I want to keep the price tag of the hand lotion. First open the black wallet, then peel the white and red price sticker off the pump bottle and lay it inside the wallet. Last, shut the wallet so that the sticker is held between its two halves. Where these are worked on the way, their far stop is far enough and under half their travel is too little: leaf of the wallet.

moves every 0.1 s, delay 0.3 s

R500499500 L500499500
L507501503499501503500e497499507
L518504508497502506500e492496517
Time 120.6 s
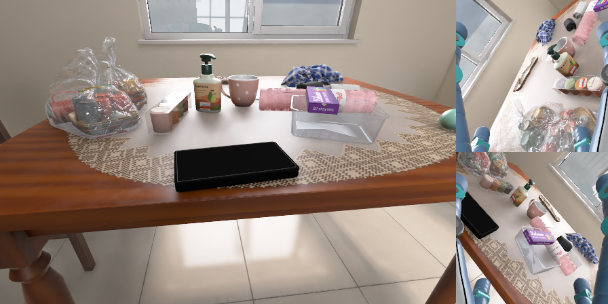C528 R562488274444507583583506555126t500427623i572500623m500572623r428500623e583545191 L418477335574508566566504425126t500573623i573500623m500427623r427500623e368505235

L530507513494503510500e487493532
L538509517493504513500e484488544
L541510519493504515500e485482554
L542510518492504515500e489478561
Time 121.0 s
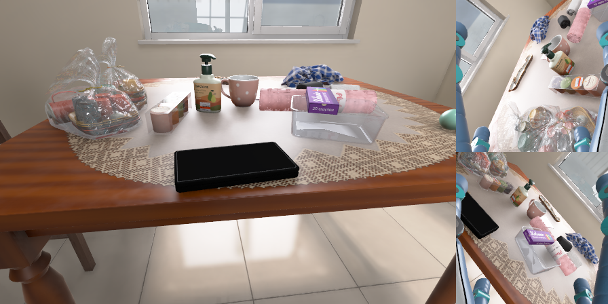C528 R562488274444507583583506555126t500427623i572500623m500572623r428500623e583545191 L424479337575515564564506424126t500573623i573500623m500427623r427500623e367504238

L541511515492504515500e493473560
L539512512492505515500t500499500i499500500m500501500r501500500
L536514507492505515500t500495500i495500500m500505500r505500500
L534515504492504515500i495500500m500505500r505500500
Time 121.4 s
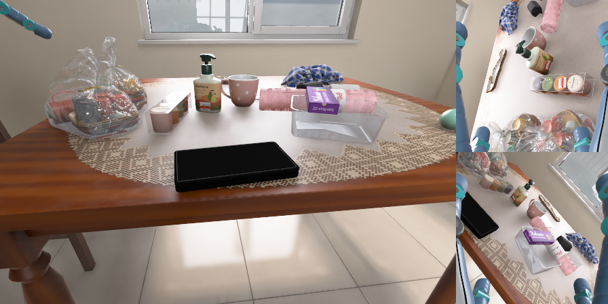C528 R562488274444507583583506555126t500427623i572500623m500572623r428500623e583545191 L442484344573538556557510419126t500573623i573500623m500427623r427500623e361497261

L532516499492504515500t500498500i499500500m500501500r501500500
L531517495493505515500t500490502i485500503m500515503r515500503
L529519492493505515500t500499500i499500500m500501500r501500500
L527520489492505515500t500493502i487500502m500513502r513500502
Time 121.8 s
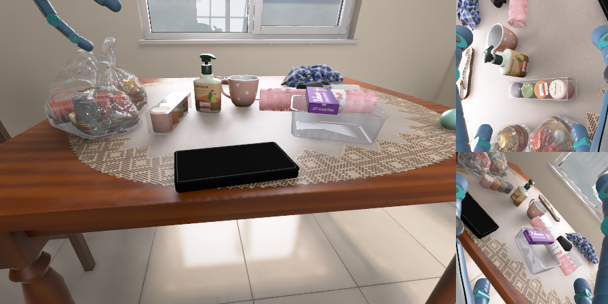C528 R562488274444507583583506555126t500427623i572500623m500572623r428500623e583545191 L457492347566560546549513413123t500568623i568500623m500432623r432500623e361480284

L526521486492505515500t500503499i503500499m500497499r497500499
L524521483492505515500t500503499i505500498m500495498r495500498
L523522482492505515500
L524522481492504515500
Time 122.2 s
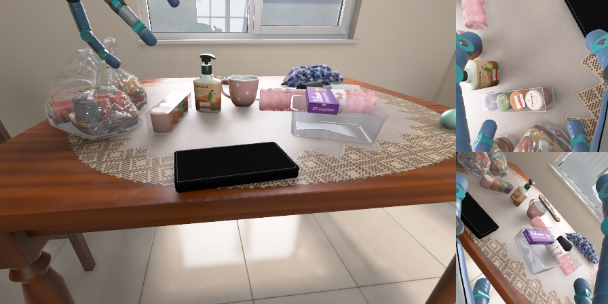C528 R562488274444507583583506555126t500427623i572500623m500572623r428500623e583545191 L469501343553578533539512409109t500563625i559500625m500441625r441500625e370464301

L524522481492504515500
L524522481492505515500
L522522482492505514500
L521520483493505513500
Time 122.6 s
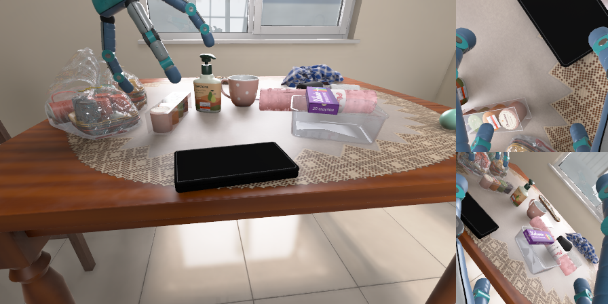C528 R562488274444507583583506555126t500427623i572500623m500572623r428500623e583545191 L479512335535591520530510405119t500567623i566500623m500434623r434500623e387449316

L517516486495504511500
L511510491496502507500
L505504496498501503500
L501500498
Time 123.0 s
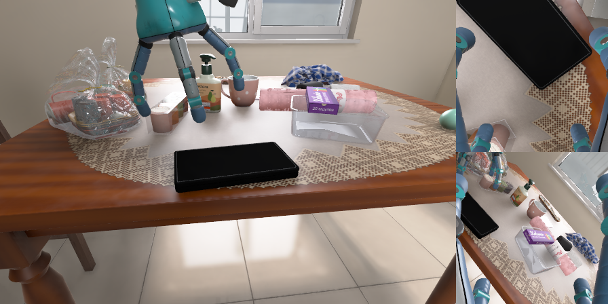C528 R562488274444507583583506555126t500427623i572500623m500572623r428500623e583545191 L488522327516598508522505403120t500567623i566500623m500434623r434500623e411437324

hold
hold
hold
hold
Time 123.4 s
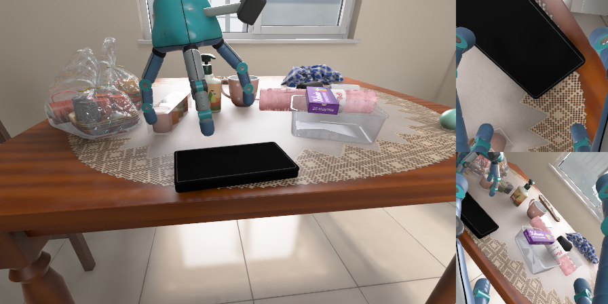C528 R562488274444507583583506555126t500427623i572500623m500572623r428500623e583545191 L490524325511599506520503402120t500567623i566500623m500434623r434500623e420435326

hold
L499497500
hold
hold
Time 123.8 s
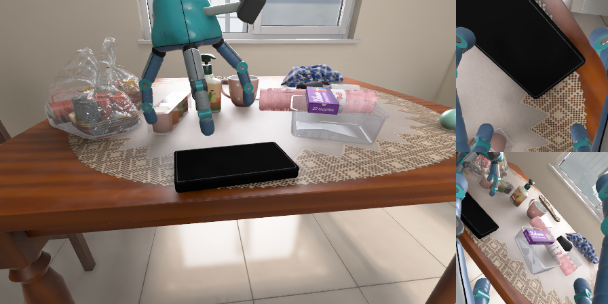C528 R562488274444507583583506555126t500427623i572500623m500572623r428500623e583545191 L490524325512599506520503402120t500567623i566500623m500434623r434500623e420435326

hold
L500512501
L500525502
L500532502
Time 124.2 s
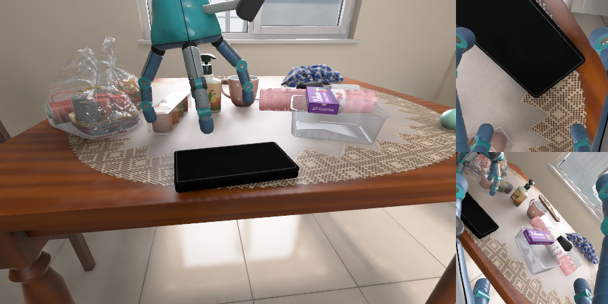C528 R562488274444507583583506555126t500427623i572500623m500572623r428500623e583545191 L490523325512599506520503402120t500567623i566500623m500434623r434500623e420435326

L500532501
L500526501e514511507
L500518500e508510506
L499508500
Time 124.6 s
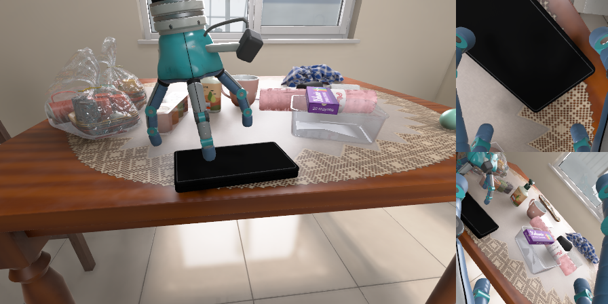C528 R562488274444507583583506555126t500427623i572500623m500572623r428500623e583545191 L490534326511599506520503402120t500567623i566500623m500434623r434500623e424437328

L499502499
hold
hold
hold
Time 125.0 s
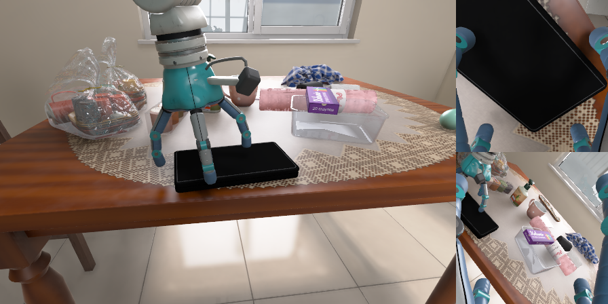C528 R562488274444507583583506555126t500427623i572500623m500572623r428500623e583545191 L490541326512599506520503402120t500567623i566500623m500434623r434500623e429440330

L500500500
L500503500
L500505499
L500504499
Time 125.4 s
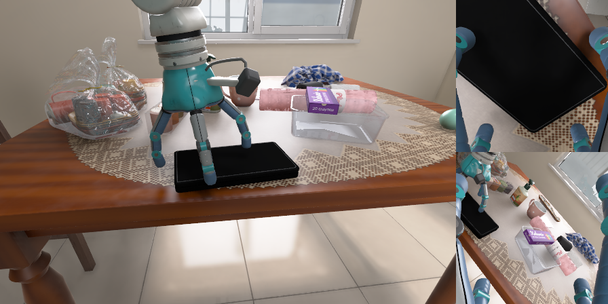C528 R562488274444507583583506555126t500427623i572500623m500572623r428500623e583545191 L490541326512599506520503402120t500567623i566500623m500434623r434500623e429441330

L500504500
L500504500
L500503500
L499503500e499506502
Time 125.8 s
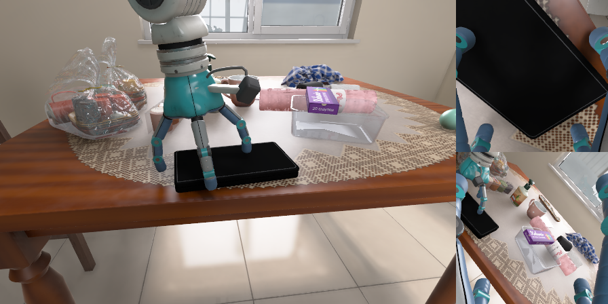C528 R562488274444507583583506555126t500427623i572500623m500572623r428500623e583545191 L490544326512599506520503402120t500567623i566500623m500434623r434500623e430441331

L499503500
L500499500
hold
hold
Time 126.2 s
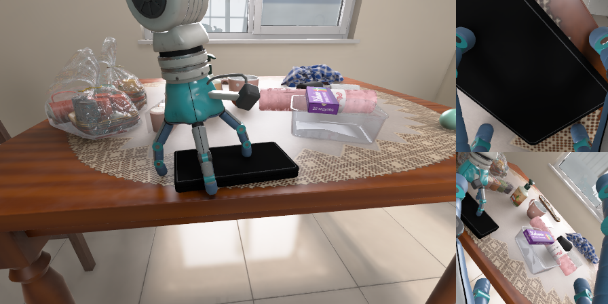C528 R562488274444507583583506555126t500427623i572500623m500572623r428500623e583545191 L490545326512599506520503402120t500567623i566500623m500434623r434500623e431443331

hold
hold
Lr500500501
Lt500499500i499500500m500501500r502500501
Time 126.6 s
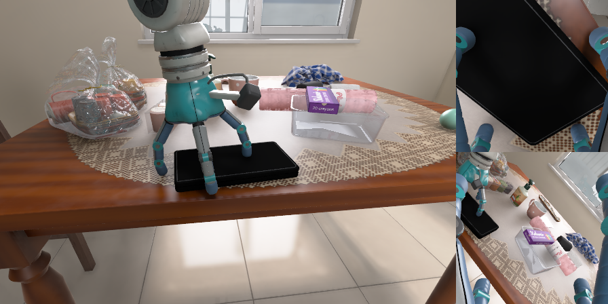C528 R562488274444507583583506555126t500427623i572500623m500572623r428500623e583545191 L490545326511599506520503402120t500567623i566500623m500434623r433500623e431443332

L499500499500500499500t500490500i490500500m500510500r510500500
L499501499500500498500t500488500i488500500m500512500r512500500
L499501499t500490500i488500500m500512500r512500500
L500501499500500498500t500494500i495500500m500505500r507500501
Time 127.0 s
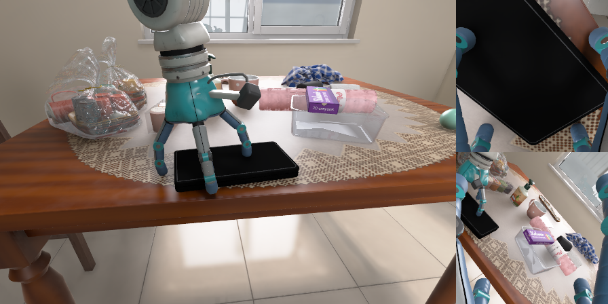C528 R562488274444507583583506555126t500427623i572500623m500572623r428500623e583545191 L490545326511599506520503402118t500566623i565500623m500435623r434500623e431443332

Lt500506500i495500500m500501500r507500501
Lt500505500m500503500r505500501
Lt500498500i490500500m500511500r512500501
Lt500490501i484500500m500517500r519500501
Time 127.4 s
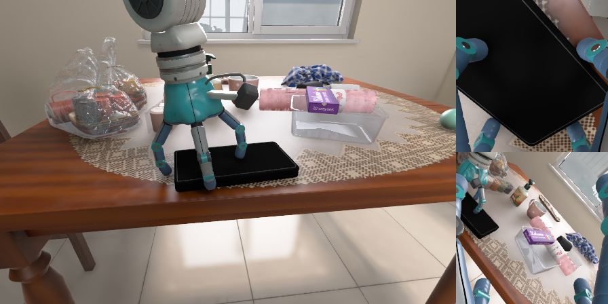C528 R562488274444507583583506555126t500427623i572500623m500572623r428500623e583545191 L490545326513599506520503402098t500556623i555500623m500445623r441500622e430443332

Lt500488500i482500499m500519499r521500500
Lt500489500i483500499m500519499r518500499
Lt500489500r518500499
Lt500488500i487500499m500520498r519500499
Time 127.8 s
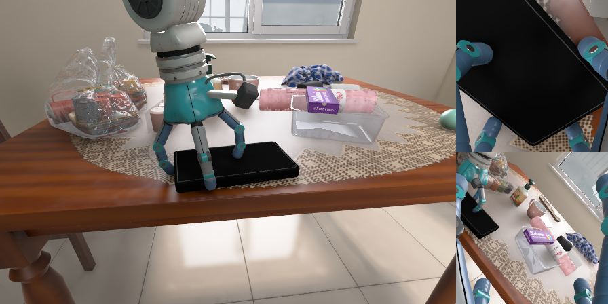C528 R562488274444507583583506555126t500427623i572500623m500572623r428500623e583545191 L490545326514599506520503402096t500557624i550500623m500448623r447500623e430443332

Lt500489500i490500500m500518499r517500500
Lt500491500i493500500m500516499r514500500
Lt500493500i496500501m500514500r512500500
Lt500494500i498500501m500512500r510500500
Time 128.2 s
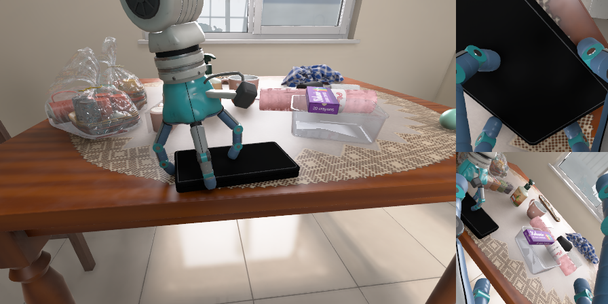C528 R562488274444507583583506555126t500427623i572500623m500572623r428500623e583545191 L490545326514599506520503402095t500556623i543500622m500448623r448500623e429443332

Li500500501m500511500r509500500
Lt500495500m500510500r508500500
Li501500501m500509500r507500500
Lt500491501i496500501m500515500r513500500
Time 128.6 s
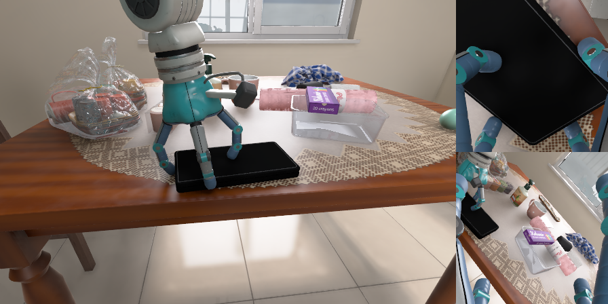C528 R562488274444507583583506555126t500427623i572500623m500572623r428500623e583545191 L490545326515599506520503402095t500557623i542500622m500448623r447500623e429443332

Lt500487500i490500500m500521498r519500499
Lt500486500i489500499m500522498r521500499
Lm500522498
Li488500499
Lt500486500
hold
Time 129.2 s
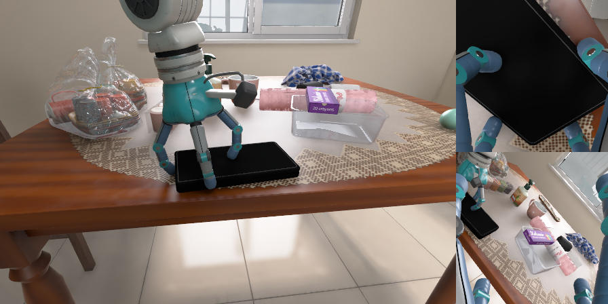C528 R562488274444507583583506555126t500427623i572500623m500572623r428500623e583545191 L490545326515599506520503402094t500556623i541500622m500448623r448500623e429443332

L499501499499500500500
L499500500497499498500e499498499
L499499500495499496500
L499499499494499494500e492498498
L498498499493498493500t500487500i498500500m500521498r518500499
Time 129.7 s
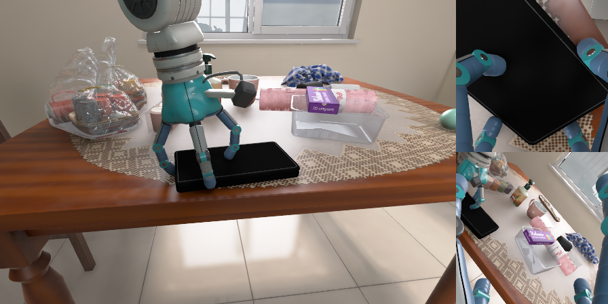C528 R562488274444507583583506555126t500427623i572500623m500572623r428500623e583545191 L490545326516599506520503402094t500556623i537500622m500448623r448500623e428443332

L498497499492498491500t500488500i500500501m500519498r516500499e484499497
L497497500491498489500t500490500i503500501m500517499r514500500e480502497
L496497500490498487500t500491500i505500501m500515499r512500500e476506497
L496497500490498486500t500492500i506500501m500513500r511500500e473509497
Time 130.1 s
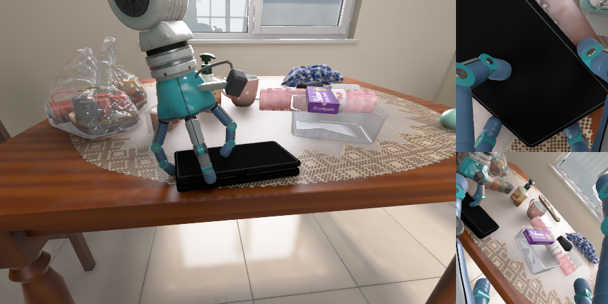C528 R562488274444507583583506555126t500427623i572500623m500572623r428500623e583545191 L490544326524597498522492403095t500556623i532500622m500448623r449500623e424442331

L496497499490498486500m500512500r511500500e475511497
L496498500492498489500t500493500i505500500m500510500r510500500e482507497
L497499501t500496501i511500501m500502501r504500501
L498500502t500499501i517500500m500494500r497500501
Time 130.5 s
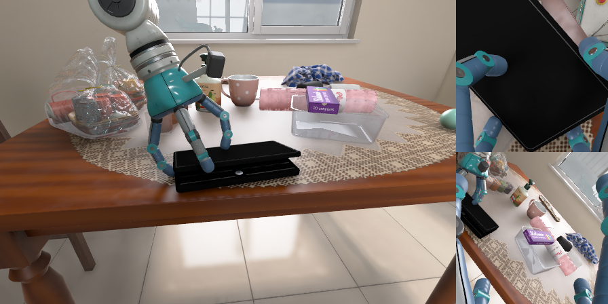C528 R562488274444507583583506555126t500427623i572500623m500572623r428500623e583545191 L489543327541590487522476405095t500558623i537500623m500449623r446500622e415444329

L498500503t500500501i517500500m500492500r496500501
L497499505501499500500m500492500r496500501e503498500
L497498506502499501500t500498500m500496499r495500500e504493499
L498493507504500503500m500499500r495500500e504488497
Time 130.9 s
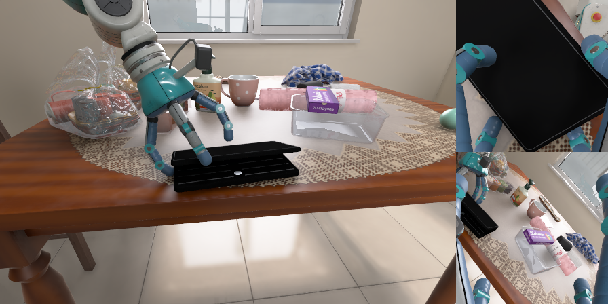C528 R562488274444507583583506555126t500427623i572500623m500572623r428500623e583544191 L488542327547586483521470407098t500560623i548500624m500448623r445500622e410445328

L497488507506499505500t500498500r496500500e507484495
L497481508508499506500t500498500r499500500
L497477511509498508500r501500500
L495475514509498509500
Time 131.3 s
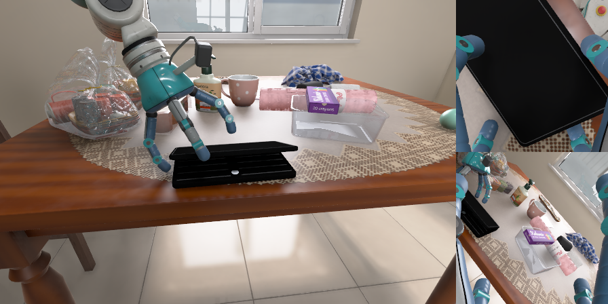C528 R562488274444507583583506555126t500427623i572500623m500572623r428500623e583545191 L487540330544589487523474406104t500559623i559500623m500441623r440500623e412443328

L495474517510498509500e499484489
L493474520510498509500e497488491
L493475522510498509500e498491493
L493479524510498509500t500499501e499495496
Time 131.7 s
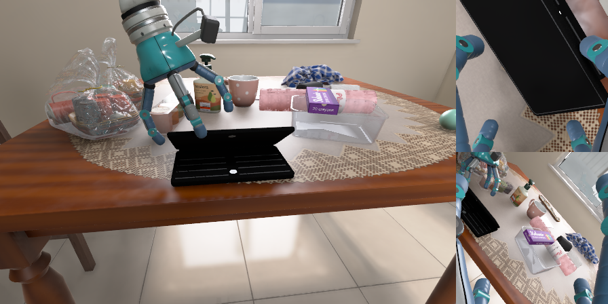C528 R562488274444507583583506555126t500427623i572500623m500572623r428500623e583545191 L485531336534594500528490405103t500558623i559500623m500442623r441500623e414433323

L492483525510498509500e502496498
L492488526509498508500e505497500
L492494525508499507500e506500502
L492499524507499506500e506503504
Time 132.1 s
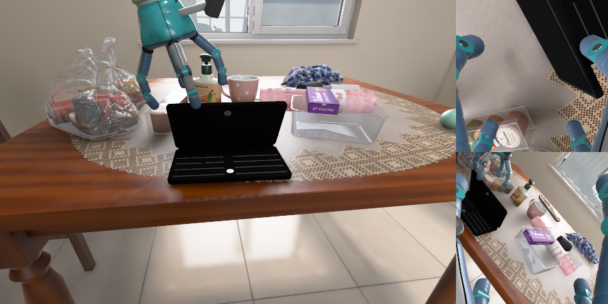C528 R562488274444507583583506555126t500427623i572500623m500572623r428500623e583545191 L482521346522597515531507405104t500559623i559500623m500442623r441500623e412430320

L492501523506499505500t500501500e506504505
L493503520504499504500e503507506
L494505517t500502500i501500500m500498500r499500500e500509506
L496500512501501499500t500507500i507500500m500493500r494500500
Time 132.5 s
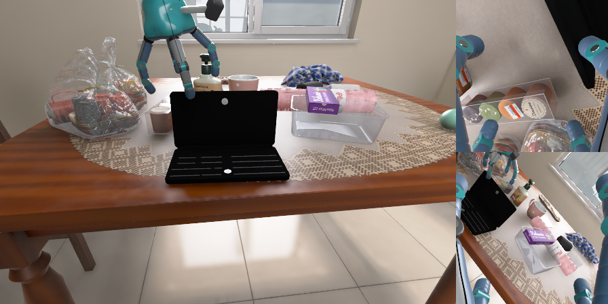C528 R562488274444507583583506555126t500427623i572500623m500572623r428500623e583545191 L479520357511596526531521407103t500558624i559500623m500442623r441500623e414430321

L497492507501502496500
L498482503501503494500
L498475503501504494500r498500500
L499474504501504494500
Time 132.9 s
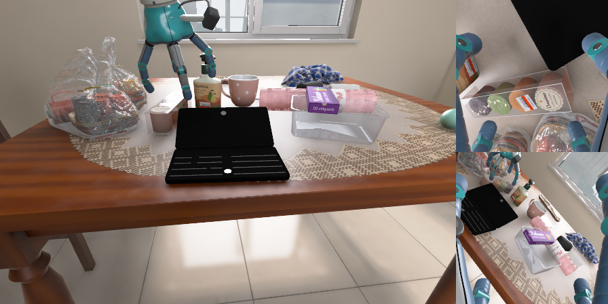C528 R562488274444507583583506555126t500427623i572500623m500572623r428500623e583545191 L477520364510595528530524408112t500563624i562500624m500438623r437500623e414433323

L499477504501504495500
L498485503501503496500
L499493501
hold
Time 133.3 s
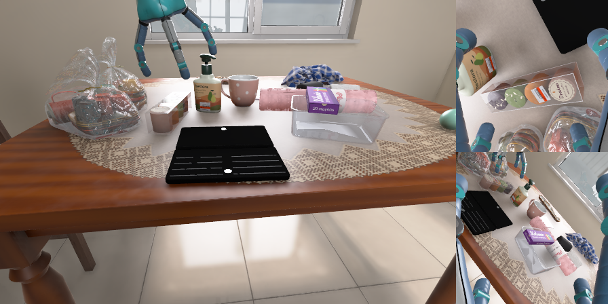C528 R562488274444507583583506555126t500427623i572500623m500572623r428500623e583545191 L477511366520594528528522407117t500565624i565500623m500435623r434500623e405435321

hold
hold
L499499500
L498498501500499500500
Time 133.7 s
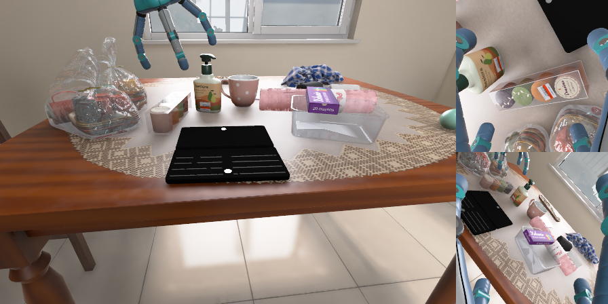C528 R562488274444507583583506555126t500427623i572500623m500572623r428500623e583545191 L476509366523593529526522406117t500565624i565500623m500435623r434500623e402436320

L495496502500498500500
L493495504501496499500
L491494506501494499500
L488494508501493499500e494500496
L486493509501492498500e492500495
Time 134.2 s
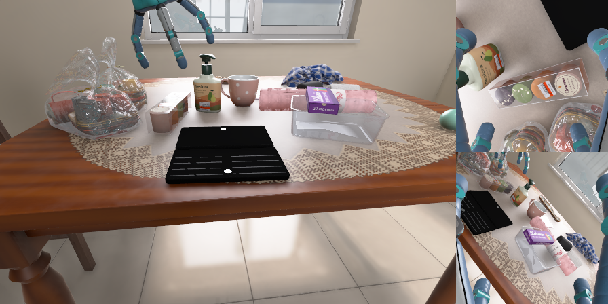C528 R562488274444507583583506555126t500427623i572500623m500572623r428500623e583545191 L475508367523593529528522407117t500565624i565500623m500435623r434500623e401436320

L485492509501491498500e490502495
L483492510501489498500e489504495
L482492511501488497500e488506495
L482493511501488496500e488507496
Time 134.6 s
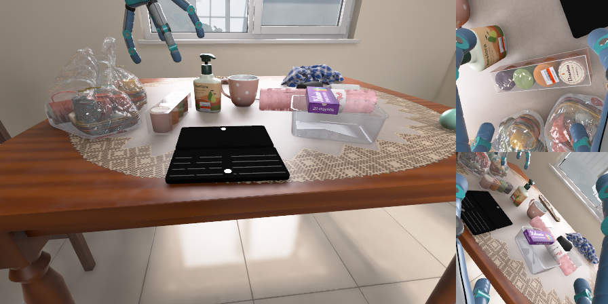C528 R562488274444507583583506555126t500427623i572500623m500572623r428500623e583545191 L471506371522592533537523410117t500565624i565500623m500435623r434500623e398437318

L482495511500487496500e488509497
L482497510499486496500e489511498
L484498510499486495500e489513499
L486500509499486494500e490514500
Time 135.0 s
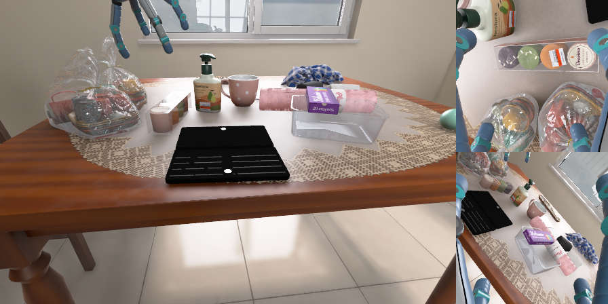C528 R562488274444507583583506555126t500427623i572500623m500572623r428500623e583545191 L462503376520590538555522420117t500565624i565500623m500435623r434500623e393440316

L489502507498487494500
L493504506497488495500e493518504
L496506506497488495500e497515505
L501506505497488494500e499514506
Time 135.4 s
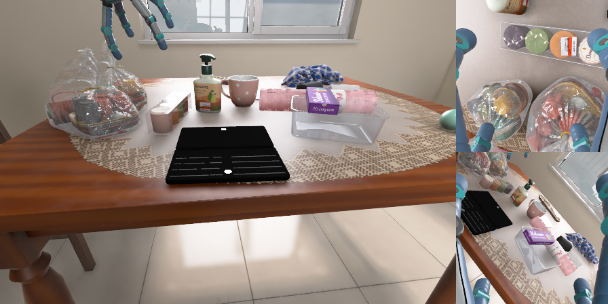C528 R562488274444507583583506555126t500427623i572500623m500572623r428500623e583545191 L455503380519590540572515433117t500565624i565500623m500435623r434500623e388445316

L504507504496489495500e501517509
L508507504496490495500e505517512
L513507503497491496500e507516513
L516506502497493497500e509514513
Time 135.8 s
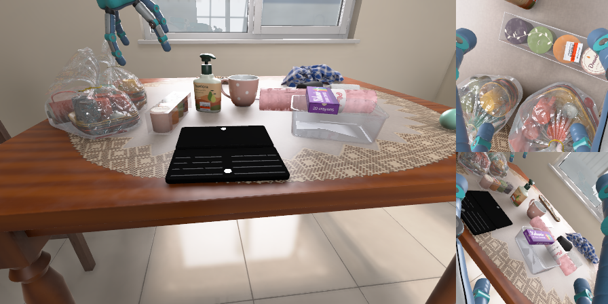C528 R562488274444507583583506555126t500427623i572500623m500572623r428500623e583545191 L454506383519590539584506446117t500565624i565500623m500435623r434500623e387452318

L518505501497494497500e512512514
L520503501497494498500e515509515
L521501500498494499500e515507514
L521500499499495499500e516504513
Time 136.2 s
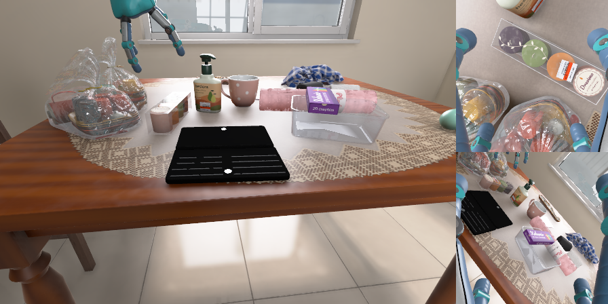C528 R562488274444507583583506555126t500427623i572500623m500572623r428500623e583545191 L460509384519591537590498457117t500565624i565500623m500435623r434500623e390459323

L521499499500496500500e516502512
L521497499500497500500e518499512
L520496498500497501500e516497510
L518494498501497501500e516496509
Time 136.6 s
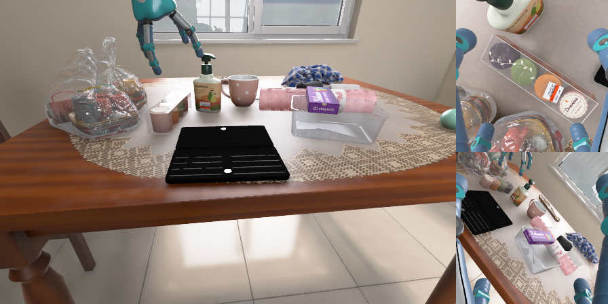C528 R562488274444507583583506555126t500427623i572500623m500572623r428500623e583545191 L469510384518592536594495465117t500565624i565500623m500435623r434500623e396462329

L516493498502498501500e515497508
L514494499502498501500e512496506
L512494499501498501500e511495505
L510494499501498501500e509496504
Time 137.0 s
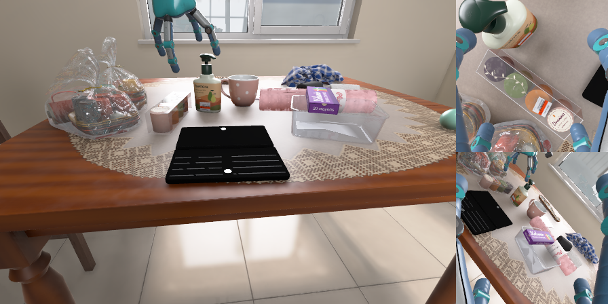C528 R562488274444507583583506555126t500427623i572500623m500572623r428500623e583545191 L477509384515592537595497469117t500565624i565500623m500435623r434500623e403461334

L508495499502499501500e508495503
L506495499
L504496499501499500500
hold
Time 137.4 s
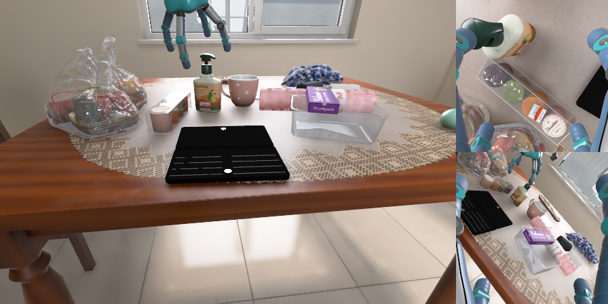C528 R562488274444507583583506555126t500427623i572500623m500572623r428500623e583545191 L482507384512591539596499472117t500565624i565500623m500435623r434500623e408459336

hold
hold
Lt500501500i501500500m500499500r499500500
Lt500502500i508500498m500498500r492500498
L500498499t500504500i519500493m500495500r482500493
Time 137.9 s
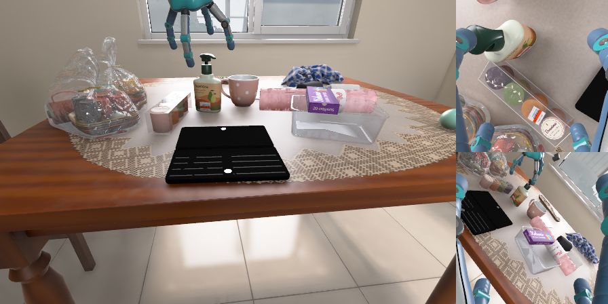C528 R562488274444507583583506555126t500427623i572500623m500572623r428500623e583545191 L484506384512591541596500473117t500565624i565500623m500435623r434500623e410459337

Lt500505500i521500491m500494500r480500491
Lt500505500i521500489m500495500r479500489
Li514500491r485500491
Li508500493
Lr497500497
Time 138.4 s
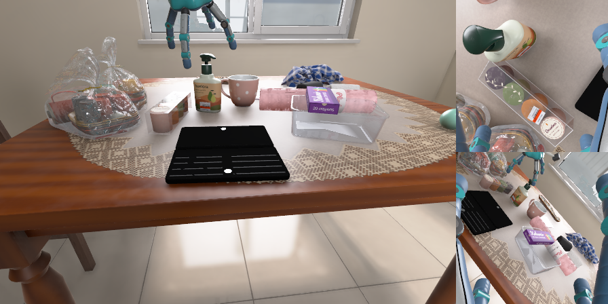C528 R562488274444507583583506555126t500427623i572500623m500572623r428500623e583545191 L484506384512591541596500473126t500571624i584500617m500429623r416500617e410459337

Li503500497
L499500501t500493500i503500497m500507500
L497504505t500488500m500512500
L495508508t500490499m500511499
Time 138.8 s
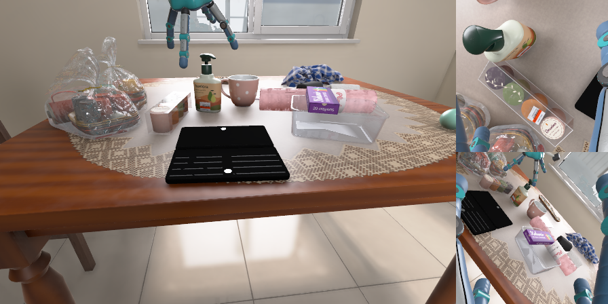C528 R562488274444507583583506555126t500427623i572500623m500572623r428500623e583545191 L484506384512591541596500473126t500573624i593500611m500427623r405500610e410459337

L495509509t500492499m500510499
L496509509t500494500m500511500
L497509509t500494500m500512500
L497509509t500494500m500512500
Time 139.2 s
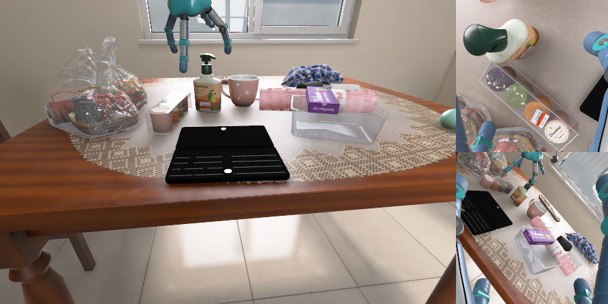C528 R562488274444507583583506555126t500427623i572500623m500572623r428500623e583545191 L482509386512591541596500473108t500561623i593500611m500439623r407500612e410459337

L497508508500500500500t500493500m500512498
L499507507t500493500m500512494
L500507507t500492500m500512491
L501507506t500492499m500511490
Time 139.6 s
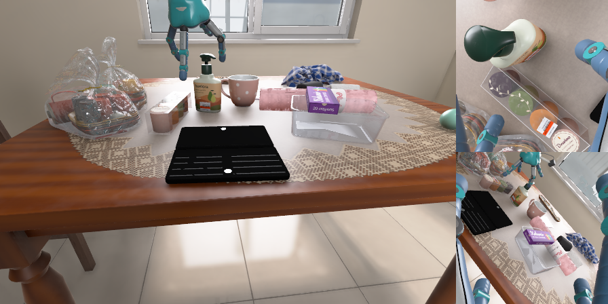C528 R562488274444507583583506555126t500427623i572500623m500572623r428500623e583545191 L481513390512591541596500473087t500553623i593500611m500453623r407500612e410461337

L501506506t500492497m500504495
L501506506t500491494m500503497
L501506505t500489491
L501505504t500490494m500502499
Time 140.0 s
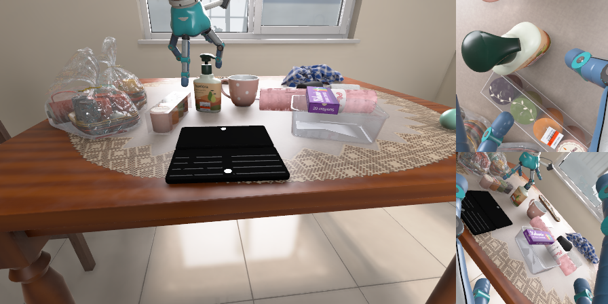C528 R562488274444507583583506555126t500427623i572500623m500572623r428500623e583545191 L481517393511591541596500473064t500545623i593500611m500467614r407500612e412463338

Lt500496500i502500498m500506497r498500498
Lt500503501i503500497m500501499r496500497
Lt500500496m500499500
Lt500498496m500498501
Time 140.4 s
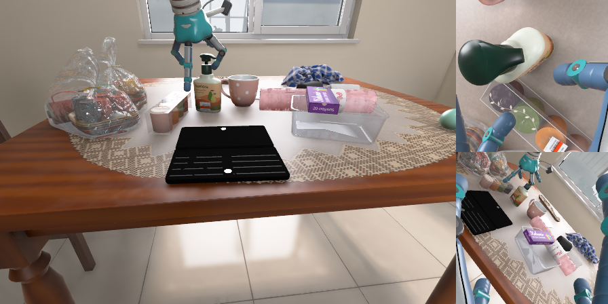C528 R562488274444507583583506555126t500427623i572500623m500572623r428500623e583545191 L482520396511591541596500473047t500531615i593500612m500470611r407500612e413465339

L500500503t500501499
L501504511t500499499
L502507517t500498499i503500497m500504499r499500499
L503506519t500498498m500499500r498500498
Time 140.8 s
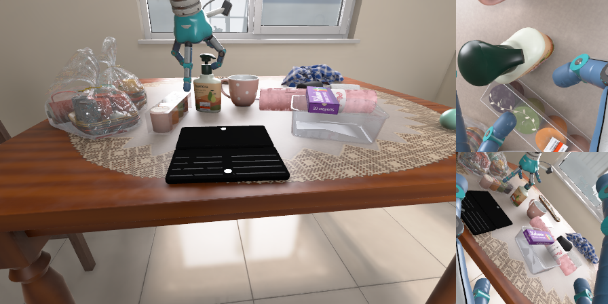C528 R562488274444507583583506555126t500427623i572500623m500572623r428500623e583545191 L482520396511591541596500473046t500531612i592500612m500471611r405500610e413465339

L504503518
L505501516
L503500512
L501500506
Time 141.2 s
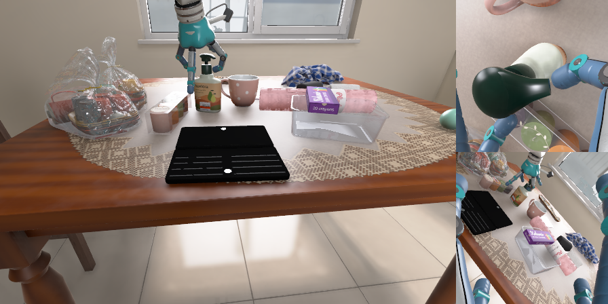C528 R562488274444507583583506555126t500427623i572500623m500572623r428500623e583545191 L483523403511591541596500473044t500530611i592500612m500472611r405500610e417467341

hold
hold
Lt500499500i505500496m500502500r498500498
Lt500497500m500505500
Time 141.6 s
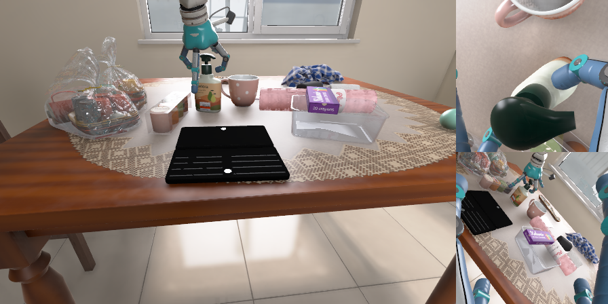C528 R562488274444507583583506555126t500427623i572500623m500572623r428500623e583545191 L484524407511591541596500473046t500530611i592500613m500470611r405500610e421469342

hold
Lm500505500r498500498
Lt500494500m500505500
Lm500505500
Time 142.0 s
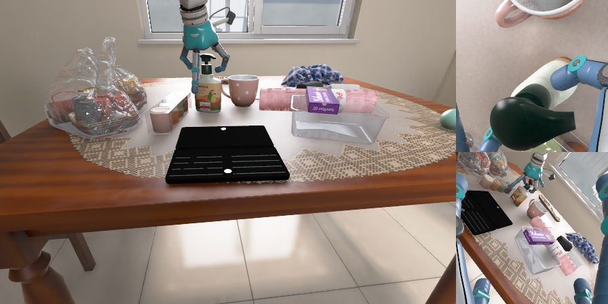C528 R562488274444507583583506555126t500427623i572500623m500572623r428500623e583545191 L484524407511591541596500473042t500528611i595500610m500473611r406500610e421469342

Lm500505500
Lt500497500m500505500
Lt500497500m500505500
Lt500497500m500505500
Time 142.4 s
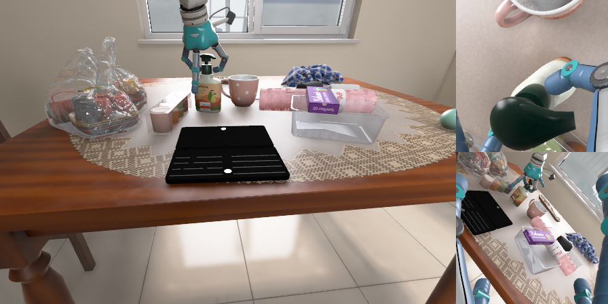C528 R562488274444507583583506555126t500427623i572500623m500572623r428500623e583545191 L484524407511591541596500473030t500522611i596500609m500478611r406500611e421469342

Lt500496500m500499500
Lt500499499m500502498r498500498
Lt500498498i498500502m500506496r500500499
Lt500497497i495500504m500510495r503500503
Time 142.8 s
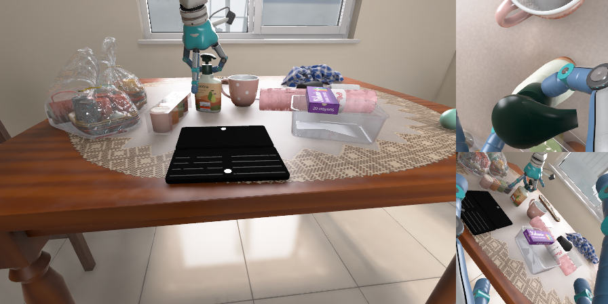C528 R562488274444507583583506555126t500427623i572500623m500572623r428500623e583545191 L484524407511591541596500473024t500520612i596500609m500482612r406500611e421469342

Li493500506m500508496r505500504
Lt500496497m500508496r505500504
Li495500504r505500503
Li495500504
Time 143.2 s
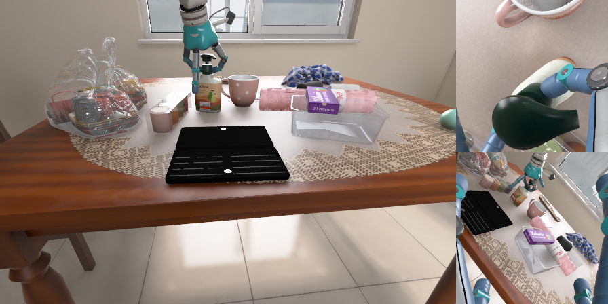C528 R562488274444507583583506555126t500427623i572500623m500572623r428500623e583545191 L484524407511591541596500473023t500519611i593500612m500483610r409500613e421469342

Lr503500502
L500497499r506500503
L500487499
L500474499
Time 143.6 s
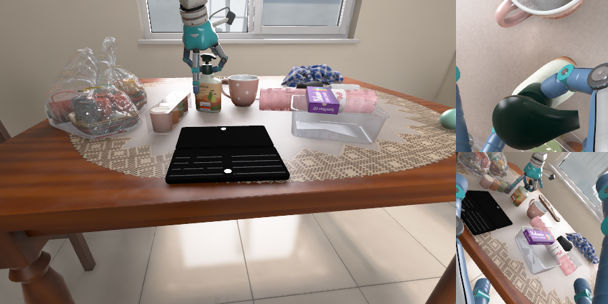C528 R562488274444507583583506555126t500427623i572500623m500572623r428500623e583545191 L484524407511591541596500473023t500519610i587500616m500483610r415500617e421469342

L502467490500499500500r505500502
L506469477500498500500
L510479464500496500500
L513490453500495500500e495489497
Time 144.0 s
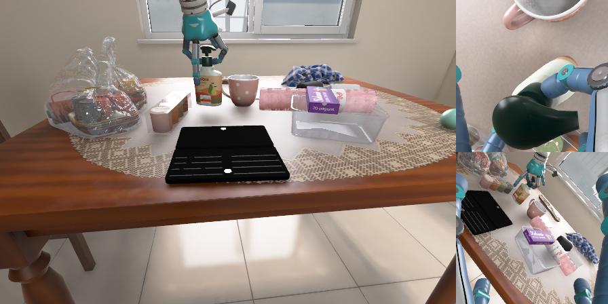C528 R562488274444507583583506555126t500427623i572500623m500572623r428500623e583545191 L484519407511591541596500473022t500519611i586500617m500483611r420500620e421467342

L515496448500494500500
L515498447500494500500
L516498448500495500500
L516498447500495500500
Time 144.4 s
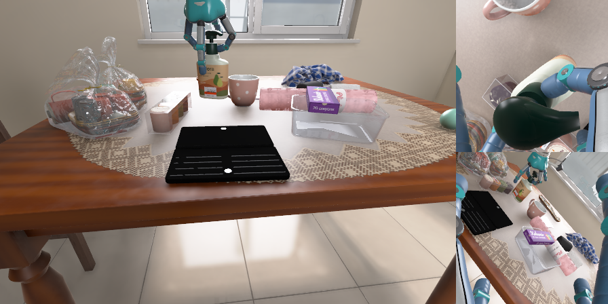C528 R562488274444507583583506555126t500427623i572500623m500572623r428500623e583545191 L489511391509591541598500479022t500519611i585500617m500483611r424500621e419462341

L516497448499494500500
L515497448499494500500
L515498448500494500500
L515498448500494500500
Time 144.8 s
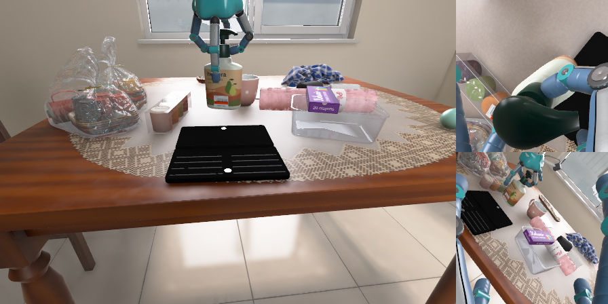C528 R562488274444507583583506555126t500427623i572500623m500572623r428500623e583544191 L496510368506590542599500487022t500519611i585500617m500483611r424500621e421461341

L516498448500494500500
L516498447499494500500e541494502
L516499448499495500500e543483498
L515499450500495500500e545477494
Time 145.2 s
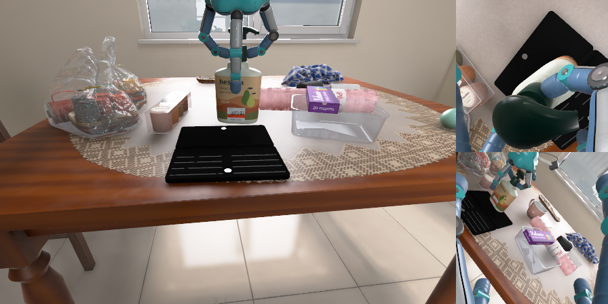C528 R562488274444507583583506555126t500427623i572500623m500572623r428500623e583544191 L503510346502590543600500495022t500519611i585500617m500483611r424500621e432461343

L511506460500495500500e539488494
L507515474e527499496
L503520488e514501498
L501518496e507503499
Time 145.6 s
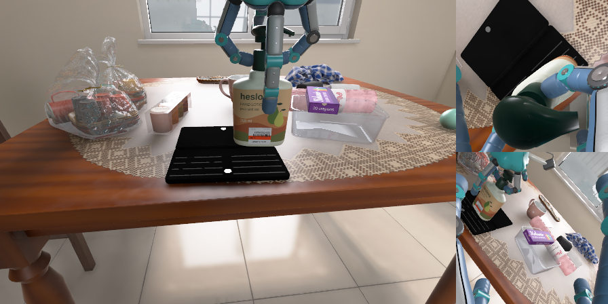C528 R562488274444507583583506555126t500427623i572500623m500572623r428500623e583545191 L510511324499590543600500503022t500519611i585500617m500483611r424500621e450456343

L500511499e503505500
L499503499e501504500
Le498500501
hold
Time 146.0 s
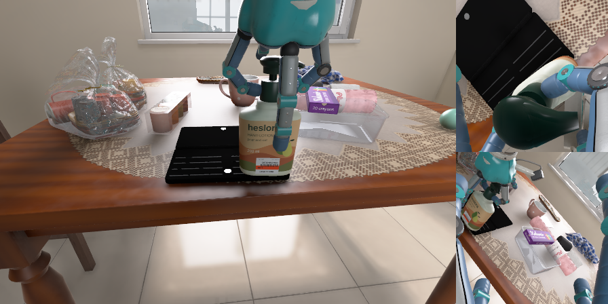C528 R562488274444507583583506555126t500427623i572500623m500572623r428500623e583545191 L512519320498591542600500505022t500519611i585500617m500483611r424500621e458456342

hold
L499500499
L500502499
L500503499
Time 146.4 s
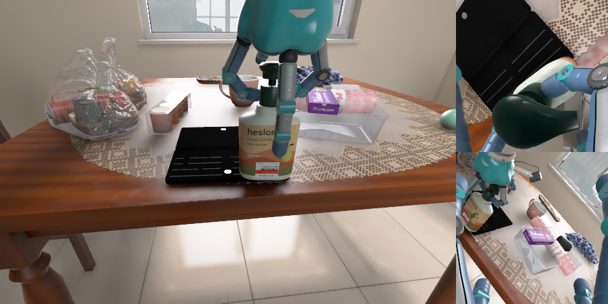C528 R562488274444507583583506555126t500427623i572500623m500572623r428500623e583545191 L512520320498591542600500505022t500519611i585500617m500483611r424500621e458457342

L500503500
L499503500
L499498499
hold
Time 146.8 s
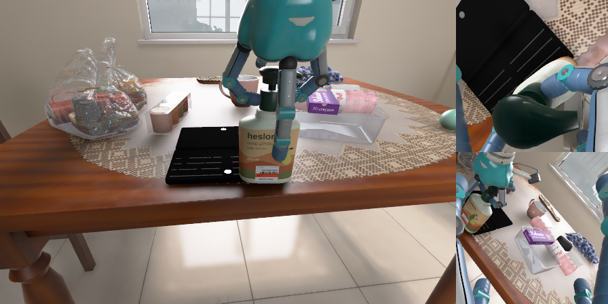C528 R562488274444507583583506555126t500427623i572500623m500572623r428500623e583545191 L512521320498591542600500505022t500519611i585500617m500483611r424500621e459458342

hold
hold
hold
hold
L499498508496499500500
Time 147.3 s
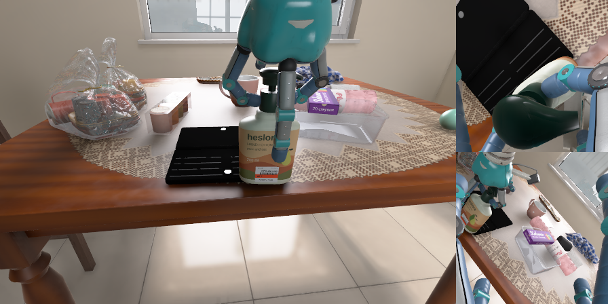C528 R562488274444507583583506555126t500427623i572500623m500572623r428500623e583545191 L512521320498591542600500505022t500520610i585500617m500484611r424500621e459458342

L499498516491499499500
L499499523486500499500
L499502527484500500500
L498505529483500499500
L498508529483500499500
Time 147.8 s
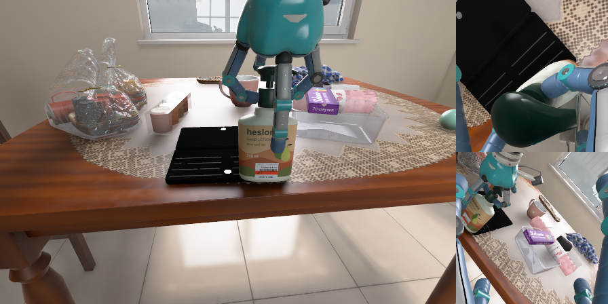C528 R562488274444507583583506555126t500427623i572500623m500572623r428500623e583545191 L511521324498594534600500506022t500520610i585500617m500484611r424500621e454458343

L498511528483500499500
L499514525483500499500
L499517524483500499500
L499519522483500499500
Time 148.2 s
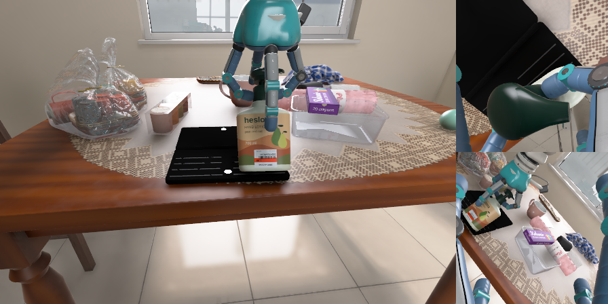C528 R562488274444507583583506555126t500427623i572500623m500572623r428500623e583545191 L511525336499600509600501506022t500520610i585500617m500484610r424500621e442462344

L499519518485501499500
L499518514487501499500
L499515511491500499500
L500513508495500499500
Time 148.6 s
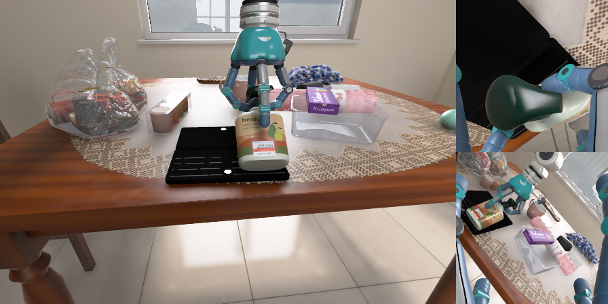C528 R562488274444507583583506555126t500427623i572500623m500572623r428500623e583545191 L510533346500599484600501506022t500520610i585500617m500484610r424500621e440468345

L500510505
L499508503
L499504501
hold
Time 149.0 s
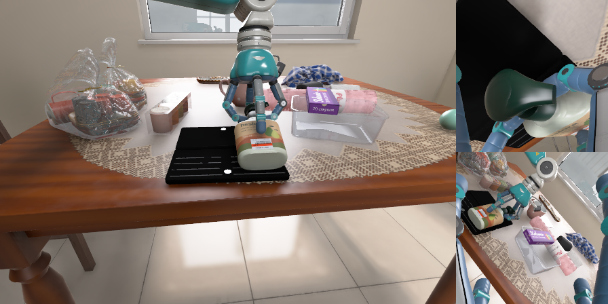C528 R562488274444507583583506555126t500427623i572500623m500572623r428500623e583545191 L510540350501596472600500506022t500520610i585500617m500484610r424500621e442475345

hold
hold
L500500500500500500500t500498499m500504498r501500501
Lt500500501m500501500r501500500
Lt500502500m500499500r501500500
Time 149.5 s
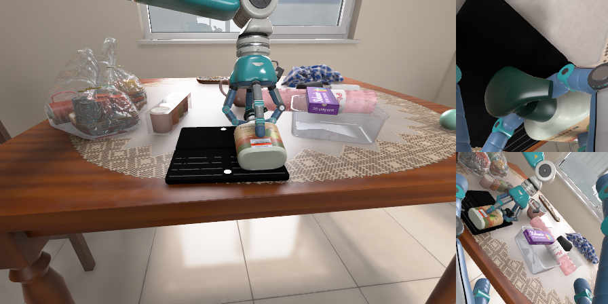C528 R562488274444507583583506555126t500427623i572500623m500572623r428500623e583545191 L510542351502596471600500506022t500520610i585500617m500484610r422500620e442476345

Lt500503499m500497499r501500500
L499498499t500504499m500496499
Lt500506500i504500497m500491500r494500498
Li506500496m500492501r492500496
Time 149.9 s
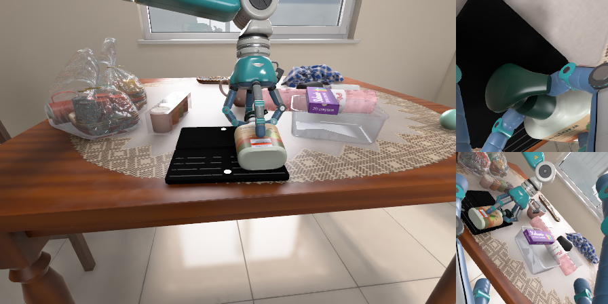C528 R562488274444507583583506555126t500427623i572500623m500572623r428500623e583545191 L510542351502596471600500506024t500521612i585500617m500483611r421500620e442477345

Li508500493m500494501r488500493
Li505500496r489500492
Li506500495r491500493
Li506500495m500499500r494500495
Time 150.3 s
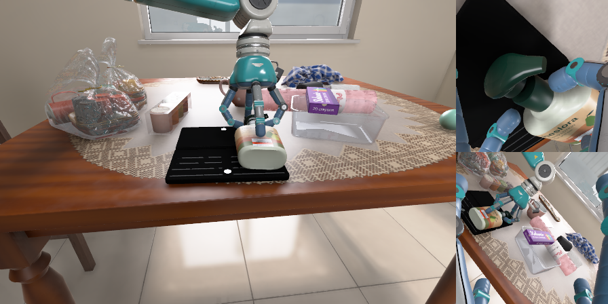C528 R562488274444507583583506555126t500427623i572500623m500572623r428500623e583545191 L510542351502596471600500506038t500527611i590500614m500475611r416500617e442476345

Li503500497
L500492499503500500500i502500498
L500481499506500501500r499500499
L500473495510500501500
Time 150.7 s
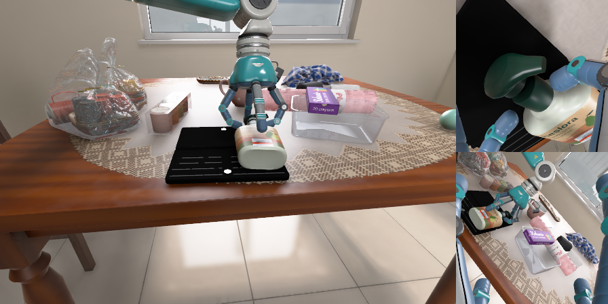C528 R562488274444507583583506555126t500427623i572500623m500572623r428500623e583545191 L510542351502596471600500506041t500528611i595500610m500473611r405500610e442476345

L499470489512500500500
L499476479514500500500
L500486467515500501500
L502494460514500501500e507486499
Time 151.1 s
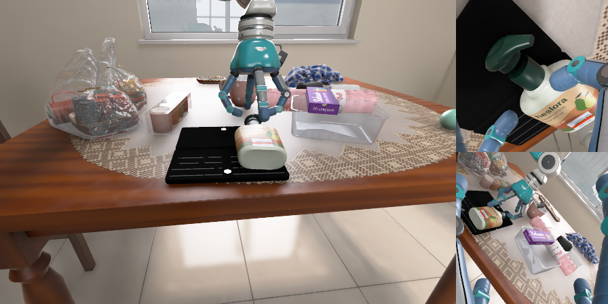C528 R562488274444507583583506555126t500427623i572500623m500572623r428500623e583545191 L510534350501598482600500506041t500528611i596500609m500473611r404500609e441472345

Re500500500 L502499462511500500500e510491500
L501502468507500500500
L500505476
L500502486501500500500
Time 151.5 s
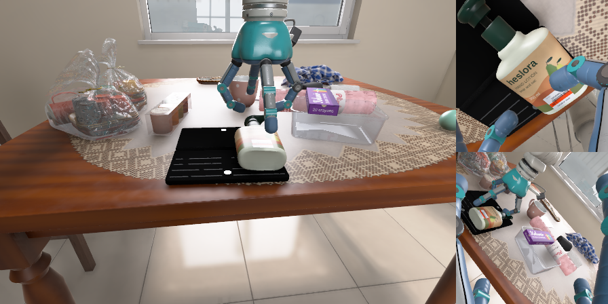C528 R560486274445507583583506555126t500427623i572500623m500572623r428500623e580543190 L509527337500600502600500505041t500528611i596500609m500473611r404500608e438463345

L499501493
hold
hold
hold
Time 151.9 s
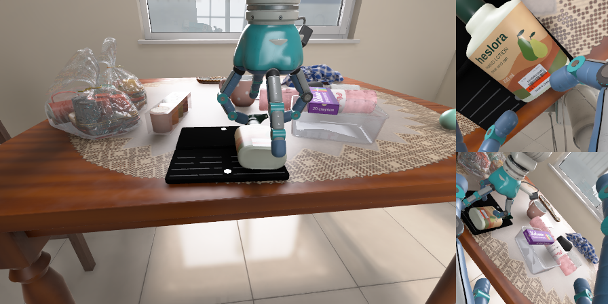C528 R562488274444507583583506555126t500427623i572500623m500572623r428500623e583545191 L511531328500600507600500505041t500528611i596500609m500473611r404500608e444464344

L500506498501500500500
L501512498502499500500
L501512498502500500500
L501508499502500500500
L500504498
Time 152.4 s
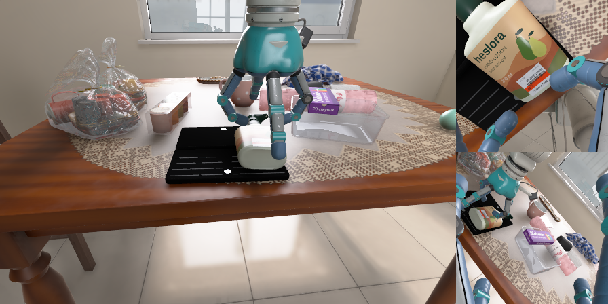C528 R562488274444507583583506555126t500427623i572500623m500572623r428500623e583545191 L511532328500600508600500505041t500528611i596500609m500473611r404500608e444465345

L499501499501500500500
hold
hold
hold
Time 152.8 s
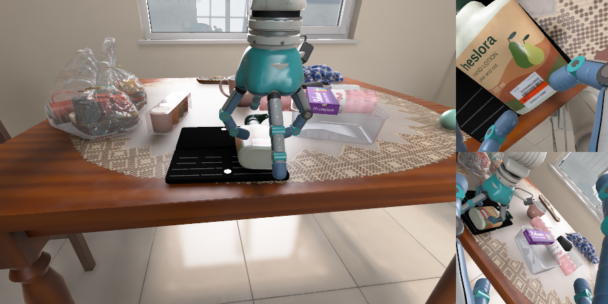C528 R562488274444507583583506555126t500427623i572500623m500572623r428500623e583545191 L512536327499599510600500506041t500528611i596500609m500473611r404500608e446468345

L500500499
L500502499
L500504500
L500504500
L500503500
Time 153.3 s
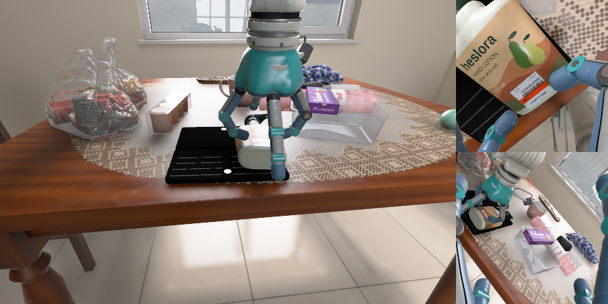C528 R562488274444507583583506555126t500427623i572500623m500572623r428500623e583545191 L512537327499599511600500506041t500528611i596500609m500473611r404500608e446468345

L500502499
L499503499
L500499500
L500498500
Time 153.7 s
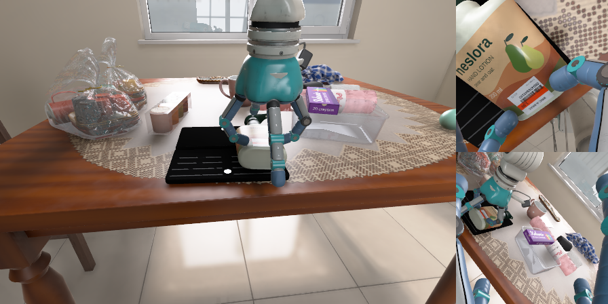C528 R562488274444507583583506555126t500427623i572500623m500572623r428500623e583545191 L512539327499599511600500506041t500528611i596500609m500473611r404500608e446469345

Lm500499502
hold
hold
hold
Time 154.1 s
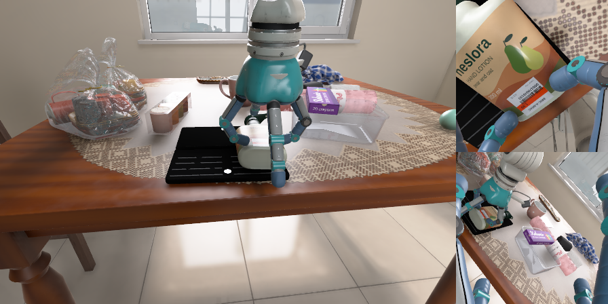C528 R562488274444507583583506555126t500427623i572500623m500572623r428500623e583545191 L512539327499599511600500506041t500528611i596500609m500473610r404500608e446469345

Lt500497501m500502501
L499499499t500497500i499500501m500503499r501500501
L498499499t500496498i495500504m500506497r503500503
Lt500496498m500506497r505500504
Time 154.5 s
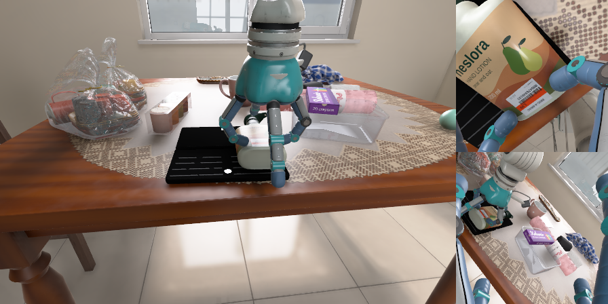C528 R562488274444507583583506555126t500427623i572500623m500572623r428500623e583545191 L512539327499599511600500506042t500528611i596500609m500472611r404500608e446469345

Li495500504m500504499r505500504
L499500500t500501501i504500497m500498502r497500498
hold
hold
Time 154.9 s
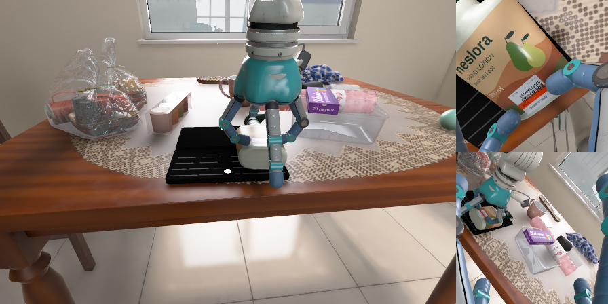C528 R562488274444507583583506555126t500427623i572500623m500572623r428500623e583545191 L511539327499599511600500506032t500523610i593500611m500478609r406500611e446469345

Lt500498501m500500502
Lt500495501m500503502
L500500499
Lt500496500m500504501
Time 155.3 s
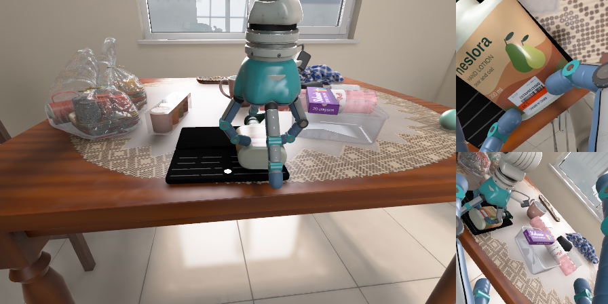C528 R562488274444507583583506555126t500427623i572500623m500572623r428500623e583545191 L511539327499599511600500506033t500524610i596500609m500478610r404500609e446469345

Lt500502500m500504500
L499500500m500504500
Lt500499499i499500501m500501500r501500501
Lt500496498i497500503m500503498r504500503
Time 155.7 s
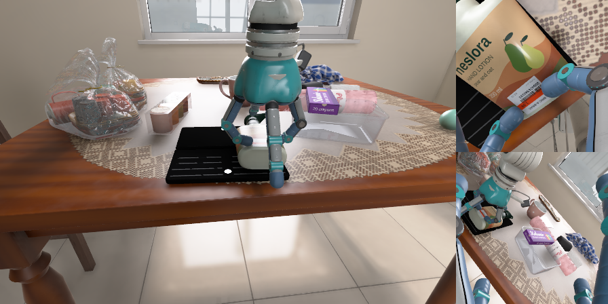C528 R562488274444507583583506555126t500427623i572500623m500572623r428500623e583545191 L511539327499599511600500506025t500519611i596500608m500481611r404500609e446469345

Li494500505r505500504
Lt500496498i493500505m500504498r505500504
Li494500504r505500504
Li495500504r505500504
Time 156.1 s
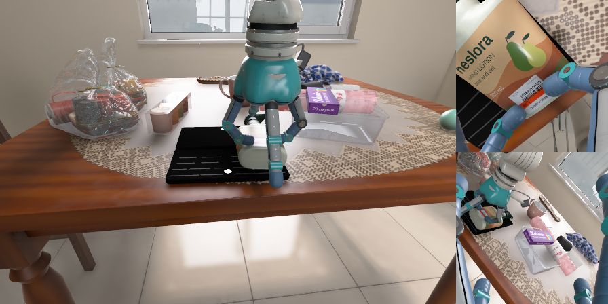C528 R562488274444507583583506555126t500427623i572500623m500572623r428500623e583545191 L511539327499599511600500506024t500521611i596500609m500483610r405500610e446469345

Li494500504r506500504
Lr505500504
Li497500502m500503499r504500503
Lt500497499i497500501
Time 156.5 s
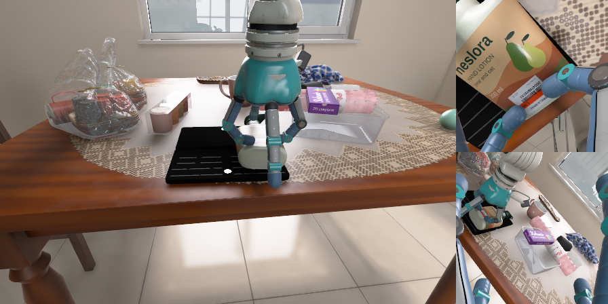C528 R562488274444507583583506555126t500427623i572500623m500572623r428500623e583545191 L511539327499599511600500506023t500520610i588500615m500484609r411500615e446469345

Li497500501r499500499
hold
Lt500497499i497500502m500503499
Lr501500500
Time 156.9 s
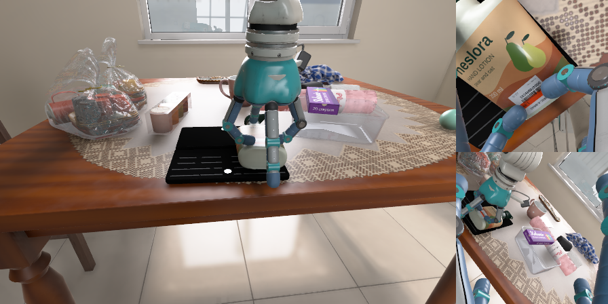C528 R562488274444507583583506555126t500427623i572500623m500572623r428500623e583545191 L511539327499599511600500506022t500519610i583500618m500484609r416500618e446469345

Lt500497499m500503499r503500502
L500499499
L500498499i498500501m500504499r503500502
L500496499r501500501
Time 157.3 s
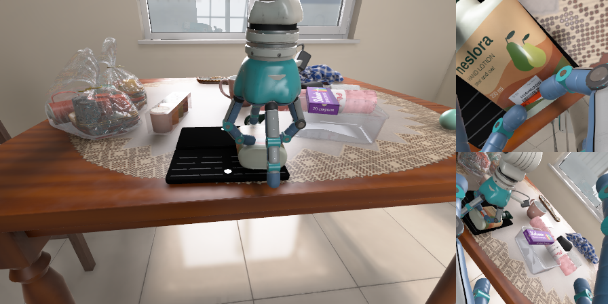C528 R562488274444507583583506555126t500427623i572500623m500572623r428500623e583545191 L511539327499599511600500506020t500518610i581500619m500484609r415500617e446469345

L499495500
L499494500t500497499m500504498r499500499
L500493499r496500497
L500492499r497500498
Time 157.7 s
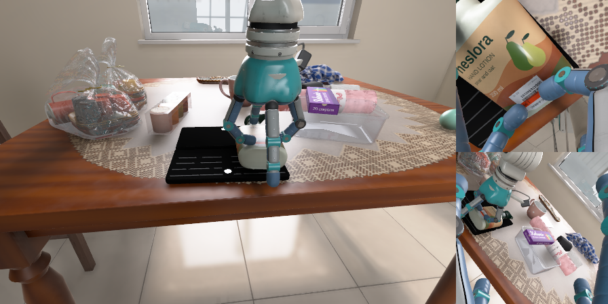C528 R562488274444507583583506555126t500427623i572500623m500572623r428500623e583545191 L511539327499599511600500506018t500517610i580500620m500485610r418500619e446469345

L500491500t500497499r501500500
L499490500
L499490499
L500493499m500505498r503500501
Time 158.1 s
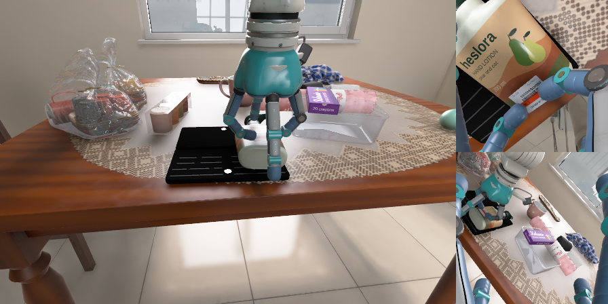C528 R562488274444507583583506555126t500427623i572500623m500572623r428500623e583545191 L511536327499599511600500506018t500516610i579500620m500485610r415500617e446468345

L500496500
hold
hold
L487499498500505500500
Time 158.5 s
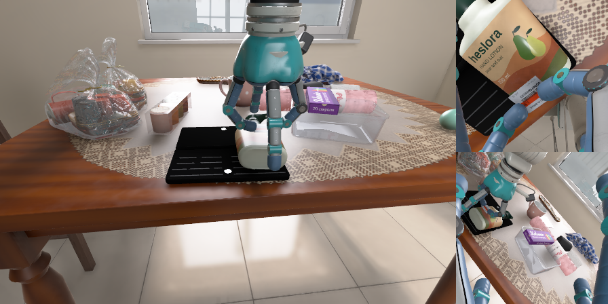C528 R562488274444507583583506555126t500427623i572500623m500572623r428500623e583545191 L511533327499599511600500506017t500516610i579500620m500485610r419500619e445466345

L473499497499511500500
L461500497499514500500
L457501497499516500500
L458503497499516500500
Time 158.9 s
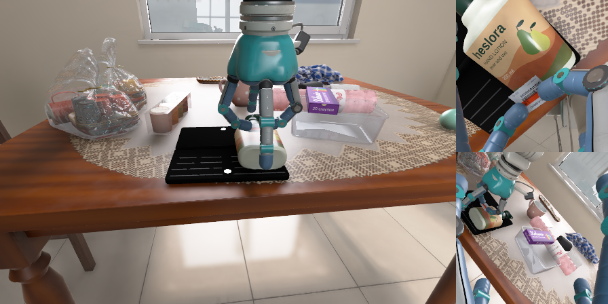C528 R562488274444507583583506555126t500427623i572500623m500572623r428500623e583545191 L508533327500599510600500501017t500516611i579500620m500486611r420500619e443466345

L461507497499515500500
L474516498499510500500
L488524499500505500500
L496524500t500497498m500505497r501500501
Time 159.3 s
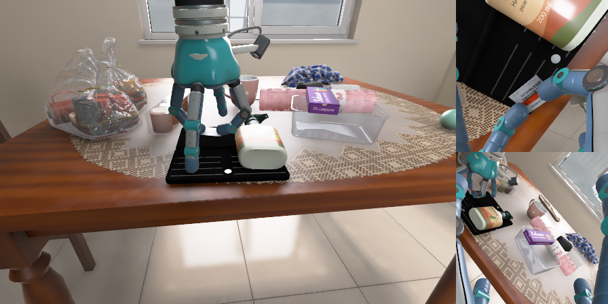C528 R562488274444507583583506555126t500427623i572500623m500572623r428500623e583545191 L490534326502600508597500478016t500516610i579500620m500486611r420500619e425464343

L499519500e504508502
L500510499
hold
hold
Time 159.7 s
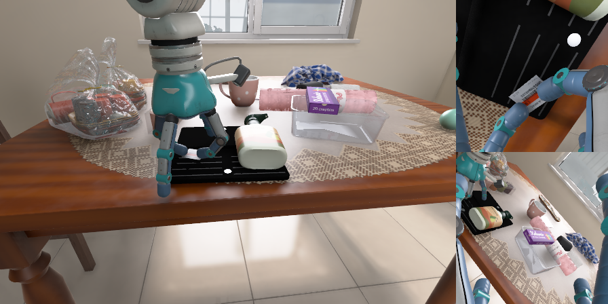C528 R562488274444507583583506555126t500427623i572500623m500572623r428500623e583545191 L485544325503600508596500471016t500515610i579500620m500486611r421500620e418467341

hold
L499500500
L500501500
L500502500
L500503499
L499503499
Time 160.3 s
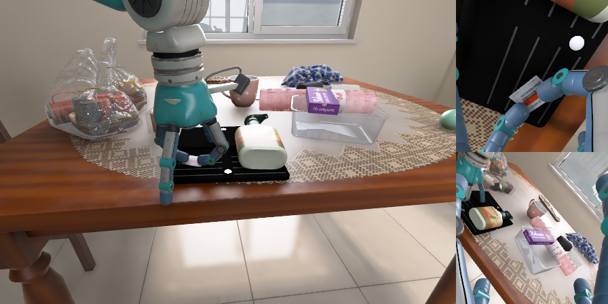C528 R562488274444507583583506555126t500427623i572500623m500572623r428500623e583545191 L485546325503600508596500471015t500515610i579500620m500487610r421500620e419468341

L499503500
L499503500
L500498499
hold
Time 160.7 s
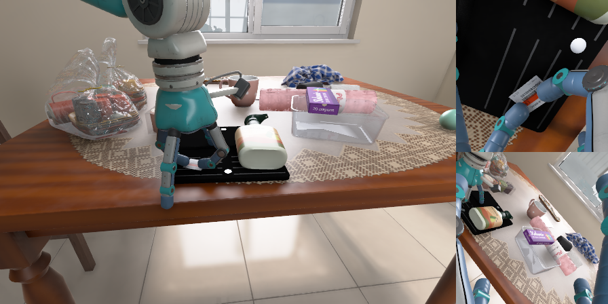C528 R562488274444507583583506555126t500427623i572500623m500572623r428500623e583545191 L485547325503600508596500471015t500515610i579500620m500487610r421500620e419469342

hold
L499499500
hold
hold
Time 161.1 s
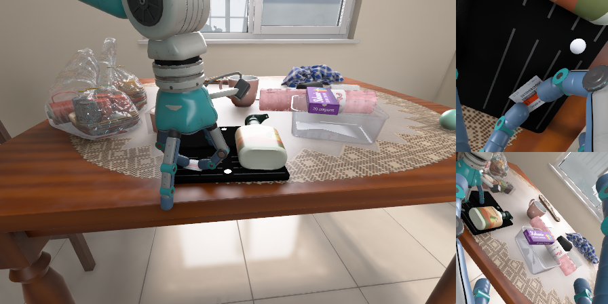C528 R562488274444507583583506555126t500427623i572500623m500572623r428500623e583545191 L485547325503600508596500471015t500515610i580500620m500487610r420500620e420469342

Lt500497499r501500500
L500500500t500499500i503500498m500501499r496500498
L500501500t500504501i509500495m500496500r490500494
L499502500i511500493m500494501r486500490
Lt500511502i511500492m500488501r489500492
L500500499t500507502i508500493m500492502r492500493
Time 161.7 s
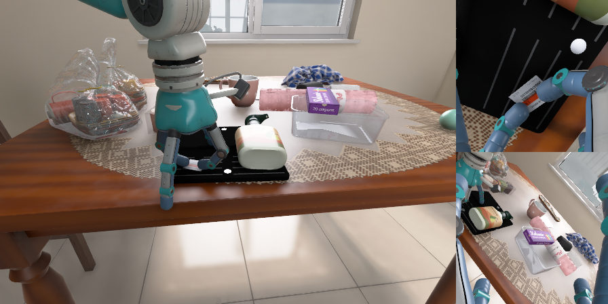C528 R562488274444507583583506555126t500427623i572500623m500572623r428500623e583545191 L485548325503600508596500471015t500515610i580500620m500487610r420500619e419469342

L500500499t500512501i507500494m500488501
Lt500510501m500490501
L500500500t500510501i503500497m500490501r499500500
Lm500492501r500500501
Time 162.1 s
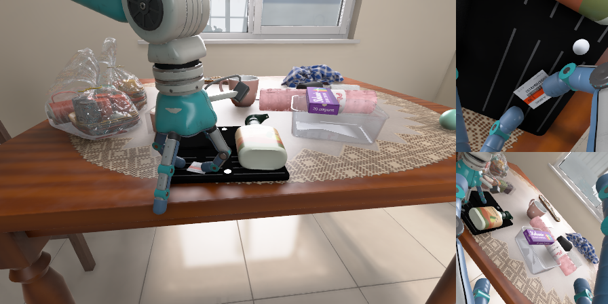C528 R562488274444507583583506555126t500427623i572500623m500572623r428500623e583545191 L485548325503600508596500471029t500522611i591500613m500479611r406500610e419470342

Lt500506502m500496501r500500501
Lt500499501i499500501m500504499r502500502
Lt500497501i495500504m500507499r504500504
Lm500507499r506500505
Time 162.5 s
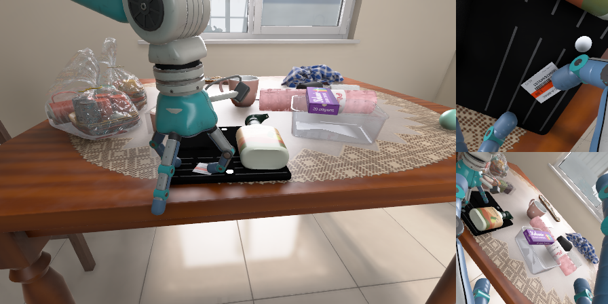C528 R562488274444507583583506555126t500427623i572500623m500572623r428500623e583545191 L485548325503600508596500471046t500530610i596500609m500471610r403500608e420470342

Lt500498500i495500504r506500505
Lt500498499i495500504m500503499r505500504
Lt500498500i505500496m500496502r495500496
Lt500498501r493500494
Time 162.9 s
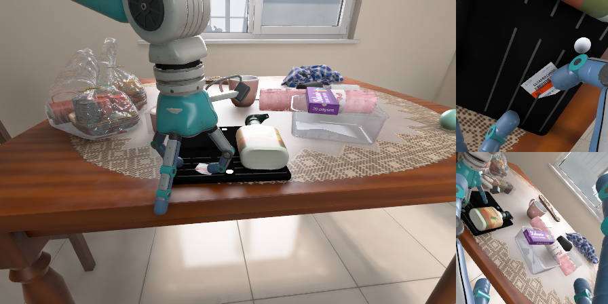C528 R562488274444507583583506555126t500427623i572500623m500572623r428500623e583545191 L485548325503600508596500471040t500529611i592500612m500476609r407500612e420470342

hold
hold
L499491500499500499500t500500501m500497502
L498483500499500497500m500497502
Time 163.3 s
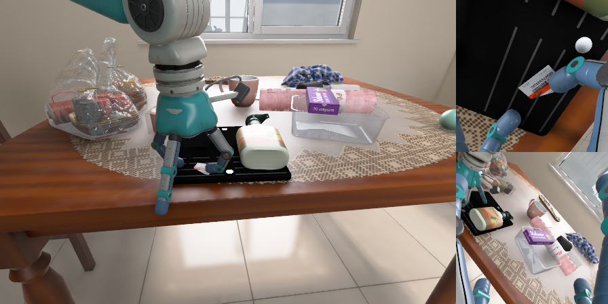C528 R562488274444507583583506555126t500427623i572500623m500572623r428500623e583545191 L485549325503600508596500471037t500527610i592500612m500477609r408500613e420470342

L499479499498501493500t500500501
L499480499495501490500m500500499
L498481500494500487500m500501499
L498482500494500486500
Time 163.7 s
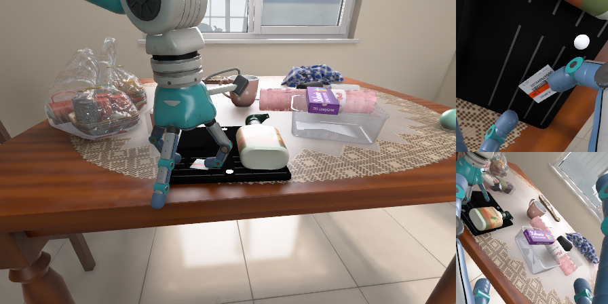C528 R562488274444507583583506555126t500427623i572500623m500572623r428500623e583545191 L485545325505600507596498471040t500526611i596500609m500473611r405500610e417468341

L499485499495501489500
L499489499496501492500
L500492500497500495500t500500499
L500494500499500497500
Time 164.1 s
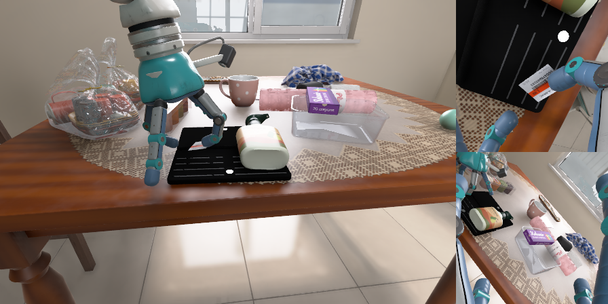C528 R562488274444507583583506555126t500427623i572500623m500572623r428500623e583545191 L485537325522597500593479471040t500526612i596500609m500473611r405500609e406462335

L500497500500500498500
hold
hold
hold
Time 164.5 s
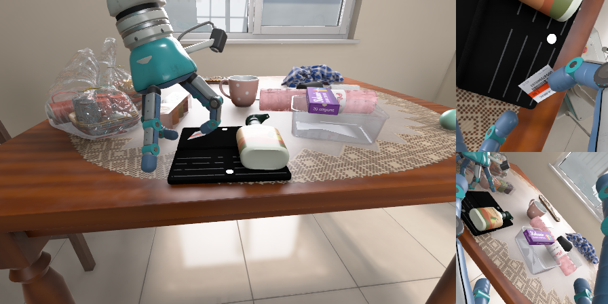C528 R562488274444507583583506555126t500427623i572500623m500572623r428500623e583545191 L485534325531595496591470472040t500526611i596500609m500473611r405500609e401460332

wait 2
Lt500504504m500495505
Lt500516511m500480512
Lt500532513m500469513
Lt500539507m500465507
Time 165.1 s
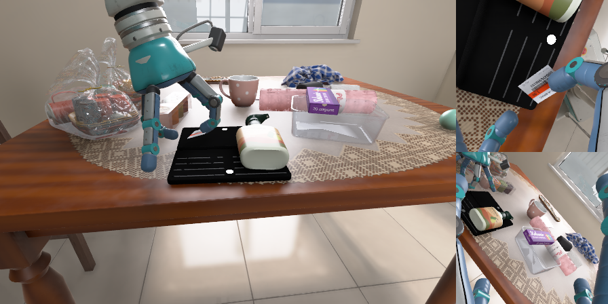C528 R562488274444507583583506555126t500427623i572500623m500572623r428500623e583545191 L485534325531595496591469472040t500527611i596500609m500473611r405500609e401459332

hold
Lt500514498
Lt500508498m500492498
Lm500494499
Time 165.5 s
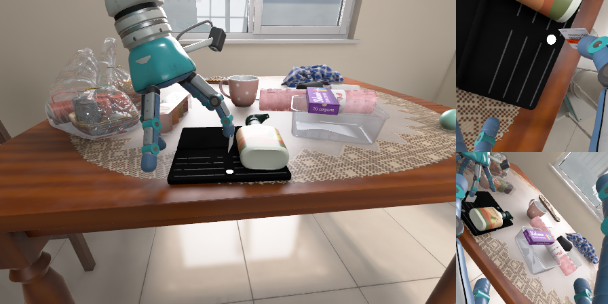C528 R562488274444507583583506555126t500427623i572500623m500572623r428500623e583545191 L485534325531595496591469472111t500563625i596500609m500439625r405500609e401459332

Lt500501500
Lm500507500
Lm500512500
Lt500499500m500511500
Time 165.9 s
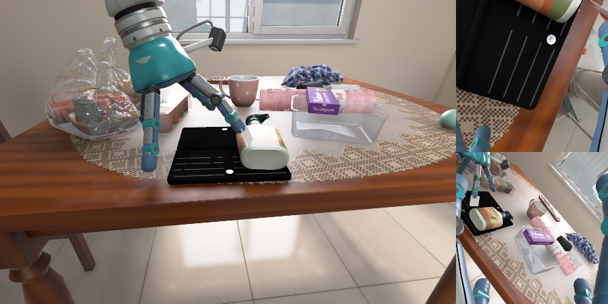C528 R562488274444507583583506555126t500427623i572500623m500572623r428500623e583545191 L485534325531595496591469472126t500575623i596500609m500428623r405500609e401459332

Lm500510499
Lm500511500
Lm500511500
Lm500511500
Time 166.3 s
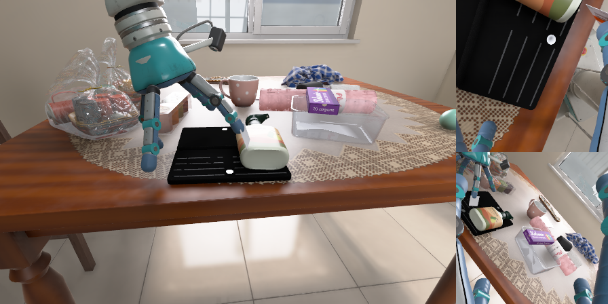C528 R562488274444507583583506555126t500427623i572500623m500572623r428500623e583545191 L485534325531595496591469472120t500573623i596500609m500440624r405500609e401459332

Lt500495501i499500501m500503500r500500499
Lt500492502i495500504m500504500r502500502
Lr505500504
Li495500504r505500504
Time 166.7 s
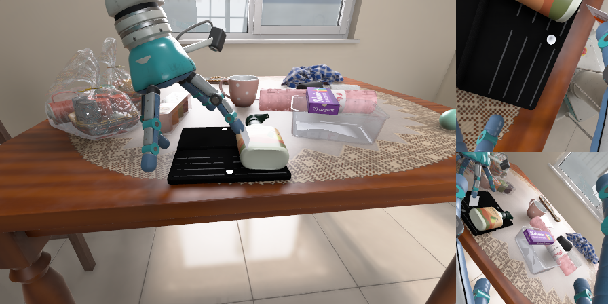C528 R562488274444507583583506555126t500427623i572500623m500572623r428500623e583545191 L485534325531595496591469472106t500572623i596500609m500452623r405500609e401459332

Li495500504r504500503
Li495500504r504500503
Li494500504r504500503
hold
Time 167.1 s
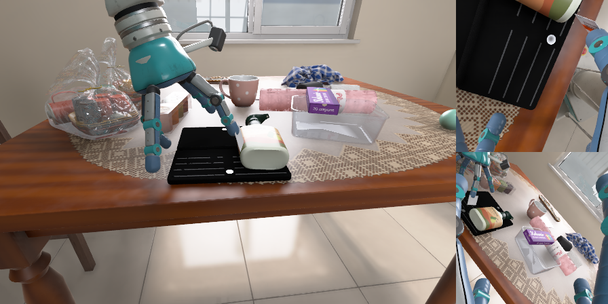C528 R562488274444507583583506555126t500427623i572500623m500572623r428500623e583545191 L485534325531595496591469472097t500565625i591500613m500454623r410500614e401459332

Li496500502r501500501
Li496500502
Li496500502
Li496500502
hold
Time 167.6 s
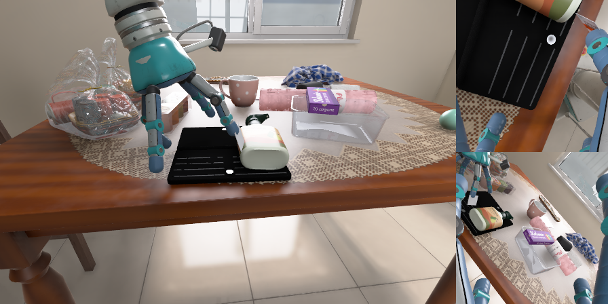C528 R562488274444507583583506555126t500427623i572500623m500572623r428500623e583545191 L485534325531595496591469472096t500565625i583500618m500455623r414500617e401459332

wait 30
Li501500500m500499500r499500499
Lm500500501
hold
Li499500500m500501500
Lr498500498
hold
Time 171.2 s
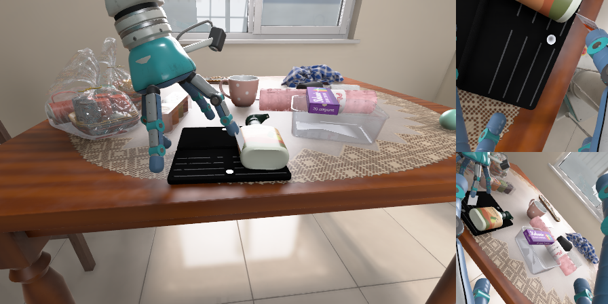C528 R562488274444507583583506555126t500427623i572500623m500572623r428500623e583545191 L485534325531595496591469472097t500565625i580500620m500454624r415500617e401459332

hold
hold
hold
hold
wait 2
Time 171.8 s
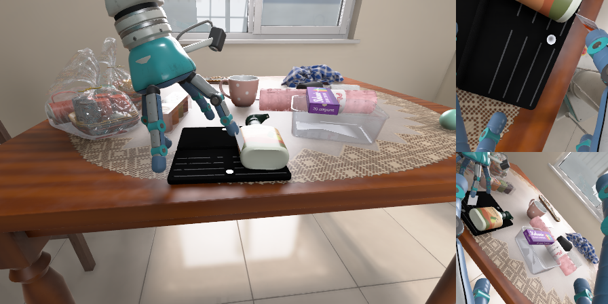C528 R562488274444507583583506555126t500427623i572500623m500572623r428500623e583545191 L485534325531595496591469472096t500564625i579500620m500455624r417500619e401459332

hold
hold
hold
hold
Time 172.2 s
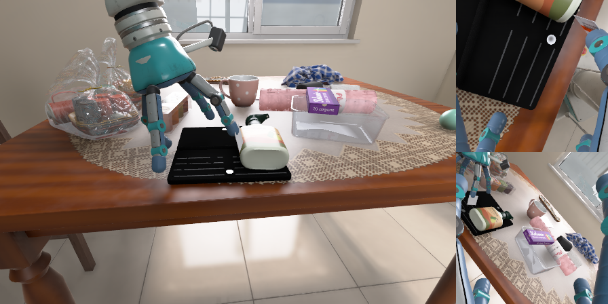C528 R562488274444507583583506555126t500427623i572500623m500572623r428500623e583545191 L485534325531595496591469472096t500564625i579500620m500455624r417500619e401459332

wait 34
Li501500500m500498500
Lm500499500
hold
hold
Li499500500
hold
hold
hold
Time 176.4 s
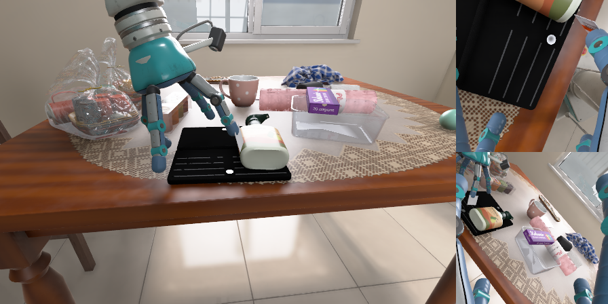C528 R562488274444507583583506555126t500427623i572500623m500572623r428500623e583545191 L485534325531595496591469472097t500564625i580500620m500454624r417500619e401459332

hold
hold
hold
hold
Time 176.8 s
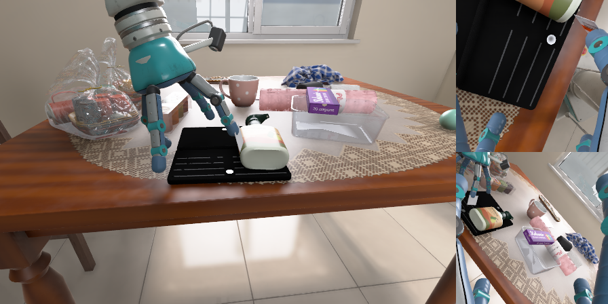C528 R562488274444507583583506555126t500427623i572500623m500572623r428500623e583545191 L485534325531595496591469472097t500564625i579500620m500454624r417500619e401459332

hold
hold
hold
hold
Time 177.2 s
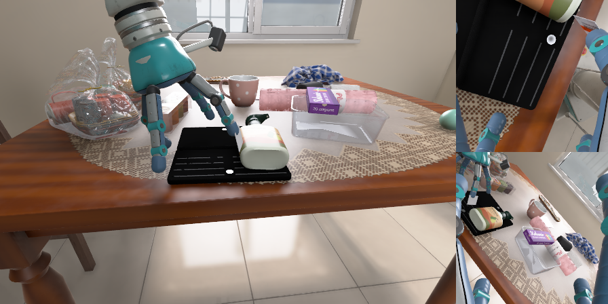C528 R562488274444507583583506555126t500427623i572500623m500572623r428500623e583545191 L485534325531595496591469472097t500564625i579500620m500454624r417500619e401459332

hold
hold
hold
hold
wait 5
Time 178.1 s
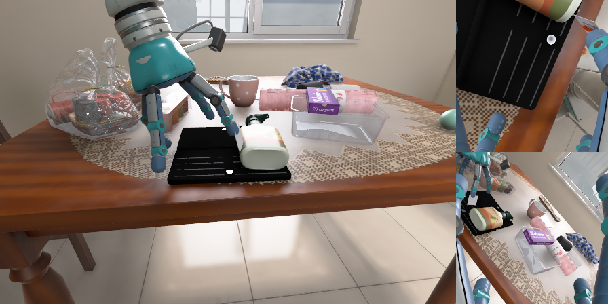C528 R562488274444507583583506555126t500427623i572500623m500572623r428500623e583545191 L485534325531595496591469472096t500564625i579500620m500454624r417500619e401459332

hold
hold
hold
hold
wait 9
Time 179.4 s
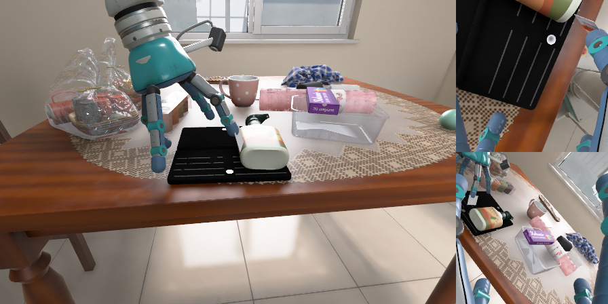C528 R562488274444507583583506555126t500427623i572500623m500572623r428500623e583545191 L485534325531595496591469472096t500564625i579500620m500454624r417500619e401459332

hold
hold
hold
hold
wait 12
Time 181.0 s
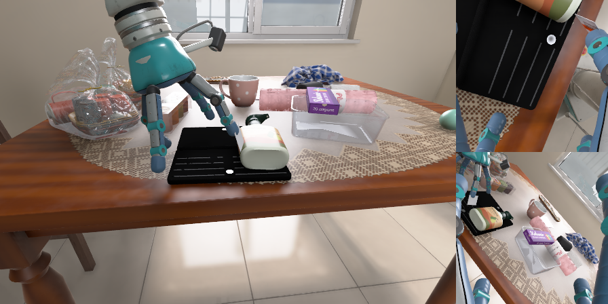C528 R562488274444507583583506555126t500427623i572500623m500572623r428500623e583545191 L485534325531595496591469472096t500564625i579500620m500454624r416500618e401459332

hold
hold
hold
hold
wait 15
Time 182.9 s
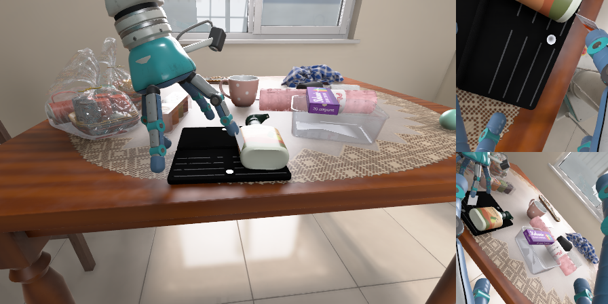C528 R562488274444507583583506555126t500427623i572500623m500572623r428500623e583545191 L485534325531595496591469472097t500564625i579500620m500454624r415500618e401459332

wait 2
Lt500490502i502500499m500513499r497500498
Lt500476502i503500499m500531492
Lt500465500i501500500m500542484
Lt500473498i497500501m500531486r501500500
Li496500502m500513495
Lt500517500i511500493m500475511r493500494
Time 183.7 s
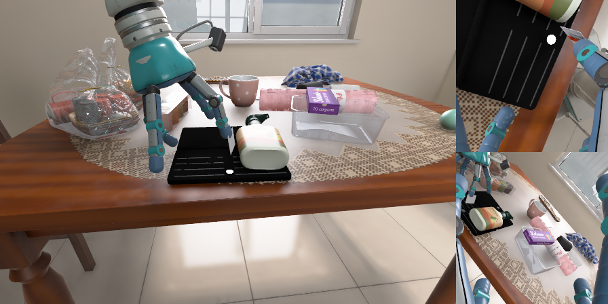C528 R562488274444507583583506555126t500427623i572500623m500572623r428500623e583545191 L485534325531595496591469472073t500554627i581500619m500467622r414500617e401459332

Lt500506497i515500491m500471513r490500493
Lt500503495i513500491r490500493
Li508500493
Lt500498497
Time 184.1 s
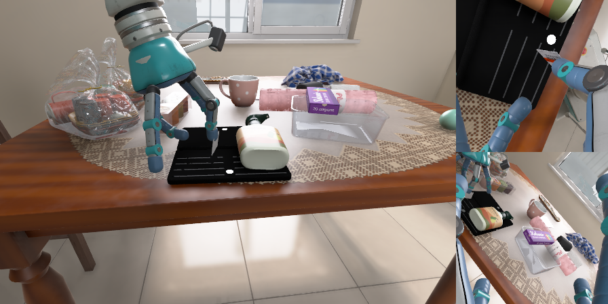C528 R562488274444507583583506555126t500427623i572500623m500572623r428500623e583545191 L485534325531595496591469472041t500537626i585500617m500483619r411500614e401459332

Li503500497m500498500r499500499
Lt500499500
Lr498500498
Lt500500502
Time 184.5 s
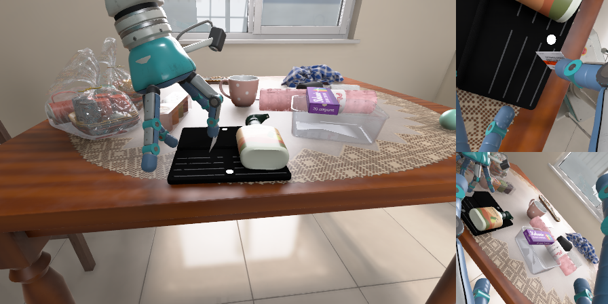C528 R562488274444507583583506555126t500427623i572500623m500572623r428500623e583545191 L485534325531595496591469472054t500534621i592500612m500467623r405500610e401459332

hold
Lt500504502i505500496m500509500
Lm500512500
Lm500513500
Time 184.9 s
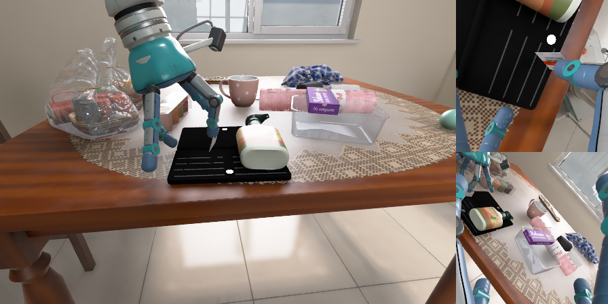C528 R562488274444507583583506555126t500427623i572500623m500572623r428500623e583545191 L485534325531595496591469472055t500534622i592500612m500466623r405500610e401459332

Lm500513500
Lm500513500
Lt500499500m500507499
Lt500490498i499500501m500510494r500500499
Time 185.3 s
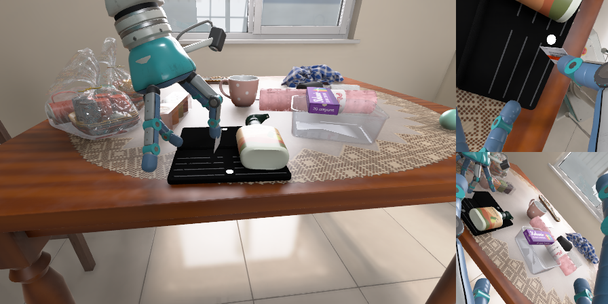C528 R562488274444507583583506555126t500427623i572500623m500572623r428500623e583545191 L485534325531595496591469472047t500537623i595500609m500477624r405500610e401459332

Lt500478493i497500502m500522483r502500501
Lt500470486i495500504m500531471r504500503
Lt500476487i495500504m500525476r504500503
Lt500489494i495500504m500510492r503500502
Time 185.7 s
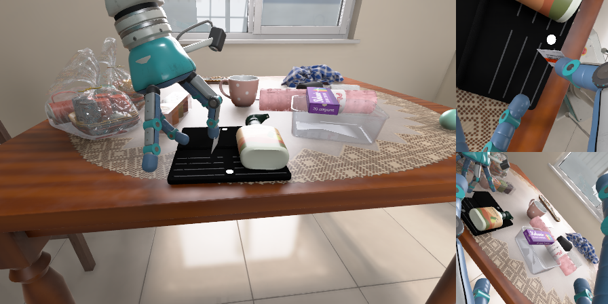C528 R562488274444507583583506555126t500427623i572500623m500572623r428500623e583545191 L485534325531595496591469472034t500535623i596500609m500488622r406500610e401459332

Lt500490496i495500504m500505502r505500503
Lt500510507i506500495m500479518r492500494
Lt500501506m500481517r487500490
Lt500501505
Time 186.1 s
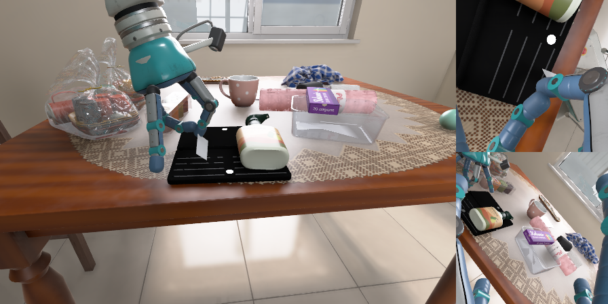C528 R562488274444507583583506555126t500427623i572500623m500572623r428500623e583545191 L485534325531595496591469472000t500514616i589500614m500509605r415500617e401459332

Lt500525503m500493505
Lt500537500
hold
Lt500512498
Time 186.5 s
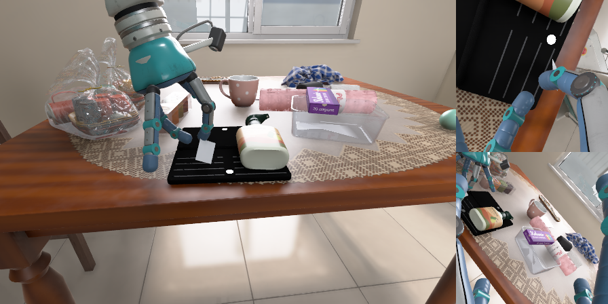C528 R562488274444507583583506555126t500427623i572500623m500572623r428500623e583545191 L485534325531595496591469472013t500518624i595500609m500492622r405500610e401459332

Lt500498499
Lt500491500
Lt500489500
Lt500488500
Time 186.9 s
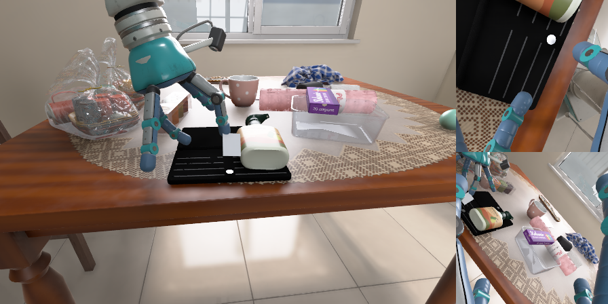C528 R562488274444507583583506555126t500427623i572500623m500572623r428500623e583545191 L485534325531595496591469472048t500552623i596500609m500491623r404500609e401459332

Lt500488500
Lt500488500
Lt500488500
Lt500487500
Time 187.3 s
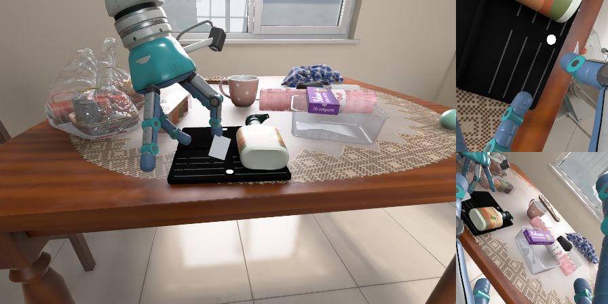C528 R562488274444507583583506555126t500427623i572500623m500572623r428500623e583545191 L485534325531595496591469472034t500538623i596500609m500491623r404500609e401459332

Lt500487500
Lt500487500
Lt500493499m500501499
Lt500489493i498500502m500518489r502500501
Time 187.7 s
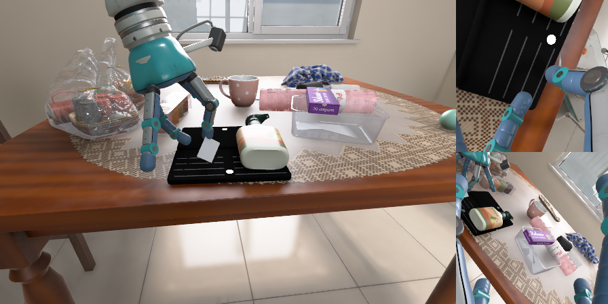C528 R562488274444507583583506555126t500427623i572500623m500572623r428500623e583545191 L485534325531595496591469472018t500523624i596500609m500491623r404500609e401459332

Lt500496500i500500499m500499500r500500499
Lt500494497i499500501m500508495r501500500
Lt500492496i496500504m500509494r504500503
Lt500500502i502500498m500494503r499500499
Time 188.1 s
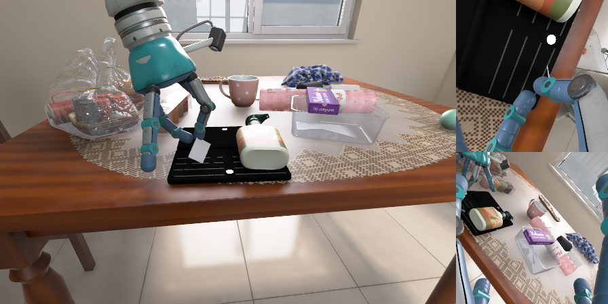C528 R562488274444507583583506555126t500427623i572500623m500572623r428500623e583545191 L485534325531595496591469472000t500510620i595500609m500499619r405500610e401459332

Lt500501501i502500498m500497502r499500500
Li499500500m500498501r500500501
Lt500501501i502500498m500496502r499500499
hold
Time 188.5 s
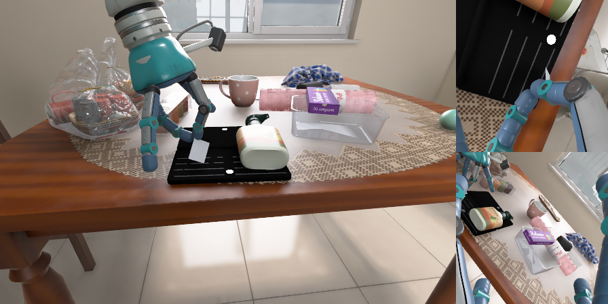C528 R562488274444507583583506555126t500427623i572500623m500572623r428500623e583545191 L485534325531595496591469472000t500508622i594500611m500496620r406500610e401459332

hold
Lr498500498
Lr498500498
L499499500r498500498
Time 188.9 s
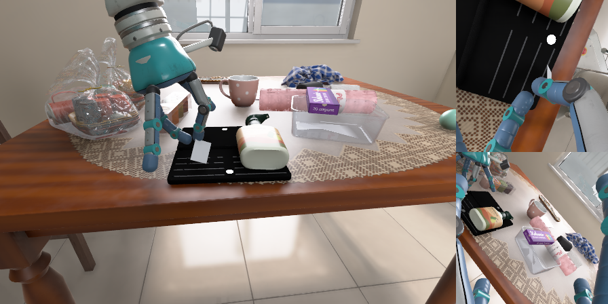C528 R562488274444507583583506555126t500427623i572500623m500572623r428500623e583545191 L485534325531595496591469472004t500509623i595500609m500492622r407500611e401459332

L499506503
L499513507r496500496
L499515508
L499513509
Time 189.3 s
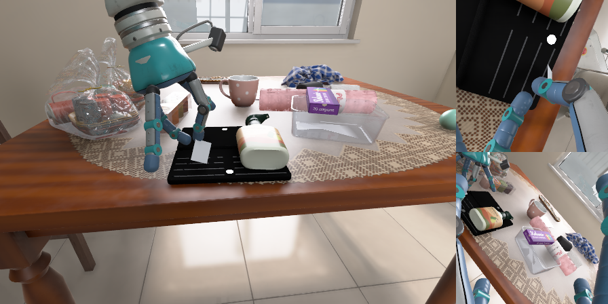C528 R562488274444507583583506555126t500427623i572500623m500572623r428500623e583545191 L485534325531595496591469472005t500509623i596500608m500491623r408500612e401459332

L499510508
L499509507
L499508506
L499507504
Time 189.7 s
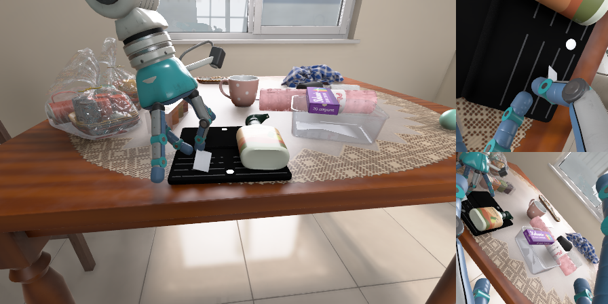C528 R562488274444507583583506555126t500427623i572500623m500572623r428500623e583545191 L485541329531595496591469472004t500509623i596500608m500491623r408500612e401462333

L500504503
hold
hold
Lm500499501
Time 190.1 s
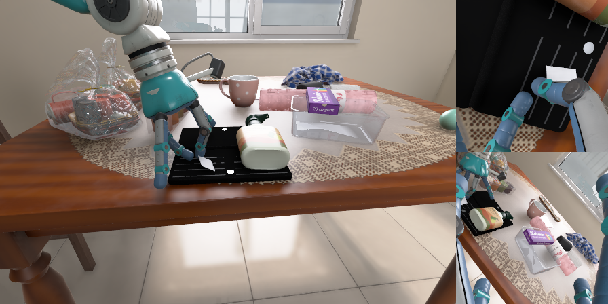C528 R562488274444507583583506555126t500427623i572500623m500572623r428500623e583545191 L484545331531595496591469472004t500509623i596500608m500491623r408500612e402464333

hold
L499497504
L498496509m500498501
L498494511
L498494509m500499500
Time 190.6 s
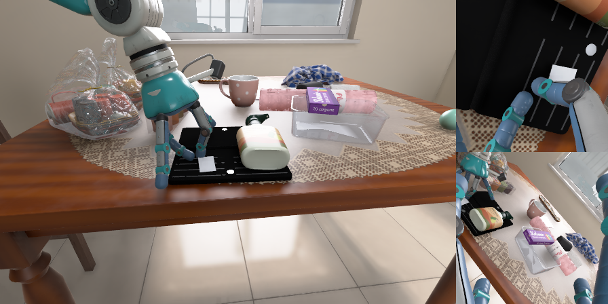C528 R562488274444507583583506555126t500427623i572500623m500572623r428500623e583545191 L484545332531595496591469472004t500509623i596500608m500492623r408500612e402464334

L499495504m500501500
Lm500501500
L500499500
L500499500499500500500
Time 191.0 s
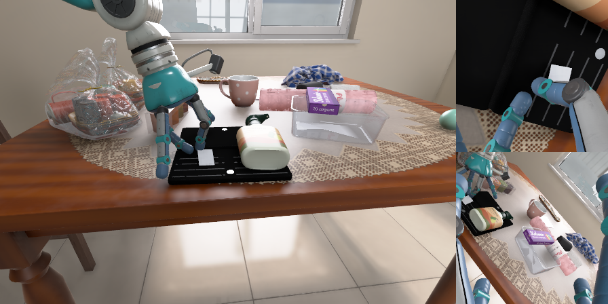C528 R562488274444507583583506555126t500427623i572500623m500572623r428500623e583545191 L484543336531595496591469472006t500509623i596500608m500490623r408500612e401463333

hold
hold
L500503495501500502500
L500506490502500504500
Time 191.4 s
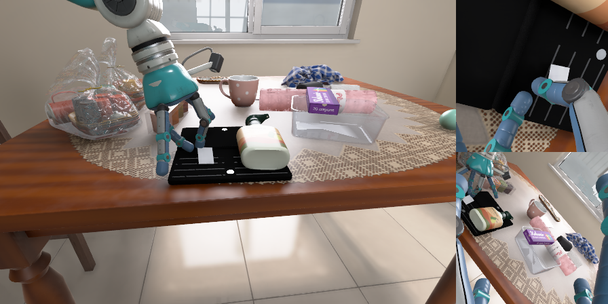C528 R562488274444507583583506555126t500427623i572500623m500572623r428500623e583545191 L484543336531595496591469472005t500509623i596500608m500491623r408500612e401463333

L501504486503500508500e513503508
L501500486504500511500e521501511
Re499499498 L502499489504500514500m500499500e526505513
L501500493505500516500
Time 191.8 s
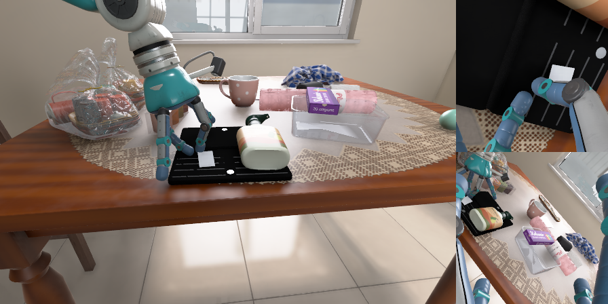C528 R562488274444507583583506555126t500427623i572500623m500572623r428500623e583545191 L484544334528596496592472472005t500509623i596500608m500491623r408500612e403464334

L501500498505499516500
L502498502505499515500
L501499504505500513500
L501499506504500512500
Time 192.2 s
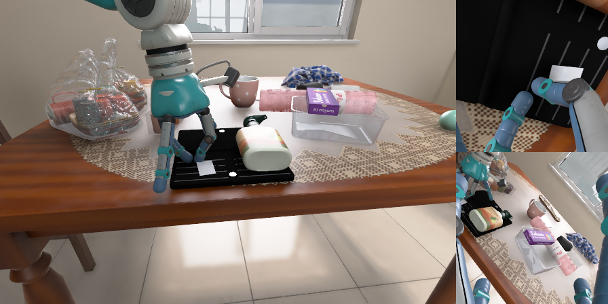C528 R560487274445507583583506555126t500427623i572500623m500572623r428500623e580543190 L482543330509600502595492470004t500509623i596500608m500492623r408500612e411464340

L501499506504500512500
L500499506503500511500
L499498508502500506500
L499497510501500502500
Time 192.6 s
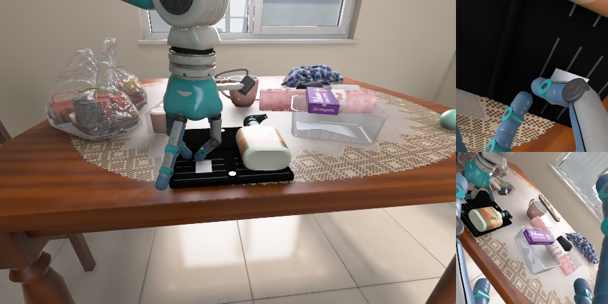C528 R562488274444507583583506555126t500427623i572500623m500572623r428500623e583545191 L484545332489599509595513471004t500509623i596500608m500491623r408500612e424468343

L499497506
hold
hold
L498496500499500496500
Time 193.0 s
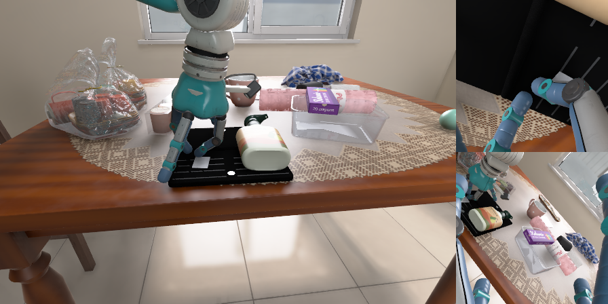C528 R562488274444507583583506555126t500427623i572500623m500572623r428500623e583545191 L484544335479597511593524472005t500509623i596500608m500491623r408500612e429468344

L495493501498500492500
L492489501496500487500
L490487501495500484500
L491489501497500482500
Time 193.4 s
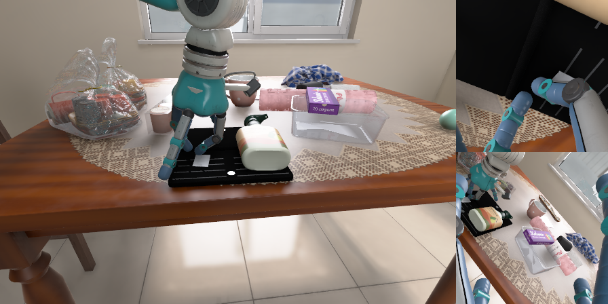C528 R562488274444507583583506555126t500427623i572500623m500572623r428500623e583545191 L484544336481598511593522471005t500509623i596500608m500491623r408500612e428468343

L493491500500500481500
L495495500504499482500
L496498499506498483500
L497499498507498483500
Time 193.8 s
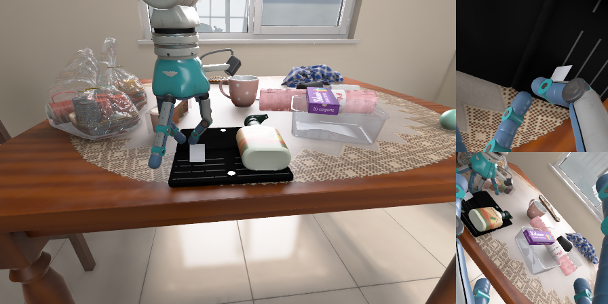C528 R562488274444507583583506555126t500427623i572500623m500572623r428500623e583545191 L481540336503600506596499471005t500509623i596500608m500491623r408500612e412463338

L497499498507498485500
L499502496504498490500
L501504495501499495500
L503504493499500498500
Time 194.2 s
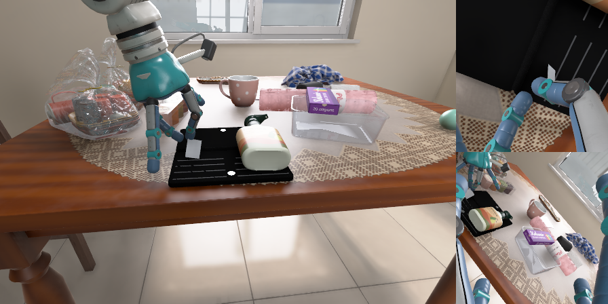C528 R562488274444507583583506555126t500427623i572500623m500572623r428500623e583545191 L480538337528595514593477472005t500509623i596500608m500491623r408500612e398460331

L505502491497501500500
L506500490496502502500
L506500490495502502500
L507501491494502502500
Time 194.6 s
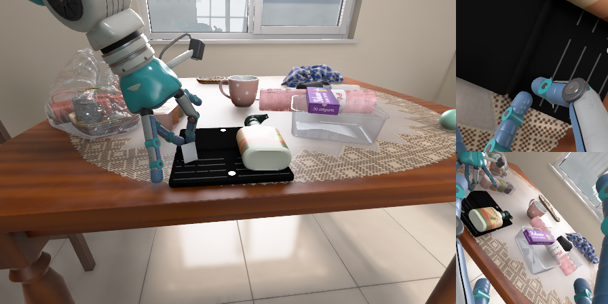C528 R562488274444507583583506555126t500427623i572500623m500572623r428500623e583545191 L480540335537591518591469472005t500509623i596500608m500491623r408500612e396460329

L508502492493503502500e513501508
L510502494493503503500e514503509
Re499501500 L511503495493502502500e513505509
L510503496494502502500
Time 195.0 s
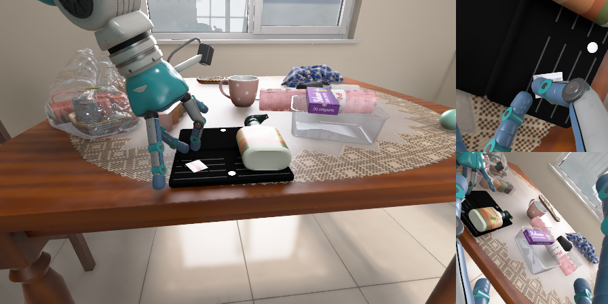C528 R562488274444507583583506555126t500427623i572500623m500572623r428500623e583545191 L483541331535593511591469472005t500509623i596500608m500491623r408500612e399462331

L509502498496502501500
L509503498497501501500
L508503499
L505501500499500500500
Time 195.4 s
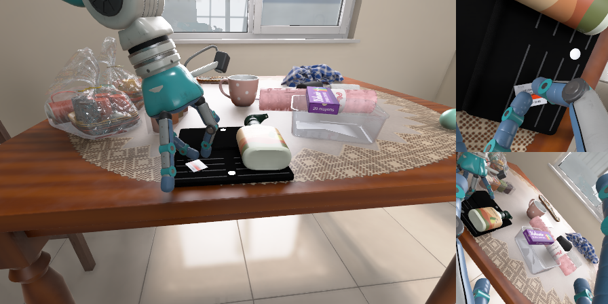C528 R562488274444507583583506555126t500427623i572500623m500572623r428500623e583544191 L487542328532595499591469472005t500509623i596500608m500491623r408500612e404463335

hold
hold
hold
L499487500
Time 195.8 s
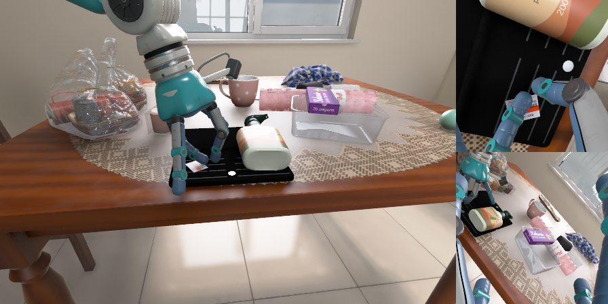C528 R562488274444507583583506555126t500427623i572500623m500572623r428500623e583545191 L491544328531595496591469472005t500509623i596500608m500491623r408500612e408466337

L499475500500500501500
L503470503498498503500
L507472508496495505500
L512478514494492508500
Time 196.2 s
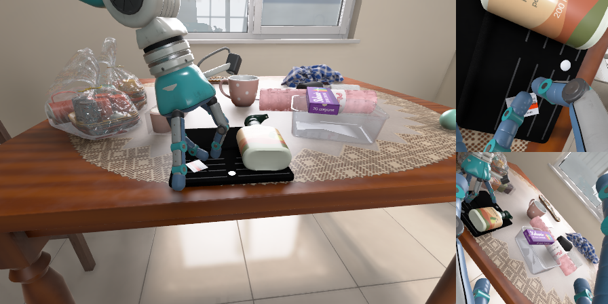C528 R562488274444507583583506555126t500427623i572500623m500572623r428500623e583545191 L491541328531595496591469472005t500509623i596500608m500491623r408500612e408465337

L515483517492491510500
L515487516492491510500
L513489514493492509500
L509492509496494506500
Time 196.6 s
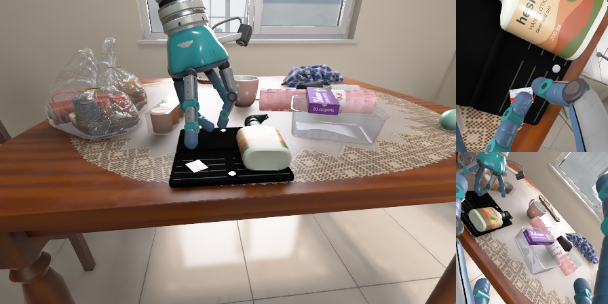C528 R562488274444507583583506555126t500427623i572500623m500572623r428500623e583545191 L494531332523597491595476483005t500509623i596500608m500491623r408500612e411461338

L505495505498496503500
hold
L500499500
hold
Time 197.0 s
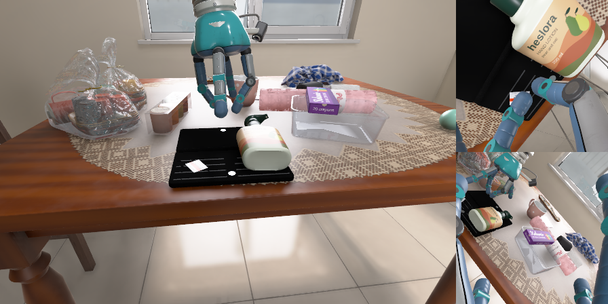C528 R562488274444507583583506555126t500427623i572500623m500572623r428500623e583545191 L499527337514598485599485495005t500509623i596500608m500491623r408500612e421461341

hold
Lr497500497
Lt500509503m500491503
Lt500530507m500470507
Lt500550503m500450503
Lt500551497m500447497
Lt500535493m500462493
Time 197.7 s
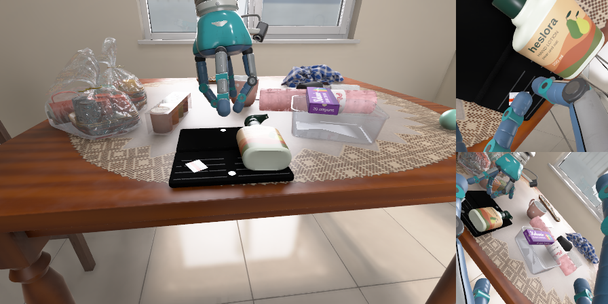C528 R562488274444507583583506555126t500427623i572500623m500572623r428500623e583545191 L500527338514598484599486495008t500511624i596500608m500489624r408500612e422461342

Lm500480494
Lt500505498m500492497
Lt500502499
Lt500501500
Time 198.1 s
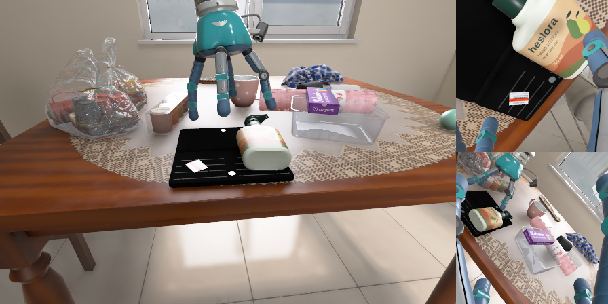C528 R562488274444507583583506555126t500427623i572500623m500572623r428500623e583545191 L500527338514598484599486495119t500567625i596500608m500435626r408500612e422461342

L501499501500500501500t500492500m500507500r495500496
L504500504499498502500t500487500m500512500
L507501507498497503500t500488500m500511500
L508501509497497503500t500491499m500510499
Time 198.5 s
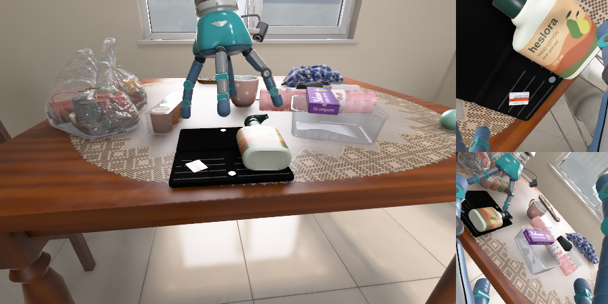C528 R562488274444507583583506555126t500427623i572500623m500572623r428500623e583545191 L499527338514598484599486495126t500573623i596500608m500428623r408500612e422461342

L509501509497497503500t500494500m500511500
L508501509498497503500t500495500m500511500
L508502509498497503500t500495500m500512500
L508502509498497503500t500494500m500511498
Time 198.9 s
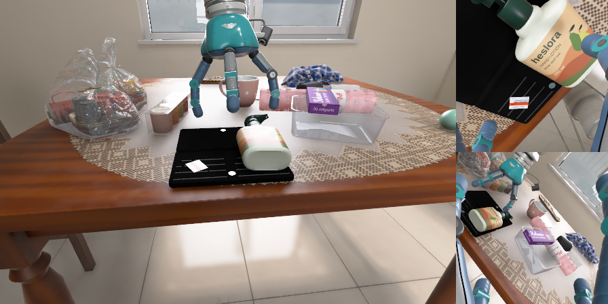C528 R562488274444507583583506555126t500427623i572500623m500572623r428500623e583545191 L502528340510598482599489499104t500559623i596500608m500441623r404500609e426463343

L508501509498497503500t500493500m500512494
L508501509498497503500t500492500m500512490
L508502508498497502500t500492499m500512490
L508503508498497502500t500492497m500504495
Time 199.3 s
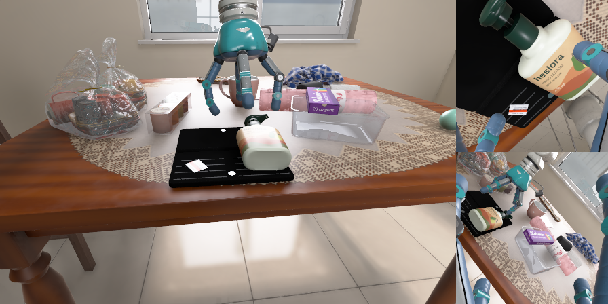C528 R562488274444507583583506555126t500427623i572500623m500572623r428500623e583545191 L506529345507597479600494504084t500552623i596500608m500455623r404500609e432465344

L506504507498498502500t500491493m500504497
L504504504499499502500t500489491
L501505501t500489493
L500505500t500489497i498500502m500512494r501500501
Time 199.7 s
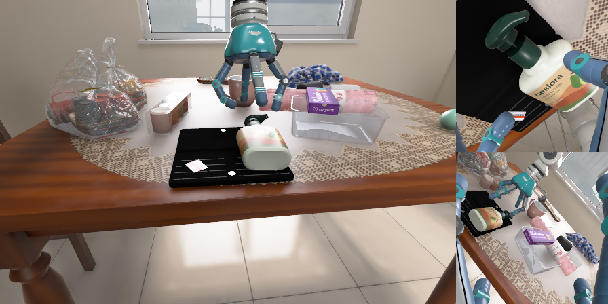C528 R562488274444507583583506555126t500427623i572500623m500572623r428500623e583545191 L509530348504597476600498508061t500543623i596500608m500469613r404500609e438466345

L500505500t500503501i501500500m500501500r500500499e501501500
L500505500t500502498m500498501e502499500
L500503500t500501497
L499501499t500496498i499500501m500506498r499500499
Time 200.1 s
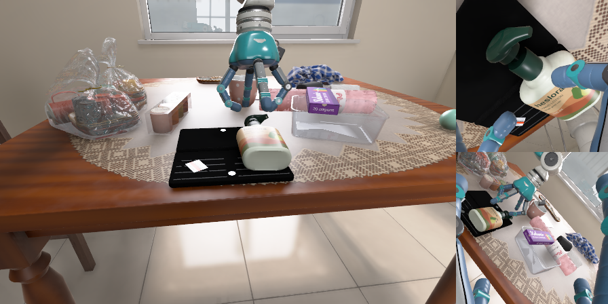C528 R562488274444507583583506555126t500427623i572500623m500572623r428500623e583545191 L510533350502597475600500509045t500530614i596500608m500471611r404500609e441468345

Lt500502501i501500499m500499500r497500497
Lt500500499r498500498
Lt500500499i501500499
L500501500i501500499m500498501r498500498
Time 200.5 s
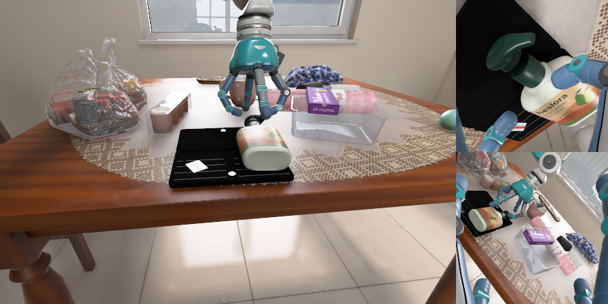C528 R562488274444507583583506555126t500427623i572500623m500572623r428500623e583545191 L510535350502597475600500509042t500529612i595500609m500473610r407500612e441468345

L501507500r498500498
L501513499499500500500r498500498
L501514499
L501511499
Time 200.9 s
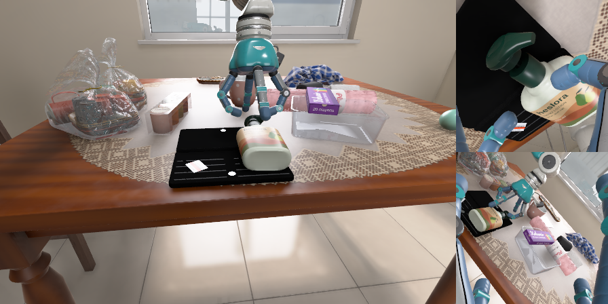C528 R562488274444507583583506555126t500427623i572500623m500572623r428500623e583545191 L510535350503597475600500510044t500529611i595500610m500472611r408500613e441468345

L500509499
L500506499
L500502500
hold
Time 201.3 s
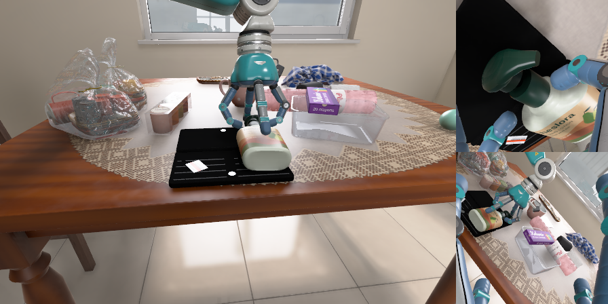C528 R562488274444507583583506555126t500427623i572500623m500572623r428500623e583545191 L511541350502597474600500509044t500529611i595500610m500472611r410500614e443471345

hold
Lt500496500m500503500r494500495
Lt500494500m500505500
Lt500494500m500505500
Lt500496500m500505500r497500497
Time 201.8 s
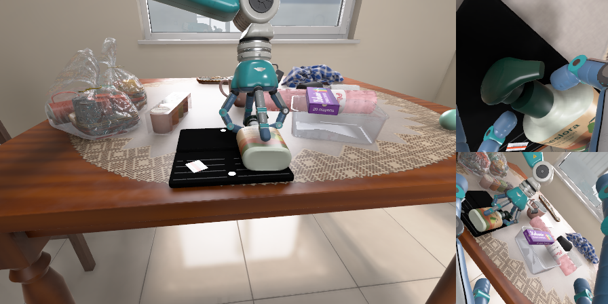C528 R562488274444507583583506555126t500427623i572500623m500572623r428500623e583545191 L511543350502597474600500509044t500529611i595500610m500472611r410500614e443472345

Lt500497500m500505500
Lt500497500m500505500
Lt500497500m500505500
Lt500497500m500505500
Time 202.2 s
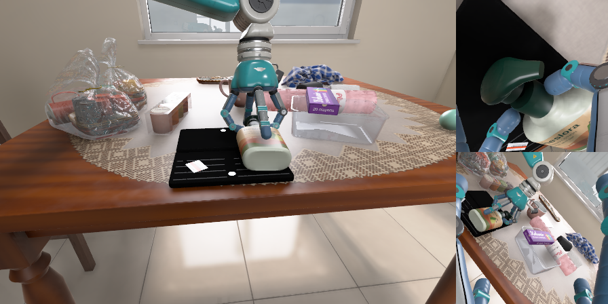C528 R562488274444507583583506555126t500427623i572500623m500572623r428500623e583545191 L511543350502597474600500509032t500522611i595500610m500477611r405500610e443472345

Lt500496500m500505500
Lt500500499m500502498
Lt500498497i499500500m500506496r499500499
Lt500496496i496500503m500508494r502500502
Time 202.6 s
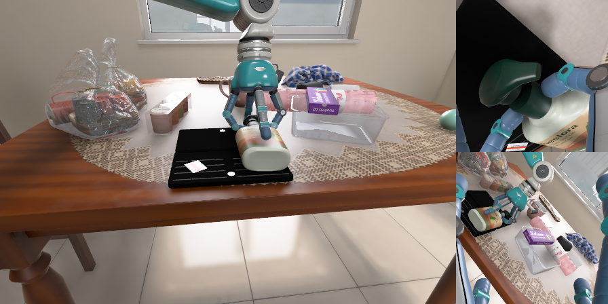C528 R562488274444507583583506555126t500427623i572500623m500572623r428500623e583545191 L511543350502597474600500509024t500519612i595500610m500482612r407500611e443472345

Lt500496497i494500505m500507496r504500503
Lt500495498i495500504m500507496r505500504
Li497500502r505500503
Li497500502r505500503
Lr504500503
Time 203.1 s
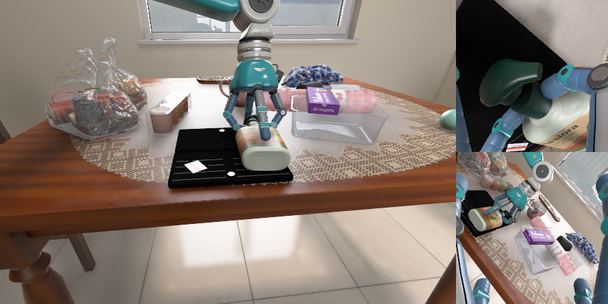C528 R562488274444507583583506555126t500427623i572500623m500572623r428500623e583545191 L511543350502597474600500509022t500519610i589500615m500483611r409500613e443472345

Li497500502r506500504
hold
Lm500508496r503500502
hold
hold
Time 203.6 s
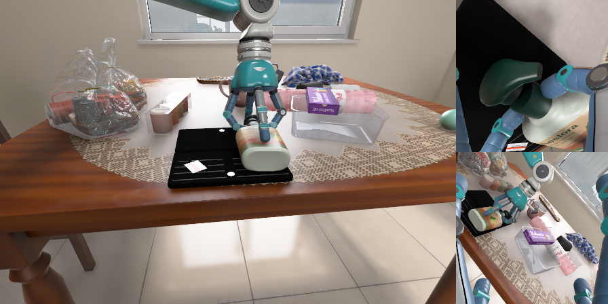C528 R562488274444507583583506555126t500427623i572500623m500572623r428500623e583545191 L511543350502597474600500509022t500519611i586500617m500483611r413500616e443472345

hold
L500499499
hold
hold
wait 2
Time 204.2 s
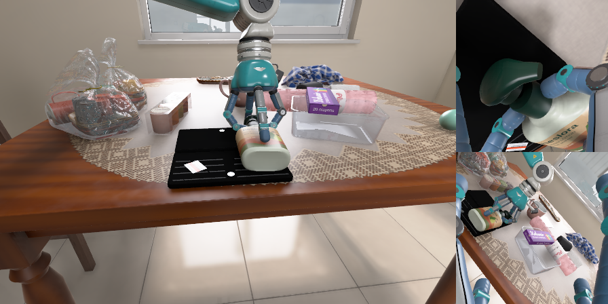C528 R562488274444507583583506555126t500427623i572500623m500572623r428500623e583545191 L511543350502596474600500509022t500519611i585500617m500483611r413500616e443473345

hold
hold
hold
hold
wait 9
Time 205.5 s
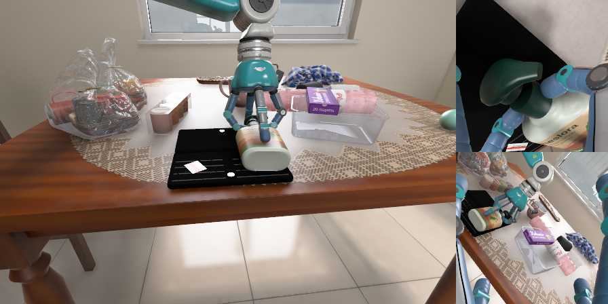C528 R562488274444507583583506555126t500427623i572500623m500572623r428500623e583545191 L511543350502596474600500509022t500519611i585500618m500483611r413500616e443473345

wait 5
L500491497
L500483493
L500476488505500500500
L500472484510500501500
L501472480515500501500
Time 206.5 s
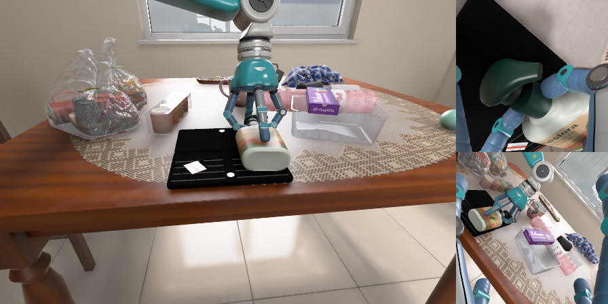C528 R562488274444507583583506555126t500427623i572500623m500572623r428500623e583545191 L511542349502596474600500509022t500519611i584500618m500483611r414500617e443472345

L501474477518499501500
L501477474518499502500
L502480472518500502500
L502485471518500502500
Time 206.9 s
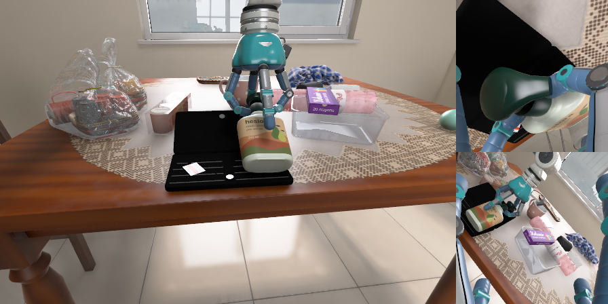C528 R562488274444507583583506555126t500427623i572500623m500572623r428500623e583545191 L511532343501599487600500509022t500519611i585500618m500483611r416500618e441464344

L502488471517500501500
L502492473515500501500
L502495476513500501500
L502497478511500501500
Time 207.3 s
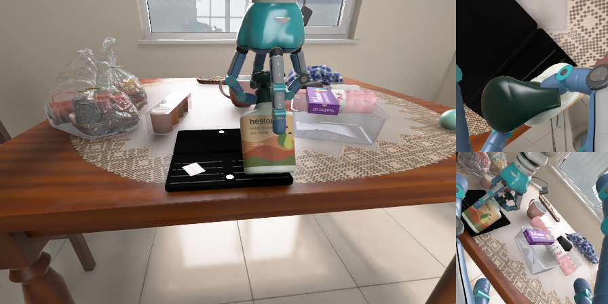C528 R562488274444507583583506555126t500427623i572500623m500572623r428500623e583545191 L512525334499599511600500509022t500519611i583500618m500483611r416500618e445456343

L501497481510499501500
L501492485508499501500e521490493
L500483491506500501500
L497475504503501501500
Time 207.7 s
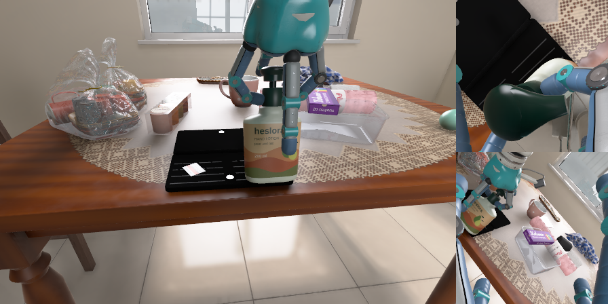C528 R562488274444507583583506555126t500427623i572500623m500572623r428500623e583545191 L513522322497594534600499509022t500519611i583500618m500483611r416500618e456453341

L493472518501503500500
L488481534500504500500
L484492545500505500500
L482497552500506500500
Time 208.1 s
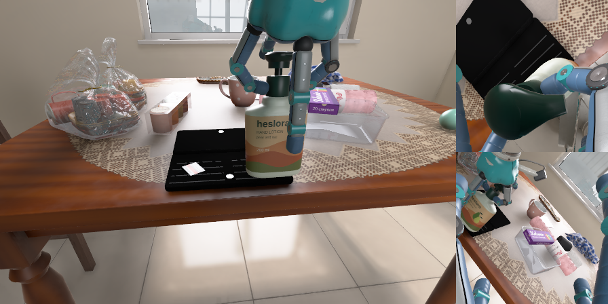C528 R562488274444507583583506555126t500427623i572500623m500572623r428500623e583545191 L513516320496591542600500509022t500519611i583500619m500483611r416500618e460448339

L482497553500507500500
L483498551500507500500
L483498551500506500500e466503497
L482498552500506500500e471500495
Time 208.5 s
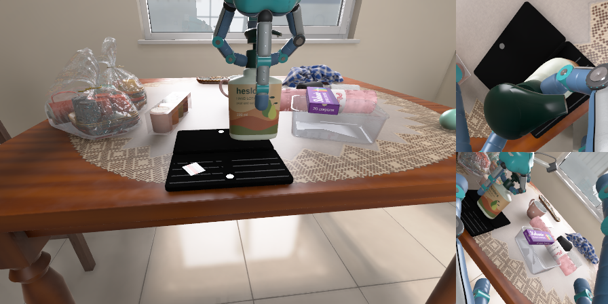C528 R562488274444507583583506555126t500427623i572500623m500572623r428500623e583545191 L507511338499591542600500502022t500519611i583500619m500483611r416500618e442447341

L482498551500507500500
L483498551501507500500
L483497551501506500500
L483497551500506500500
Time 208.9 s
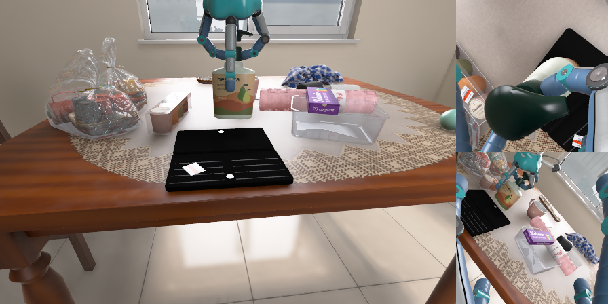C528 R562488274444507583583506555126t500427623i572500623m500572623r428500623e583545191 L500511360503591541600500492022t500519611i583500619m500483611r416500618e428449340

L483498552500507500500
L483498551500507499500
L483499550500506499500
L486506540501505500500
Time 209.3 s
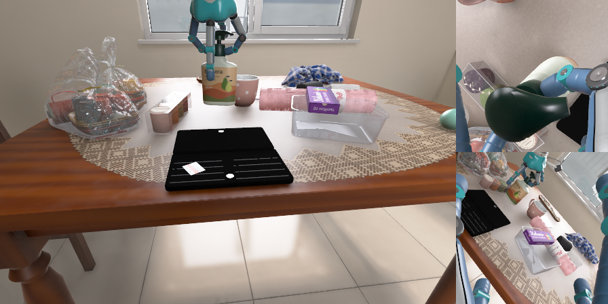C528 R562488274444507583583506555126t500427623i572500623m500572623r428500623e583545191 L492511383507591541599500483022t500519611i583500619m500483611r416500618e421451339

L491515528501504500500
L496519514
L498517505
L499509500
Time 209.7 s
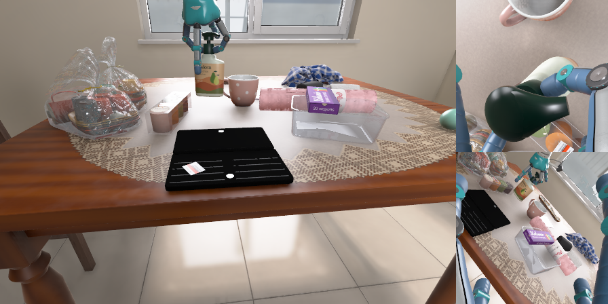C528 R562488274444507583583506555126t500427623i572500623m500572623r428500623e583545191 L485513404511591540597500474022t500519611i583500619m500483611r416500618e422455340

L500502498
hold
hold
hold
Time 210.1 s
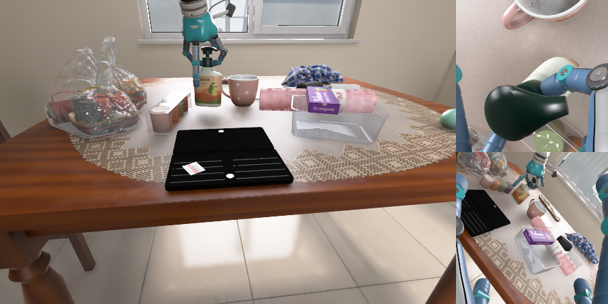C528 R562488274444507583583506555126t500427623i572500623m500572623r428500623e583545191 L484520408512591540596500473022t500519611i583500619m500483611r416500618e423458341

L499500499
L499502499
L500503499
L500503499
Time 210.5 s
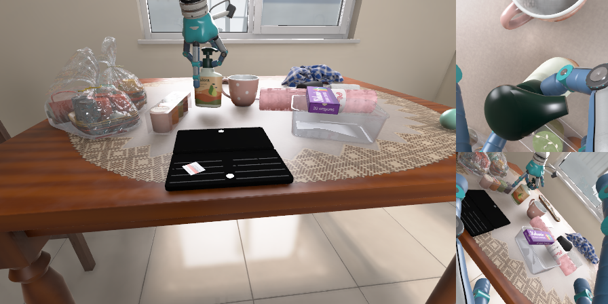C528 R562488274444507583583506555126t500427623i572500623m500572623r428500623e583545191 L484520407512591541596500473022t500519611i583500619m500483611r416500618e423458341

L500504500
L499504500
L499503499e502500501
L499498499
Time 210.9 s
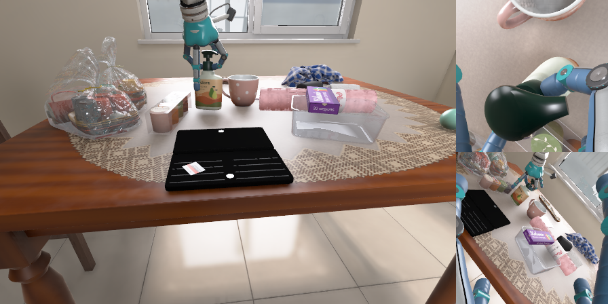C528 R562488274444507583583506555126t500427623i572500623m500572623r428500623e583545191 L484522407512591541596500473022t500519611i583500619m500483611r416500618e423459341

hold
hold
hold
hold
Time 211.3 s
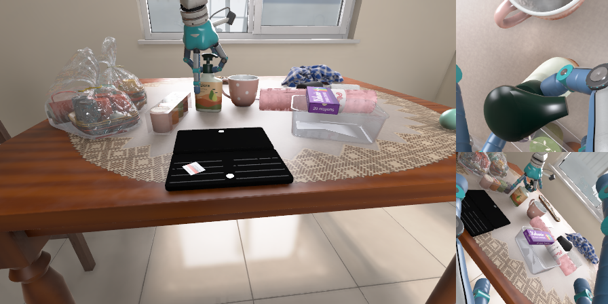C528 R562488274444507583583506555126t500427623i572500623m500572623r428500623e583545191 L484524408512591541596500473022t500519611i583500619m500483611r416500618e424459342

hold
Lt500496498m500507496
Lt500498499m500503498
Lt500501500m500499500
Lt500502500m500498500
Lt500503500m500497500
Lt500504500m500496500
Lt500510501i505500496m500489500r495500496
Lt500510501i507500495m500488501r493500495
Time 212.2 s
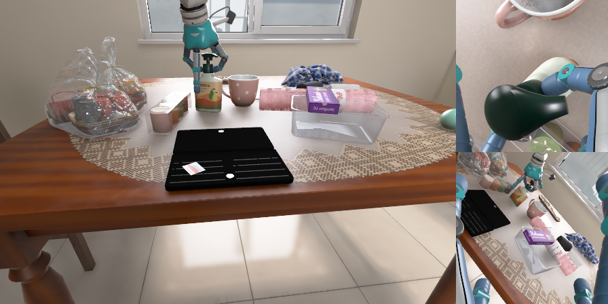C528 R562488274444507583583506555126t500427623i572500623m500572623r428500623e583545191 L484523408512591541596500473025t500521611i583500619m500482612r416500618e423459342

Li508500494r490500493
Li509500493r492500494
Lm500498500r495500496
Lr497500497
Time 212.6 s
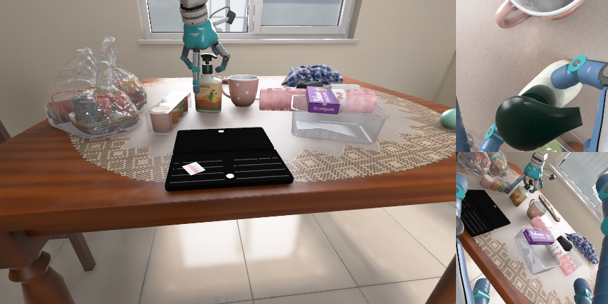C528 R562488274444507583583506555126t500427623i572500623m500572623r428500623e583545191 L484523408512591541596500473046t500530612i588500615m500471612r411500615e423459342

Li502500498r498500498
Lr498500498
Lt500501501m500497503r497500497
L497495491t500505507m500489511
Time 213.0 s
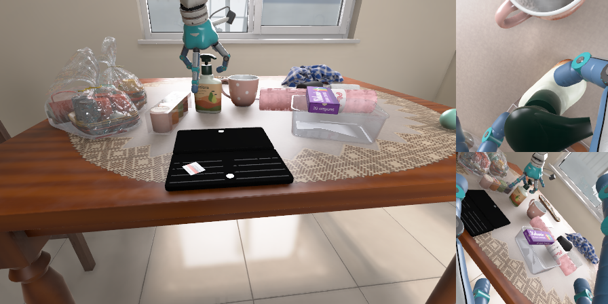C528 R562488274444507583583506555126t500427623i572500623m500572623r428500623e583545191 L484523408512591541596500473050t500532612i595500610m500469612r406500610e423459342

L494490481t500514510m500486510
L493486475500501500500m500489506
L493486473500502500500t500508504
L496488472498506501500
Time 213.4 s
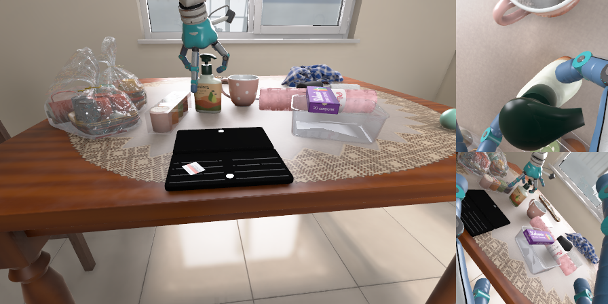C528 R562488274444507583583506555126t500427623i572500623m500572623r428500623e583545191 L483522405512591540596500473061t500536617i596500609m500461620r406500611e422459341

L499490472496510502500
L503493474495514502500
L506496477494516502500
L507498480493517502500
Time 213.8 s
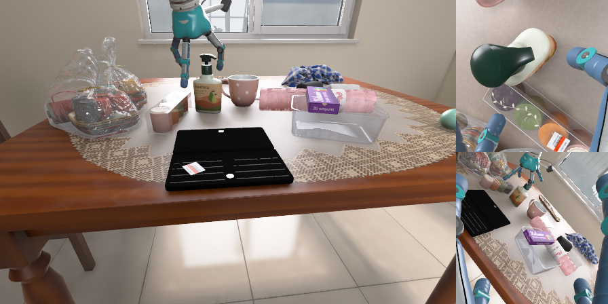C528 R562488274444507583583506555126t500427623i572500623m500572623r428500623e583545191 L481518394513591538594500467079t500546623i596500609m500454623r406500611e414455338

L508498481493517502500
L508498481494517502500
L508498481494517502500
L508499481494516502500
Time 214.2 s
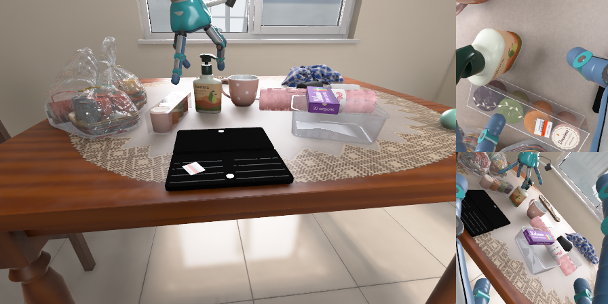C528 R562488274444507583583506555126t500427623i572500623m500572623r428500623e583545191 L484517384518595526584499446080t500546623i596500609m500453623r406500611e412454337

L508499482494516502500
L507498481494517502500
L508498481494517502500
L508499481493517502500
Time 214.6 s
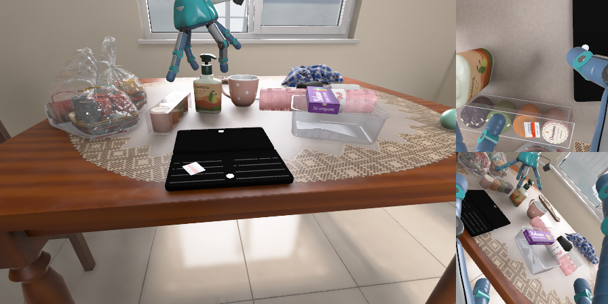C528 R562488274444507583583506555126t500427623i572500623m500572623r428500623e583545191 L488516376520597512568495427080t500546623i596500609m500453623r406500611e414454337

L508499482493517502500
L508498482494517502500
L508498481494516502500
L508500481494516502500
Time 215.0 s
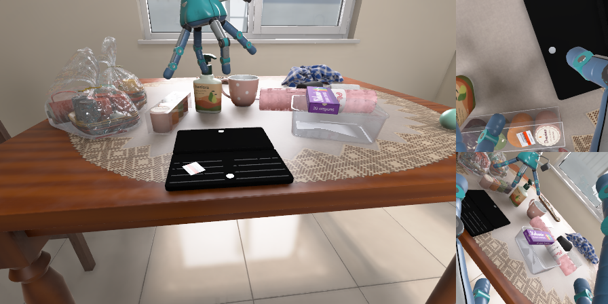C528 R562488274444507583583506555126t500427623i572500623m500572623r428500623e583545191 L492516368519598498548489413080t500546623i596500609m500453623r406500611e417455339

L508503482494517502500
L508510484494516502500
L507518488495514501500e515507505
L504526494497509501500
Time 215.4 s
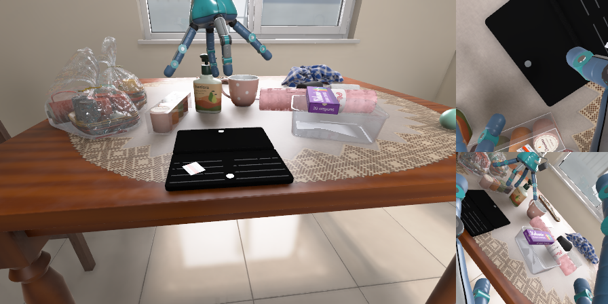C528 R562488274444507583583506555126t500427623i572500623m500572623r428500623e583545191 L495516360515598486528482406080t500546623i596500609m500453623r406500611e421456340

L502530499
L500527502
L499520503500500499500
L499510502
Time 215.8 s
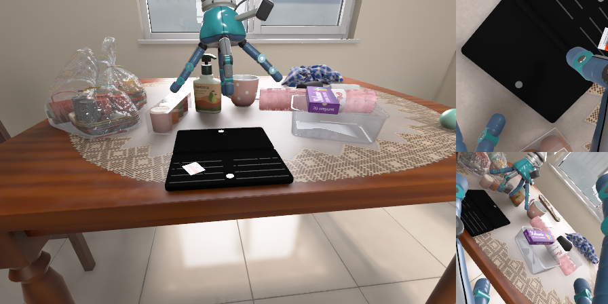C528 R562488274444507583583506555126t500427623i572500623m500572623r428500623e583545191 L498526355509597477509476403080t500546623i596500609m500453623r406500611e427459342

L499503500500500500500
L500499499
hold
L500499500
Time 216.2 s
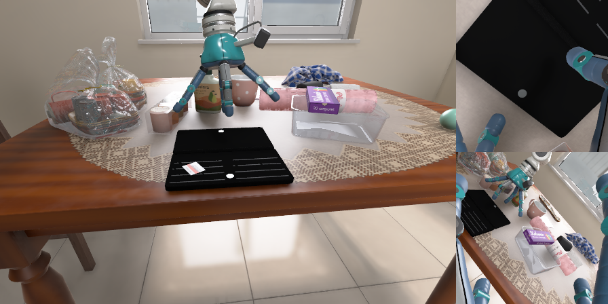C528 R562488274444507583583506555126t500427623i572500623m500572623r428500623e583545191 L498534356509597477509476403080t500546623i596500609m500453623r406500611e428464343

L497507501
L494517503500499500500
L495520503
L497518500500499500500
L500512498
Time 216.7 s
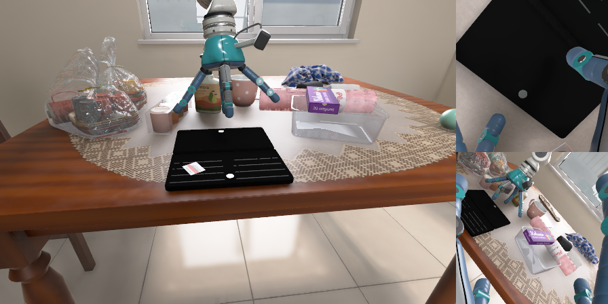C528 R562488274444507583583506555126t500427623i572500623m500572623r428500623e583545191 L497535356509597477509476403080t500546623i596500609m500453623r406500611e428465343

L500507496
L500503496
L500500495
L500498495
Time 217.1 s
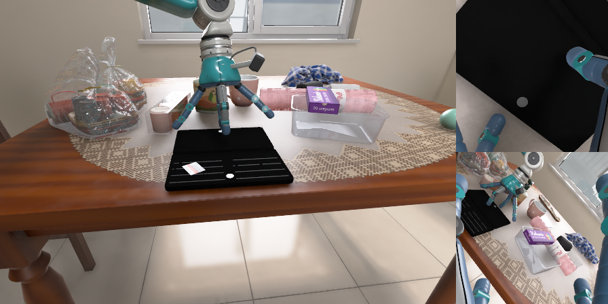C528 R562488274444507583583506555126t500427623i572500623m500572623r428500623e583545191 L496543357509597477511476404080t500546623i596500609m500453623r406500611e428468344

L500498496
L500498497
L499497497
L499494497
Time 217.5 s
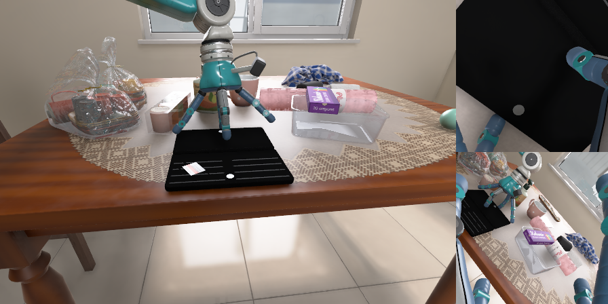C528 R562488274444507583583506555126t500427623i572500623m500572623r428500623e583545191 L496544355509597477510476404080t500546623i596500609m500453623r406500611e428469344

L500490496m500501501
L500487496m500502501
L500486495502500500500
L500484493503500500500m500503500
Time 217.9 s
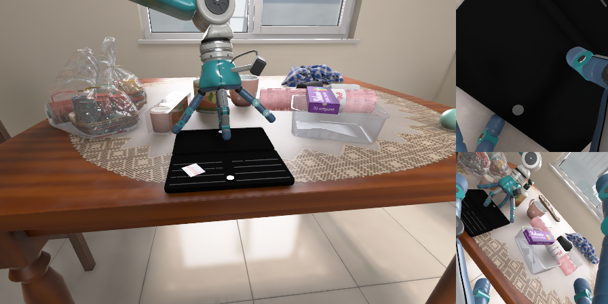C528 R562488274444507583583506555126t500427623i572500623m500572623r428500623e583545191 L496543354509597477511476404081t500546623i596500609m500452623r406500611e427468343

L500481491504500500500
L501479488506500501500
L501478485507500501500e497483497
L501478480508500501500
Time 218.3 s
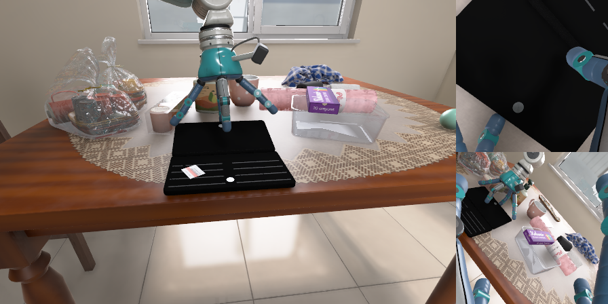C528 R562488274444507583583506555126t500427623i572500623m500572623r428500623e583545191 L497538352509597479511478403081t500546623i596500609m500452624r406500611e426465343

L501479476508500501500m500502499
L502482472509500501500
L503486469509500501500
L503491466509500501500m500502500
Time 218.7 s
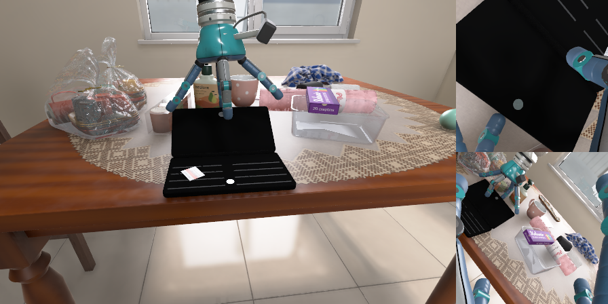C528 R562488274444507583583506555126t500427623i572500623m500572623r428500623e583545191 L497529346508599489511488401080t500546623i596500609m500453624r406500611e424459342

L503496464509500501500
L503502464509500501500
L503507465508500501500
L502508470507500500500m500500501
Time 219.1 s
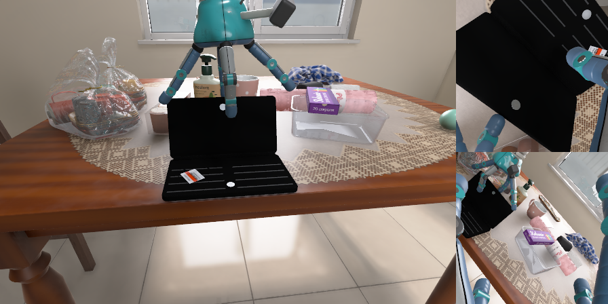C528 R562488274444507583583506555126t500427623i572500623m500572623r428500623e583545191 L499524336507600501511500401080t500546623i596500609m500453623r406500611e426454341

L502507476506500500500t500502500m500497500
L499496488504500498500t500510500m500489500
L496480501502499496500t500515500m500485500
L493468509502499493500m500487500e472481492
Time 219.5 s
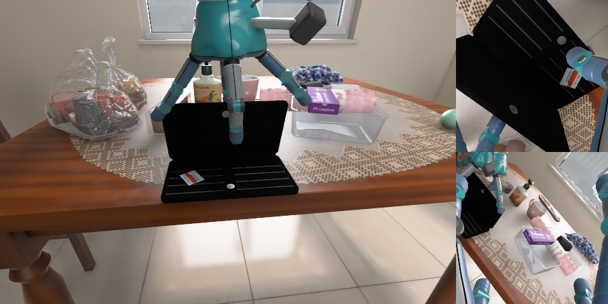C528 R562488274444507583583506555126t500427623i572500623m500572623r428500623e583545191 L500526320505599515511514402078t500546623i596500609m500455623r406500611e435454343

L492463511502499492500
L494468509502499493500
L495478506502500496500
L497488503501500498500
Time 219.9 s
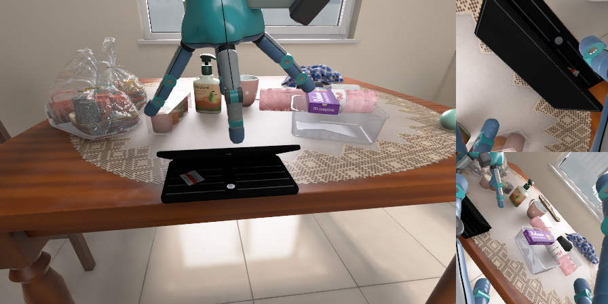C528 R562488274444507583583506555126t500427623i572500623m500572623r428500623e583545191 L499519319511597520513518403105t500560623i596500609m500441624r406500611e432451341

hold
hold
L500499500
hold
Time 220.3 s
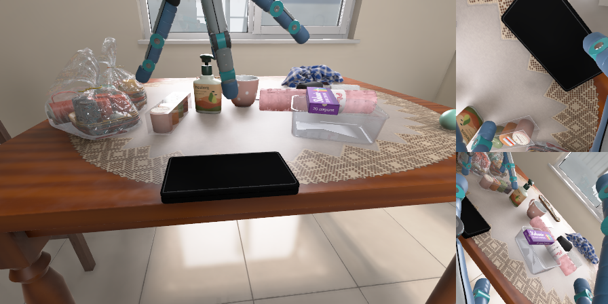C528 R562488274444507583583506555126t500427623i572500623m500572623r428500623e583545191 L497510322518596522515520403110t500562623i596500609m500438623r406500611e423446338

hold
hold
hold
hold
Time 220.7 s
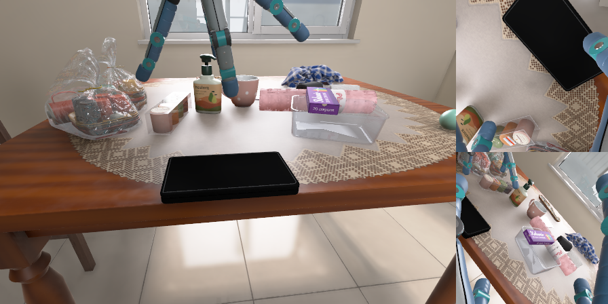C528 R562488274444507583583506555126t500427623i572500623m500572623r428500623e583545191 L497509322518596522515520403110t500562623i596500609m500438623r406500611e423446338

hold
hold
hold
hold
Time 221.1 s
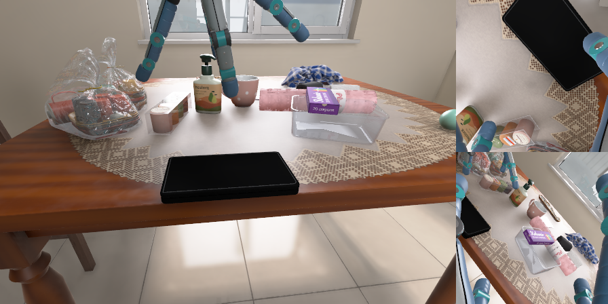C528 R562488274444507583583506555126t500427623i572500623m500572623r428500623e583545191 L497509322518596522515520403110t500562623i596500609m500438623r406500611e423446338

done
